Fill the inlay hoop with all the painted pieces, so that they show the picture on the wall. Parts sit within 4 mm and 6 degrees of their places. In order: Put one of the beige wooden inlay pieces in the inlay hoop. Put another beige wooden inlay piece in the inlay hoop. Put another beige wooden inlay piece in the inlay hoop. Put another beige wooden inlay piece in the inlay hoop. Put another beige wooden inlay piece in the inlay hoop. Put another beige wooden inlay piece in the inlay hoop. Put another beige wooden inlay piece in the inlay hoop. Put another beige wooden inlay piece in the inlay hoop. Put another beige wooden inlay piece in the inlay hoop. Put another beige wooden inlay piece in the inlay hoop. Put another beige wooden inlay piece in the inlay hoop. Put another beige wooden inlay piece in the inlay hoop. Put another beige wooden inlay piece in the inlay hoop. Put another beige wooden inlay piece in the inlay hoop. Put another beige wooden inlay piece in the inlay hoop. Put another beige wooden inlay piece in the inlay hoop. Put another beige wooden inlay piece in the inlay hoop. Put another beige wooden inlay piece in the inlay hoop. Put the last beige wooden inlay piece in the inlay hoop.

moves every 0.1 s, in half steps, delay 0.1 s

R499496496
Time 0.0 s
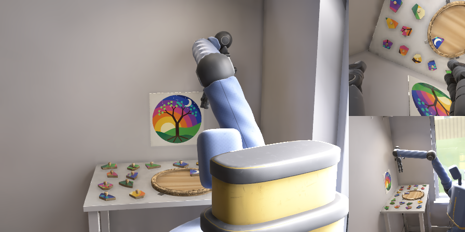C512 R552574655500600500410500456153t500408677i515590678m485590678e530531546

R500498497 B500502498
B501507494
B501514488
B502521481
B503528474
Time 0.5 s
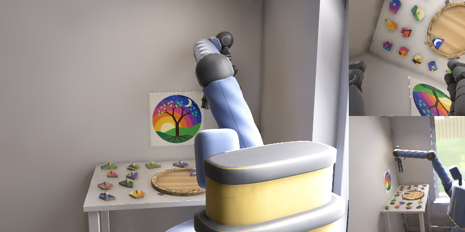C512 R553574653500600499409500458153t500408677i515590678m485590678e529531545

R498496497 B504535468
B505542463
B506547457
B507552452
B507557448
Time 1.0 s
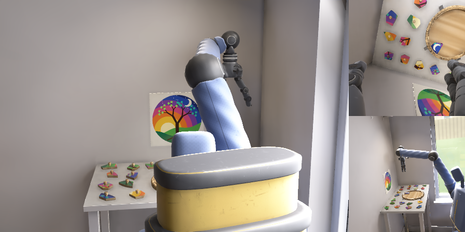C512 R558574642500600500404500471153t500408677i515590678m485590678e520531539

B508562445
B509566441
B510569438
B510571435
B510573434
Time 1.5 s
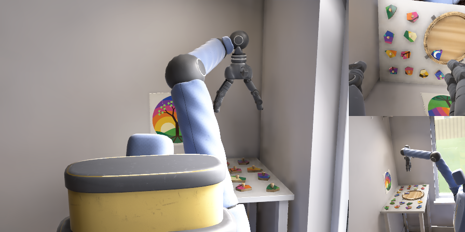C512 R564574624500600500400500492153t500408677i515590678m485590678e505531531

B510573434
B511573434
B511573434
B510572434
B510570436
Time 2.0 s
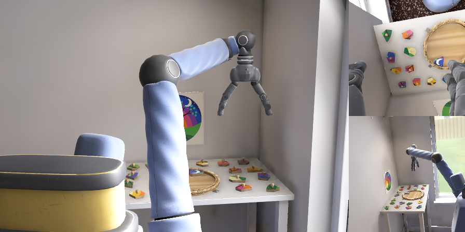C512 R565574601500600499401500517153t500408677i515590678m485590678e486531526

B510567439
B509564442
B508561446
B507556450
B506551454
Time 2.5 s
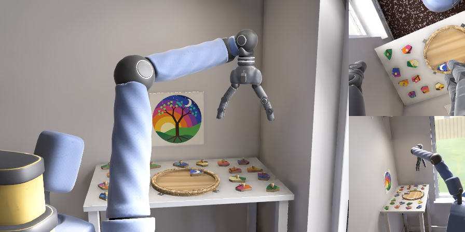C512 R562574582500600500407500537153t500408677i515590678m485590678e468531525

B505545459
B505539465
B504532471
B503525477
B502518483
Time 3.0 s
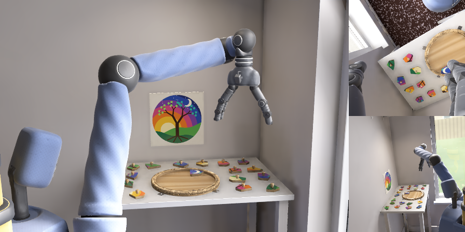C512 R558574571500600500413500549153t500408677i515590678m485590678e456531527

B501512490
hold
hold
hold
hold
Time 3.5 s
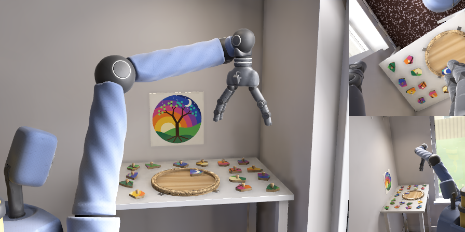C512 R557574569500600500414500552153t500408677i515590678m485590678e453531528

hold
hold
R497492500
R499484498e507488502
R497474500e507476502
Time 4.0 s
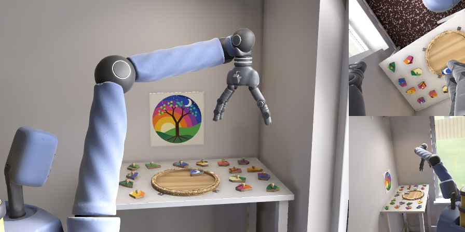C512 R557573569500600499414500551153t500408677i515590678m485590678e453531528

R496464498e507466502
R496456498e505464504
R497448500e505460504
R497446500e505460504
R497448500e505460504
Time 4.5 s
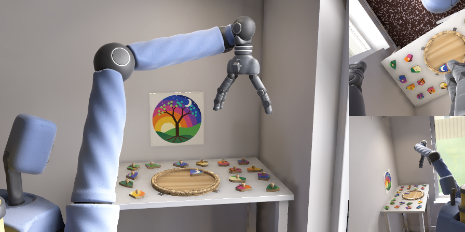C512 R557563569500600499414500552153t500408677i515590678m485590678e453522528

R497452500e506460505
R497456500e508460504
R497456500e507460502
R496456498e507460502
R496454498e507460502
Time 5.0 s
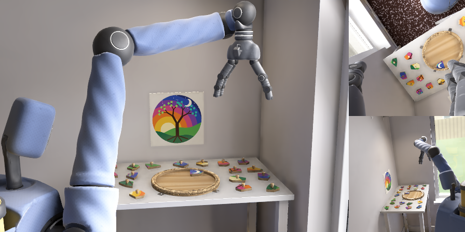C512 R557551569500600499414500552153t500408677i515590678m485590678e453511528

R497456500e508460504
R497454500e508460504
R497456500e508460504
R496454498e507460502
R494456499e508462504
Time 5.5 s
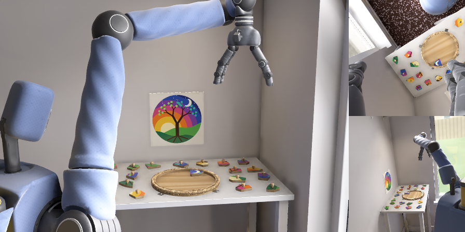C512 R557540569500600499414500552153t500408677i515590678m485590678e453499528

R497458500e508462504
R497456500e508462504
R497458500e508462504
R496456498e507460502
R496456498e508460504
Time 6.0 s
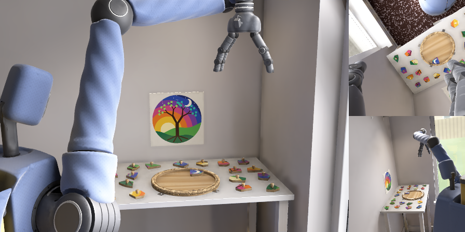C512 R557529569500600499414500552153t500408677i515590678m485590678e453489528

R496452498e508460504
R496452501e508460504
R496454501e508460504
R497456500e508460504
R496456498e508460504
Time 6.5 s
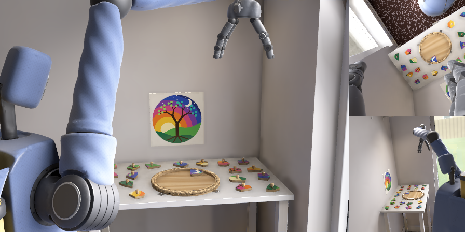C512 R557517569500600499414500552153t500408677i515590678m485590678e452477528

R496458498e508460504
R496462498e510460503
R497470500e512466503
R497480500e511478504
hold
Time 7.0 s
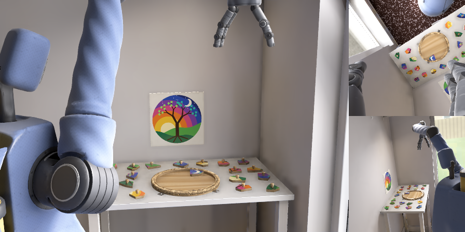C512 R557508569500600500414500552153t500408677i515590678m485590678e453466528

hold
hold
R496494498
hold
hold
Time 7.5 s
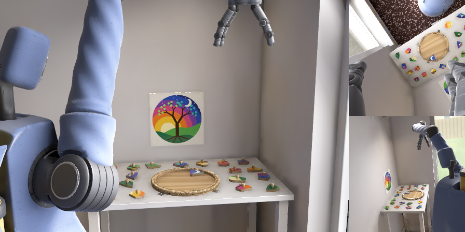C512 R557508569500600499414500552153t500408677i515590678m485590678e453465528

R498498497
R500502490498504501500
R506508481497508502500
R512516469494512502500
R516522458494516502500e515510516
R518526447491520502500e516514521
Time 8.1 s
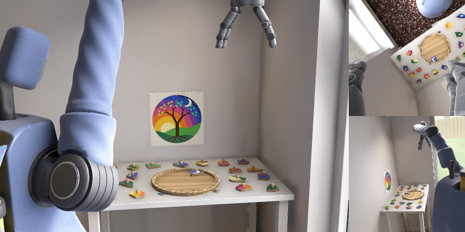C512 R559510565498600497417500556153t500408677i515590678m485590678e454465528

R521532434488522504500e517514522
R521536424486526505500e521516524
R520538413486532505500e523518528
R517538402485536504500e521520529
R510540393484538505500e524524532
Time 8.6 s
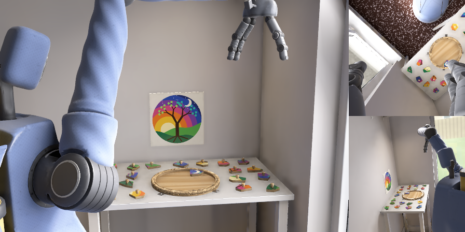C512 R564520547493599489432503573153t500408677i515590678m485590678e457468533

R504540385482540506500e525526534
R494536378482544506500e526526535
R485532372481548504500e526528538
R473528370481550504500e527532540
R461524370481550504500e527534540
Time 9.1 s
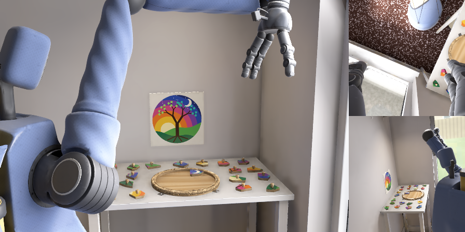C512 R564531516481596480464512593153t500408677i515590678m485590678e462473540

R449520371481552504500e525536541
R437516375480554503500e525536541
R426512383481554502500e525538541
R414508392481554502500e525538541
R404504402483554500500e524540542
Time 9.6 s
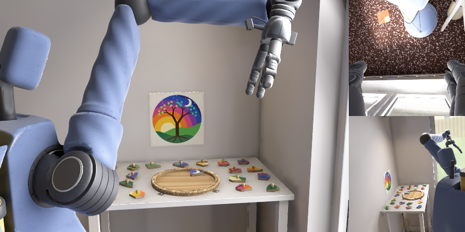C512 R550536483468592478511526596153t500408677i515590678m485590678e467480548

R396502413484554499500e523540540
R391504427486554498500e521542539
R390504440486552498500e523542538
R389504451489550498500e522542536
R390506462490548497500e521540534
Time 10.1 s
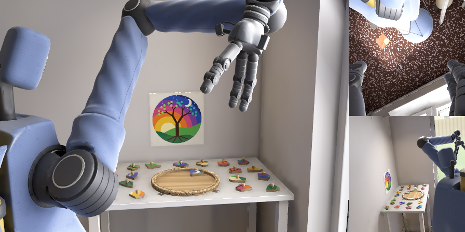C512 R523538462461591486555536576153t500408677i515590678m485590678e471489557

R391510474491546494500e518540534
R395512483492544493500e517538532
R404512492494542495500e514536529
R410514497495538496500e515536526
R417516502496534495500e513534525
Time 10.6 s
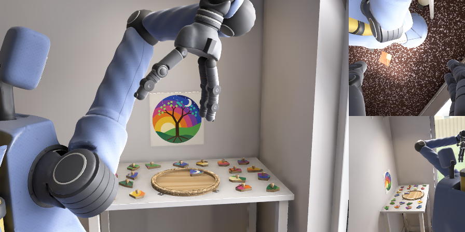C512 R496541457463593496583535544153t500408677i515590678m485590678e474497564

R428518506498530494500e512532523
R436518508498526494500e510528520
R444518509498524494500e510524517
R453516510499520496500e509522516
R462514509499516498500e508520514
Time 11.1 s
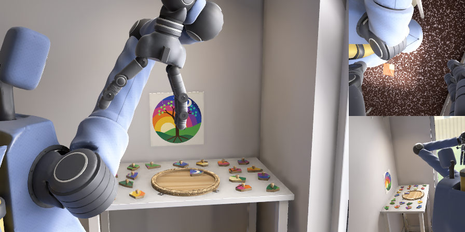C512 R478546459469595504594529519153t500408677i515590678m485590678e475504569

R470510507499512498500e506516511
R479508506500510497500e506512508
R485504504e506508505
R493500500500502500500e505506504
R496498498
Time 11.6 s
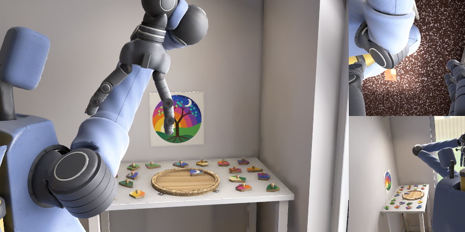C512 R471549461472596507596527509153t500408677i515590678m485590678e476506571

hold
R497498500
hold
hold
R495498496500502500500
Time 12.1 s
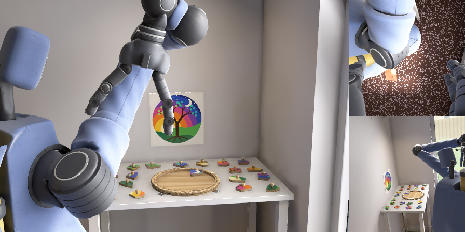C512 R471549461472596506596527509153t500408677i515590678m485590678e476507571

R494496495499504498500
R492494493499506498500e515504496
R490494493499508498500e520504497
R488494491499510498500e527504493
R486494488498512497500e533502491
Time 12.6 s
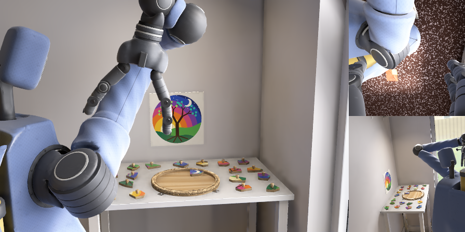C512 R470549460473596507596527504153t500408677i515590678m485590678e478506570

R485492486498514497500e536504488
R482492486498516497500e540504487
R479492486495516496500e545504484
R476492485495520496500e550504483
R475490486495522496500e553506481
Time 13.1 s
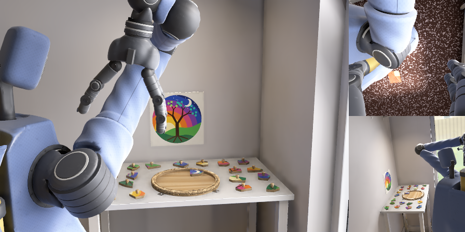C512 R467547457478597507597523491153t500408677i515590678m485590678e487506566

R472490486495524496500e556506478
R472490486493524498500e559508476
R470490487493526498500e561510472
R468490491493528498500e563512471
R466490495492528496500e566512468
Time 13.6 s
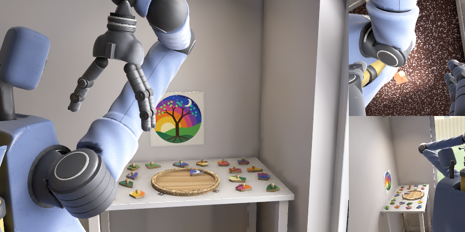C512 R461545454483598506593518468153t500408677i515590678m485590678e501506559

R466490498490530497500e569514466
R466490501490532497500e570516463
R464492505490532497500e570518460
R463492507489532498500e571520458
R464492509489534498500e571522455
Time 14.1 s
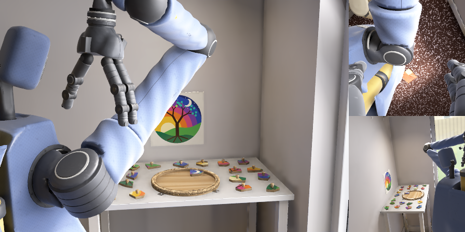C512 R453543454488599501581510442153t500408677i515590678m485590678e517508550

R467492512489534498500e571524452
R469494518489534498500e572524449
R470496523487534500500e571526448
R472498526487534500500e568528444
R475498526487534500500e567530443
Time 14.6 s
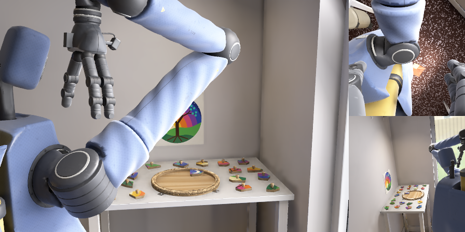C512 R445541459490599493559500419153t500408677i515590678m485590678e533512537

R479498528487534500500e566530441
R481500532486534501500e563532441
R485502534487532502500e561532437
R487504532488532501500e558532437
R489506533487532500500e557532435
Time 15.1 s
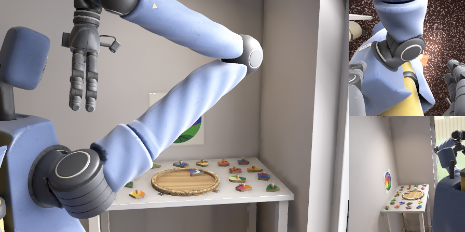C512 R441541468487597482532487406153t500408677i515590678m485590678e546518523

R492506533487530500500e550532433
R495506534487528502500e551532435
R497508532488526501500e544532435
R500510530488526501500e542530436
R501510529488524501500e538528437
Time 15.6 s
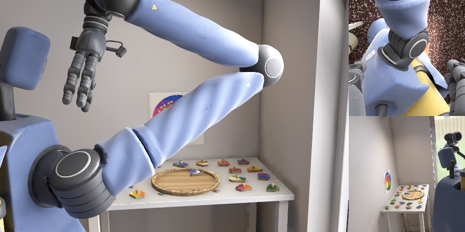C512 R440543477480594473506474404153t500408677i515590678m485590678e557525510

R502510526488522501500e536528438
R502510523490520500500e529524441
R504510522491520502500e528522444
R503510520491518502500e528522447
R503510518493516500500e522518449
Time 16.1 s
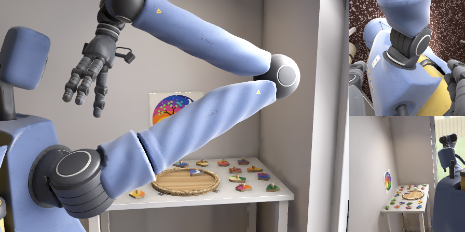C512 R443546485473591467487463408153t500408677i515590678m485590678e564531499

R502510513493514500500e521514454
R501508512493512500500e516514458
R500506510496510501500e513512463
R499504506497508500500e509508468
R497504502497506500500
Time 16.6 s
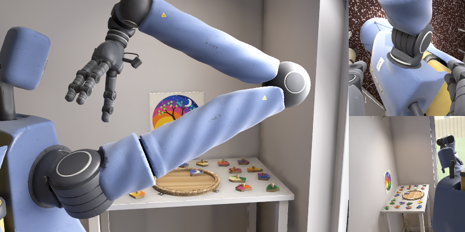C512 R445548489468588464477456413153t500408677i515590678m485590678e568535491

R496504501e508506477
Re505500474
hold
hold
hold
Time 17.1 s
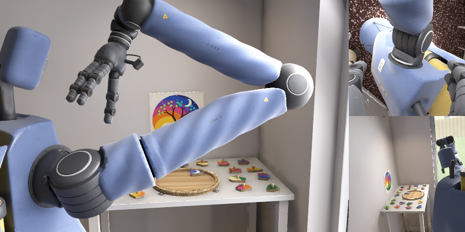C512 R446549490467587464474455414153t500408677i515590678m485590678e569536489

hold
R493498498
R493492498e504498485
R493484498e505488486
R493474498e505476486
R493464498e505466486
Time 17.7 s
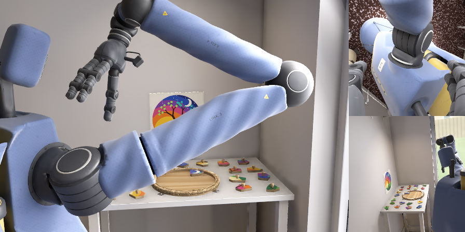C512 R446547490467587464474455414153t500408677i515590678m485590678e569534489

R493452498e502454483
R493444498e500440473
R495444496e499438468
R494448495e501444474
R493454498e502454483
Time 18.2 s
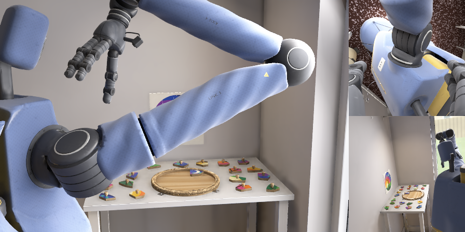C512 R446533490467587464474455414153t500408677i515590678m485590678e568521487

R493452498e502452483
R493454498e502456483
R492454496e502456483
R493460498e504464489
R493456498e505460486
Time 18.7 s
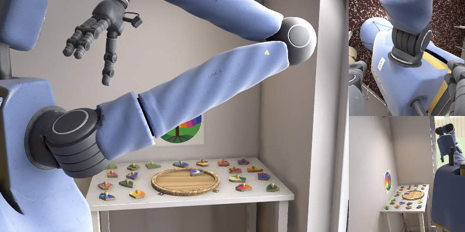C512 R446521490467587464474455414153t500408677i515590678m485590678e568508486

R493456498e506460488
R492454496e503458488
R492456496e504458485
R492454496e503456480
R493456498e504458482
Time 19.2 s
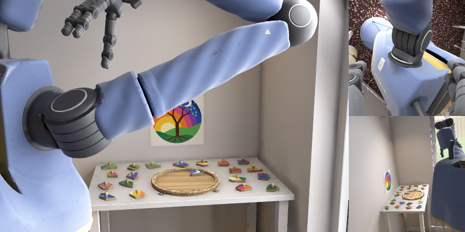C512 R446509490467587464474455414153t500408677i515590678m485590678e568496487

R493456498e505460486
R493460498e508470497
R492470496e509484506
R493482498e506492498
R493492498e503498488
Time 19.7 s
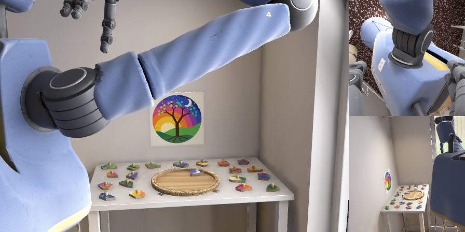C512 R446499490467587464474455414153t500408677i515590678m485590678e569487489

Re503500480
hold
R490498497
hold
hold
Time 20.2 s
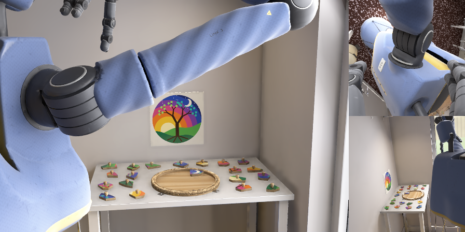C512 R446499490467587464474455414153t500408677i515590678m485590678e569486489

R492500499
R489500506500502500500
R485502514500504500500e502500486
R482506523500506500500e502498486
R481510532500508500500e501494484
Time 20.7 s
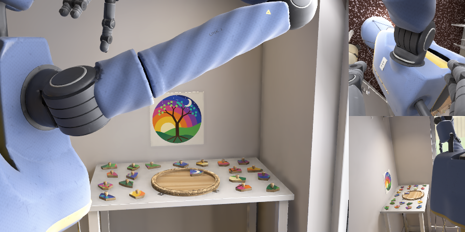C512 R445499493466587465473455415153t500408677i515590678m485590678e568486490

R481512542500512500500e499490486
R481516549499514498500e498488487
R480520557500516497500e498486487
R481524564502516499500e496484485
R484528572503518498500e495484486
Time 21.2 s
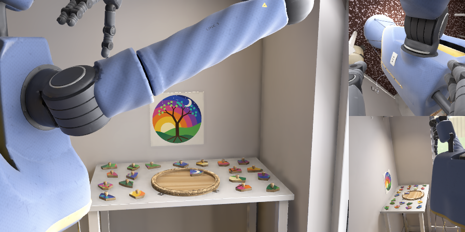C512 R441504506463587467463454419153t500408677i515590678m485590678e567483491

R487536577502520496500e493482488
R491540582504522495500e495482486
R496546588504526492500e494482489
R504554589506526491500e493480488
R511560589506526491500e492480486
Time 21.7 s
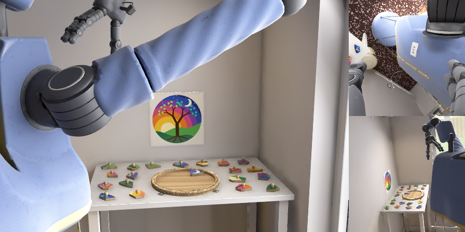C512 R440515528462589475446456428153t500408677i515590678m485590678e564477492

R518562588506526488500e493480488
R527568587506528485500e491480492
R535570584506528485500e492480489
R544572579506526485500e493482488
R552572573507526482500e492482489
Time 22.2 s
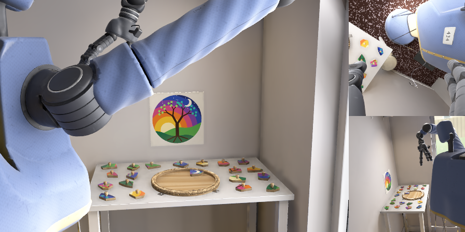C512 R448533552466593485427464442153t500408677i515590678m485590678e561472493

R559572566507526480500e492480489
R564570559507524480500e492482489
R568566551507522480500e493482488
R569564543507522480500e494486489
R570558538507520480500e493484490
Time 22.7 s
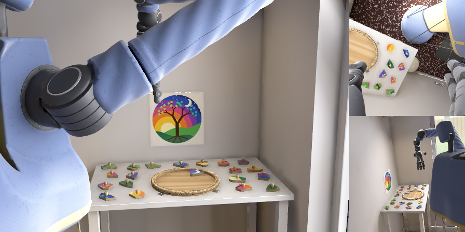C512 R466553568479598494412478458153t500408677i515590678m485590678e558467492

R569552529506516481500e494488492
R567544523504514482500e494488492
R560538517504514482500e494488492
R554534512504512485500e495490494
R546526508503510488500e497494492
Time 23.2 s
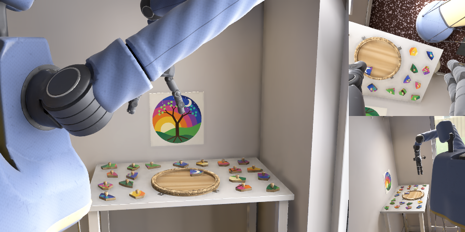C512 R484566575493600498405493470153t500408677i515590678m485590678e556463491

R536520505502508489500e499496496
R527514503501506492500e499498496
R516506501501504494500
R506502501
hold
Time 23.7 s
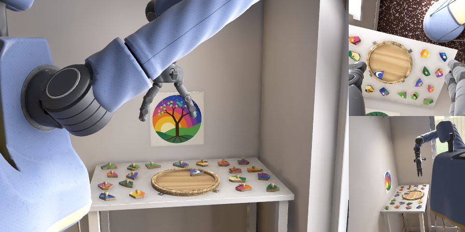C512 R493570576499600499403499476153t500408677i515590678m485590678e555461490

hold
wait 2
R496496498
R493494498
hold
hold
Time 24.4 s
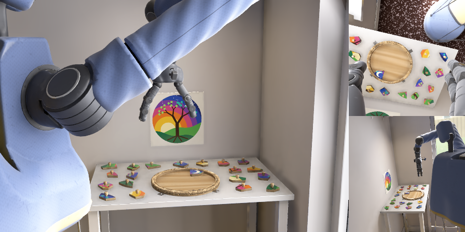C512 R492570576499600500403499476153t500408677i515590678m485590678e555461490

hold
R483498498502488499500t500507500i500493500m500493500e489484498
R466498498502472499500t500512500i500488500m500488500e482476506
R441496494500452500500t500511500i500489500m500489500e477476520
R422496493500434500500t500509499i500490499m500490499e477480532
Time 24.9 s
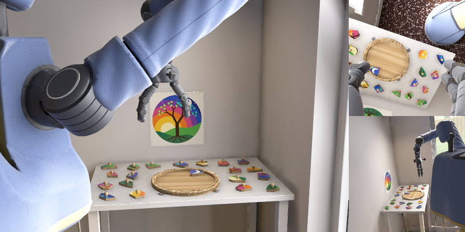C512 R488570576500600500407500462141t500417677i515581679m485581679e552458491

R406498490500418500500t500507500i500489500m500489500e471478541
R396498490501408502500t500506500i500489500m500489500e463476547
R392498488501406502500t500506500i500488500m500488500e460476550
R390496490500404503500t500507500i500489500m500489500e455476553
R392498488500404503500t500507500i500489500m500489500e452478556
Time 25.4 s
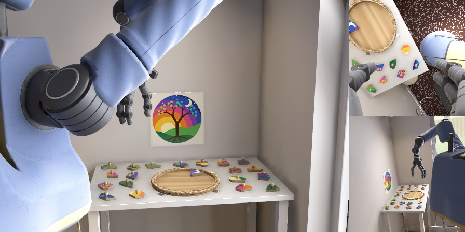C512 R462570574501600501462501408113t500428677i515564678m485564678e542450504

R394504489500408503500t500508500i500488500m500488500e451482559
R408540491500422503500t500509500i500488500m500488500e460504574
R427580492500438503500t500509500i500488500m500488500e471530591
R452606496500456503500t500509500i500488500m500488500e483552598
R465616496500470503500t500509500i500488500m500488500e488564598
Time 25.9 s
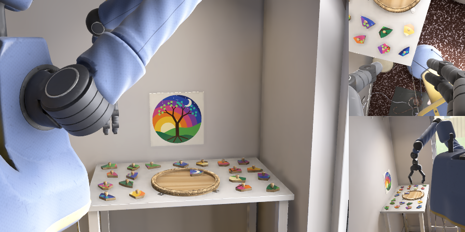C512 R439581572500600500532500405083t500441677i515547678m485547678e528447524

R476618498501482502500t500509500i500488500m500488500e493576595
R480618497501486502500t500511500i500488500m500488500e494582592
R485614496501490502500t500511500i500487500m500487500e495584584
R490608497503494500500t500512500i500487500m500487500e496584575
R493594498t500512500i500488500m500488500e497578560
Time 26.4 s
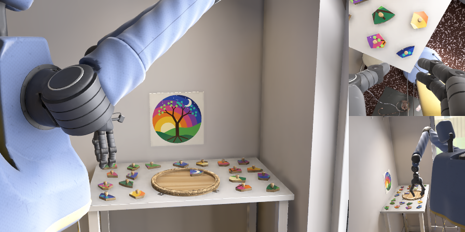C512 R434613571499600499547500412050t500456677i515528678m485528678e523465550

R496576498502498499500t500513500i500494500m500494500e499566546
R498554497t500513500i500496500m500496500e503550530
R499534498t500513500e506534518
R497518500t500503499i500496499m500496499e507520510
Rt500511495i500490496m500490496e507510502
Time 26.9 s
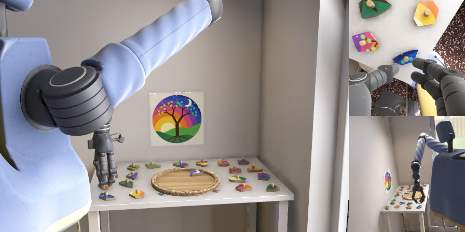C512 R434629571500600500548500412021t500476677i515519678m485519678e521480562

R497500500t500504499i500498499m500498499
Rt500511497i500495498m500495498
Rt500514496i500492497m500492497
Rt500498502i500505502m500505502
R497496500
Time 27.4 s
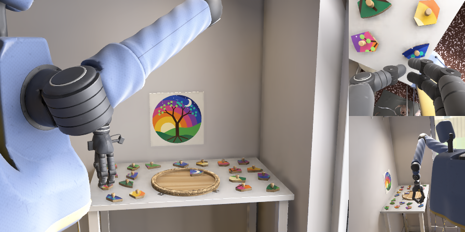C512 R434629571500600500548500412000t500490672i515509675m485509675e521482563

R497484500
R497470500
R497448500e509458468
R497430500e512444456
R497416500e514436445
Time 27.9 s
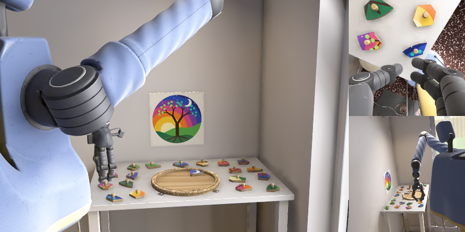C512 R434622571500600501548501412016t500481676i515518678m485518678e522476560

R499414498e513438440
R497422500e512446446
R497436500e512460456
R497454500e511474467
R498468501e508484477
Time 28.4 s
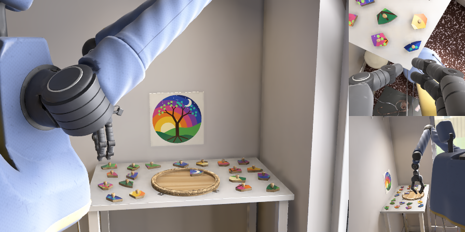C512 R434602571500600501548501412016t500480677i515518678m485518678e523461546

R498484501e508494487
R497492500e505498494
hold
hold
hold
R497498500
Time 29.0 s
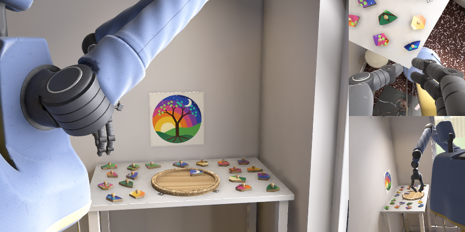C512 R434599571500600500548500412016t500480677i515518678m485518678e523458543

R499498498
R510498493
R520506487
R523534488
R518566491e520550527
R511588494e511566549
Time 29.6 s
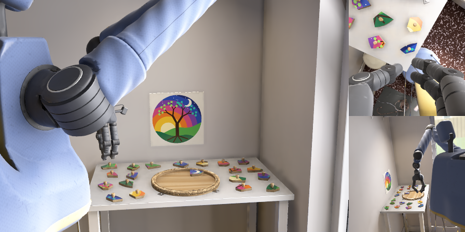C512 R438604569500600500548501412016t500480677i515518678m485518678e527461542

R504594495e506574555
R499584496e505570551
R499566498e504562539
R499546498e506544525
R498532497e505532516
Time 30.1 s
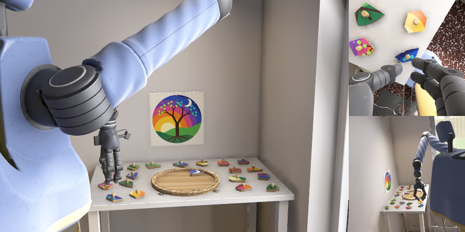C512 R440626569500600500548500412016t500480677i515518678m485518678e528478555

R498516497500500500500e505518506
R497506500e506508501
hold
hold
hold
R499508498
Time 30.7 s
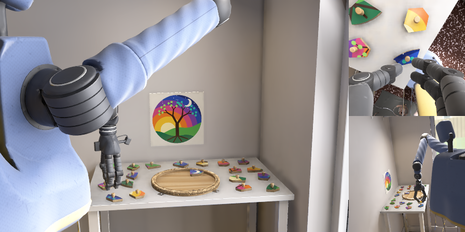C512 R440629568499600500548500412016t500480677i515518678m485518678e527482558

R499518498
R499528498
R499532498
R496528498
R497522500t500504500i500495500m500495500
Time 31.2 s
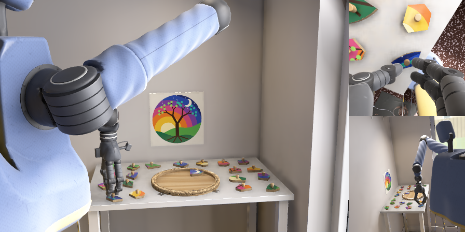C512 R440636568499600500548500412016t500480677i515518678m485518678e528487561

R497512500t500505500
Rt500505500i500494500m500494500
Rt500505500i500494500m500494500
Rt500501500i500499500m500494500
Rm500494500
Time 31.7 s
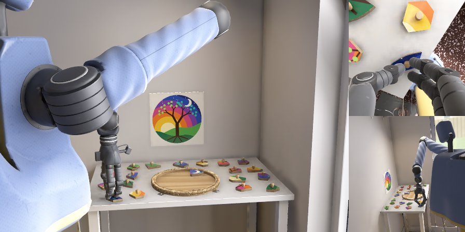C512 R440638568500600500548500412005t500485677i515513679m485511678e528490562

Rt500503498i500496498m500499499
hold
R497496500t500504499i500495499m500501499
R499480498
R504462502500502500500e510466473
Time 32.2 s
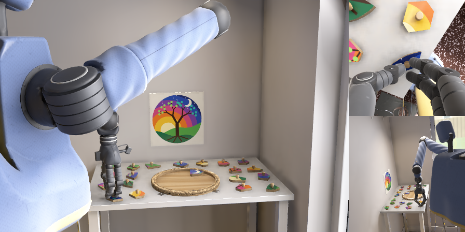C512 R440638568500600500548500412003t500486676i515513679m485509677e528490562

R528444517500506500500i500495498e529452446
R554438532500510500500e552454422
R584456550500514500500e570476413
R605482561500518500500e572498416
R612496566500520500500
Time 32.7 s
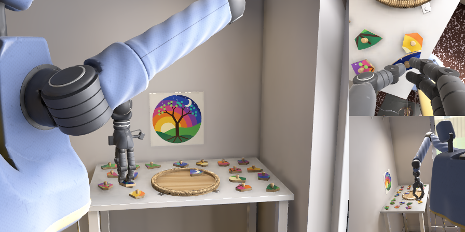C512 R454626576499600500540500408002t500486677i515513679m485509677e537480547

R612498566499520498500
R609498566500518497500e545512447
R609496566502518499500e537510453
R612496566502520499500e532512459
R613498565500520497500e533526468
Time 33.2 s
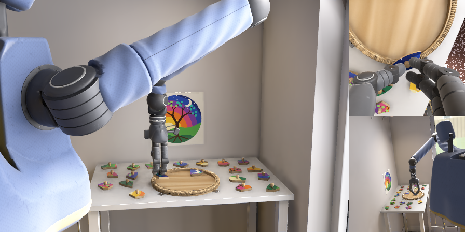C512 R485626594498600500523500403002t500486677i515513679m485509677e551483531

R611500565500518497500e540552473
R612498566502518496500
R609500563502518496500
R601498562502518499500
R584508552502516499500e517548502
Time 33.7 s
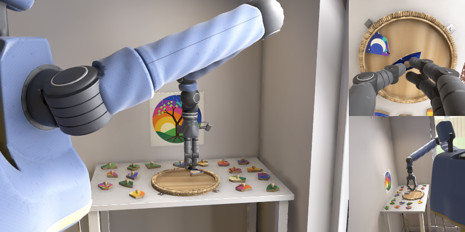C512 R515626611499600499506499400002t500486677i515513679m485509677e558491524

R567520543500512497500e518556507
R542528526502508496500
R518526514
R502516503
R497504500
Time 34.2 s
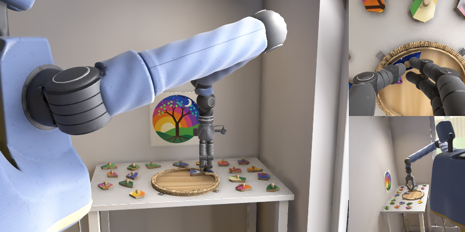C512 R529632618499600500498500400002t500486677i515513679m485509677e561500525

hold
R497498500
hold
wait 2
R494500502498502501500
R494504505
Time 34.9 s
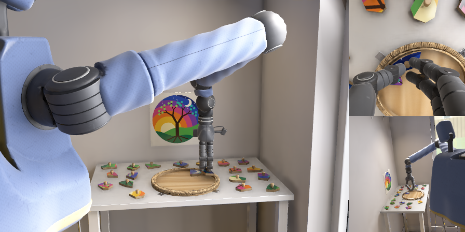C512 R529633618500600500498500400002t500486677i515513679m485509677e561501525

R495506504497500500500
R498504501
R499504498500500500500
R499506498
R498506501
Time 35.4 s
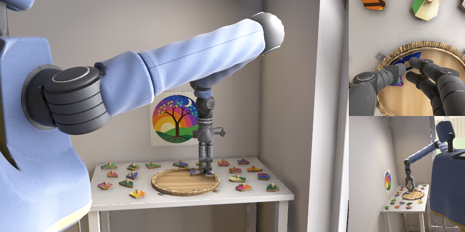C512 R529635619499600499498499400002t500486677i515513679m485509677e561502527

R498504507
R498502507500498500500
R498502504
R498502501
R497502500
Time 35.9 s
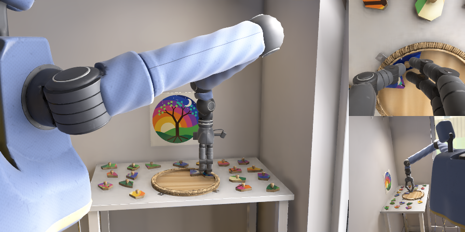C512 R529637620499600499499499400002t500486677i515513679m485509677e560504528

hold
R497496500
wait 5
Rt500502499i500497499
Rt500501500i500499500
Rt500499500i500501500m500501500
Rt500497500i500502500m500503500
Rt500496500i500504500m500504500
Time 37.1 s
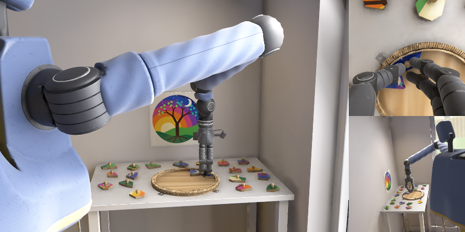C512 R529637620499600499499499400004t500485677i515514679m485509677e560504529

Rt500495500i500504500m500506500
Ri500504500m500507501
Ri500502499
hold
Rm500502500
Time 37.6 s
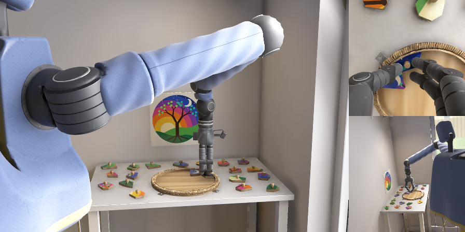C512 R529637620499600499499499400016t500480677i515519678m485517678e560504529

R497494500
R497480500
R493462508500508500500
R480452530498536501500
R465454553498564504500
R456470572498584504500e475522551
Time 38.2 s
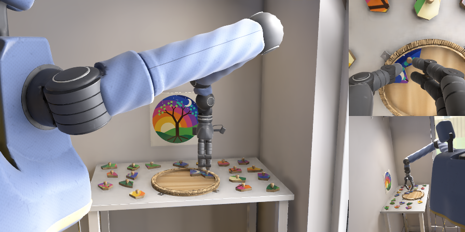C512 R527631623499600499488499401016t500480677i515519678m485518678e559502529

R452488580499596506500e475534556
R448496584501600504500e475544556
R450498580504600505500e477548552
R450498577504596505500e477546547
R452496573505592504500e475542546
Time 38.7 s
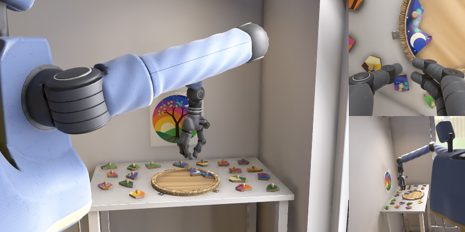C512 R516627644494600502417496444016t500480677i515519678m485518678e553510543

R458502564504580502500e477540540
R465504551504564502500e477534537
R477506537503546500500
R482508523503530500500
R491506512503514500500
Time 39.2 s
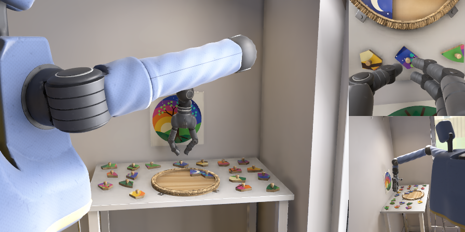C512 R506628660495599509400495506016t500480677i515519678m485518678e547518553

R495502504503504500500
hold
hold
hold
R497506500
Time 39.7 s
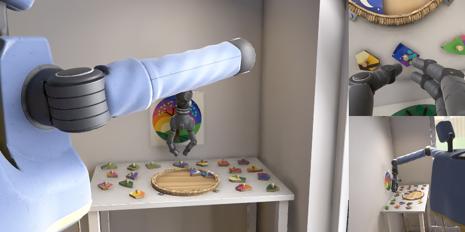C512 R505630662495599511401494513016t500480677i515519678m485518678e546520554

R496516498
R496526498
R497530500
R497528500
R497520500t500505500i500496500m500496500
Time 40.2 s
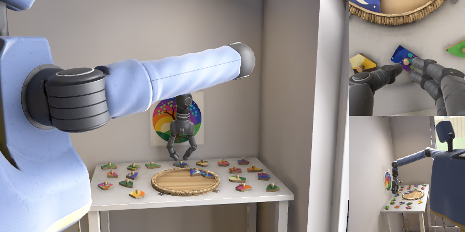C512 R505636662495599511401494513016t500480677i515519678m485518678e546523555

R499510498t500506500i500495500m500495500
Rt500506500i500495500
R496498498t500506500i500495500m500495500
Rt500503500i500495500m500495500
Rt500500499i500500499m500495500
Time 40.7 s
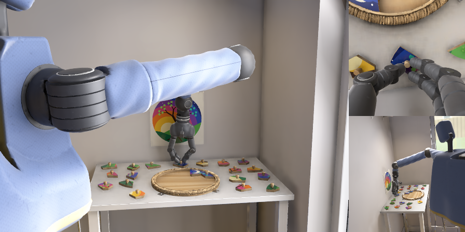C512 R505638662495599511401494513005t500487677i515514679m485513678e547525555

Ri500500499m500495500
Rt500505498i500496498m500499499
R499494498i500495499
R499480498
R498462494500492500500
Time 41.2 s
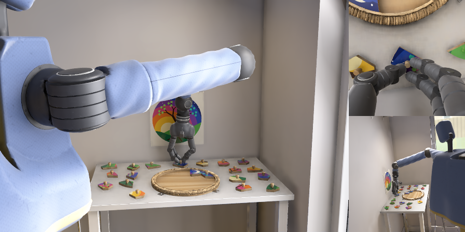C512 R505638662495599511401494513002t500488677i515515679m485509677e547525555

R497452480500464500500e506462485
R500448463500434500500
R501458452500414500500
R502474446500402500500
R501488444500398500500e506462481
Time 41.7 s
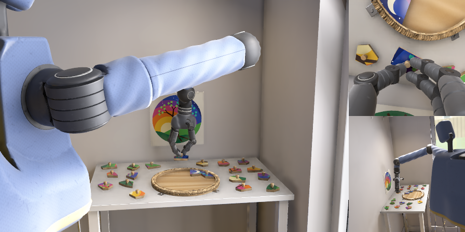C512 R505627653491599507407494463002t500488677i515515679m485509677e549515549

R501494444500398500500e502460483
R499496446500398500500e499464488
R498498444500398500500e495466494
R499502446500402500500e490464497
R499506448500406500500
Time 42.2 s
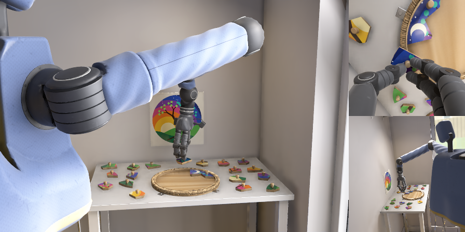C512 R506627638489599498476495403002t500488677i515515679m485509677e550504544

R499512456498418501500
R499516466500434500500
R498520474500454500500
R500520483499472498500
R500514493499488498500
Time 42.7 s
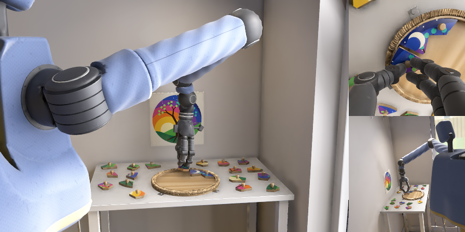C512 R506631629492599492535495407002t500488677i515515679m485509677e549498544

R496506498
hold
hold
R499498498
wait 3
R496498501499498498500
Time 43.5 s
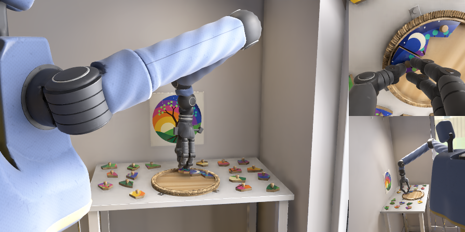C512 R506633628493599491538494408002t500488677i515515679m485509677e548499545

R493500500497496492500
R493502500498496491500
R494502502
R497502500499498498500
R499504498
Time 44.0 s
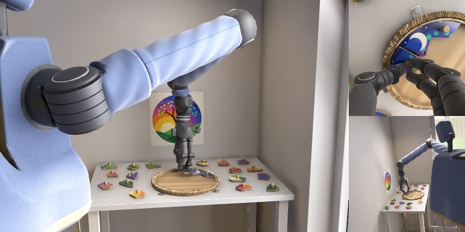C512 R506634629497599490540492409002t500488677i515515679m485509677e546498548

R498506501
R500506503
R500504503
R501502502
R500502500
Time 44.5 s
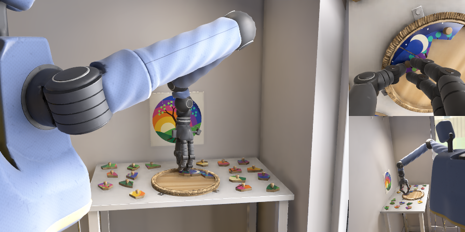C512 R506636629497599489540491409002t500488677i515515679m485509677e545499549

hold
R497500500
hold
R497498500
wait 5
Rt500502499
Rt500501500i500497499
Rt500499500i500501500
Rt500498500i500502500m500502500
Rt500497500i500503500m500504500
Rt500496500i500504500m500505500
Rt500493500i500505499m500506500
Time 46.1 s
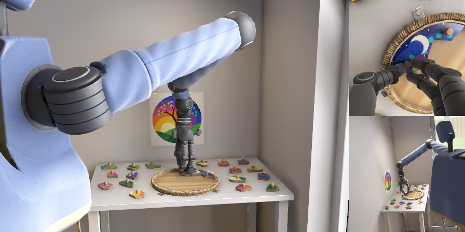C512 R507637629497599489540491409005t500487676i515517679m485511677e545500549

Rt500492500i500501499m500505500
Rt500493501m500504501
Rt500494501
Rm500502501
R497488500
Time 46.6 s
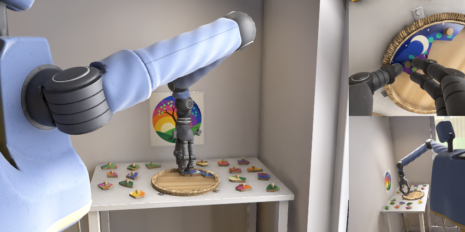C512 R507637629497599489540491409016t500480676i515519678m485517678e545500549

R497474500
R479460498502512499500t500501500
R450450497502530499500t500503500
R422458496503548498500
R399476495505562496500t500502500
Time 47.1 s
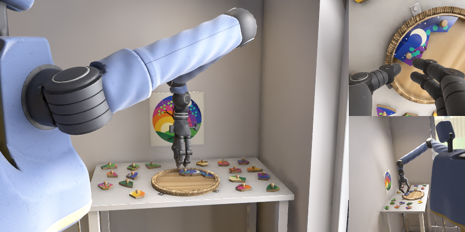C512 R502630629497599490531492405019t500478677i515519678m485518678e545497547

R388492496505568496500e490522523
R385498496505570496500e483522530
R384498494504570495500
R386498495504568495500
R396500495502562496500
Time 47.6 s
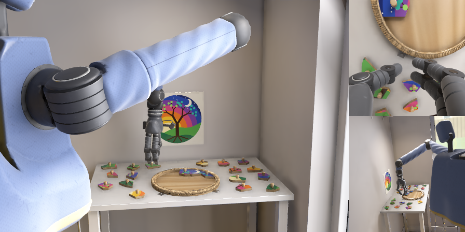C512 R474627629497600498471497404017t500480677i515519678m485518678e541501554

R415504496500552497500
R436506498500540497500e471518534
R453510497502528499500e476512525
R470508497502516499500e486510515
R486504498500508500500
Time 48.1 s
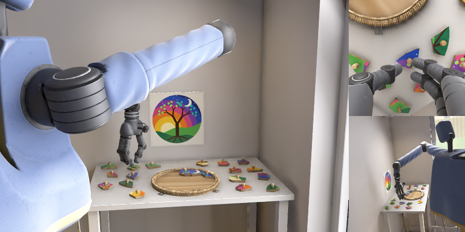C512 R454629628500600500433500425017t500480677i515519678m485518678e532505565

R494500499
hold
hold
hold
R499508498
R499518498
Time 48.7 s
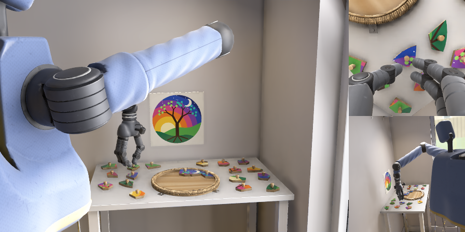C512 R452629628500600500431500428017t500480677i515519678m485518678e531506566

R499528498
R497532500
R497530500
R499522498t500504500i500496500m500496500
R499510498t500505500i500495500m500495500
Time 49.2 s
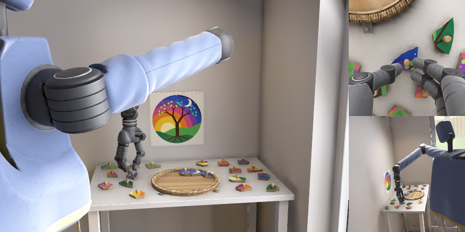C512 R452637628500600500431500428017t500480677i515519678m485518678e531511567

Rt500505500i500495500m500495500
R497498500t500505500i500495500m500495500
Rt500505500i500495500m500495500
Rt500501500i500499500m500495500
Rt500502499i500498499m500499499
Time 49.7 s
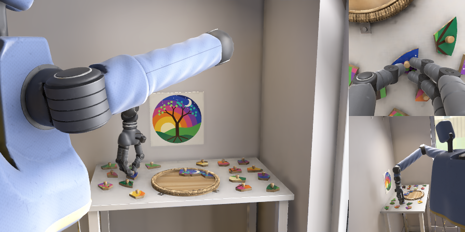C512 R452638628500600500431500428005t500486677i515514679m485512678e532512567

Rt500503498i500497498m500499499
R497496500
R499480498500498500500i500496499
R503462498500492500500
R522448499500466500500e509454478
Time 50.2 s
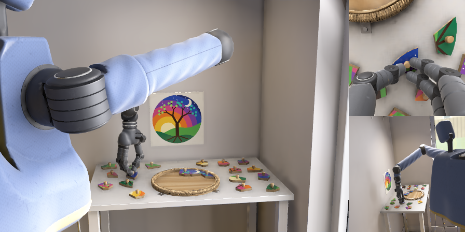C512 R452637628500600500431500427003t500487676i515514678m485509677e532512567

R544446499500438500500
R556460498500420500500
R562478499500414500500
R562492499500412500500e523474468
R564494499500410500500e521472467
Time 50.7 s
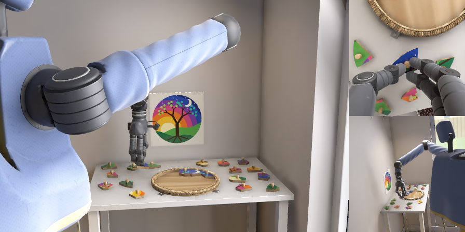C512 R464627627500600500479500402003t500486676i515514679m485509677e536500559

R563496498502412499500e519474468
R560496497502412499500e517474470
R560498497500412500500e511466472
R562500499500412500500e504460475
R560504500500414500500e504470479
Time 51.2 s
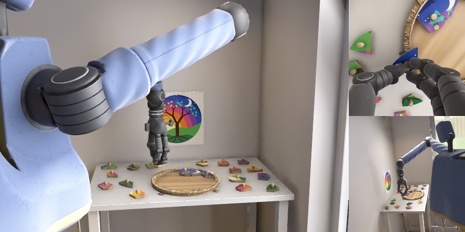C512 R480627627500600500550500414003t500486676i515514679m485509677e540491550

R554510499500422500500
R546516498500434500500e519512486
R530522497500454500500
R516524498502472499500e519534496
R504516499502488499500e519538498
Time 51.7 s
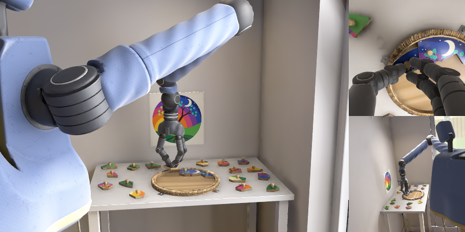C512 R495631627500600499595500468003t500486676i515514679m485509677e543489546

Re518534497
R499500498500500500500
R497498500
hold
hold
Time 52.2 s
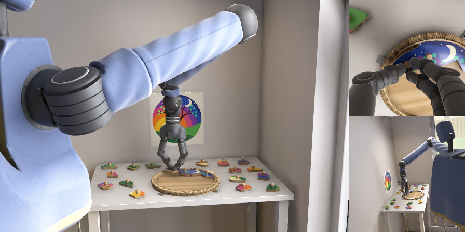C512 R496633627500600500597500474003t500486676i515514679m485509677e546494546

R497498500500498497500
R494500499501496494500
R494502499500496493500
R496502498
R497504500
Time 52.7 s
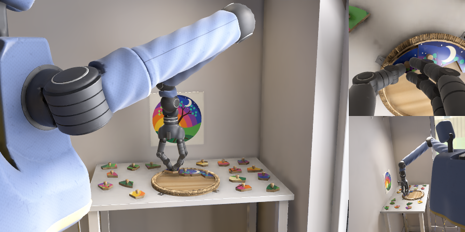C512 R496634627503600500597497476003t500486676i515514679m485509677e544494547

R497506500
R498506501
R500504503
R499504506
R499502506
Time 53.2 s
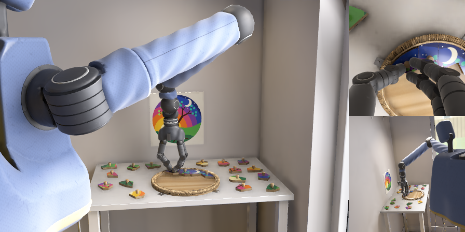C512 R496636627503600500597497476003t500486676i515514679m485509677e544495548

R500502503
R498502501
hold
hold
hold
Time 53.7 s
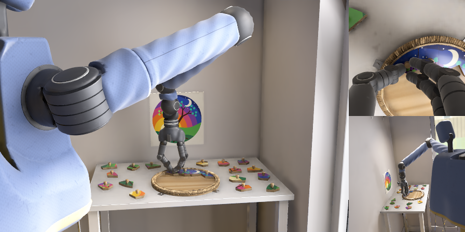C512 R496637628503600500597497476003t500487676i515514679m485509677e543496549

hold
hold
R500498500
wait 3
Rt500501500i500497499
Rt500501500i500499500
Rt500499500i500501500m500502500
Rt500497500i500503500m500503500
Rt500496500i500504500m500505500
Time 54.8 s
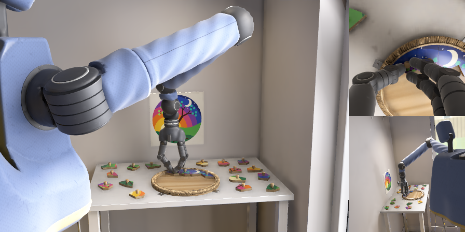C512 R496637628503600500597497476004t500486677i515515679m485510677e543496549

R497500500t500494500i500505500m500507500
Rt500494500i500503500
R497498500m500504501
R497490500t500495501
R497476500500502500500
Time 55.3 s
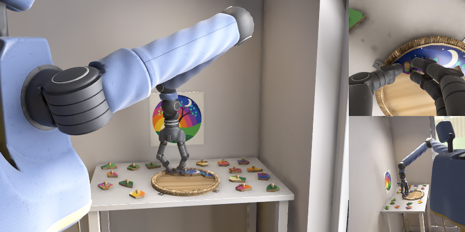C512 R496637628503600500597497476016t500480676i515519679m485517678e543496549

R509460506500516500500t500500501m500501500
R532450516497542500500t500502500
R555456527494568499500
R569472533493586500500
R577488537492596503500t500501500e512536503
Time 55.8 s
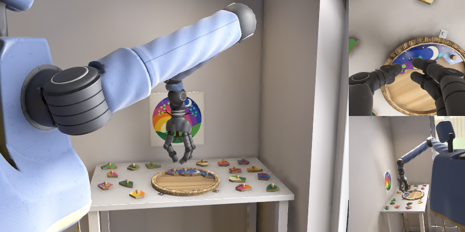C512 R505628632502600496582496443017t500479677i515519679m485518678e545494547

R579496539492598503500i500500499
R577496537494598502500
R576498536495598504500
R579496536496596505500
R579498536496596505500
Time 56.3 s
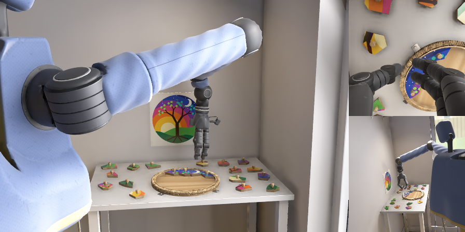C512 R526627642492599493506493400017t500480677i515519678m485519678e549505546

R579498536499598506500e522548489
R576498536501598504500
R577496533501598504500
R577498533504598505500
R578498534505596504500
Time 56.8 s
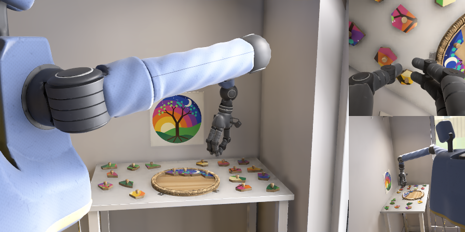C512 R548627651483599504426490433017t500480677i515519678m485519678e555517542

R577498533505598504500
R572498534507596502500e515536484
R569498533508594501500
R563498531507584500500
R552502526507572500500
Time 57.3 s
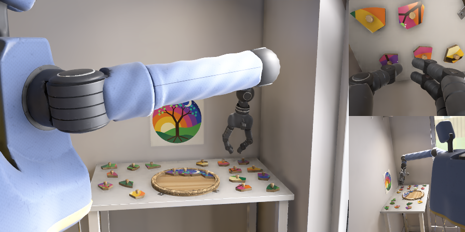C512 R569627661491597521402488514017t500480677i515519678m485519678e561527536

R540504523506556498500
R526506515503538498500
R514502509502524499500
R504502502502512499500
R499500498
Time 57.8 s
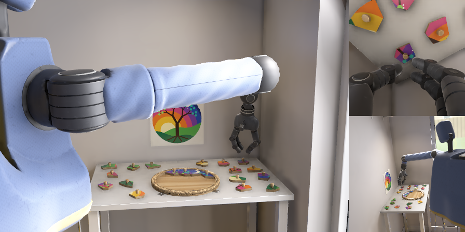C512 R578629665500597525415487551017t500480677i515519678m485519678e561532536

hold
hold
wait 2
R496506501
R497516502
R497526502
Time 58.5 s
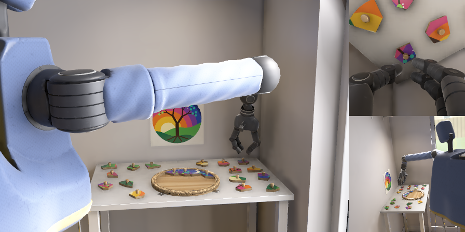C512 R578630665501597526415487551017t500480677i515519678m485519678e561533536

R496530501
R497526500
R497520500t500505500i500497500m500496500
Ri500496500m500495500
R496502498t500505500m500495500
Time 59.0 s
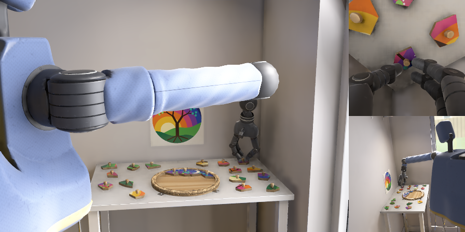C512 R578638666501597526415487551015t500481677i515518678m485518678e561537537

Rt500505500i500496500m500495500
Rt500505500i500496500m500495500
Rt500499500i500501500m500495500
Rm500495500
Rt500503499i500497499m500499499
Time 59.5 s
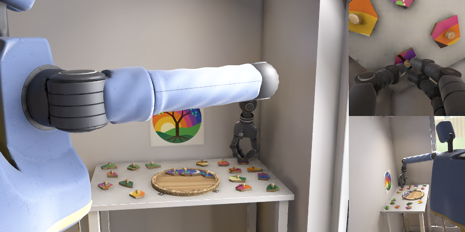C512 R578638666501597526415487551003t500487677i515515678m485510678e561537537

R497496500
R496480498
R492462493500504500500e503484498
R471444474500520500500e512472479
R444438452500536500500
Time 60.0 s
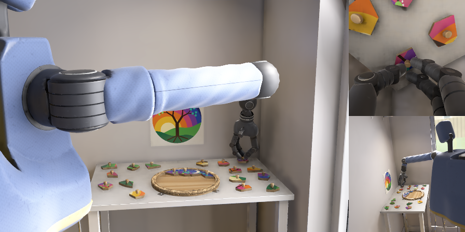C512 R577635665501597526415487552002t500488677i515516678m485509677e561535536

R424458432499550498500
R414478422497558500500
R408496419498562501500
R406498418498562501500e510508483
R409498418497562502500e502498496
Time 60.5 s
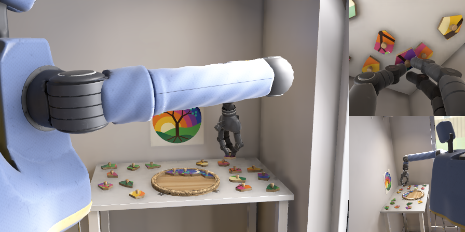C512 R559626648513596524446487583002t500488677i515516678m485509677e568533523

R410498422497560502500e494476509
R414500424496558501500e488446517
R414496427497558500500e476410528
R414500424497558500500e466400535
R424508432496552501500e465414536
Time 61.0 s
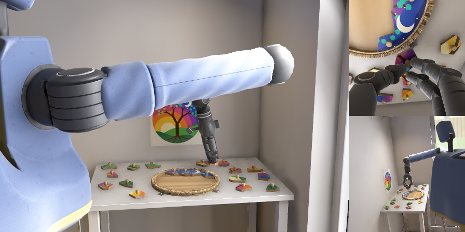C512 R536627628523596514497486599002t500488677i515516678m485509677e566521525

R438518444497544502500e465434536
R460526463497528502500e469456533
R480526480498514501500e478468521
R491516494498506501500e485476514
R495506496e487484512
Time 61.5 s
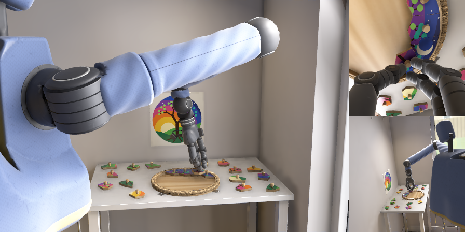C512 R523632615526596506529487595002t500488677i515516678m485509677e558504532

Re495492504
hold
hold
hold
R497498500502498499500
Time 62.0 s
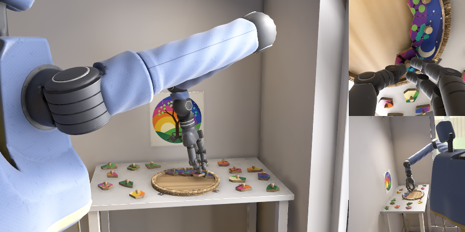C512 R522633615525597505530488595002t500488677i515516678m485509677e557501534

R498500497503496500500
R499500496503494500500
R499502496
R497504500
R497506500
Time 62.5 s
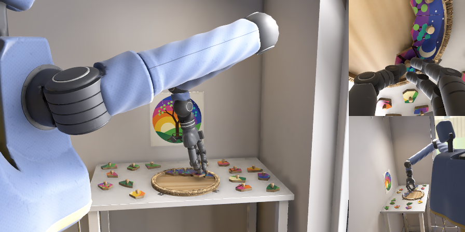C512 R523634615525597507527486595002t500488677i515516678m485509677e558502532

R498504501
R500504503
R498504504
hold
R498500501
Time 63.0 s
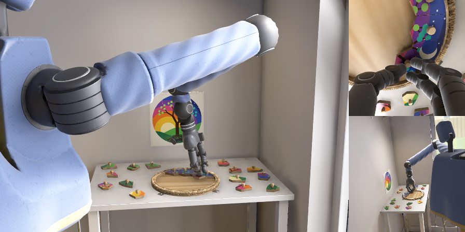C512 R523636615525597507527486595002t500488677i515516678m485509677e558503533

R498500501
R497502500
R497500500
R497496500
hold
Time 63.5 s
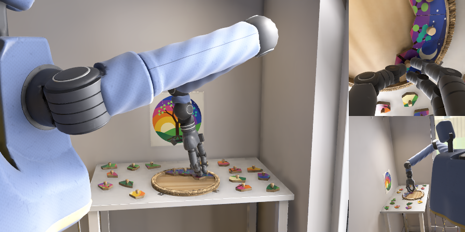C512 R523636615525597507527486595002t500488676i515515678m485509677e558504533

hold
R497498500
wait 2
Rt500502499i500498499
Rt500501500i500499500
Rt500499500i500501500m500501500
Rt500498500i500502500m500502500
Rt500496500i500504500m500504500
Rt500495500i500505500m500505500
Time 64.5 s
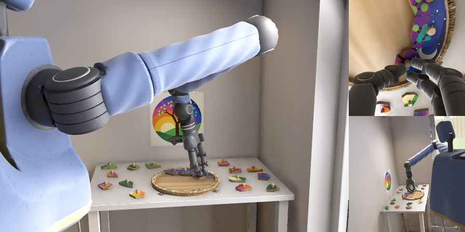C512 R523636616525597507527486595005t500487677i515517678m485510677e558504533

Rt500492500i500503500m500507500
Ri500499500m500505501
Rt500494501m500504501
Rt500495501
R499496498
R499486498m500502501
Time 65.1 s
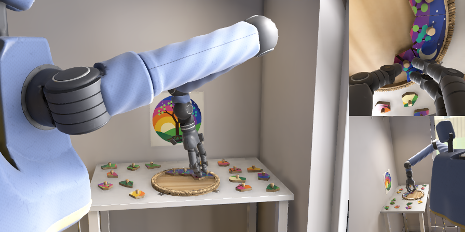C512 R523636616525597507527486595016t500479676i515519678m485517678e558504533

R502470499m500502501
R524456502t500502500m500501500
R553450501500498503500t500503500
R586464498498498504500e528492444
R608482502498498504500t500502500e529502446
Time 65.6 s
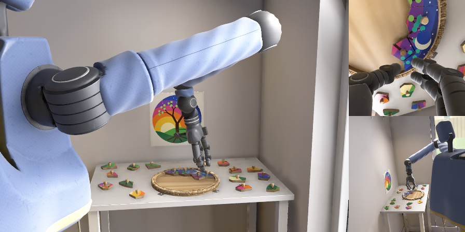C512 R529629616524597507527486595018t500478677i515518678m485519678e560500527

R617494503498498504500e527512453
R617496503498498504500e527516453
R618496502500496503500e523518460
R616496501500496503500e517514470
R610496500500498503500e513514478
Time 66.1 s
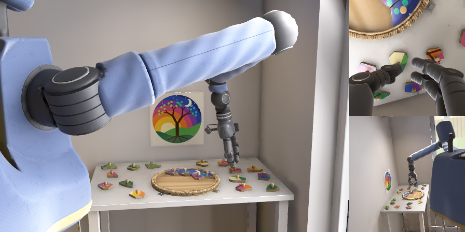C512 R559627616519598505525490596016t500480677i515518678m485519678e567502514

R603496501500498503500e510518487
R588500502e506516495
R573504501500498500500
R550504500500498500500
R533506501
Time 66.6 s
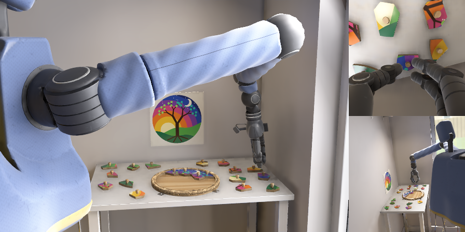C512 R585628616516599505523492597016t500480677i515518678m485519678e569504510

R514504499
R503502498
R499498498500500500500
hold
hold
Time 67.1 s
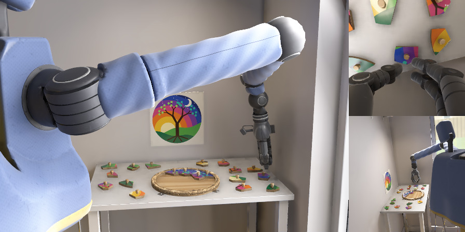C512 R590629616516599505523492597016t500480677i515518678m485519678e569506510

hold
R496506501
R497516502
R497526502
R498530501
R497528500
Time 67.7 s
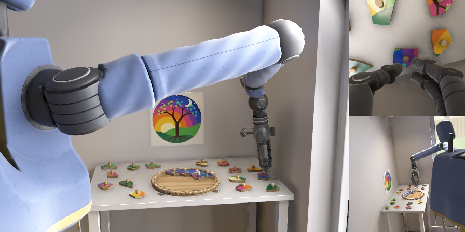C512 R590633616516599504523492597016t500480677i515518678m485519678e569508512

R496522498t500505500i500495500m500496500e498512511
R496510498i500494500m500495500e499508508
Rt500506500i500494500m500495500
Rt500505500i500494500m500495500
Rt500501500i500499499m500495500
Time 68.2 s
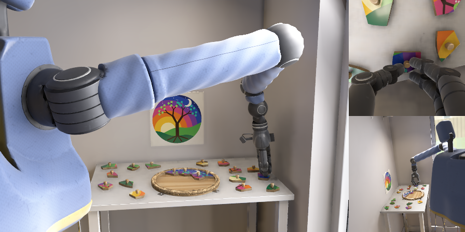C512 R590638616516599504523492597007t500485677i515514679m485515678e570510513

Rm500495500
Rm500495500
Rt500504499i500495499m500499499
R497496500
R497482500
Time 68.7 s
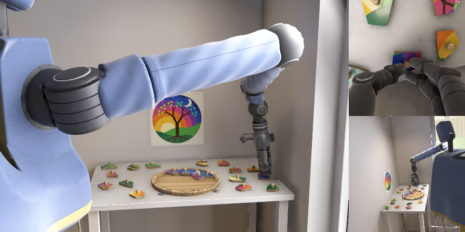C512 R590638616516599504523492597003t500486677i515514678m485508678e570510513

R492464499500496500500
R469446495500476500500
R443440490500452500500
R416454485502428499500e512486456
R398476484500412500500e515500456
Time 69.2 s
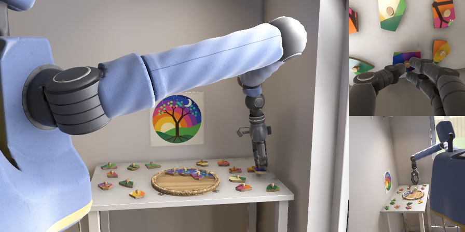C512 R584629616515599507506492600003t500486677i515513679m485509677e570505508

R392492483500404500500e511500467
R391496484498402501500e505492476
R390500482498402501500e500490487
R388498484500404503500e500490493
R394498484500406503500e498496501
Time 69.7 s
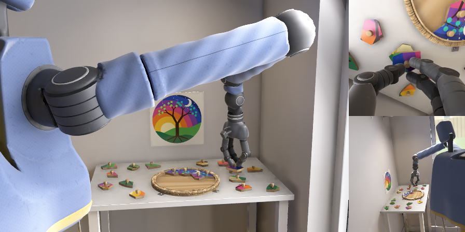C512 R556626612505599516428493569003t500486677i515513679m485509677e572502499

R401502484500412503500e506520501
R414512489500424503500e506530508
R434522492500440503500e502522516
R456526495501462502500
R476522498500482500500
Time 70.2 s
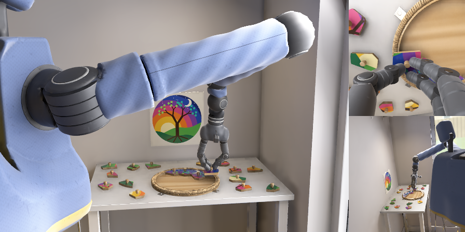C512 R533629608493599515400492503003t500486677i515513679m485509677e572504501

R490514497500494500500
R496506498
hold
hold
hold
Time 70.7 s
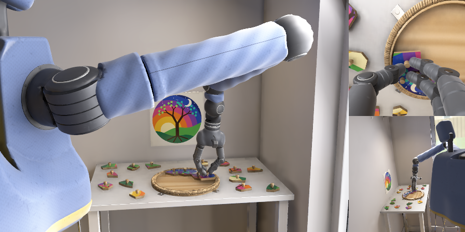C512 R530633608491599514400492495003t500486677i515513679m485509677e572505502

R498496501498498501500
R500498503494496502500
R500500503494498502500
R498502501
R496504498
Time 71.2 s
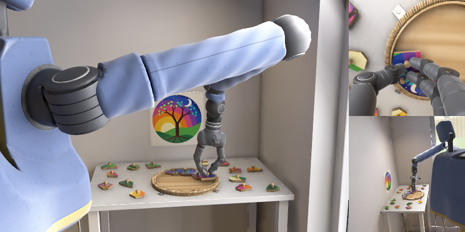C512 R530634609490599511401491494003t500486677i515513679m485509677e571505505

R498504497
R498506501
R501506504
R500504507
R501502504
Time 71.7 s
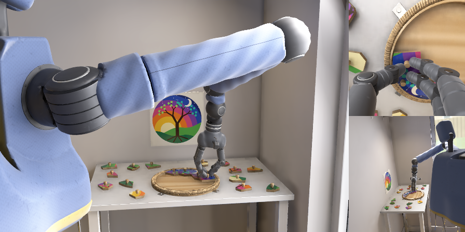C512 R531636609490599511401490494003t500486677i515513679m485509677e571507505

R500500503
R497502500
hold
hold
hold
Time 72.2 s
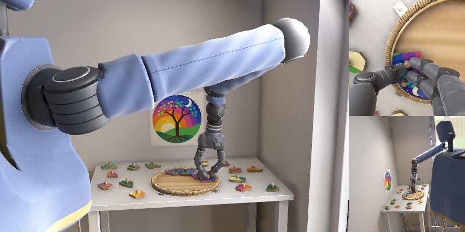C512 R531637610490599511401491494003t500486677i515514679m485509677e571507506

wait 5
Rt500502499i500496499
Rt500501500i500499500
Rt500499500i500501500m500501500
Rt500497500i500502500m500503500
Rt500496500i500504500m500504500
Rt500495500i500505499m500505500
Rt500494500m500506500
Rt500494500i500502499m500505501
Rt500495500
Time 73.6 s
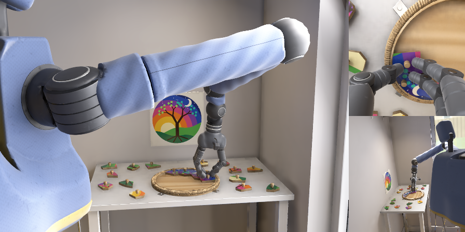C512 R531637610490599511401491494014t500481676i515519679m485516677e571507506

hold
R497494500i500499500m500501500
R497480500
R489462498499502498500t500501500m500501500
R459452495499510498500t500502500
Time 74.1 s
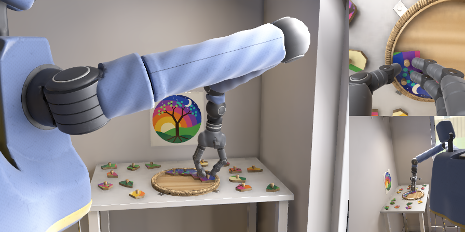C512 R531634610490599511401491494018t500478676i515519678m485518678e571507506

R424452494496518498500
R394468489495526496500e478480544
R377486489495532496500t500501500e475484556
R370498487495534496500e468494571
R372498488494532499500e463500577
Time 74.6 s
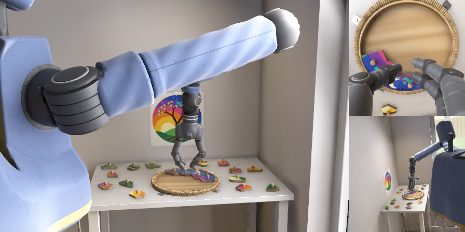C512 R507627608495599510401493516016t500480676i515518678m485518678e567501514

R370498487494532499500e458498581
R370498487494534499500e452498586
R370498487494534499500e444498589
R372496488494534499500e440500590
R373498487494534499500e432502590
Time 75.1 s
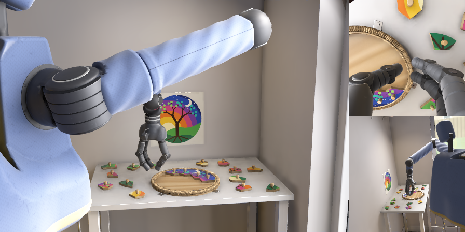C512 R473627605499600507411496545016t500480676i515518678m485518678e554499537

R370498487493534500500e430508590
R376498487494532502500e426508582
R384498489496530501500
R400502490496526501500
R420506490496522501500
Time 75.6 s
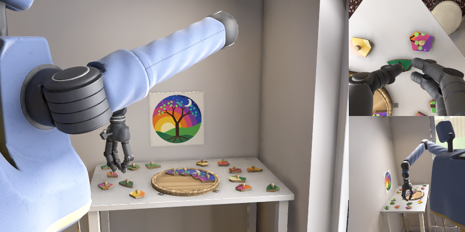C512 R442627602501600502428499569016t500480676i515518678m485518678e534499561

R444510495497514502500
R465510496498508501500
R483506498
R492502499500502500500
hold
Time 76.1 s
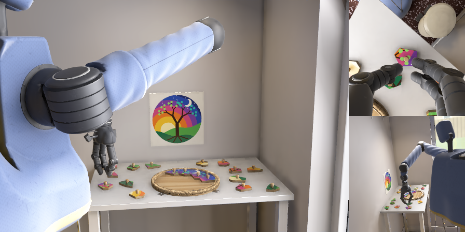C512 R431629601500600500435500576016t500480676i515518678m485518678e525502570

R497500500
hold
hold
R499506498
R500518497e506512501
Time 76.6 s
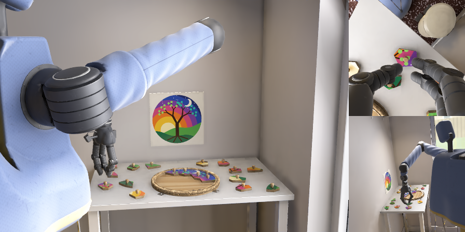C512 R431630601500600500435500576016t500480676i515518678m485518678e525503570

R500528497e501516504
R499532498
R497530500
R499522498t500504500i500495500m500496500
R499512498m500495500
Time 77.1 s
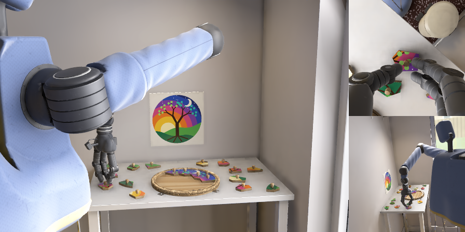C512 R431637601500600500435500576016t500480676i515518678m485518678e524507572

Rt500504500i500494500m500495500
Rt500504500i500494500m500495500
Rt500504500i500494500m500495500
Rt500499500i500500499m500495500
Rt500501500i500497499m500498500
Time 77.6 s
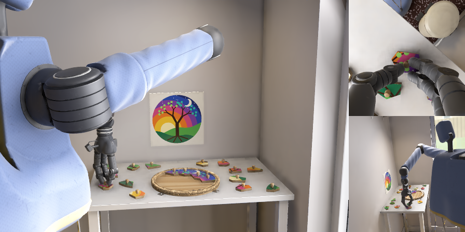C512 R431638601500600500435500576005t500485677i515512679m485511678e524509572

Rt500504498i500495498m500499499
R497496500i500495499
R497482500
R503468500t500503499
R520450507
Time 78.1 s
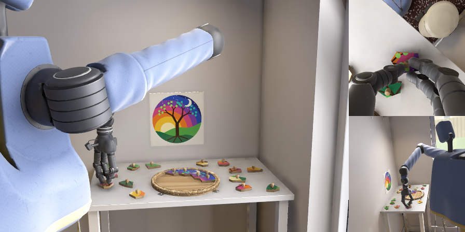C512 R431636601500600500435500576003t500485676i515512679m485509677e524508572

R545444517500498500500
R574456530500496500500e554468445
R598476534500494500500e562484439
R609490539500494500500e562494439
R610496540500494500500e555500444
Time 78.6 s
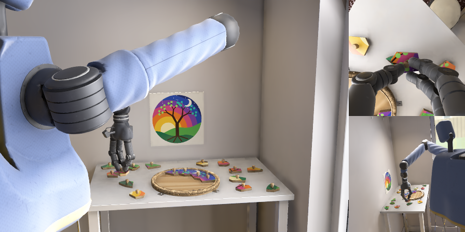C512 R450627607500600500433500574003t500485677i515512679m485509677e535500560

R607498540500494500500e549504449
R607498540502494499500e543502451
R603500538502494499500e535504459
R595502534e529506466
R579510529500496497500
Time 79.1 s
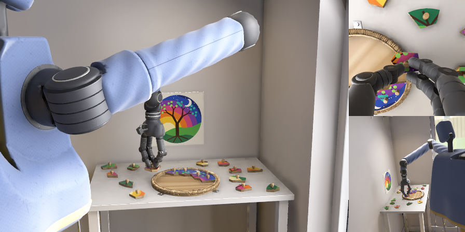C512 R479627617499600500429499570003t500485677i515512679m485509677e547500546

R561520522
R535524514
R516524505
R503514500
R499504498
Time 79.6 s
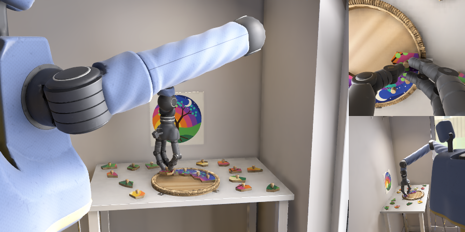C512 R491633622500600500428500569003t500485677i515512679m485509677e551503543

hold
R497498500
R497498500
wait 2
R497500500502504503500
R500502500505506506500
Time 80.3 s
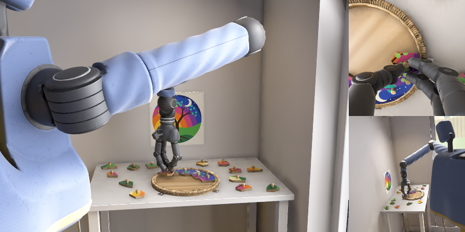C512 R491633622500600500428500569003t500485677i515512679m485509677e551504543

R500504500505506506500
R497504500
R496506498
R497506500
R497506502
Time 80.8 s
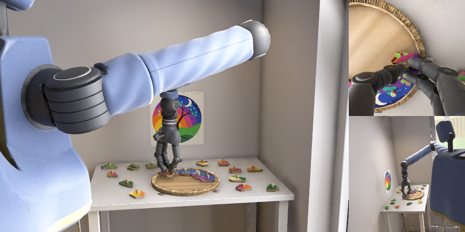C512 R491635622496600503431496572003t500485677i515512679m485509677e554507540

R497504502
R497502502
R497502502
R497502502
hold
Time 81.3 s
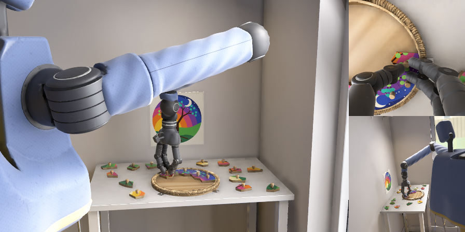C512 R491637622496600503431496572003t500485677i515512679m485509677e554508541

hold
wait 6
Rt500501500i500498499
Rt500499500i500501500
Rt500498500i500502500m500502500
Rt500497500i500503500m500504500
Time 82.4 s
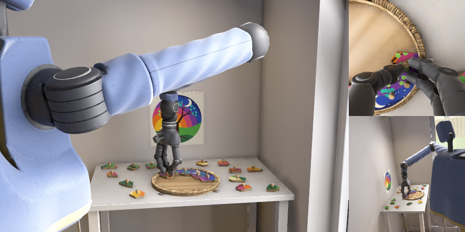C512 R491637623497600503431496572004t500485677i515513679m485509677e554508541

Rt500496500i500504500m500505500
Rt500494500i500506499m500507500
Rt500494500i500504499
Rt500495500m500504501
hold
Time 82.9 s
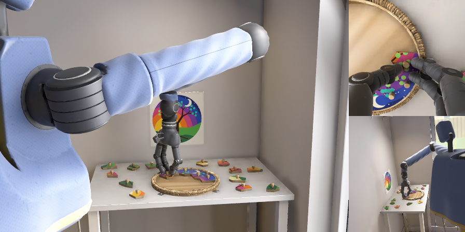C512 R491637623497600503431496572016t500479676i515518678m485516677e554508541

hold
R499486498m500501500
R500468500
R524454505t500503500
R556448511499502498500
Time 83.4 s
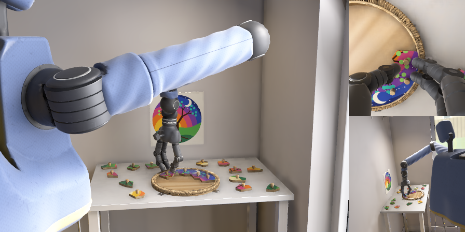C512 R492633623497600503430496572020t500476676i515519678m485518678e554507541

R589460519t500503500
R611480525499502498500e514492475
R622496527499504498500i500499500e511500482
R623496531499504498500e511504484
R623496528499504496500e507508492
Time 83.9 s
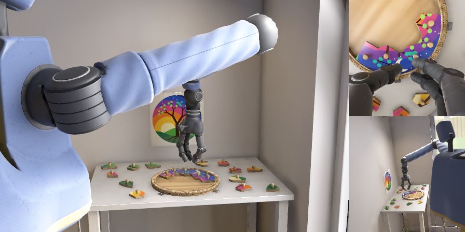C512 R519627628497600501432497574017t500480676i515519678m485518678e558503533

R622496527e503506498
R619496526499502496500e499508506
R617496527500504497500e499512508
R601500525500504497500e495514514
R584504520
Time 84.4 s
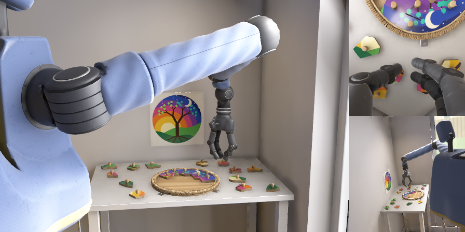C512 R551627635498600500435499576016t500480676i515518678m485518678e559504532

R558508514
R537508510
R518508504500502497500
R506504501500502497500
R497500500500500497500
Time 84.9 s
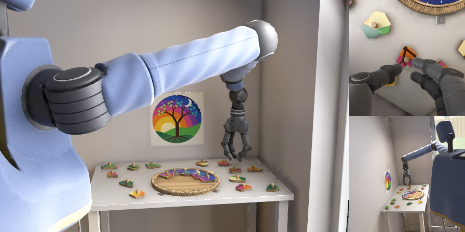C512 R564630638499600500435499576016t500480676i515518678m485518678e558507534

hold
hold
hold
R499506498
R499516498
R499526498
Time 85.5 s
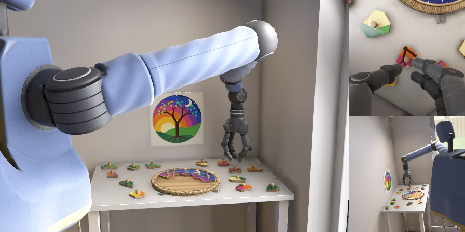C512 R564630638500600500435500576016t500480676i515518678m485518678e558507535

R497530500
R497530500
R497522500t500503500i500496500m500496500
R497510500t500504500i500495500m500495500
Rt500504500i500495500
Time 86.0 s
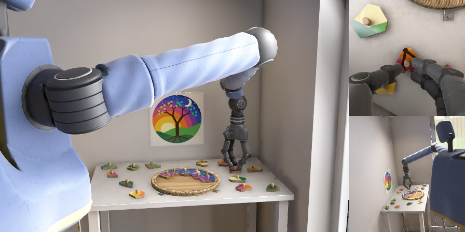C512 R564638638500600500435500576015t500480676i515518678m485518678e558512536

Rt500504500i500495500m500495500
Rt500504500i500495500m500495500
Rt500499500i500499500m500495500
Rm500495500
Rt500503499i500496498m500499499
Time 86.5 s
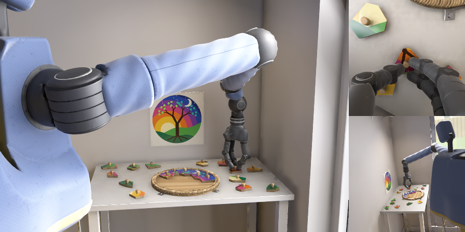C512 R564639638500600500435500576005t500484677i515513679m485510678e558512536

R498494497
R496482498i500497499e495492506
R493464498500498500500
R471446491500490500500
R444440482500478500500i500496499
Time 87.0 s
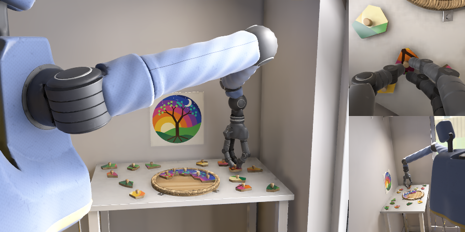C512 R564636638500600500435500576004t500485676i515512678m485509677e558510536

R414454472500466500500
R392474466500458500500e497470490
R384492461498454501500e493476498
R381496461498452501500e491480504
R381498461498452501500e490484507
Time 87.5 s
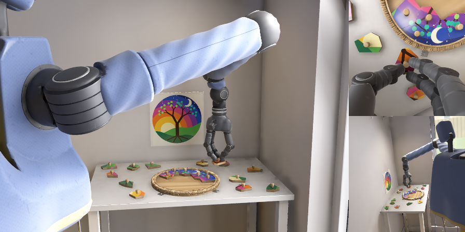C512 R544627632500600501417500556004t500485676i515512679m485509677e558500531

R383498463500452500500e488486511
R385500463498454501500e486488515
R392502466498456501500e486492518
R410510472500464503500e487500520
R432520479500472503500
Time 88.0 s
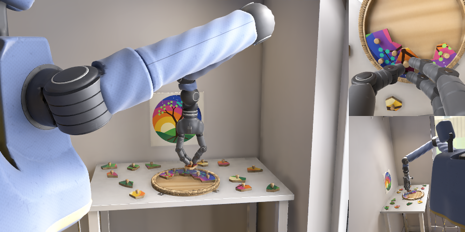C512 R512627622501600500401501512004t500485676i515512679m485509677e554495533

R458524487498484501500
R477524492498492501500
R490516497
R496506498
hold
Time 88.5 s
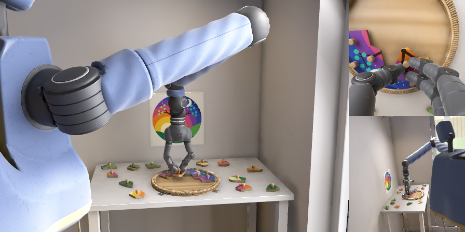C512 R501633618500600500400500497004t500485676i515512679m485509677e553497538

hold
hold
R497498500501502502500
R497502502
R497504502501502502500
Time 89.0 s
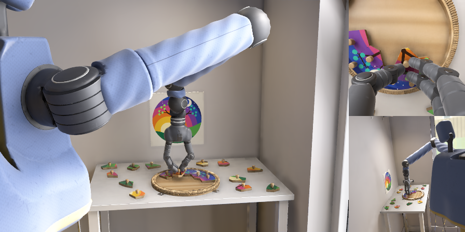C512 R501633619499600500400499498004t500485676i515512679m485509677e553497537

R497504500501502502500
R499502498
R499504498
R496506501
R495506504
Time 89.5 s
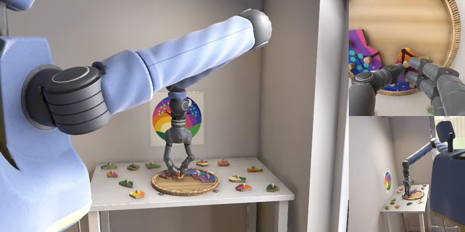C512 R501635619498600501400498499004t500485676i515512679m485509677e554499537

R495504504
R495502504
R497502502
R498502501
R497502500
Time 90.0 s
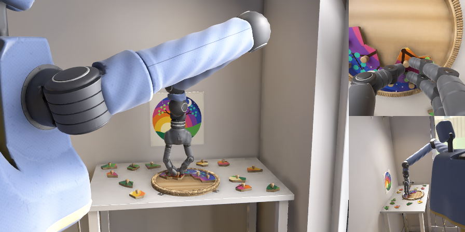C512 R501637620498600501400498499004t500485676i515512679m485509677e554500538

hold
R497498500
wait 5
Rt500501499i500498499
Rt500501500i500499500
Rt500499500i500501500m500501500
Rt500497500i500503500m500503500
Rt500496500i500504500m500505500
Rt500495500i500507500m500507500
Rt500495501i500505500m500506501
Rt500495501i500503500
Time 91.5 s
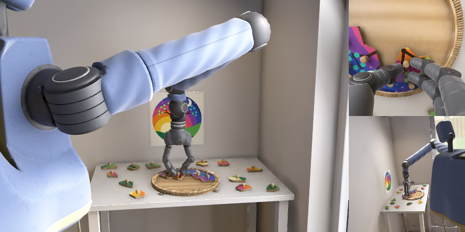C512 R501637620498600501400498499011t500482676i515516679m485514677e554501538

R497490500m500503501
R497476500i500499499
R488460511500504500500t500501500
R470450537503510500500t500502500
R449452565506516501500t500503500
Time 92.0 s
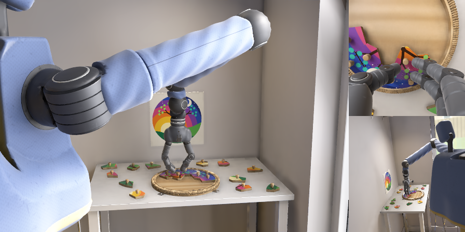C512 R500633621498600501400498500019t500477677i515518678m485518678e553499538

R433470587507522502500e455504561
R426490598510526503500e450514570
R424498599510528503500e448524571
R430500590510526503500e451526564
R439502575510520500500
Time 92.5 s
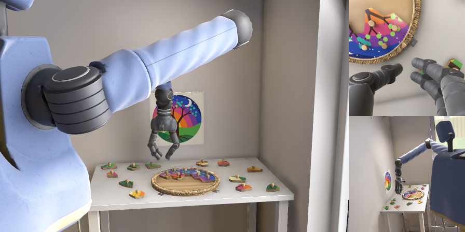C512 R484627643497600508402495520016t500480677i515518678m485518678e541499553

R453504557508516501500
R465508541506512501500
R481510524504506499500
R490506510
R495502504
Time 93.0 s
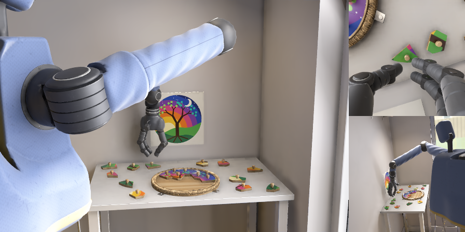C512 R473629658498599513406493533016t500480677i515518678m485518678e532504564

hold
hold
hold
R498508497
R498518497
R498526497
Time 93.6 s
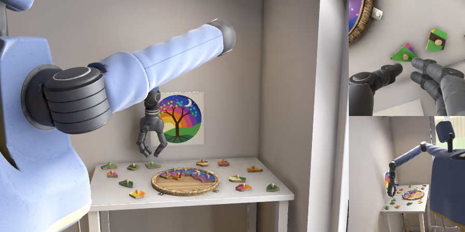C512 R473630659498599514406493533016t500480677i515518678m485518678e532505564

R497530500e497522510
R497528500e497522510
R497522500t500505500i500496500m500496500e499518506
R498512497t500506499m500495500e501510502
Rt500506500i500496501m500495500e501508502
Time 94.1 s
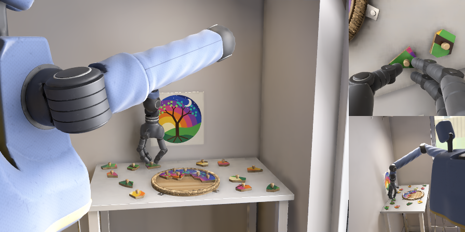C512 R473638659498599514406493533014t500481677i515518678m485518678e532509566

Rt500505500i500495500m500495500
Rt500499500i500498500m500495500
Rt500499500i500500499m500495500
Rt500502499i500498499m500499499
Rt500504499i500496499m500499499
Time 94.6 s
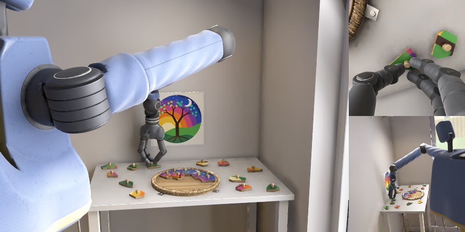C512 R473638658498599514406493533004t500486677i515515678m485510678e532509566

R497496500
R497480500500502500500
R502462496500506500500
R521446474500520500500
R543442451500538500500e541472452
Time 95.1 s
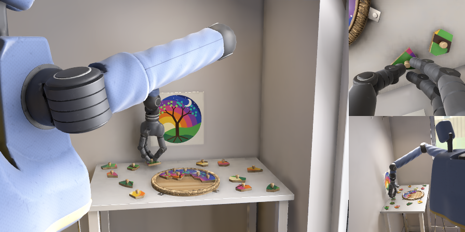C512 R474633657498599514407493536003t500487677i515514679m485509677e533507565

R566456428500558500500e558478434
R577480413500570500500e563496431
R585496407497574500500e566510428
R585498407497576500500e562510426
R585498407499578498500e558512427
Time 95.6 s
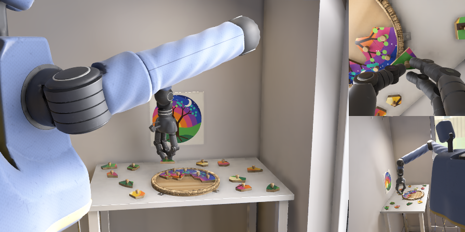C512 R493626636505599513441492581003t500487677i515514679m485509677e548503547

R586498404499578498500e553504423
R587496406497576500500e540478426
R585498407497576500500e535478427
R583496411497576500500e538498427
R580502413497572500500e541514425
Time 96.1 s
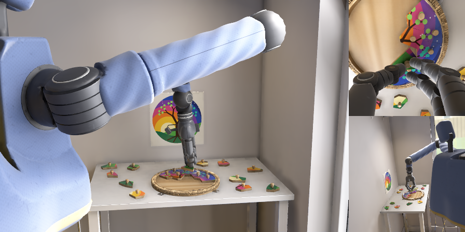C512 R516626611512599507508492599003t500487677i515514679m485509677e561501526

R568510427499560498500e533518438
R553520441498548497500
R531526465497530500500
R515524484497514500500
R505516494499506498500
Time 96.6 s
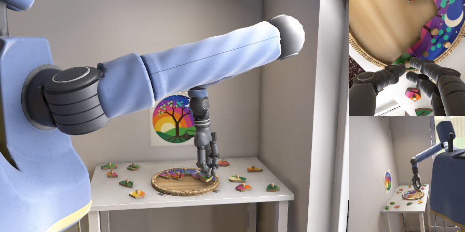C512 R531631596513599500549493587003t500487677i515514679m485509677e569505511

R498506497
hold
hold
hold
R497498500502498499500
R499500498506498501500
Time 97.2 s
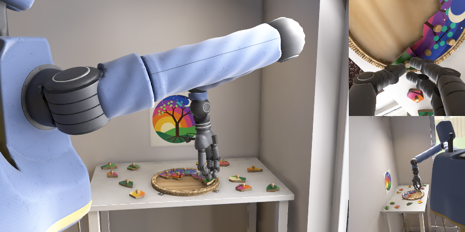C512 R531633595514599499551493586003t500487677i515514679m485509677e569507511

R498502497506498501500
R498502497
R497504500
R497506500
R500506500
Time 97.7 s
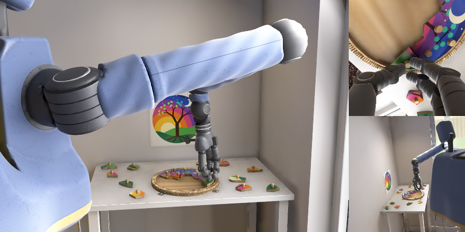C512 R531634595514599502550491586003t500487677i515514679m485509677e571508509

R503504500
R504504499
R502502499
R500502500
R500502500
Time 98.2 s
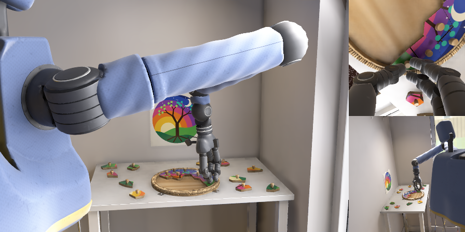C512 R532636595514599502550491586003t500487677i515514679m485509677e571509508

hold
R497496500
hold
R497498500
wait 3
Rt500502500
Rt500501500i500499500
Rt500499500i500501500m500501500
Rt500498500i500502500m500502500
Rt500496500i500503500m500504500
Rt500495500i500504500m500505500
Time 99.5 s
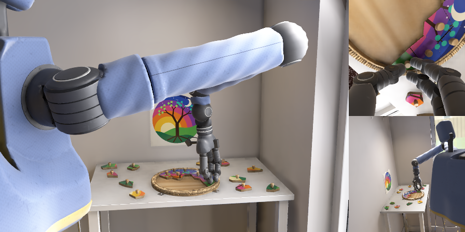C512 R532637595514599502550491586004t500486677i515516679m485510677e571510508

Rt500493500m500507500
Rt500493500i500501499
hold
Rt500496501m500502501
R497496500
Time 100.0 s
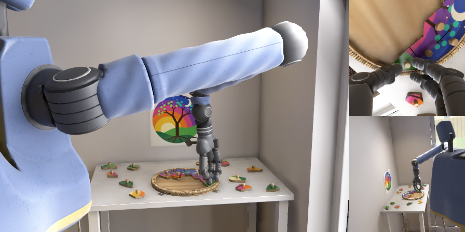C512 R532637595514599502550491586017t500479676i515518678m485518677e571510508

R496482498
R491464502500498500500
R464452512500490500500t500501500
R429450525500482500500t500502500e477470540
R397466536499474498500e462474573
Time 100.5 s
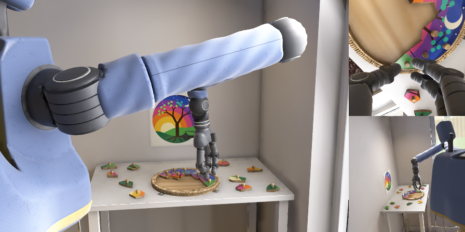C512 R528630597513599503546491589019t500478677i515518678m485519678e570507509

R379484542499470496500t500502500e454484592
R373496544500468497500e447494599
R372498543499468498500e444494596
R374498541500468500500e439492593
R374498541500466500500
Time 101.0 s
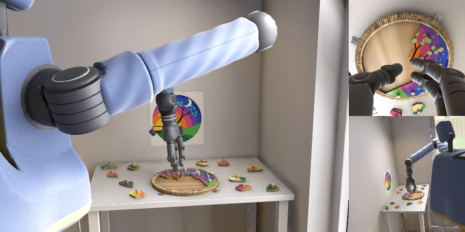C512 R496627608515599506519491598016t500480677i515518678m485519678e557501533

R373496544500466497500
R373498544500468497500e425502590
R373498544502468499500e420498584
R375498543500468500500e418498578
R377498542502468499500e418502574
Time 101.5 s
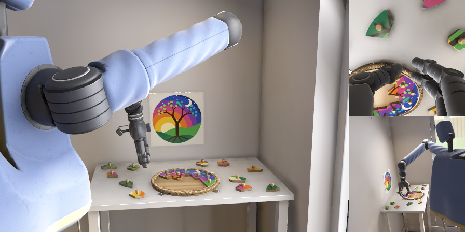C512 R463627621514598511489491599016t500480677i515518678m485519678e536499558

R383498540502468499500e417500566
R395500533502472499500e413478554
R414502529502478499500e421468541
R438506521503484500500e446484528
R460510513501490502500
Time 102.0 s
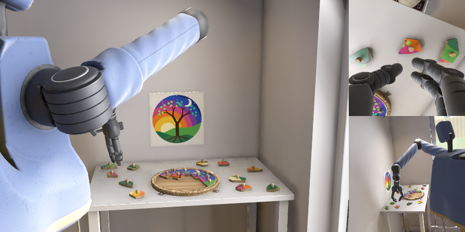C512 R437627631513598514465491593016t500480677i515518678m485519678e512494575

R479508506
R491504502500498500500
hold
hold
hold
R499508498
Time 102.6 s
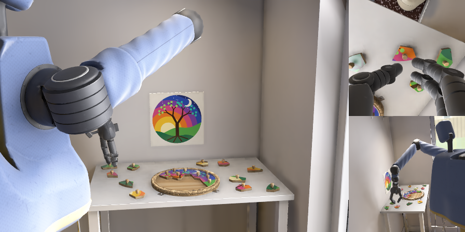C512 R433629632512598515461491592016t500480677i515518678m485519678e508495579

R499518498
R499526498
R499530498
R498530497
R497522500t500505500i500496500m500495500
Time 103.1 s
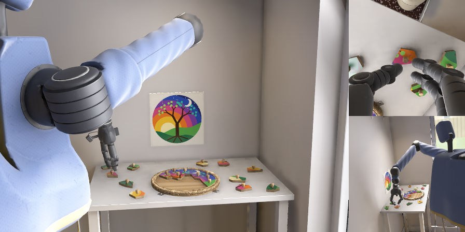C512 R433635632512598515461491592016t500480677i515518678m485519678e508499580

R497510500i500495500
R497502500t500506500i500495500m500494500
Rt500506500i500495500m500494500
Rt500503500i500499500m500494500
Rt500500499m500494500
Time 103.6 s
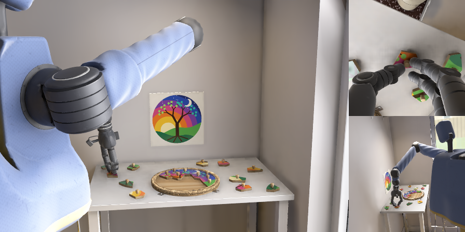C512 R433638632512598515462491592005t500486677i515514679m485513678e508501581

Rt500504498i500496498m500499499
hold
R499496498i500496499m500501499
R499480498500498500500e501486494
R503464498500492500500e511472484
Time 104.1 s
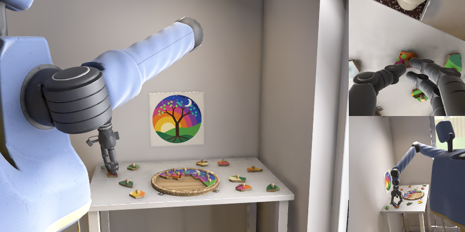C512 R433638632512598515462491592002t500487677i515514678m485509677e508501581

R520450490500468500500e538462464
R541448482500442500500e567456443
R557458475501426502500e585466430
R561478475500420503500e594486425
R559492476498418501500e586496428
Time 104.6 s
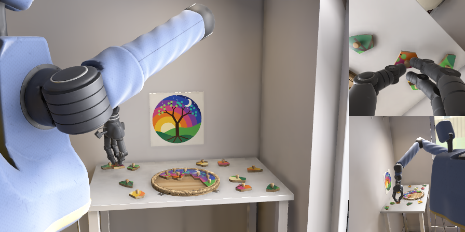C512 R441627629506598519431490572002t500488676i515515679m485509677e519491569

R558496477500418500500e578498430
R555496477500420500500e571500432
R558496477500420500500e565502434
R558498477500420500500e558500437
R558498477500420500500e549496441
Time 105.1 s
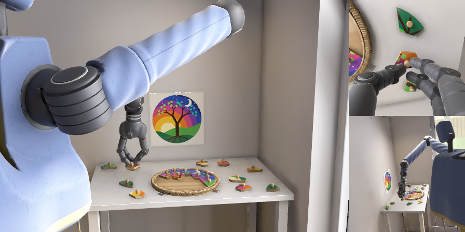C512 R456626622492598517401491506002t500488676i515515679m485509677e539489551

R559498479500418500500e539496449
R559498479500416500500e531490455
R559500479500416500500e521492467
R556504478500418500500
R550510480500428500500e521518482
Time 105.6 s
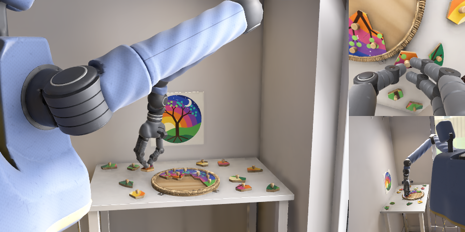C512 R472627616482598507424491436002t500488676i515515679m485509677e548487538

R542518483500438500500e520530490
R527524490500458500500e519540498
R512524493499476498500e518546504
R502516496499490498500e514534502
R499506498e507520502
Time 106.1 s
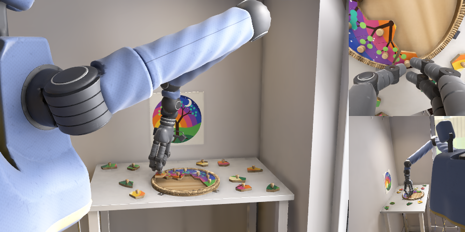C512 R482632612480598498462490408002t500488676i515515679m485509677e553494535

Re503506500
R497498500502500499500
hold
hold
R499498498499500498500
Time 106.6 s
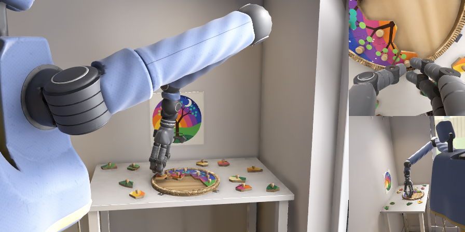C512 R482633612481598498463491408002t500488676i515515679m485509677e554496535

R497498500498496497500
R494500502495494496500
R494502502495496496500
R496504501
R499506498
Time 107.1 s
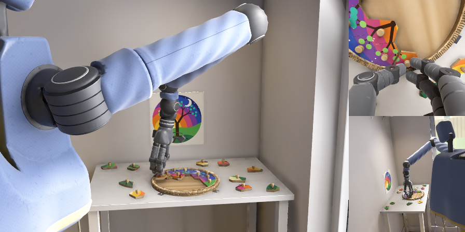C512 R482634612483598494465489407002t500488676i515515679m485509677e551495539

R499506498
R497506502
R493504508
R493504508
R495502504
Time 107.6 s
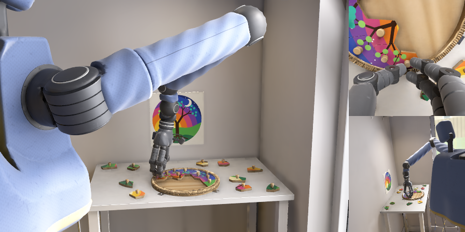C512 R482636613483598494465489407002t500488676i515515679m485509677e551496540

R497502500
R497502500
hold
R497498500
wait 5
Rt500501500
Ri500499500
Rt500499500i500501500m500501500
Rt500498500i500502500m500503500
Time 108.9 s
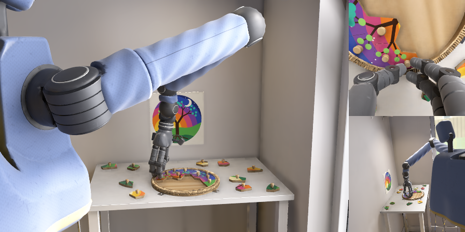C512 R481637613483598494465489407002t500488677i515515679m485509677e550497541

Rt500496500i500503500m500504500
Rt500495500i500504500m500505500
Rt500493500i500504499m500507500
Rt500492500i500501499
Rt500493501m500504501
Ri500499500
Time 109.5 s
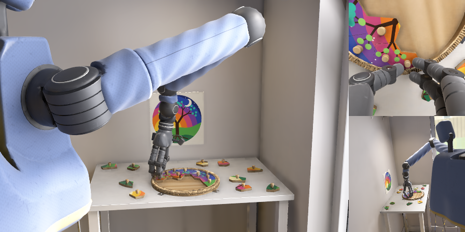C512 R481637613483598494465489407014t500482676i515520678m485517677e550497541

R497496500
R497482500t500497501
R503468498502498499500t500498501
R530454490502492499500t500501500
R559452479502484496500t500503500
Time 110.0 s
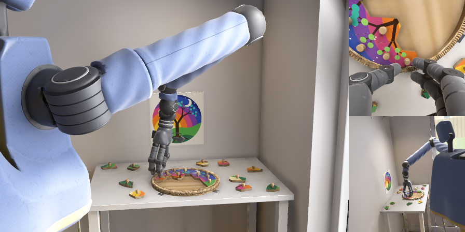C512 R482634613483598495466489407020t500477677i515519678m485518678e551495539

R587464470501476494500e533490443
R603484464502470493500e540510440
R614496462502468493500e550530433
R614498462502468493500e548526430
R613500461504468492500
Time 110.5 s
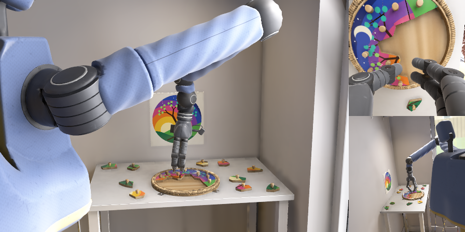C512 R505627605489599494487493401017t500480677i515519678m485518678e560493523

R611498462504468492500e541524427
R613496461505468494500e540528426
R615498460505468494500
R611496462505468494500
R603498464505470494500
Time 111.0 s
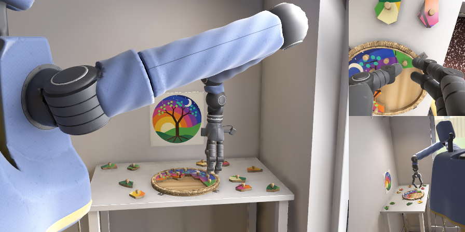C512 R536627595495600496516497401017t500480677i515519678m485518678e570498503

R587502470505476494500e523528440
R569504476504482495500e521536452
R550508483502486496500
R530508490502490496500
R512506496
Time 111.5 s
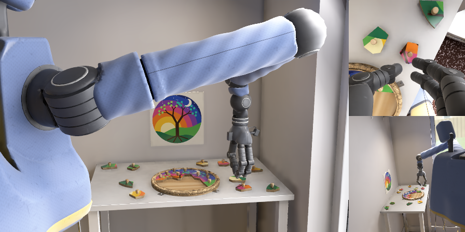C512 R558628587499600499536500407017t500480677i515519678m485518678e575503488

R502502499
R499500498500500500500
hold
hold
hold
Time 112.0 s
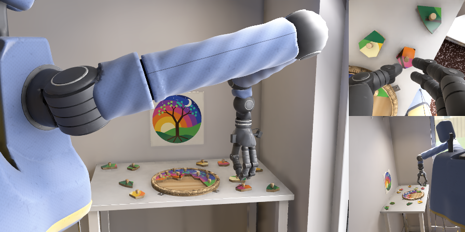C512 R561630587500600500538500407017t500480677i515519678m485518678e575504487

R496504501
R496516501
R497526500
R498530501
R497528500
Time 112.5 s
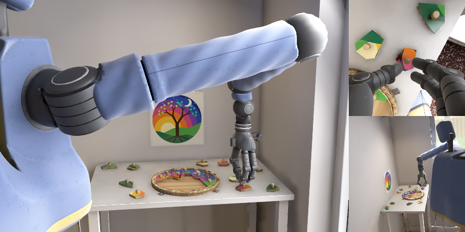C512 R560634587500600500538500407017t500480677i515519678m485518678e575505488

R497522500t500505500i500495500m500495500
R497510500t500506500
Rt500506500i500494500m500495500
Rt500506500i500494500m500494500
Rt500501500i500499500m500495500
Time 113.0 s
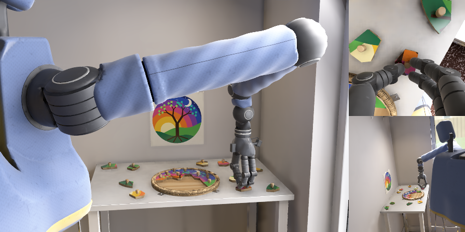C512 R560639587500600500538500407007t500485677i515514679m485514678e576508490

Rm500494499
Rt500504498i500496498m500499499
Rt500505498m500500499
R499494498
R497480500
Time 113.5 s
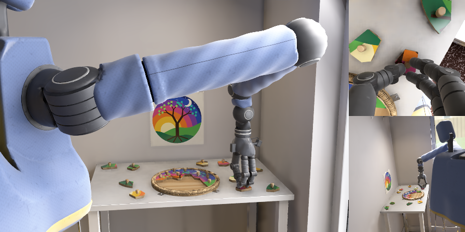C512 R560639587500600500538500407003t500487677i515514679m485509677e576508489

R491464502500506500500
R474448512500530500500e493480508
R455442523499556498500e491482522
R441456531499574498500e491492534
R439478533500580500500e491506542
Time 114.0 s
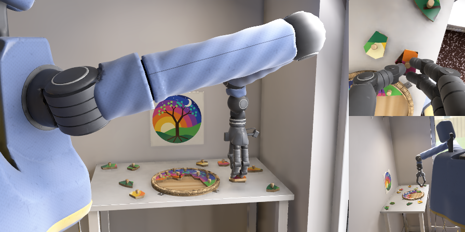C512 R554628590500600500511500401003t500487677i515514679m485509677e575504490

R438492534498582501500e490510547
R435496533498586501500e490514547
R433496535500586500500e490516547
R432496533500586500500e490518547
R433496535500586500500e487516550
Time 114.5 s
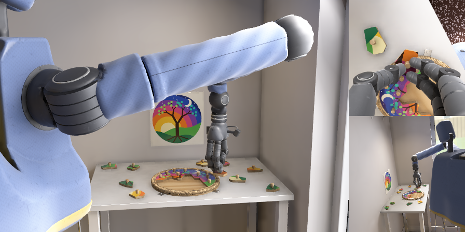C512 R538627600500600500438500421003t500487677i515514679m485509677e572506502

R435498533500586500500e485518551
R435498533500586500500e484520552
R436498535500586500500e484520552
R433502535498586501500e482522553
R438508531500578500500e475502553
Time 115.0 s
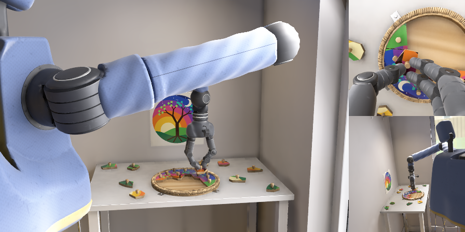C512 R521627609500600500401500489003t500487677i515514679m485509677e568509516

R447516527500568500500e473492550
R462518519500550500500e483504535
R476524511500530500500e494520522
R488520504501514502500
R496510501501506502500
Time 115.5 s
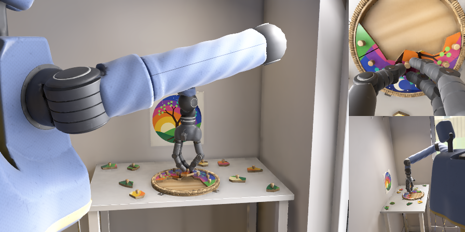C512 R511633615500600500406500535003t500487677i515514679m485509677e563510527

hold
hold
hold
R497498500502498499500
R499502498503494498500
R500504497503494498500
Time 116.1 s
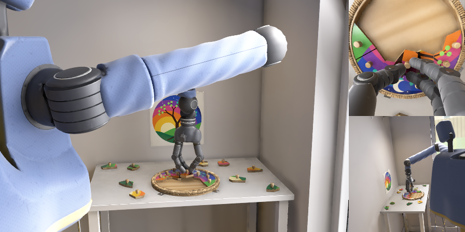C512 R511633615499600501407499536003t500487677i515514679m485509677e563511527

R499504498
R497504500500498500500
R497504500
R498506501
R498504504
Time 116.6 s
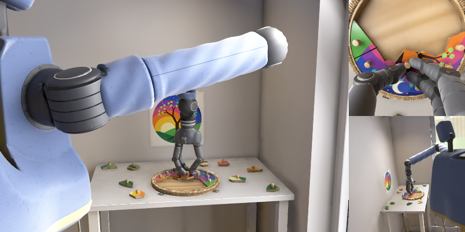C512 R511635615500600502405500533003t500487677i515514679m485509677e563512527

R498504507
R498502507
R497502502
R497500500
R497500500
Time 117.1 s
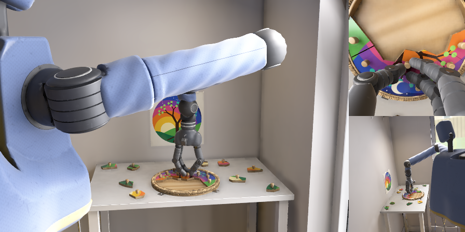C512 R511637616500600502405500533003t500487677i515514679m485509677e563513528

hold
R497498500
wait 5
Rt500502499i500496499
Rt500501500i500498500
Rt500499500i500501500m500501500
Rt500498500i500502500m500502500
Rt500497500i500504500m500504500
Rt500495500i500505500m500505500
Rt500494500i500506500m500506501
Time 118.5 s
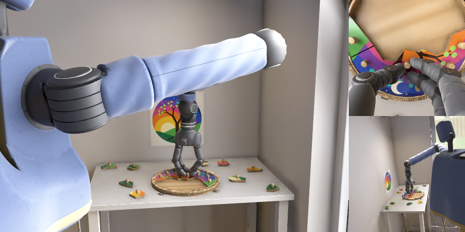C512 R511637616500600502405500533007t500485677i515516678m485512677e563513528

Rt500494500m500505501
Rt500495500m500504501
hold
R497494500i500502500
R497482500t500500501i500500499
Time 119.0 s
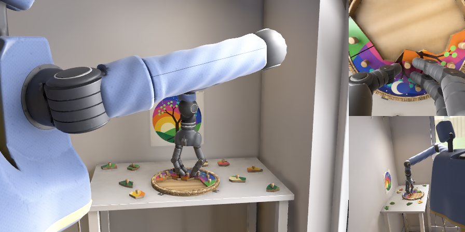C512 R511637616500600502405500533019t500478676i515520678m485518678e563513528

R503464500t500502499i500498499m500499499
R530452510499498498500t500503499i500497499
R563450521499494498500t500502500i500499501m500501500
R592464534500488500500t500501500i500501500m500499500
R611484539500486500500t500501500i500501500e503492490
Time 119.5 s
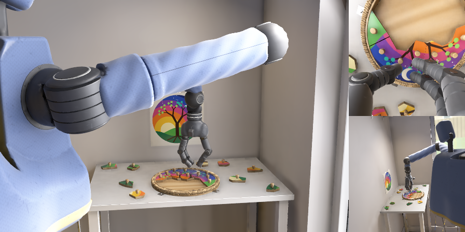C512 R521628619501600501404500530016t500480676i515519678m485517678e563509526

R620496541500486500500t500500501i500499500m500501500e498498501
R621496542500484500500e496500508
R621496542500484500500
R620496541500484497500
R617496540502486496500t500500499
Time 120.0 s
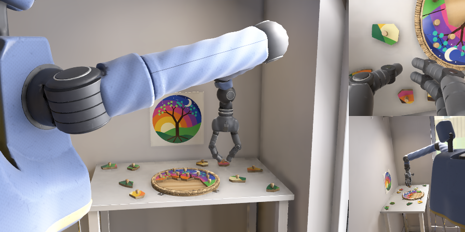C512 R553627630498600500401498516016t500480677i515519678m485518678e563508526

R611496539502486496500
R596500536500488497500
R579504529500490497500e476514545
R556508521500492497500
R534508512
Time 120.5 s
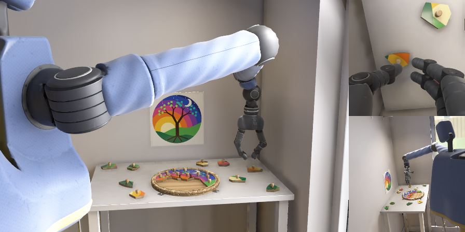C512 R580628639499600500400499505016t500480676i515518678m485518678e559510535

R516508505500498497500
hold
R497500500
R497498500502500499500
R497498500
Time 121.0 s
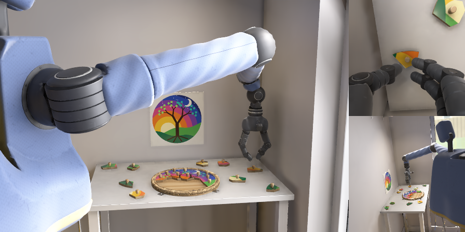C512 R583630640500600500400500503016t500480676i515518678m485518678e557512538

hold
hold
R497504500
R496514501
R496526501
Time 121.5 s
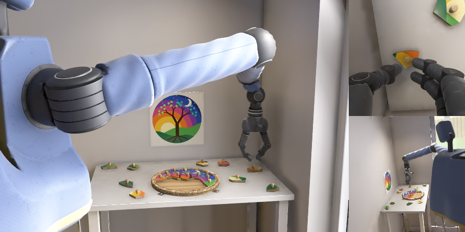C512 R583631640500600500400500503016t500480676i515518678m485518678e557512537

R497530500
R496528498
R496520498t500502500i500497500m500497500
R496512498t500504500i500495500m500496500
Rm500496500
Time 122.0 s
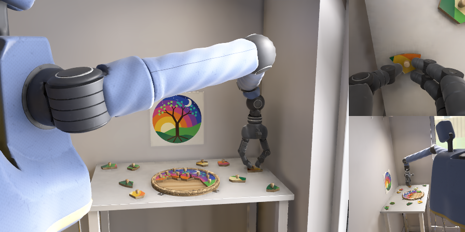C512 R583638640500600500400500503014t500481676i515517678m485517678e558517538

Rt500504500i500495500m500496500
Rt500504500i500495500m500496500
Rt500501500i500499500m500496500
Rt500499500m500496500
Ri500501499m500496500
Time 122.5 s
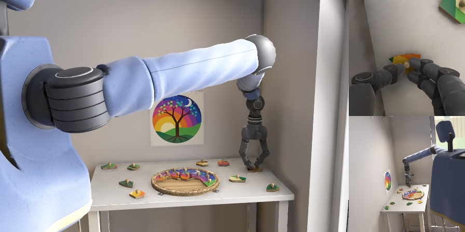C512 R583639640500600500400500503006t500484677i515513679m485511678e558517538

Rt500501500i500498499m500501500
Rt500503499i500497499m500500499
R499494498
R499482498
R493466498
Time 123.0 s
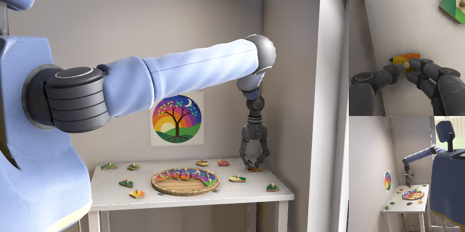C512 R583638640500600500400500503004t500485676i515513678m485510677e558517538

R474448489500510500500
R450440477500520500500e509470478
R421452464500532500500e517476465
R398476456498540501500e521494462
R389492451498544501500e523508463
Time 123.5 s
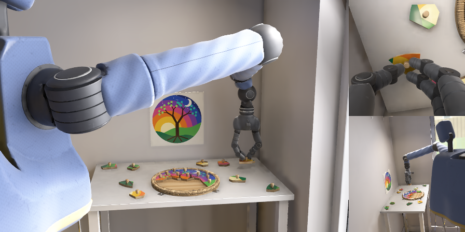C512 R571627635501600501402500520004t500485676i515513678m485509677e561510531

R384496451498546501500e517504470
R383498450498548501500e507488480
R383498450497548502500e504484485
R385498449497546502500e504500492
R383498450498546501500e500496497
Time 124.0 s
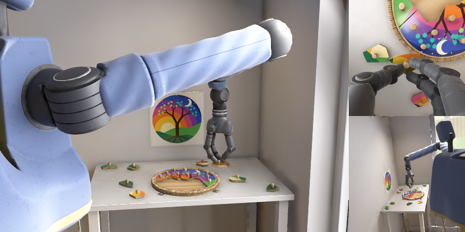C512 R541626622501600501419500559004t500485676i515513678m485509677e565507522

R386500450498546501500e494482502
R384498451500546503500e492488509
R383498450498546504500e496504511
R385500449497546502500e496512515
R390502452498544501500e492516523
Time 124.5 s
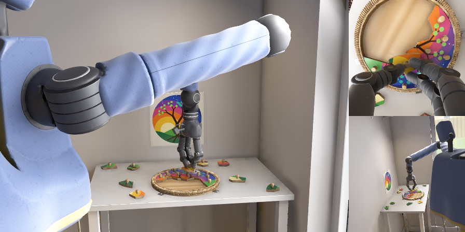C512 R511626610501600501451500587004t500485676i515513678m485509677e564504522

R395504456498542501500e489514528
R410510462498536501500e490516527
R429520468498528501500e490524527
R456524481500518503500e496522515
R477524492500510503500e500524510
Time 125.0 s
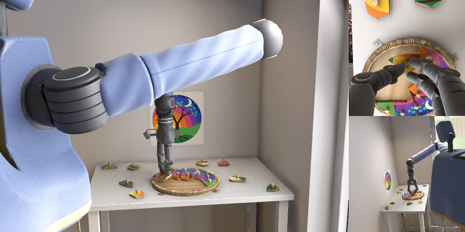C512 R489630600501600500481500598004t500485676i515513678m485509677e561507530

R489518496e502518503
Re503514500
R497498500
hold
hold
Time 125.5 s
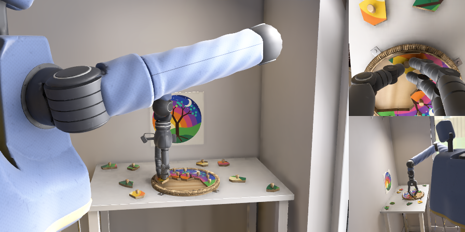C512 R487633599500600500484500599004t500485676i515513678m485509677e561510531

hold
R499500498502502499500
R499502498503506498500
R498504497503508498500
R498504497
R499504498
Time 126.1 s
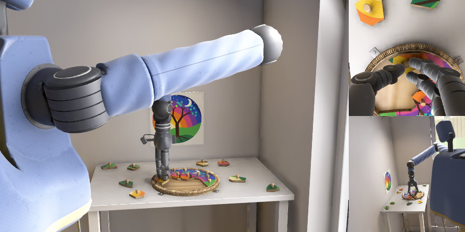C512 R487634599501600502488498599004t500485676i515513678m485509677e561511531

R497506500
R496506501
R494506499
R494504499
R494502499
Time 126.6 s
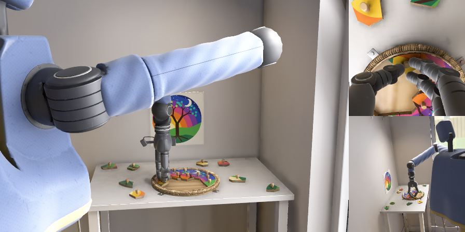C512 R487636599501600502488498599004t500485676i515513678m485509677e561512532

R494500499
R496502498
R497502500
hold
R497498500
hold
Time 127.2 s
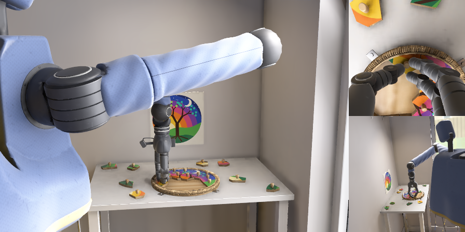C512 R486637599501600502488498599004t500485676i515513678m485510677e561513532

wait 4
Rt500501500
Rt500501500i500499500
Rt500499500i500501500m500502500
Rt500497500i500503500m500503500
Rt500495500i500504500m500505500
Ri500504500
hold
Rt500498500m500501500
R497490500t500498500
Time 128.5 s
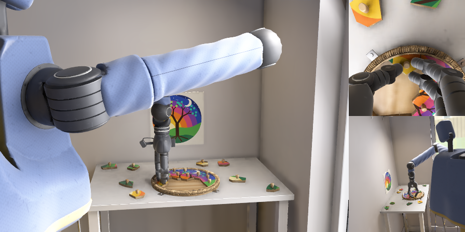C512 R486637599501600502488498599013t500481676i515518678m485514677e561513532

R497476500
R507460510499498498500t500501500m500502500e498464491
R527450527499494498500t500501500m500503501e488436491
R549454549502488499500m500503501e490440487
R569470566502482499500e497470490
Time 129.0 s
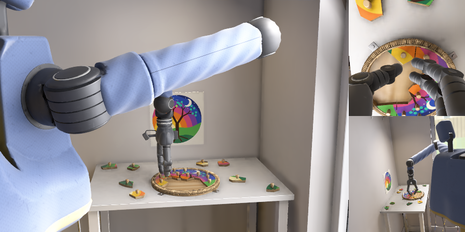C512 R490629603502600502485499599015t500480676i515518678m485516677e559505531

R583488578502480499500e498498501
R586496583502478499500m500501500e498504507
R586498583502478499500e494506515
R585496581503478498500e490506520
R584496582503478498500e491520524
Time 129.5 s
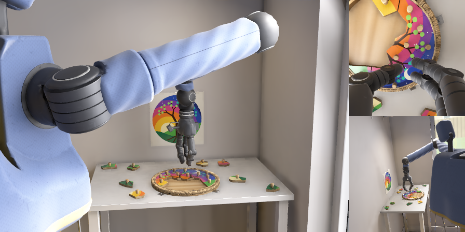C512 R513627624501600502466498594016t500480676i515518678m485518678e558501532

R584498582503478498500
R585500581503478498500
R585498581505478496500
R582498581505480496500e472512546
R580496578505480496500e467510549
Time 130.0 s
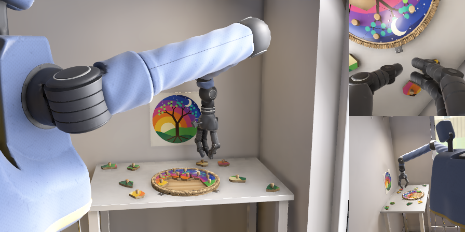C512 R537627645501600504448497585016t500480676i515518678m485518678e554504540

R570498570502482496500e464512549
R557502557502484496500
R545506544503488498500
R529510529503492498500
R516510515
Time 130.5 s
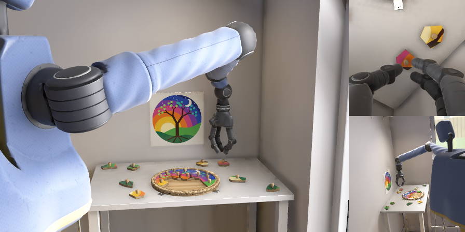C512 R553628661501600505436497577016t500480676i515518678m485518678e546507551

R505504506
R498500501
hold
hold
R497498500
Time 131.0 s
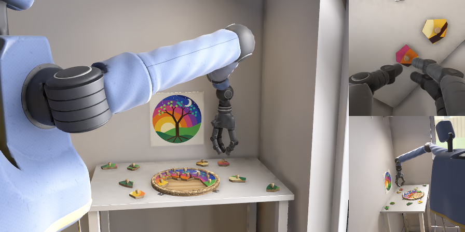C512 R555630662502600506436497576016t500480676i515518678m485518678e545509553

hold
R497502500
R497510500
R496520498
R496528498
R496530498
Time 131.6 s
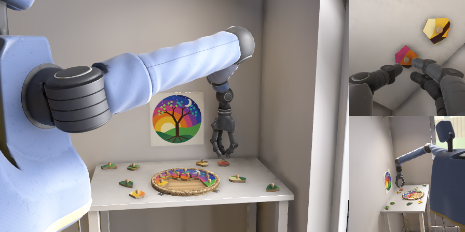C512 R555633662502600506436497576016t500480676i515518678m485518678e545510553

R497526500
R499516498t500504500i500495500m500496500
R499506498
Ri500495500m500496501
Rt500504501i500495500m500496501
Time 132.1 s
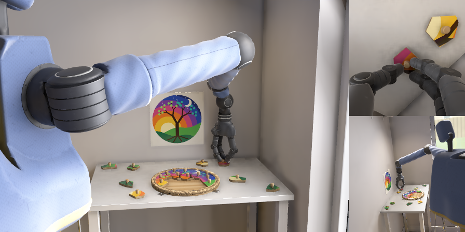C512 R555639662502600506436497576009t500483676i515514678m485515678e546514554

Ri500495500m500495500
Rt500499500i500499499m500494499
Rt500502499i500497499m500498499
Rt500504498i500496498m500499499
R496490498500498500500
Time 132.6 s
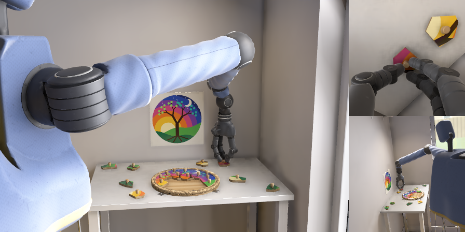C512 R555638662502600506436497576004t500484677i515513679m485509678e546514554

R496474498
R489454486500488500500t500503499e502470489
R473440463500468500500e512448469
R454442435500444500500e529448446
R439464411500422500500e546470428
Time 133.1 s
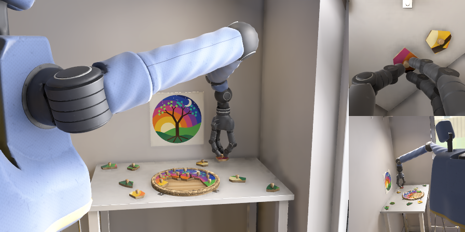C512 R551629657502600506424497565003t500485676i515513679m485509677e547507550

R430486400500408500500
R427498395498404501500
R424498394498404501500e533484438
R422498391497402502500e535496439
R427498395497404502500e526492448
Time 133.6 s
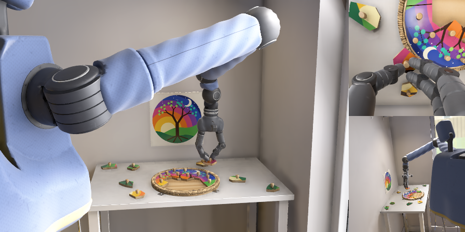C512 R533627631498600506401498487003t500485676i515513679m485509677e558498530

R428500396498406501500e517480455
R434504407498416501500e515492464
R444514425497432502500e523524470
R461524447497450502500e520532483
R477528470498470501500
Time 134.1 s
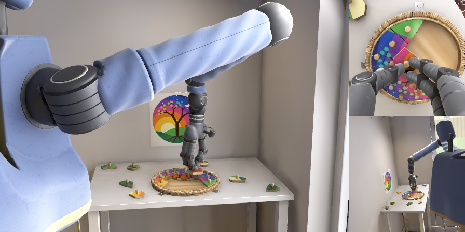C512 R516629607495600502436498424003t500485676i515513679m485509677e564496518

R486522485498486501500
R492512493
hold
R499498498
hold
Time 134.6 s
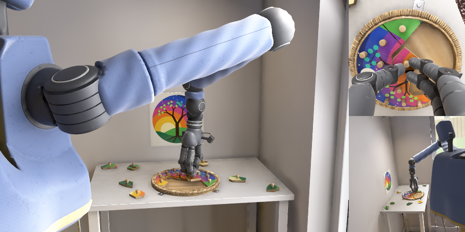C512 R514633604494600501443497418003t500485676i515513679m485509677e565499518

hold
R497498500
R497500500499500498500
R497502502496500498500
R497504502
R496504501
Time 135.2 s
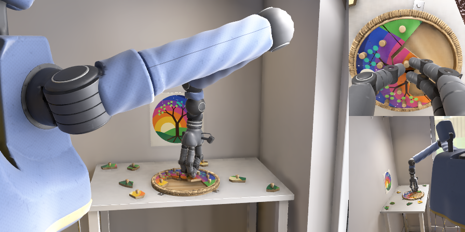C512 R514634604494600499443496418003t500485676i515513679m485509677e564499519

R497504500
R499506498
R501506502
R502504506
R502502506
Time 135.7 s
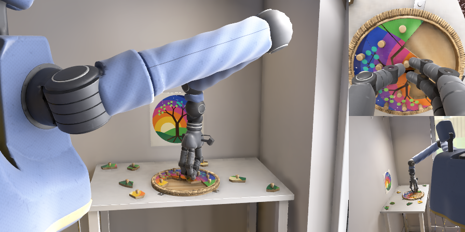C512 R514636605494600499443496418003t500485676i515513679m485509677e564501520

R501502504
hold
R498500501
R497500500
hold
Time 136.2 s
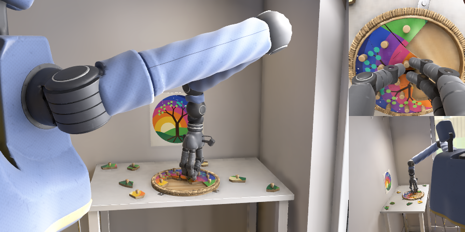C512 R515637606494600499443496418003t500486676i515513679m485509677e564502521

R497498500
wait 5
Rt500501500i500498499
Rt500501500i500499500
Rt500498500i500502500m500502500
Rt500497500i500503500m500503500
Rt500495500i500504500m500505500
Rt500494500i500505499m500507500
Rt500494501i500503500
Rt500495501m500504501
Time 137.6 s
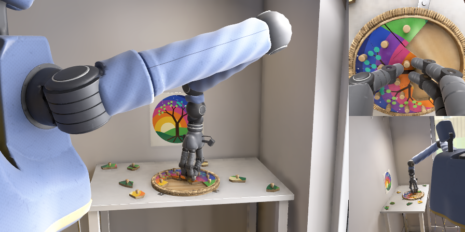C512 R515637606494600499443496418013t500481676i515518678m485515677e564502521

R499488498t500496501
R496474498499502498500t500496501
R480458490499512498500t500501500i500500499
R452448476500528497500
R427456462500546497500t500503500
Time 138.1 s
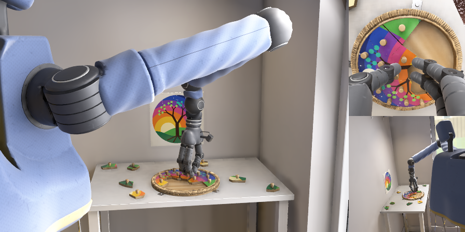C512 R513631604495600499438496422018t500478677i515519678m485518678e564499520

R409476451499558498500e504518502
R399492448499564498500t500501500e499524516
R399498448498566497500e493512525
R399498448498566497500e483506538
R401498447498566497500e479504543
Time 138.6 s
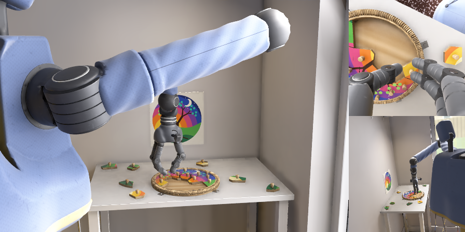C512 R488627592498600501406499465016t500480677i515519678m485518678e563500522

R402498448499564498500e475502546
R413502453497556500500
R426504460497548500500
R447508472497536500500
R464510482498524501500
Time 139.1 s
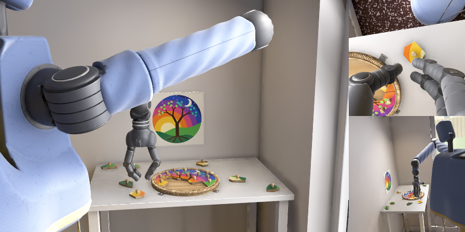C512 R466628580500600501401500516016t500480677i515519678m485518678e555500536

R481508492498512501500
R492504496
hold
hold
hold
R498508501
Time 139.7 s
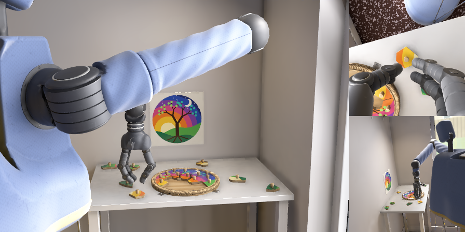C512 R463629579500600500403500523016t500480677i515519678m485518678e553502540

R500518500
R499528498
R499530498e504524505
R497528500e502520506
R497524500t500505500i500497500m500496500
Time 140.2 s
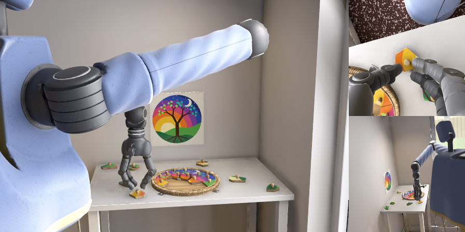C512 R463636579500600500403500523016t500480677i515519678m485518678e553506541

Ri500496500m500495500
R497502500t500506500i500496500m500495500
Rt500506500i500496500m500495500
Rt500506500i500496500m500495500
Rt500500499i500501500m500495500
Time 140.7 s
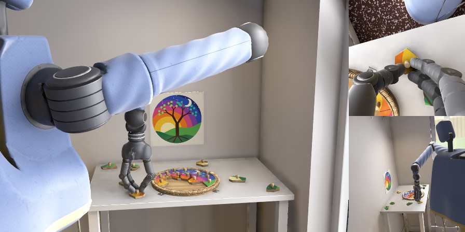C512 R463639579500600500403500523005t500487677i515515678m485512678e553508542

Rt500502498i500499499m500499499
Rt500503498i500497499m500500499
R497496500
R499482498
R501464502500494500500
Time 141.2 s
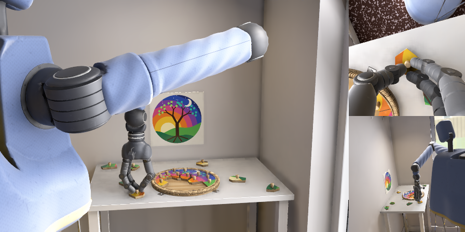C512 R463638579500600500403500523002t500488676i515516678m485510677e553508542

R514450515500468500500
R526448528500442500500t500502500e511460467
R536460535500426500500e511466467
R539476539500420500500e513482473
R539488539500418500500e510490480
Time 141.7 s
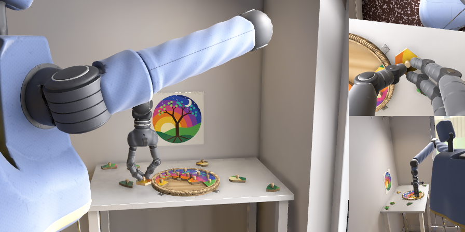C512 R470627585500600500402500480002t500488677i515516678m485510677e555500536

R540494540500418500500e508492484
R539498539500418500500e508496487
R537498537503418500500e505494486
R539498536503418500500e502488489
R539498539502416499500e495474494
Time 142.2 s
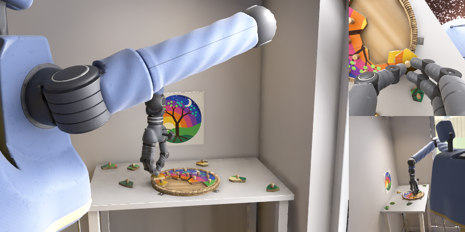C512 R481627595499600500442499418002t500488677i515516678m485510677e556497532

R539502539502416499500e490480503
R535508537502424499500e496488501
R530516530501434502500e500502503
R523520520500450500500
R514522512502468499500
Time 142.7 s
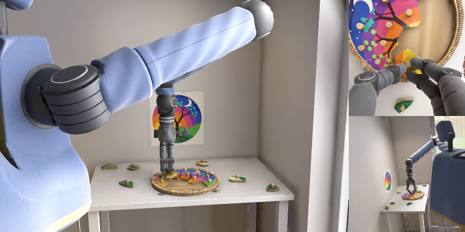C512 R491630604499600499507499400002t500488677i515516678m485510677e554493533

R505518506502484499500
R500508503
R497500500
hold
R497498500
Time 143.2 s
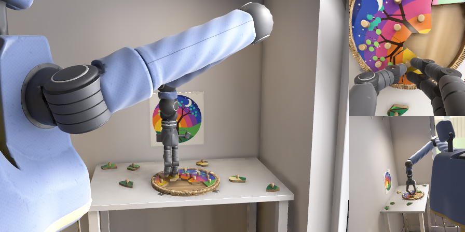C512 R492633605500600500517500401002t500488677i515516678m485510677e554494534

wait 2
R496498501502498499500
R493500500502494496500
R493502500501494494500
R496504501
R497504500
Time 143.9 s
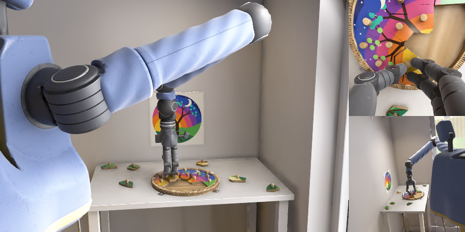C512 R492634606502600500520500402002t500488677i515516678m485510677e553494536

R499506498
R497506500
R492506503
R491504504
R492502506500498500500
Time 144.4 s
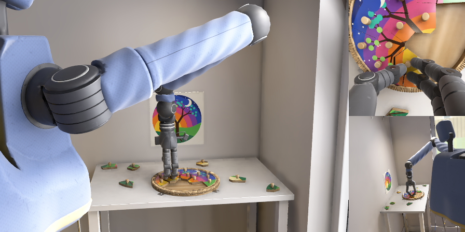C512 R491636606502600500520500402002t500488677i515516678m485510677e553496537

R495502504
R496502501
hold
hold
Ri500497499
Rt500501500i500499500
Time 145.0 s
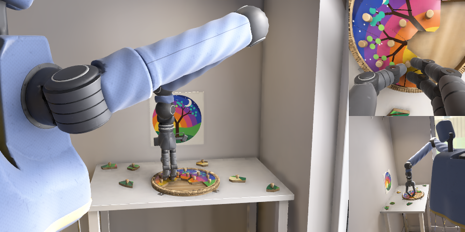C512 R491637607502600500521500402002t500488677i515516679m485510677e552496539

Rt500499500i500501500m500501500
Rt500497500i500502500m500503500
Rt500496500i500504500m500504500
Rt500495500i500505500m500505500
Rt500492500i500504500m500506501
Rt500493500i500500499
Rt500494500i500498500
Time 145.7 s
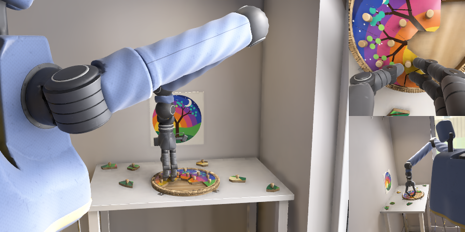C512 R491637607502600500521500402015t500481677i515521679m485516678e552496539

Ri500498500m500502500
R497496500
R497482500t500501500
R492466503500504500500t500502500
R472452519498522501500t500503500e486478508
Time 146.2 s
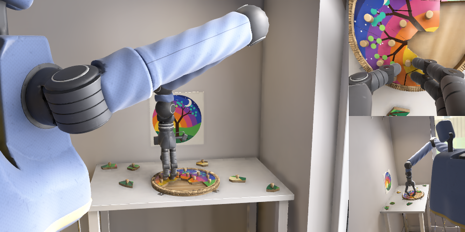C512 R491635607502600500521500402019t500478677i515519678m485518678e552496538

R449448538497542502500e471484531
R425464560496560505500e461506554
R408484574496574508500e457526567
R402496576499580508500
R402498576499582508500
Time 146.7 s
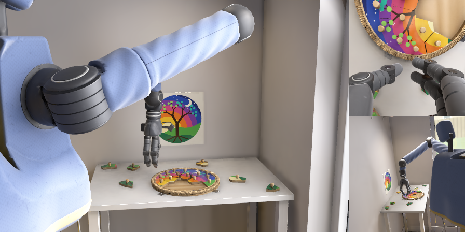C512 R476627619497600498479498402016t500480677i515519678m485518678e544494548

R400498574502582509500
R400498574503582508500e459546558
R400498574504582509500e455544556
R400498574506580508500e452546556
R404500572508578507500e446542555
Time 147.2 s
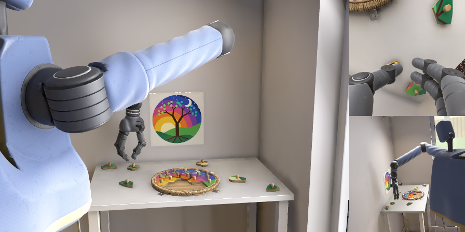C512 R448627642490599505414493449016t500480677i515519678m485518678e532506565

R409500568508574504500
R421500558508564504500
R437504547507552502500
R457508532507538502500
R470510520504524502500
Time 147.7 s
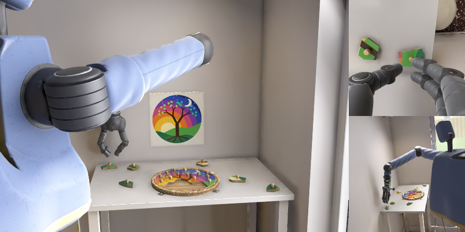C512 R428628658492598516401491505016t500480677i515519678m485519678e517514579

R484506509503512500500
R492502503
hold
hold
hold
hold
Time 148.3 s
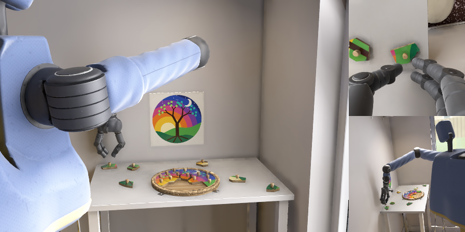C512 R425629660493598518401490512016t500480677i515519678m485519678e513517582

R499508498
R498518497
R498528497
R496530498e496518505
R497528500
R497522500t500504500i500495500m500496500
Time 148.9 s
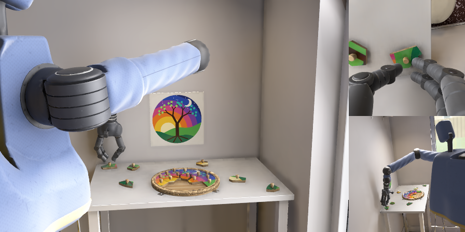C512 R425635660493598518401490512016t500480677i515519678m485519678e513520582

R499512498t500505500i500494500m500495500
Rt500505500i500494500m500495500
Rt500505500i500494500m500495500
Rt500502500i500497500m500495500
Rt500499500i500499499m500495500
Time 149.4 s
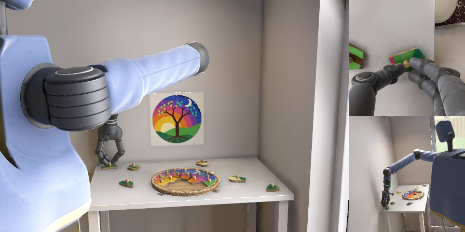C512 R425638660493598518401490512006t500485677i515514679m485513678e513522582

Rm500495500
Rt500504498i500495498m500499499
R497496500
R499480498i500496499
R504462495500498500500
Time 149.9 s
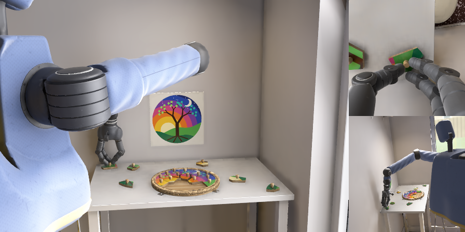C512 R425638660493598518401490512003t500485676i515513678m485508677e513522582

R526446478500486500500t500503499i500496499
R555442459500472500500
R584458442500460500500e589466432
R600482430500452500500e598476420
R607496423500448500500e599484412
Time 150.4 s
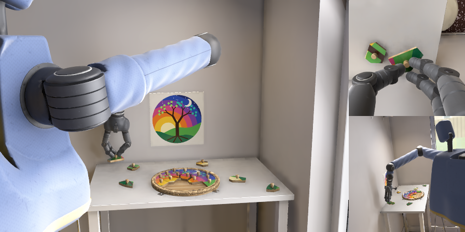C512 R436627652490598517401491494003t500486676i515513679m485509677e525514573

R606498424498448501500e592486409
R607496426497448500500
R606498424499446498500
R606498424500448500500e571488408
R606498424498448501500e564486408
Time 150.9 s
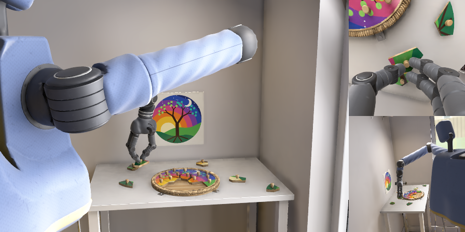C512 R464626632484598510415491449003t500486676i515513679m485509677e549509548

R606498424497448500500e554486412
R605498427499448498500e547486415
R604496425499448498500e542486416
R604496425499448498500e536484421
R602498426499448498500e531486425
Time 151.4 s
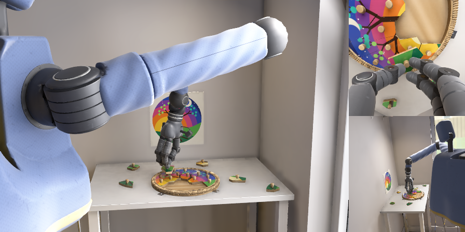C512 R492626611480598502448491415003t500486676i515513679m485509677e564505523

R599500432500452500500e524486432
R581510442499460498500
R564518455499468498500
R537526470499478498500
R518526484499490498500
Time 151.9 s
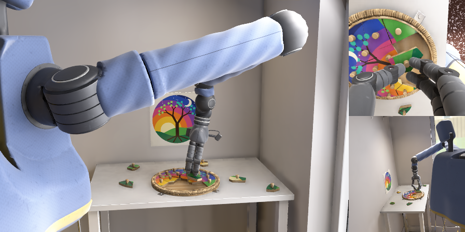C512 R516629594481598494485491402003t500486676i515513679m485509677e570502506

R505518494499496498500
hold
hold
hold
hold
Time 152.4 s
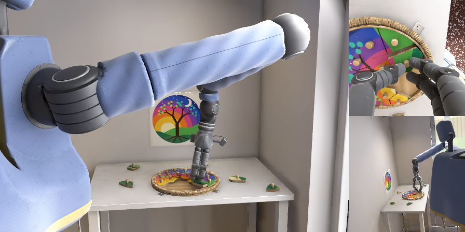C512 R519633591482598492490490401003t500486676i515513679m485509677e571504505

R497498500499500498500
R497500502496500495500
R495502504494500492500
R497502502
R497504500
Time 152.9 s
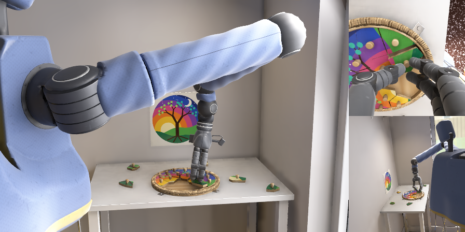C512 R519634592485598490490488401003t500486676i515513679m485509677e569504509

R498504497
R499506498
R501506502
R504504502498502501500
R503502500
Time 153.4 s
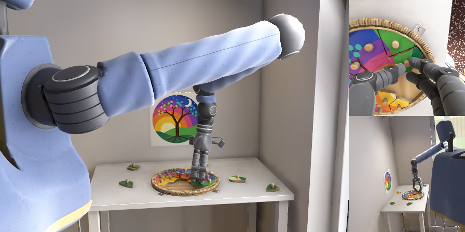C512 R519636592485598489489488401003t500486676i515513679m485509677e569504510

R502502499
R500502500
R497502500
R497500500
hold
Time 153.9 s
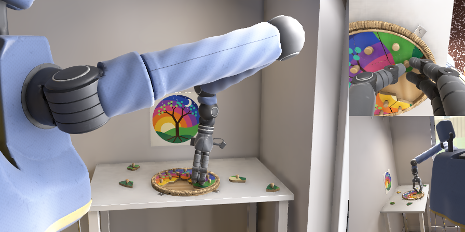C512 R520637592485598489489487401003t500486676i515513679m485509677e569505511

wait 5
Rt500502500
Rt500501500i500498499
Rt500499500i500501500
Rt500498500i500502500m500502500
Rt500496500i500503500m500504500
Rt500495500i500504500m500505500
Rt500494500i500505499m500507500
R497496500t500493501i500503500m500506501
Rt500494501i500501500
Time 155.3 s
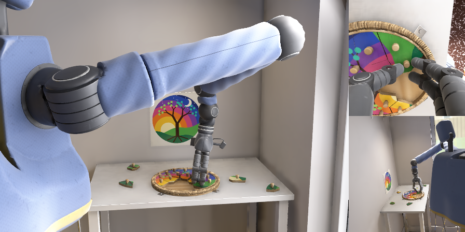C512 R520637592485598489489487401013t500482675i515518678m485515677e569505510

R497484500t500495501
R497468502502502499500t500496501
R500456527502516499500t500501500
R506450558500536497500t500503500
R511462592500554497500
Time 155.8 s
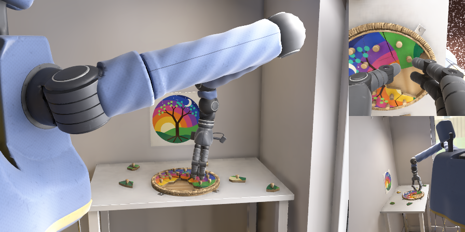C512 R521630596485598491481488403019t500477677i515519679m485518678e569503510

R514482612502566496500t500502500e484516549
R513496622502572496500e480524560
R513498622502574496500e476528565
R513498622504576495500e473530567
R512498620504574495500e470532570
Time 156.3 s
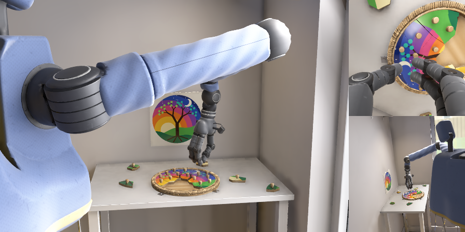C512 R525627627485599501427489432016t500480676i515519679m485518678e564507523

R511498619504572495500e463530575
R511498616501570494500
R510500600501562494500
R506504582501550494500
R506508558502536496500
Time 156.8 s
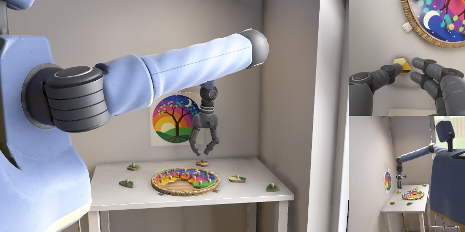C512 R529627656491599508401493487016t500480676i515519679m485518678e554513543

R503510538502524496500
R502506519502514496500
R498502507
R498500501
hold
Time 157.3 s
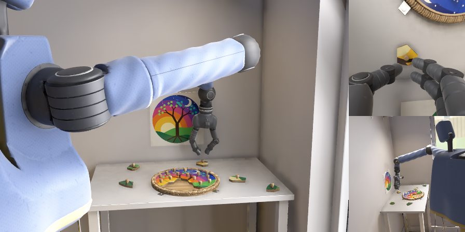C512 R530629664495599510400495503016t500480676i515519679m485518678e549517550

R497498500500500500500
hold
R497498500
R497504500
R497514500
R496524498
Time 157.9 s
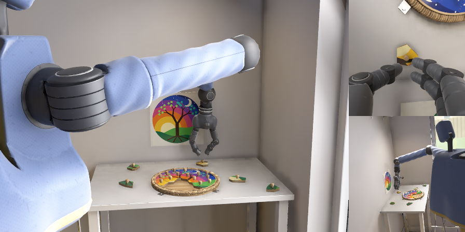C512 R530630664495599510400495503016t500480676i515519679m485518678e549517551

R496530498
R497528500
R497524500t500502500i500496499m500498500
R496514498t500505500i500494499m500495500
hold
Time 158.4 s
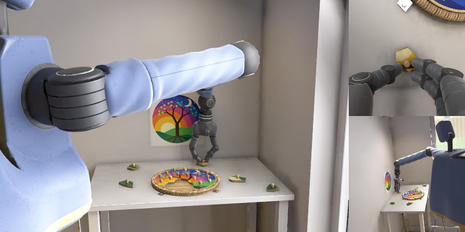C512 R530638664495599510400494503014t500481676i515517678m485517678e549522551

Rt500505500i500495500m500495500
Rt500505500i500496500m500495500
Rt500499500i500501500m500495500
Rt500499500m500495500
Rt500503499i500496499m500499499
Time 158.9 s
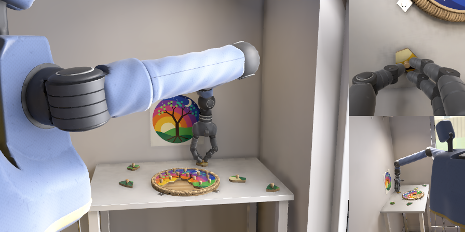C512 R530638664495599510400495503005t500485677i515514678m485510678e549522551

R497496500i500496499
R497484500e497494502
R498468497500502500500e499486498
R489450478500512500500e511478482
R479442451500526500500e527476460
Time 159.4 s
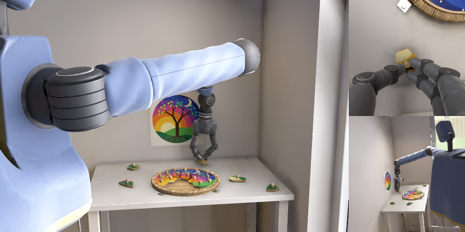C512 R530634663495599510400495504003t500486677i515513678m485509677e549520551

R469452421500544500500e541484442
R459472398498558501500e549502431
R454490387498564501500e547512433
R452498386498566501500e542516436
R454498387497566500500e534508445
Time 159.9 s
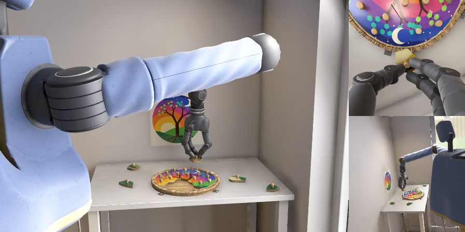C512 R521626639500599512413494549003t500486677i515513678m485509677e560516534

R452500389496566501500e519480458
R452500391497564502500e508448464
R457500395498562501500e503442468
R464508407497554500500e497452482
R470518425496542501500e498478491
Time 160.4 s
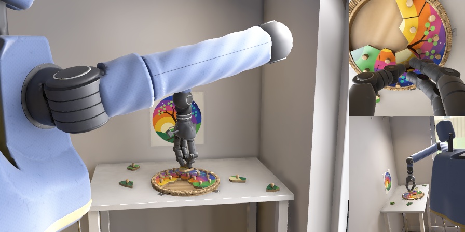C512 R509627611507599511454493589003t500486677i515513678m485509677e565508522

R479526451497528502500e502504496
R487528472498516501500
R494518489
R495508496
R497500500498500501500
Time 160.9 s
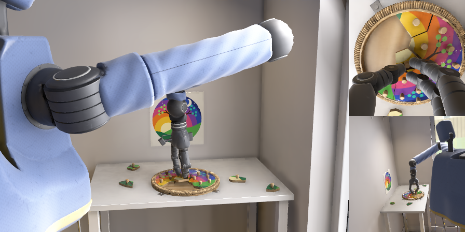C512 R506633602508599509471494595003t500486677i515513678m485509677e565507521

R497498500
hold
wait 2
R497498500502498499500
R497500500500494497500
R496502498500494497500
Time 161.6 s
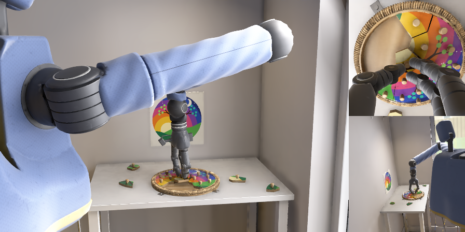C512 R506633602508599508471494595003t500486677i515513678m485509677e565507521

R496502498
R497504500
R497506500
R498506501
R499504506
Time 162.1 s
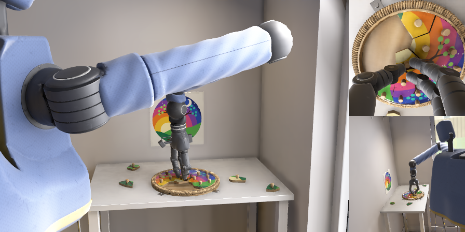C512 R505635602508599509468494595003t500486677i515513678m485509677e565508522

R499502506
R498502504
R497502502
R498502501
hold
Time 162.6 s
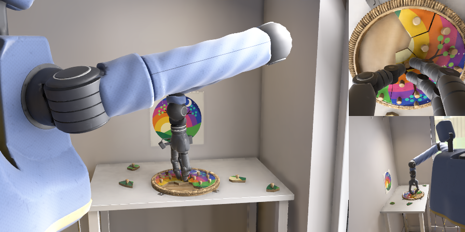C512 R506636603508599509468495595003t500486677i515513678m485509677e565509523

hold
R497498500
Rt500501500i500499500
Rt500499500i500501500
Rt500498500i500502500m500502500
Rt500497500i500503500m500504500
Rt500496500i500504500m500505500
Rt500495500m500507501
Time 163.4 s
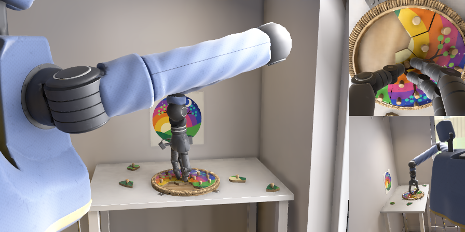C512 R506637603508599509468494595007t500484677i515516678m485512677e565510523

Rt500495500
Rt500495500
Rm500502500
hold
R497488500m500501500
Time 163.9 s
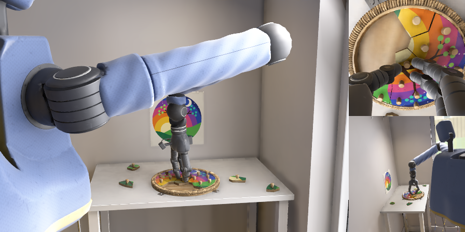C512 R506637603508599509468495595018t500478676i515518679m485518678e565510523

R497472500500498500500t500502500
R477458500498494501500
R448450501498488501500e485472516
R415458503497480502500e473468537
R394476504494474505500e463482557
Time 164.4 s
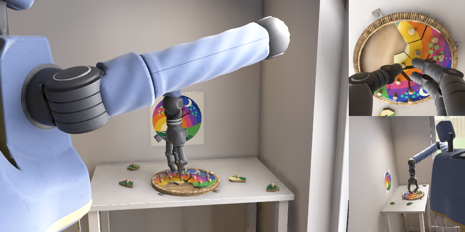C512 R499628604507599509462495592016t500479676i515518679m485518678e563505524

R381490504494470505500e455494571
R378496503494470505500e452502576
R382498503494470505500e446500575
R390498502492472503500
R404500502494476502500
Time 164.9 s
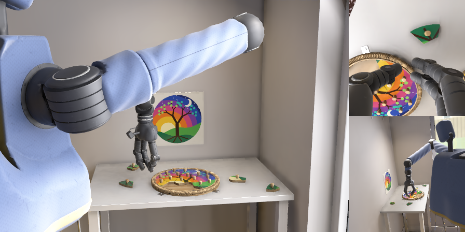C512 R469627605502600504439498579016t500480676i515518679m485518678e550501543

R420504502495480504500
R441508501495484504500
R461510501497490502500
R477510500
R489506498500498500500
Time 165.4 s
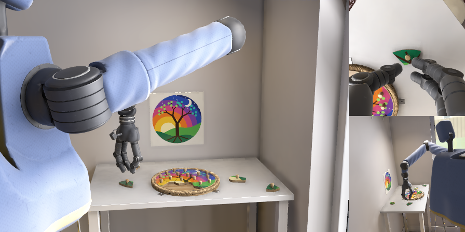C512 R452629606500600500428500569016t500480676i515518679m485518678e539503557

hold
hold
R499508498e504506499
R499518498e504512502
R499526498e507520502
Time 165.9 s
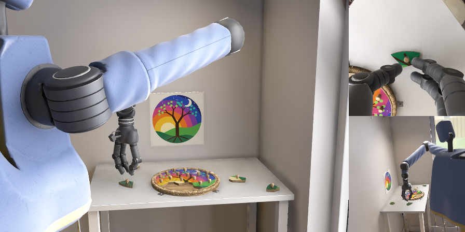C512 R452631605500600500428500569016t500480676i515518679m485518678e539504558

R499530498e504524505
R497528500
R497522500t500504500i500495499m500496500
R497512500i500494499m500495500
Rt500505500i500494500
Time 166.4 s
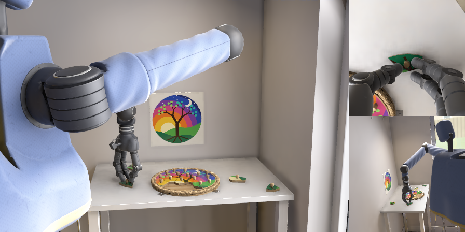C512 R452638605500600500427500569013t500481676i515516678m485517678e538509560

Rt500505500i500495500m500495500
Ri500495500m500495500
Rt500499500i500500499m500495500
Ri500500499m500495500
Rt500504498i500496498m500499499
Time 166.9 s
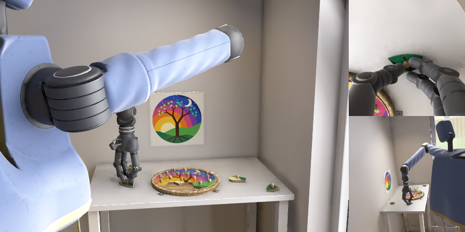C512 R452638605500600500428500569005t500484677i515513678m485509678e538509560

R497496500i500496499
R499482498
R503466498500498500500t500503499
R523450490500490500500
R547444483500480500500e538458444
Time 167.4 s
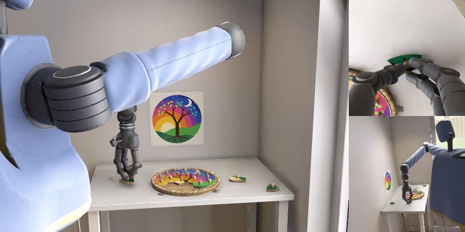C512 R453634605500600500427500568003t500486676i515513678m485509677e539507559

R578456474500468500500e556464424
R599476466500458500500e568480410
R610492463500454500500e572492402
R613498464500454500500e566498401
R611498465500454500500e560500400
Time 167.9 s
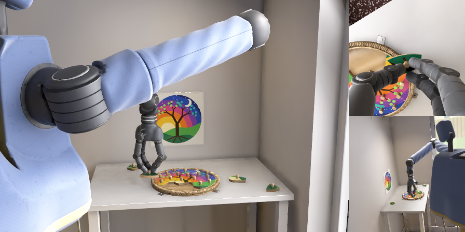C512 R477627597500600501408499539003t500486676i515513678m485509677e553499538

R608496464499454498500e554500402
R605500464499456498500e546504408
R598502467499458498500e541506415
R581510472500464500500e534512428
R562520479500474497500e523516453
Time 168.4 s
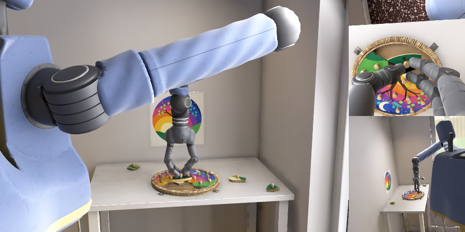C512 R505627588499600500400499500003t500486676i515513678m485509677e567499513

R536524488500484497500e513518478
R516522495
R503514498
R499506498
R497500500500498500500
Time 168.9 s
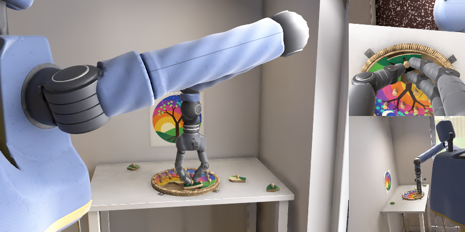C512 R512633585500600500400500490003t500486676i515513678m485509677e570503506

hold
hold
R497498500500502500500
R498498501497506502500
R501500502492510506500
R501502502
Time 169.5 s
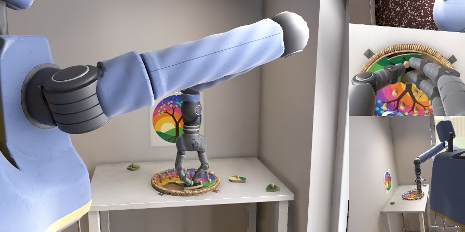C512 R513633585499600499400499491003t500486676i515513678m485509677e570503506

R497504500
R497504500
R497506500
R500506497
R504504495
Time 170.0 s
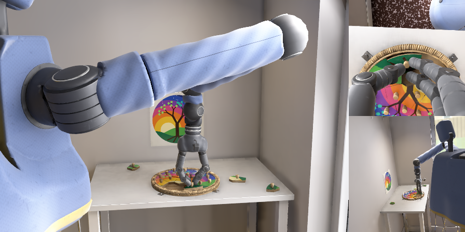C512 R513635586497600496400496494003t500486676i515513678m485509677e570505507

R505502496
R502502496
R499502498
R499502498
R497500500
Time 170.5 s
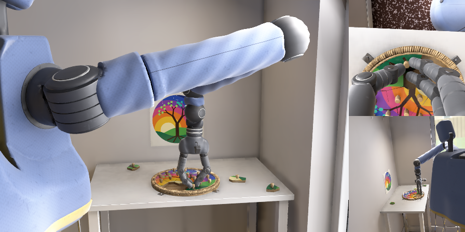C512 R514637585496600497400496494003t500486676i515513678m485509677e571506506

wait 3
Rt500501500i500498499
Rt500499500i500499500
Rt500498500i500502500m500502500
Rt500497500i500503500m500503500
Rt500496500i500504500m500505500
Rt500496500i500504500
Rt500496500m500503500
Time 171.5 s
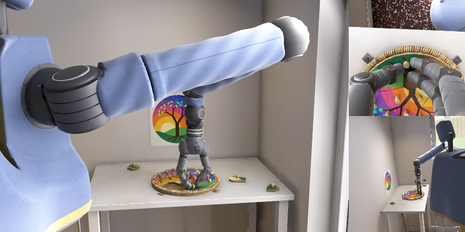C512 R514637585497600496400496494009t500483676i515516678m485512677e571506506

Rt500497500
R497488500t500497500
R497472500
R482456516500508500500t500501501i500501500m500503501e492476506
R459446543500524500500e481472534
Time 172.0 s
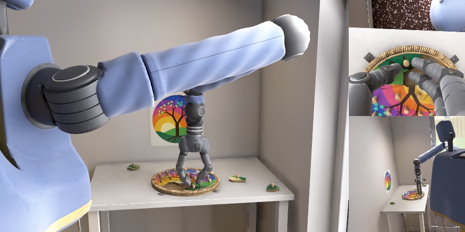C512 R514634585496600497400496495016t500478676i515518678m485514677e571505506

R435454571502538499500m500503501e471482564
R420478587504548499500m500502500e462498586
R410494597504554499500m500502500e457508597
R408496598504556499500e451514601
R409498595506556498500e445518601
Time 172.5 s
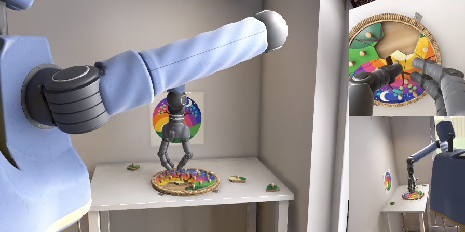C512 R496627606496600500406496534016t500480677i515519678m485518678e562501524

R409498595506556498500i500499500e440518600
R410498597505556496500e434516599
R408498598505556496500e424520602
R408498598505556496500e418520598
R412498593505554496500e414518592
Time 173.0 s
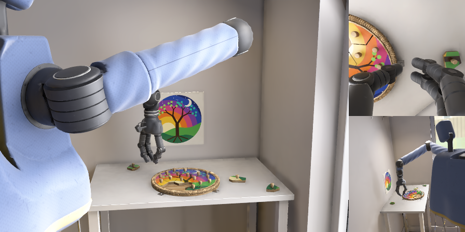C512 R472627633500600505435497576016t500480677i515518678m485518678e544504553

R419498585505548496500e409504582
R431502571504542495500e410488570
R448504554505532496500e429494552
R465508536503522498500e456510535
R481508522502512499500e477514520
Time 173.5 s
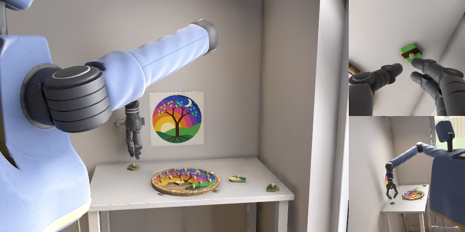C512 R455628652506600506468496595016t500480677i515518678m485519678e521504573

R492506509e492512509
Re501508502
hold
hold
hold
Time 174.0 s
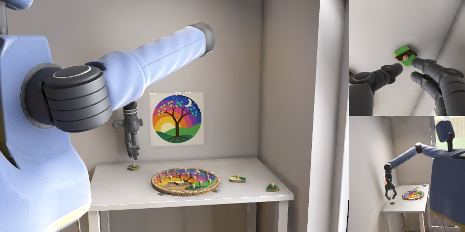C512 R453629654506600506471496596016t500480677i515518678m485519678e518505576

hold
R499508498
R499518498
R499528498
R499532498
R499528498e499520506
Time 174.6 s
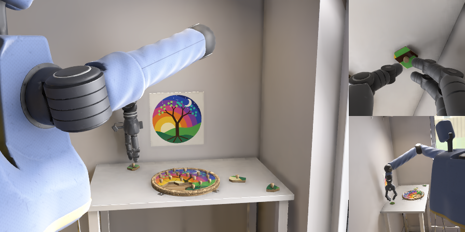C512 R454633654506600506471496596016t500480677i515518678m485519678e518508577

R496520498t500505500i500495500m500496500e498512504
R496510498t500506500i500494500m500495500
Rt500506500i500494500
Rt500506500i500494500m500495500
Rt500500499i500499499m500495500
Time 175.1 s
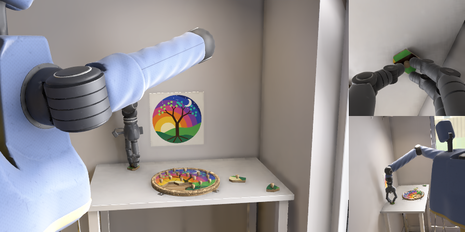C512 R454638654506600506471496596007t500485677i515514679m485515678e517511578

Rt500500499m500495500
Rm500495500
Rt500505499i500496499m500499499
R497496500i500495499
R499482498
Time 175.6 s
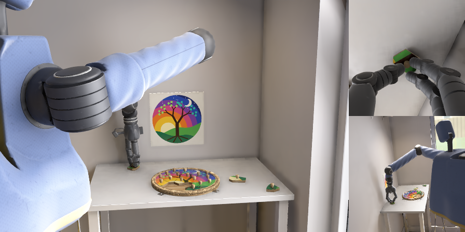C512 R454638654506600506471496596003t500486677i515514678m485508678e518511578

R502464493500496500500t500503499
R518446474500474500500
R538440454500450500500e551444447
R559456431500426500500e574448428
R569480419500412500500e584464418
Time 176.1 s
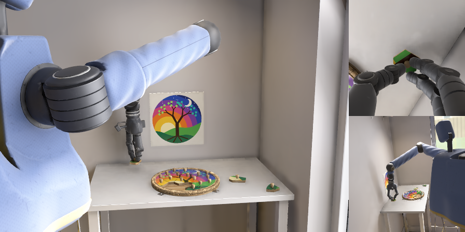C512 R458629649505600507454496589002t500487677i515514679m485509677e524503571

R574494415498408501500e584474412
R572498416498408501500e579478412
R569498419498410501500e570478413
R569498419500412500500e564480412
R568496420500414500500e557484415
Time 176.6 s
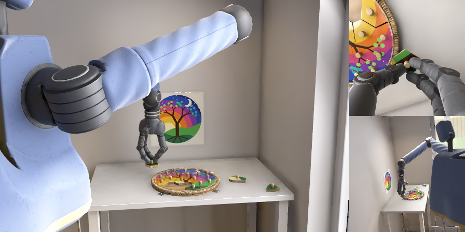C512 R477627627498600509404495526002t500487677i515514679m485509677e544494548

R566496421500414500500e551486417
R567498423498412501500e546484418
R567498423497414500500e538486424
R564500425499416498500
R555508434500424500500e546528431
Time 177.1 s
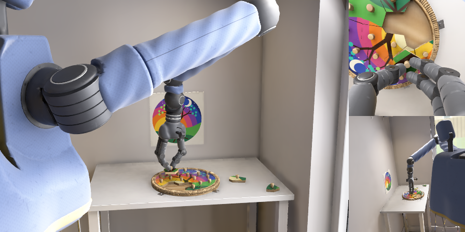C512 R495627606492600505414495450002t500487677i515514679m485509677e557488525

R545518444500438500500e555568437
R531528462499460498500e540566463
R516528481499478498500
R502516493499490498500
hold
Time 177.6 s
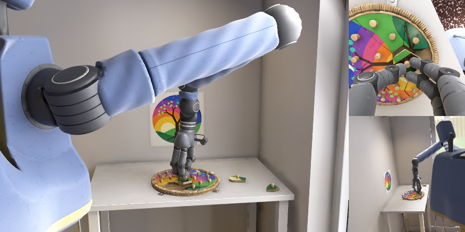C512 R506632593491600501447496415002t500487677i515514679m485509677e567498512

R497498500
hold
hold
R497498500
hold
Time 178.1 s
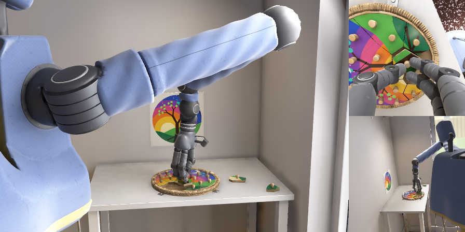C512 R506633593491600500448496415002t500487677i515514679m485509677e567499512

R497500500499502498500
R498502501499504498500
R498504501499504498500
R498502501
R497504500
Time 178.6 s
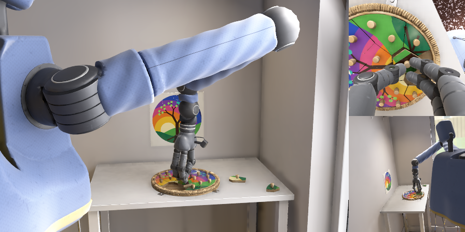C512 R506634593492600500446495416002t500487677i515514679m485509677e567499513

R497506500
R500506500
R504504502
R505502504
R502502503
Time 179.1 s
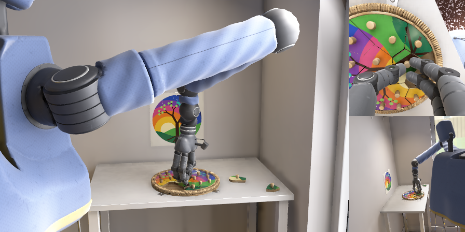C512 R507636593492600500446495416002t500487677i515514679m485509677e567500514

R500502500
R497502500
R497502500
R497498500
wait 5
Rt500502499
Rt500501499i500498499
Rt500499500i500501500
Rt500498500i500502500m500502500
Rt500497500i500503500m500504500
Rt500496500i500504500m500505500
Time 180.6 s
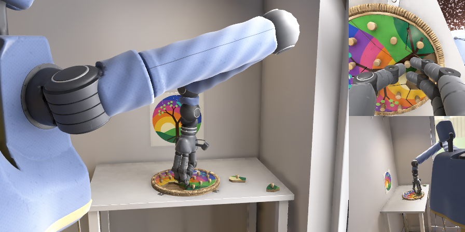C512 R507637594492600500446495416004t500486677i515515679m485510677e567501514

Rt500494500i500505499m500506500
Rt500494500i500503499m500505500
Rt500494501i500501500m500504501
Rt500496500i500499500
hold
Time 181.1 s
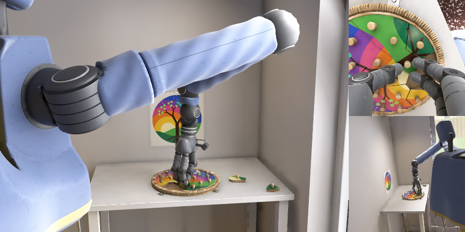C512 R507637594492600500446495416017t500479676i515520678m485517678e567501514

R499486498m500501500
R500468500500502500500
R519456498500524500500t500502500
R545452494500552500500
R570462490500576500500e528506427
R584478490501590502500t500501500e527514425
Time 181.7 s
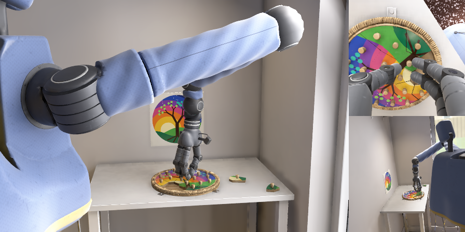C512 R512629593492600501432496427018t500479676i515519678m485518678e569499507

R587492490501596502500e526524428
R587496490500600500500e526526431
R589496489500600500500e522530439
R587496490502600499500e518526444
R587498490502600499500e514524455
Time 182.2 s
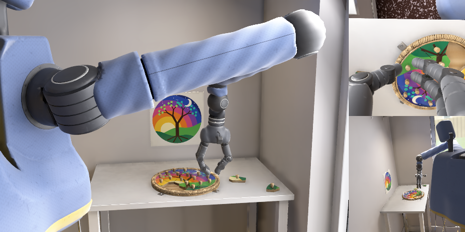C512 R535627591494599509400494506017t500480676i515519678m485518678e575504488

R586498488500598497500e511520462
R587498490500598497500e509520471
R587498490500598497500e507520480
R587498490500598497500e504514489
R587496493502598496500e502508499
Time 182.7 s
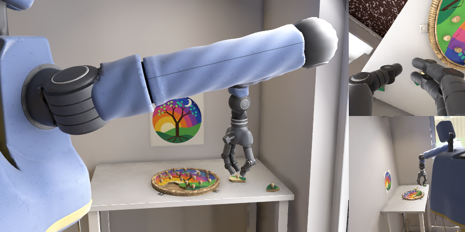C512 R560627588504599510444494582017t500480676i515519678m485518678e578509478

R584496492501596494500
R581496492499592496500
R571500492500582497500
R558504494500568497500e499508518
R544504495499552496500e498506521
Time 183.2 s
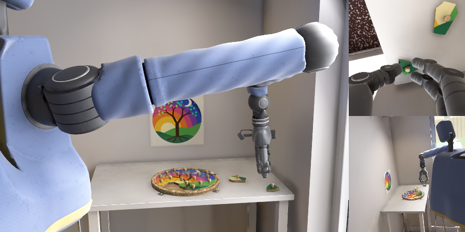C512 R583627585512599504525494597017t500480676i515519678m485518678e578512479

R529504499499536496500e499508518
R514506499500520497500
R504504499
R499500498500502500500
hold
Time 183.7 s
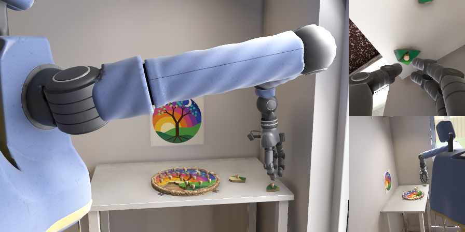C512 R590629584514599500552493585017t500480676i515519678m485518678e578513482

hold
R496506501
R498516501
R498524501
R498528501
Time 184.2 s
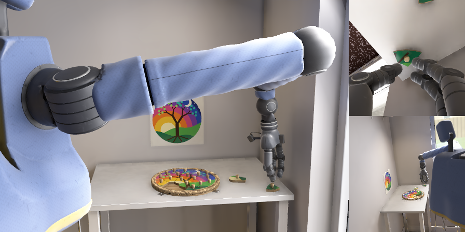C512 R590632584514599499552493585017t500480676i515519678m485518678e578514482

R497528500
R499522498t500503500i500495499m500496500
R499508498t500504500i500495499
Rt500504500i500495500m500496500
Rt500504500i500496500m500496500
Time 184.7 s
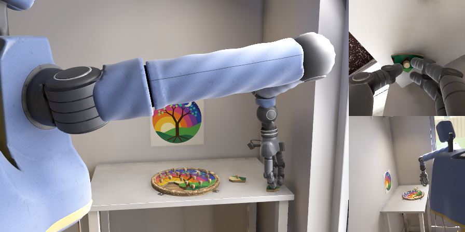C512 R591638585514599499552493585012t500482676i515516678m485516678e579517484

Rt500504500i500496500m500496500
Rt500501500i500499500m500496500
R497498500t500499500m500495500
Rm500495500
Rt500502499i500498499m500500499
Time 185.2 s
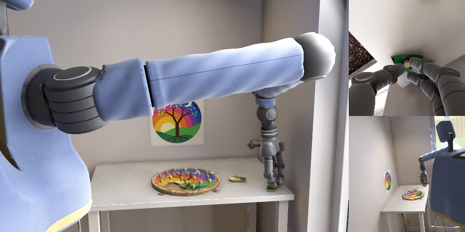C512 R591638585514599500552493585005t500484677i515513678m485510678e579517483

Rt500503499m500501499
R497494500t500504499
R497480500i500498499
R492464499500496500500i500497499
R470448500500486500500t500501500e497474492
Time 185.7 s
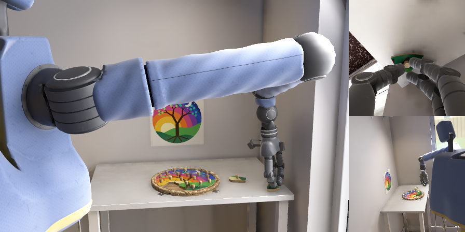C512 R591638585514599499552493585004t500485676i515513678m485509677e579517483

R444442499500472500500
R412454498499456498500
R389476498499444498500
R379490498500438500500e498494501
R377496499500436503500e498490504
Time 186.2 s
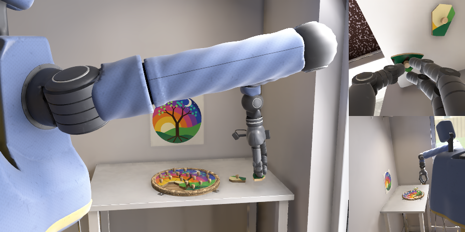C512 R574627585514599504524493597004t500485677i515513678m485510677e578511480

R376498497500436503500e495490514
R376498500500436503500
R377498499498436501500
R377498499500436503500
R376498500500436503500e494494532
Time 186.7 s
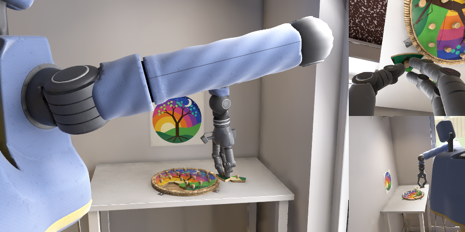C512 R542626585510599510466494594004t500485677i515513678m485510677e577508484

R379500498500436503500e488488541
R382500498501438502500
R389502498500442503500
R407512499500452503500
R428520501500464503500
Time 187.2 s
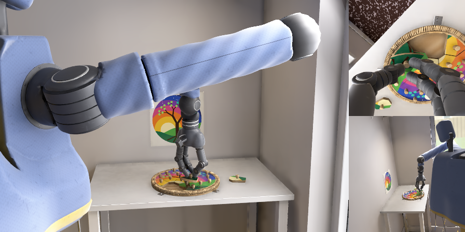C512 R511627585503599514421494561004t500485677i515513678m485510677e574505497

R456526501500478500500e496514528
R477524500500488500500e498514517
R490516500e502514503
Re505510494
R497498500
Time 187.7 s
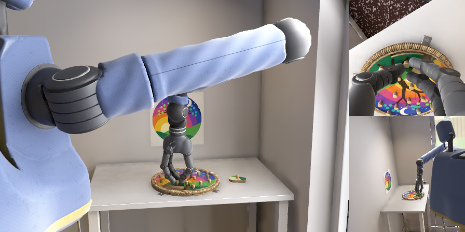C512 R500633585500599514411494545004t500485677i515513678m485510677e572508505

hold
hold
hold
R499498498500502500500
R499500498500504500500
R497502500499506498500
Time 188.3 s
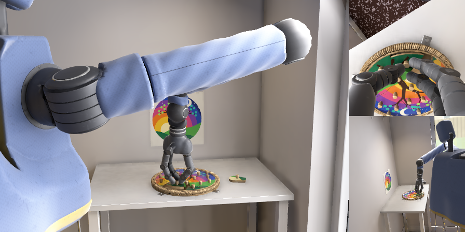C512 R500633585500599514411493546004t500485677i515513678m485510677e572508505

R497504500
R498504501
R499506498
R499506498500498500500
R499506496500496500500
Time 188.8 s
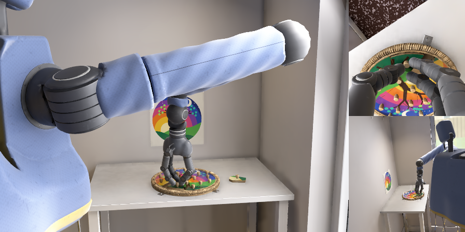C512 R500635585500599513412494548004t500485677i515513678m485510677e572509506

R499504496500494500500
R499502496
R499500498500498500500
R499502498
hold
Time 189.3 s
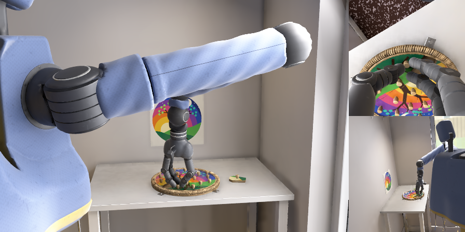C512 R501636585500599513411494545004t500485677i515513678m485510677e572510505

R497500500
R497498500
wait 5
Ri500499499
Rt500501500i500499500
Rt500499500i500501500m500501500
Rt500497500i500503500m500503500
Rt500495500i500504500m500505500
Ri500504500
Rt500496500m500503500
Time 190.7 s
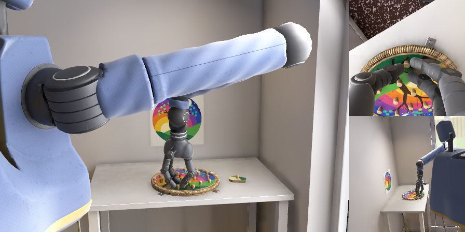C512 R501637585500599513411494545008t500483676i515516678m485512677e572510505

Rt500497500
R497490500t500497500
R500474500500498500500
R513458508500492500500t500500501m500502501
R544450522497476500500m500503501
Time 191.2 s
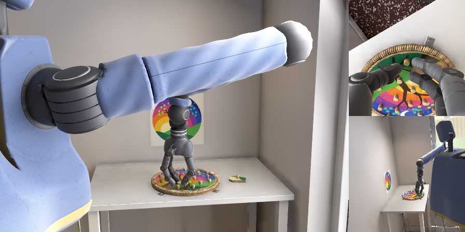C512 R501634585500599513410494543016t500479676i515519678m485515677e572509504

R575456537494460499500t500501500e507480465
R599476549494448499500e502486479
R611492555493442498500m500501500e499492496
R615496557495438496500m500501500e494494512
R616496559495436494500e491490524
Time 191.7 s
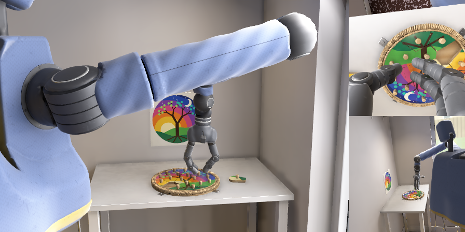C512 R525627596496600507400496503016t500480676i515519678m485518678e573505499

R613496558495438494500e486488538
R604498552495442494500e482486543
R591500545497450492500
R572504536500460493500
R548508524501472494500
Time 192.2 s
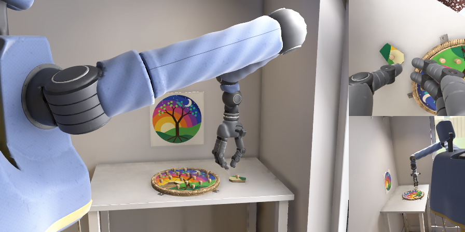C512 R553627609497600500412498453016t500480676i515519678m485518678e569501508

R528510514501482494500
R512506506
R501502502500498497500
hold
hold
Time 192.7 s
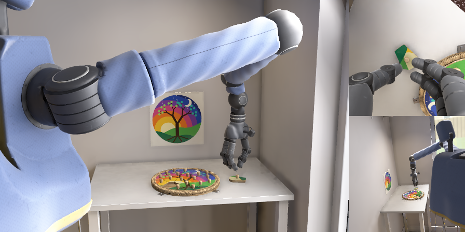C512 R560630612500600500417500444016t500480676i515519678m485518678e568501511

R496506501
R496516501
R496526501e506534508
R497530500e511548504
R497530500e510544503
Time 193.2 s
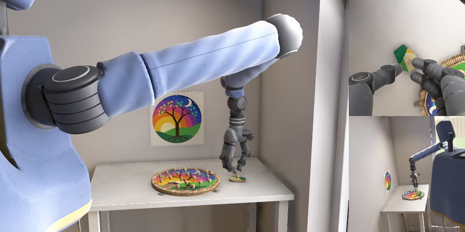C512 R559634612500600500417500444016t500480676i515519678m485518678e568504512

R497522500t500504500i500496500m500496500
R499510498t500505500i500495500m500495500
Ri500495500
Rt500505500i500495500m500495500
Rt500505500i500495500m500495500
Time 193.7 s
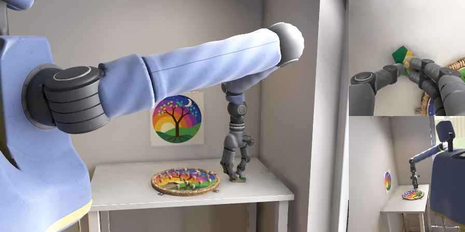C512 R559639612500600500417500444008t500484676i515514678m485514678e570510513

Rt500499500i500499500m500495500
Rt500499500m500495500
Rt500504498i500496498m500499499
R497496500
R497482500
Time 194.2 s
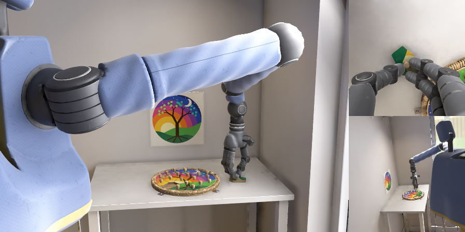C512 R559639612500600500417500444003t500485677i515513679m485508678e570510512

R492466499500504500500t500503499
R473448490500522500500
R450442483500544500500
R432456479500562500500
R420476477497574500500
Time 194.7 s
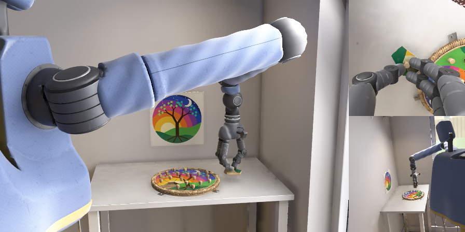C512 R552628610500600501407500463003t500486676i515513679m485509677e570507509

R418490474497578500500
R417496475498578501500
R417498472498578501500
R420498472498576501500
R421496474498576501500e498512511
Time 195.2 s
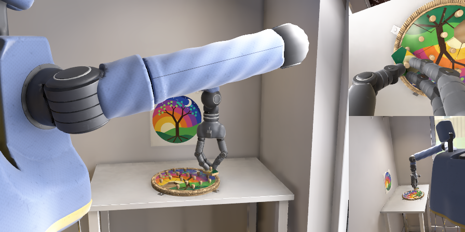C512 R531627603501600500406500533003t500486676i515513679m485509677e571511508

R418498474498576501500e496510515
R418498474498576501500e498512514
R421498474498576501500e496516518
R422498476500574500500e496512518
R422502476500572500500e487496527
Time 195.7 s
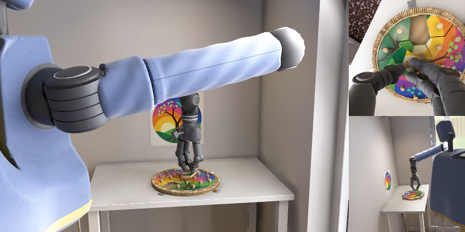C512 R510627597500600500449500586003t500486676i515513679m485509677e570513512

R430510477498564501500e483474528
R441518481498556501500e477464532
R460524487498538501500e484470522
R477524492500520500500e491486514
R492514496501508502500e497496502
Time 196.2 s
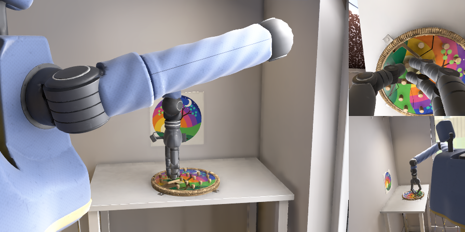C512 R496631592501600500494500600003t500486676i515513679m485509677e565507521

R496506498e504504495
R499500498500500500500e503510498
Re503508498
R497496500500500500500
R497496500
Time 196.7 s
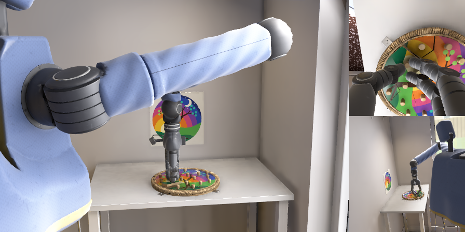C512 R496633592500600500496500600003t500486676i515513679m485509677e565506522

hold
R497500500503500500500
R498502497
R498504497503500500500
R497504500
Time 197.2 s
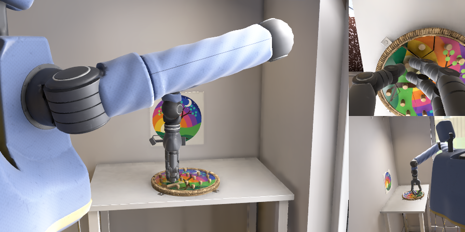C512 R496634592500600501496499600003t500486676i515513679m485509677e565507521

R497504500
R497506500
R497506500
R498504501500498500500
R499502498
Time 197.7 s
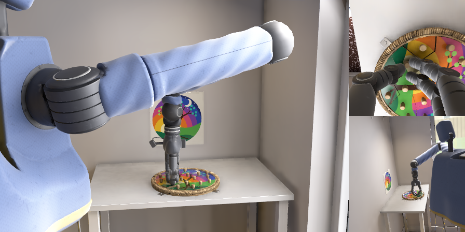C512 R495636592500600502496498600003t500486676i515513679m485509677e566508521

R499502498
R497502500
R497502500
R497502500
hold
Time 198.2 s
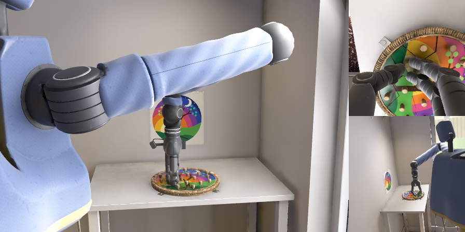C512 R496637592499600502495498600003t500486676i515513678m485509677e566509521

R497498500
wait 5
Rt500502499i500497499
Rt500501500i500499500
Rt500499500i500501500m500501500
Rt500498500i500502500m500503500
Rt500496500i500504500m500504500
Rt500495500i500505500m500505500
Rt500494500m500506500
Ri500502500m500505501
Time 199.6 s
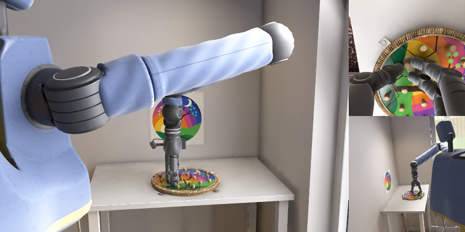C512 R496637592499600502496498600011t500482676i515518679m485513677e566509521

R496494498t500496501m500504501
R496482498
R497464500t500495500i500505499m500506500
R498442501t500488499i500513499m500514500
R498426501t500481500i500521500m500521500
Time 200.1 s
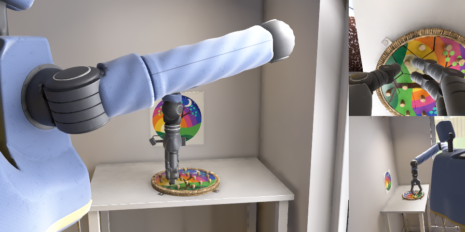C512 R495632592499600502496498600023t500475677i515521678m485520678e566508520

R499420498t500476500i500525500m500526500e498454477
R498418501t500474500i500527500m500527500e497448475
R498418504t500473500i500528500m500528500e490442480
R498418507t500476500i500528500m500528500e480426483
R499418508t500475500i500527500m500528500e478426481
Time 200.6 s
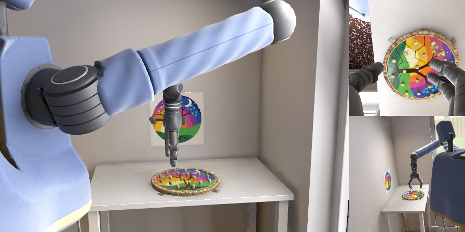C512 R496612593499600502496498600098t500438677i515559679m485559679e564494515

R498418511t500476500i500527499m500527499e482444483
R500420517t500480499m500518499e486458488
R503426525t500491499e475446493
R507446540497500500500t500496499i500502500e463442510
R508466551t500499500e466464528
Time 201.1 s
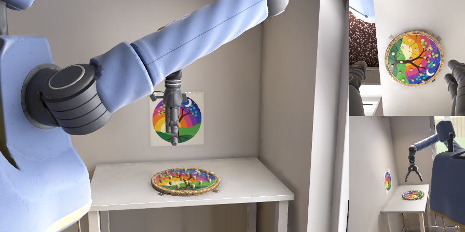C512 R497592597499600502495498600153t500409677i515591678m485590678e558477511

R506484548e478488531
R505494536499500498500
R503500518
R499498506
hold
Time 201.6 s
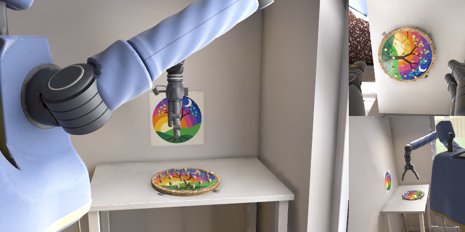C512 R499589607500600500495500600153t500408677i515591678m485591678e552472517

hold
hold
hold
hold
hold
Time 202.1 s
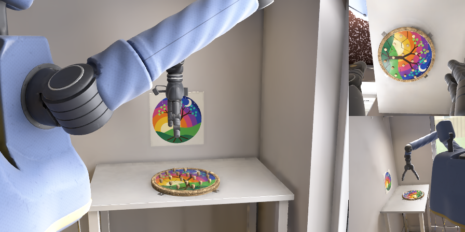C512 R499589607500600500495500600153t500408677i515591678m485591678e552472518

hold
hold
hold
hold
hold
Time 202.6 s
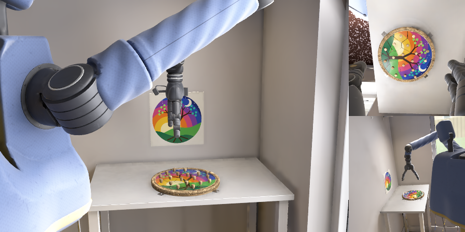C512 R499589607500600500495500600153t500408677i515591678m485591678e552472518

done
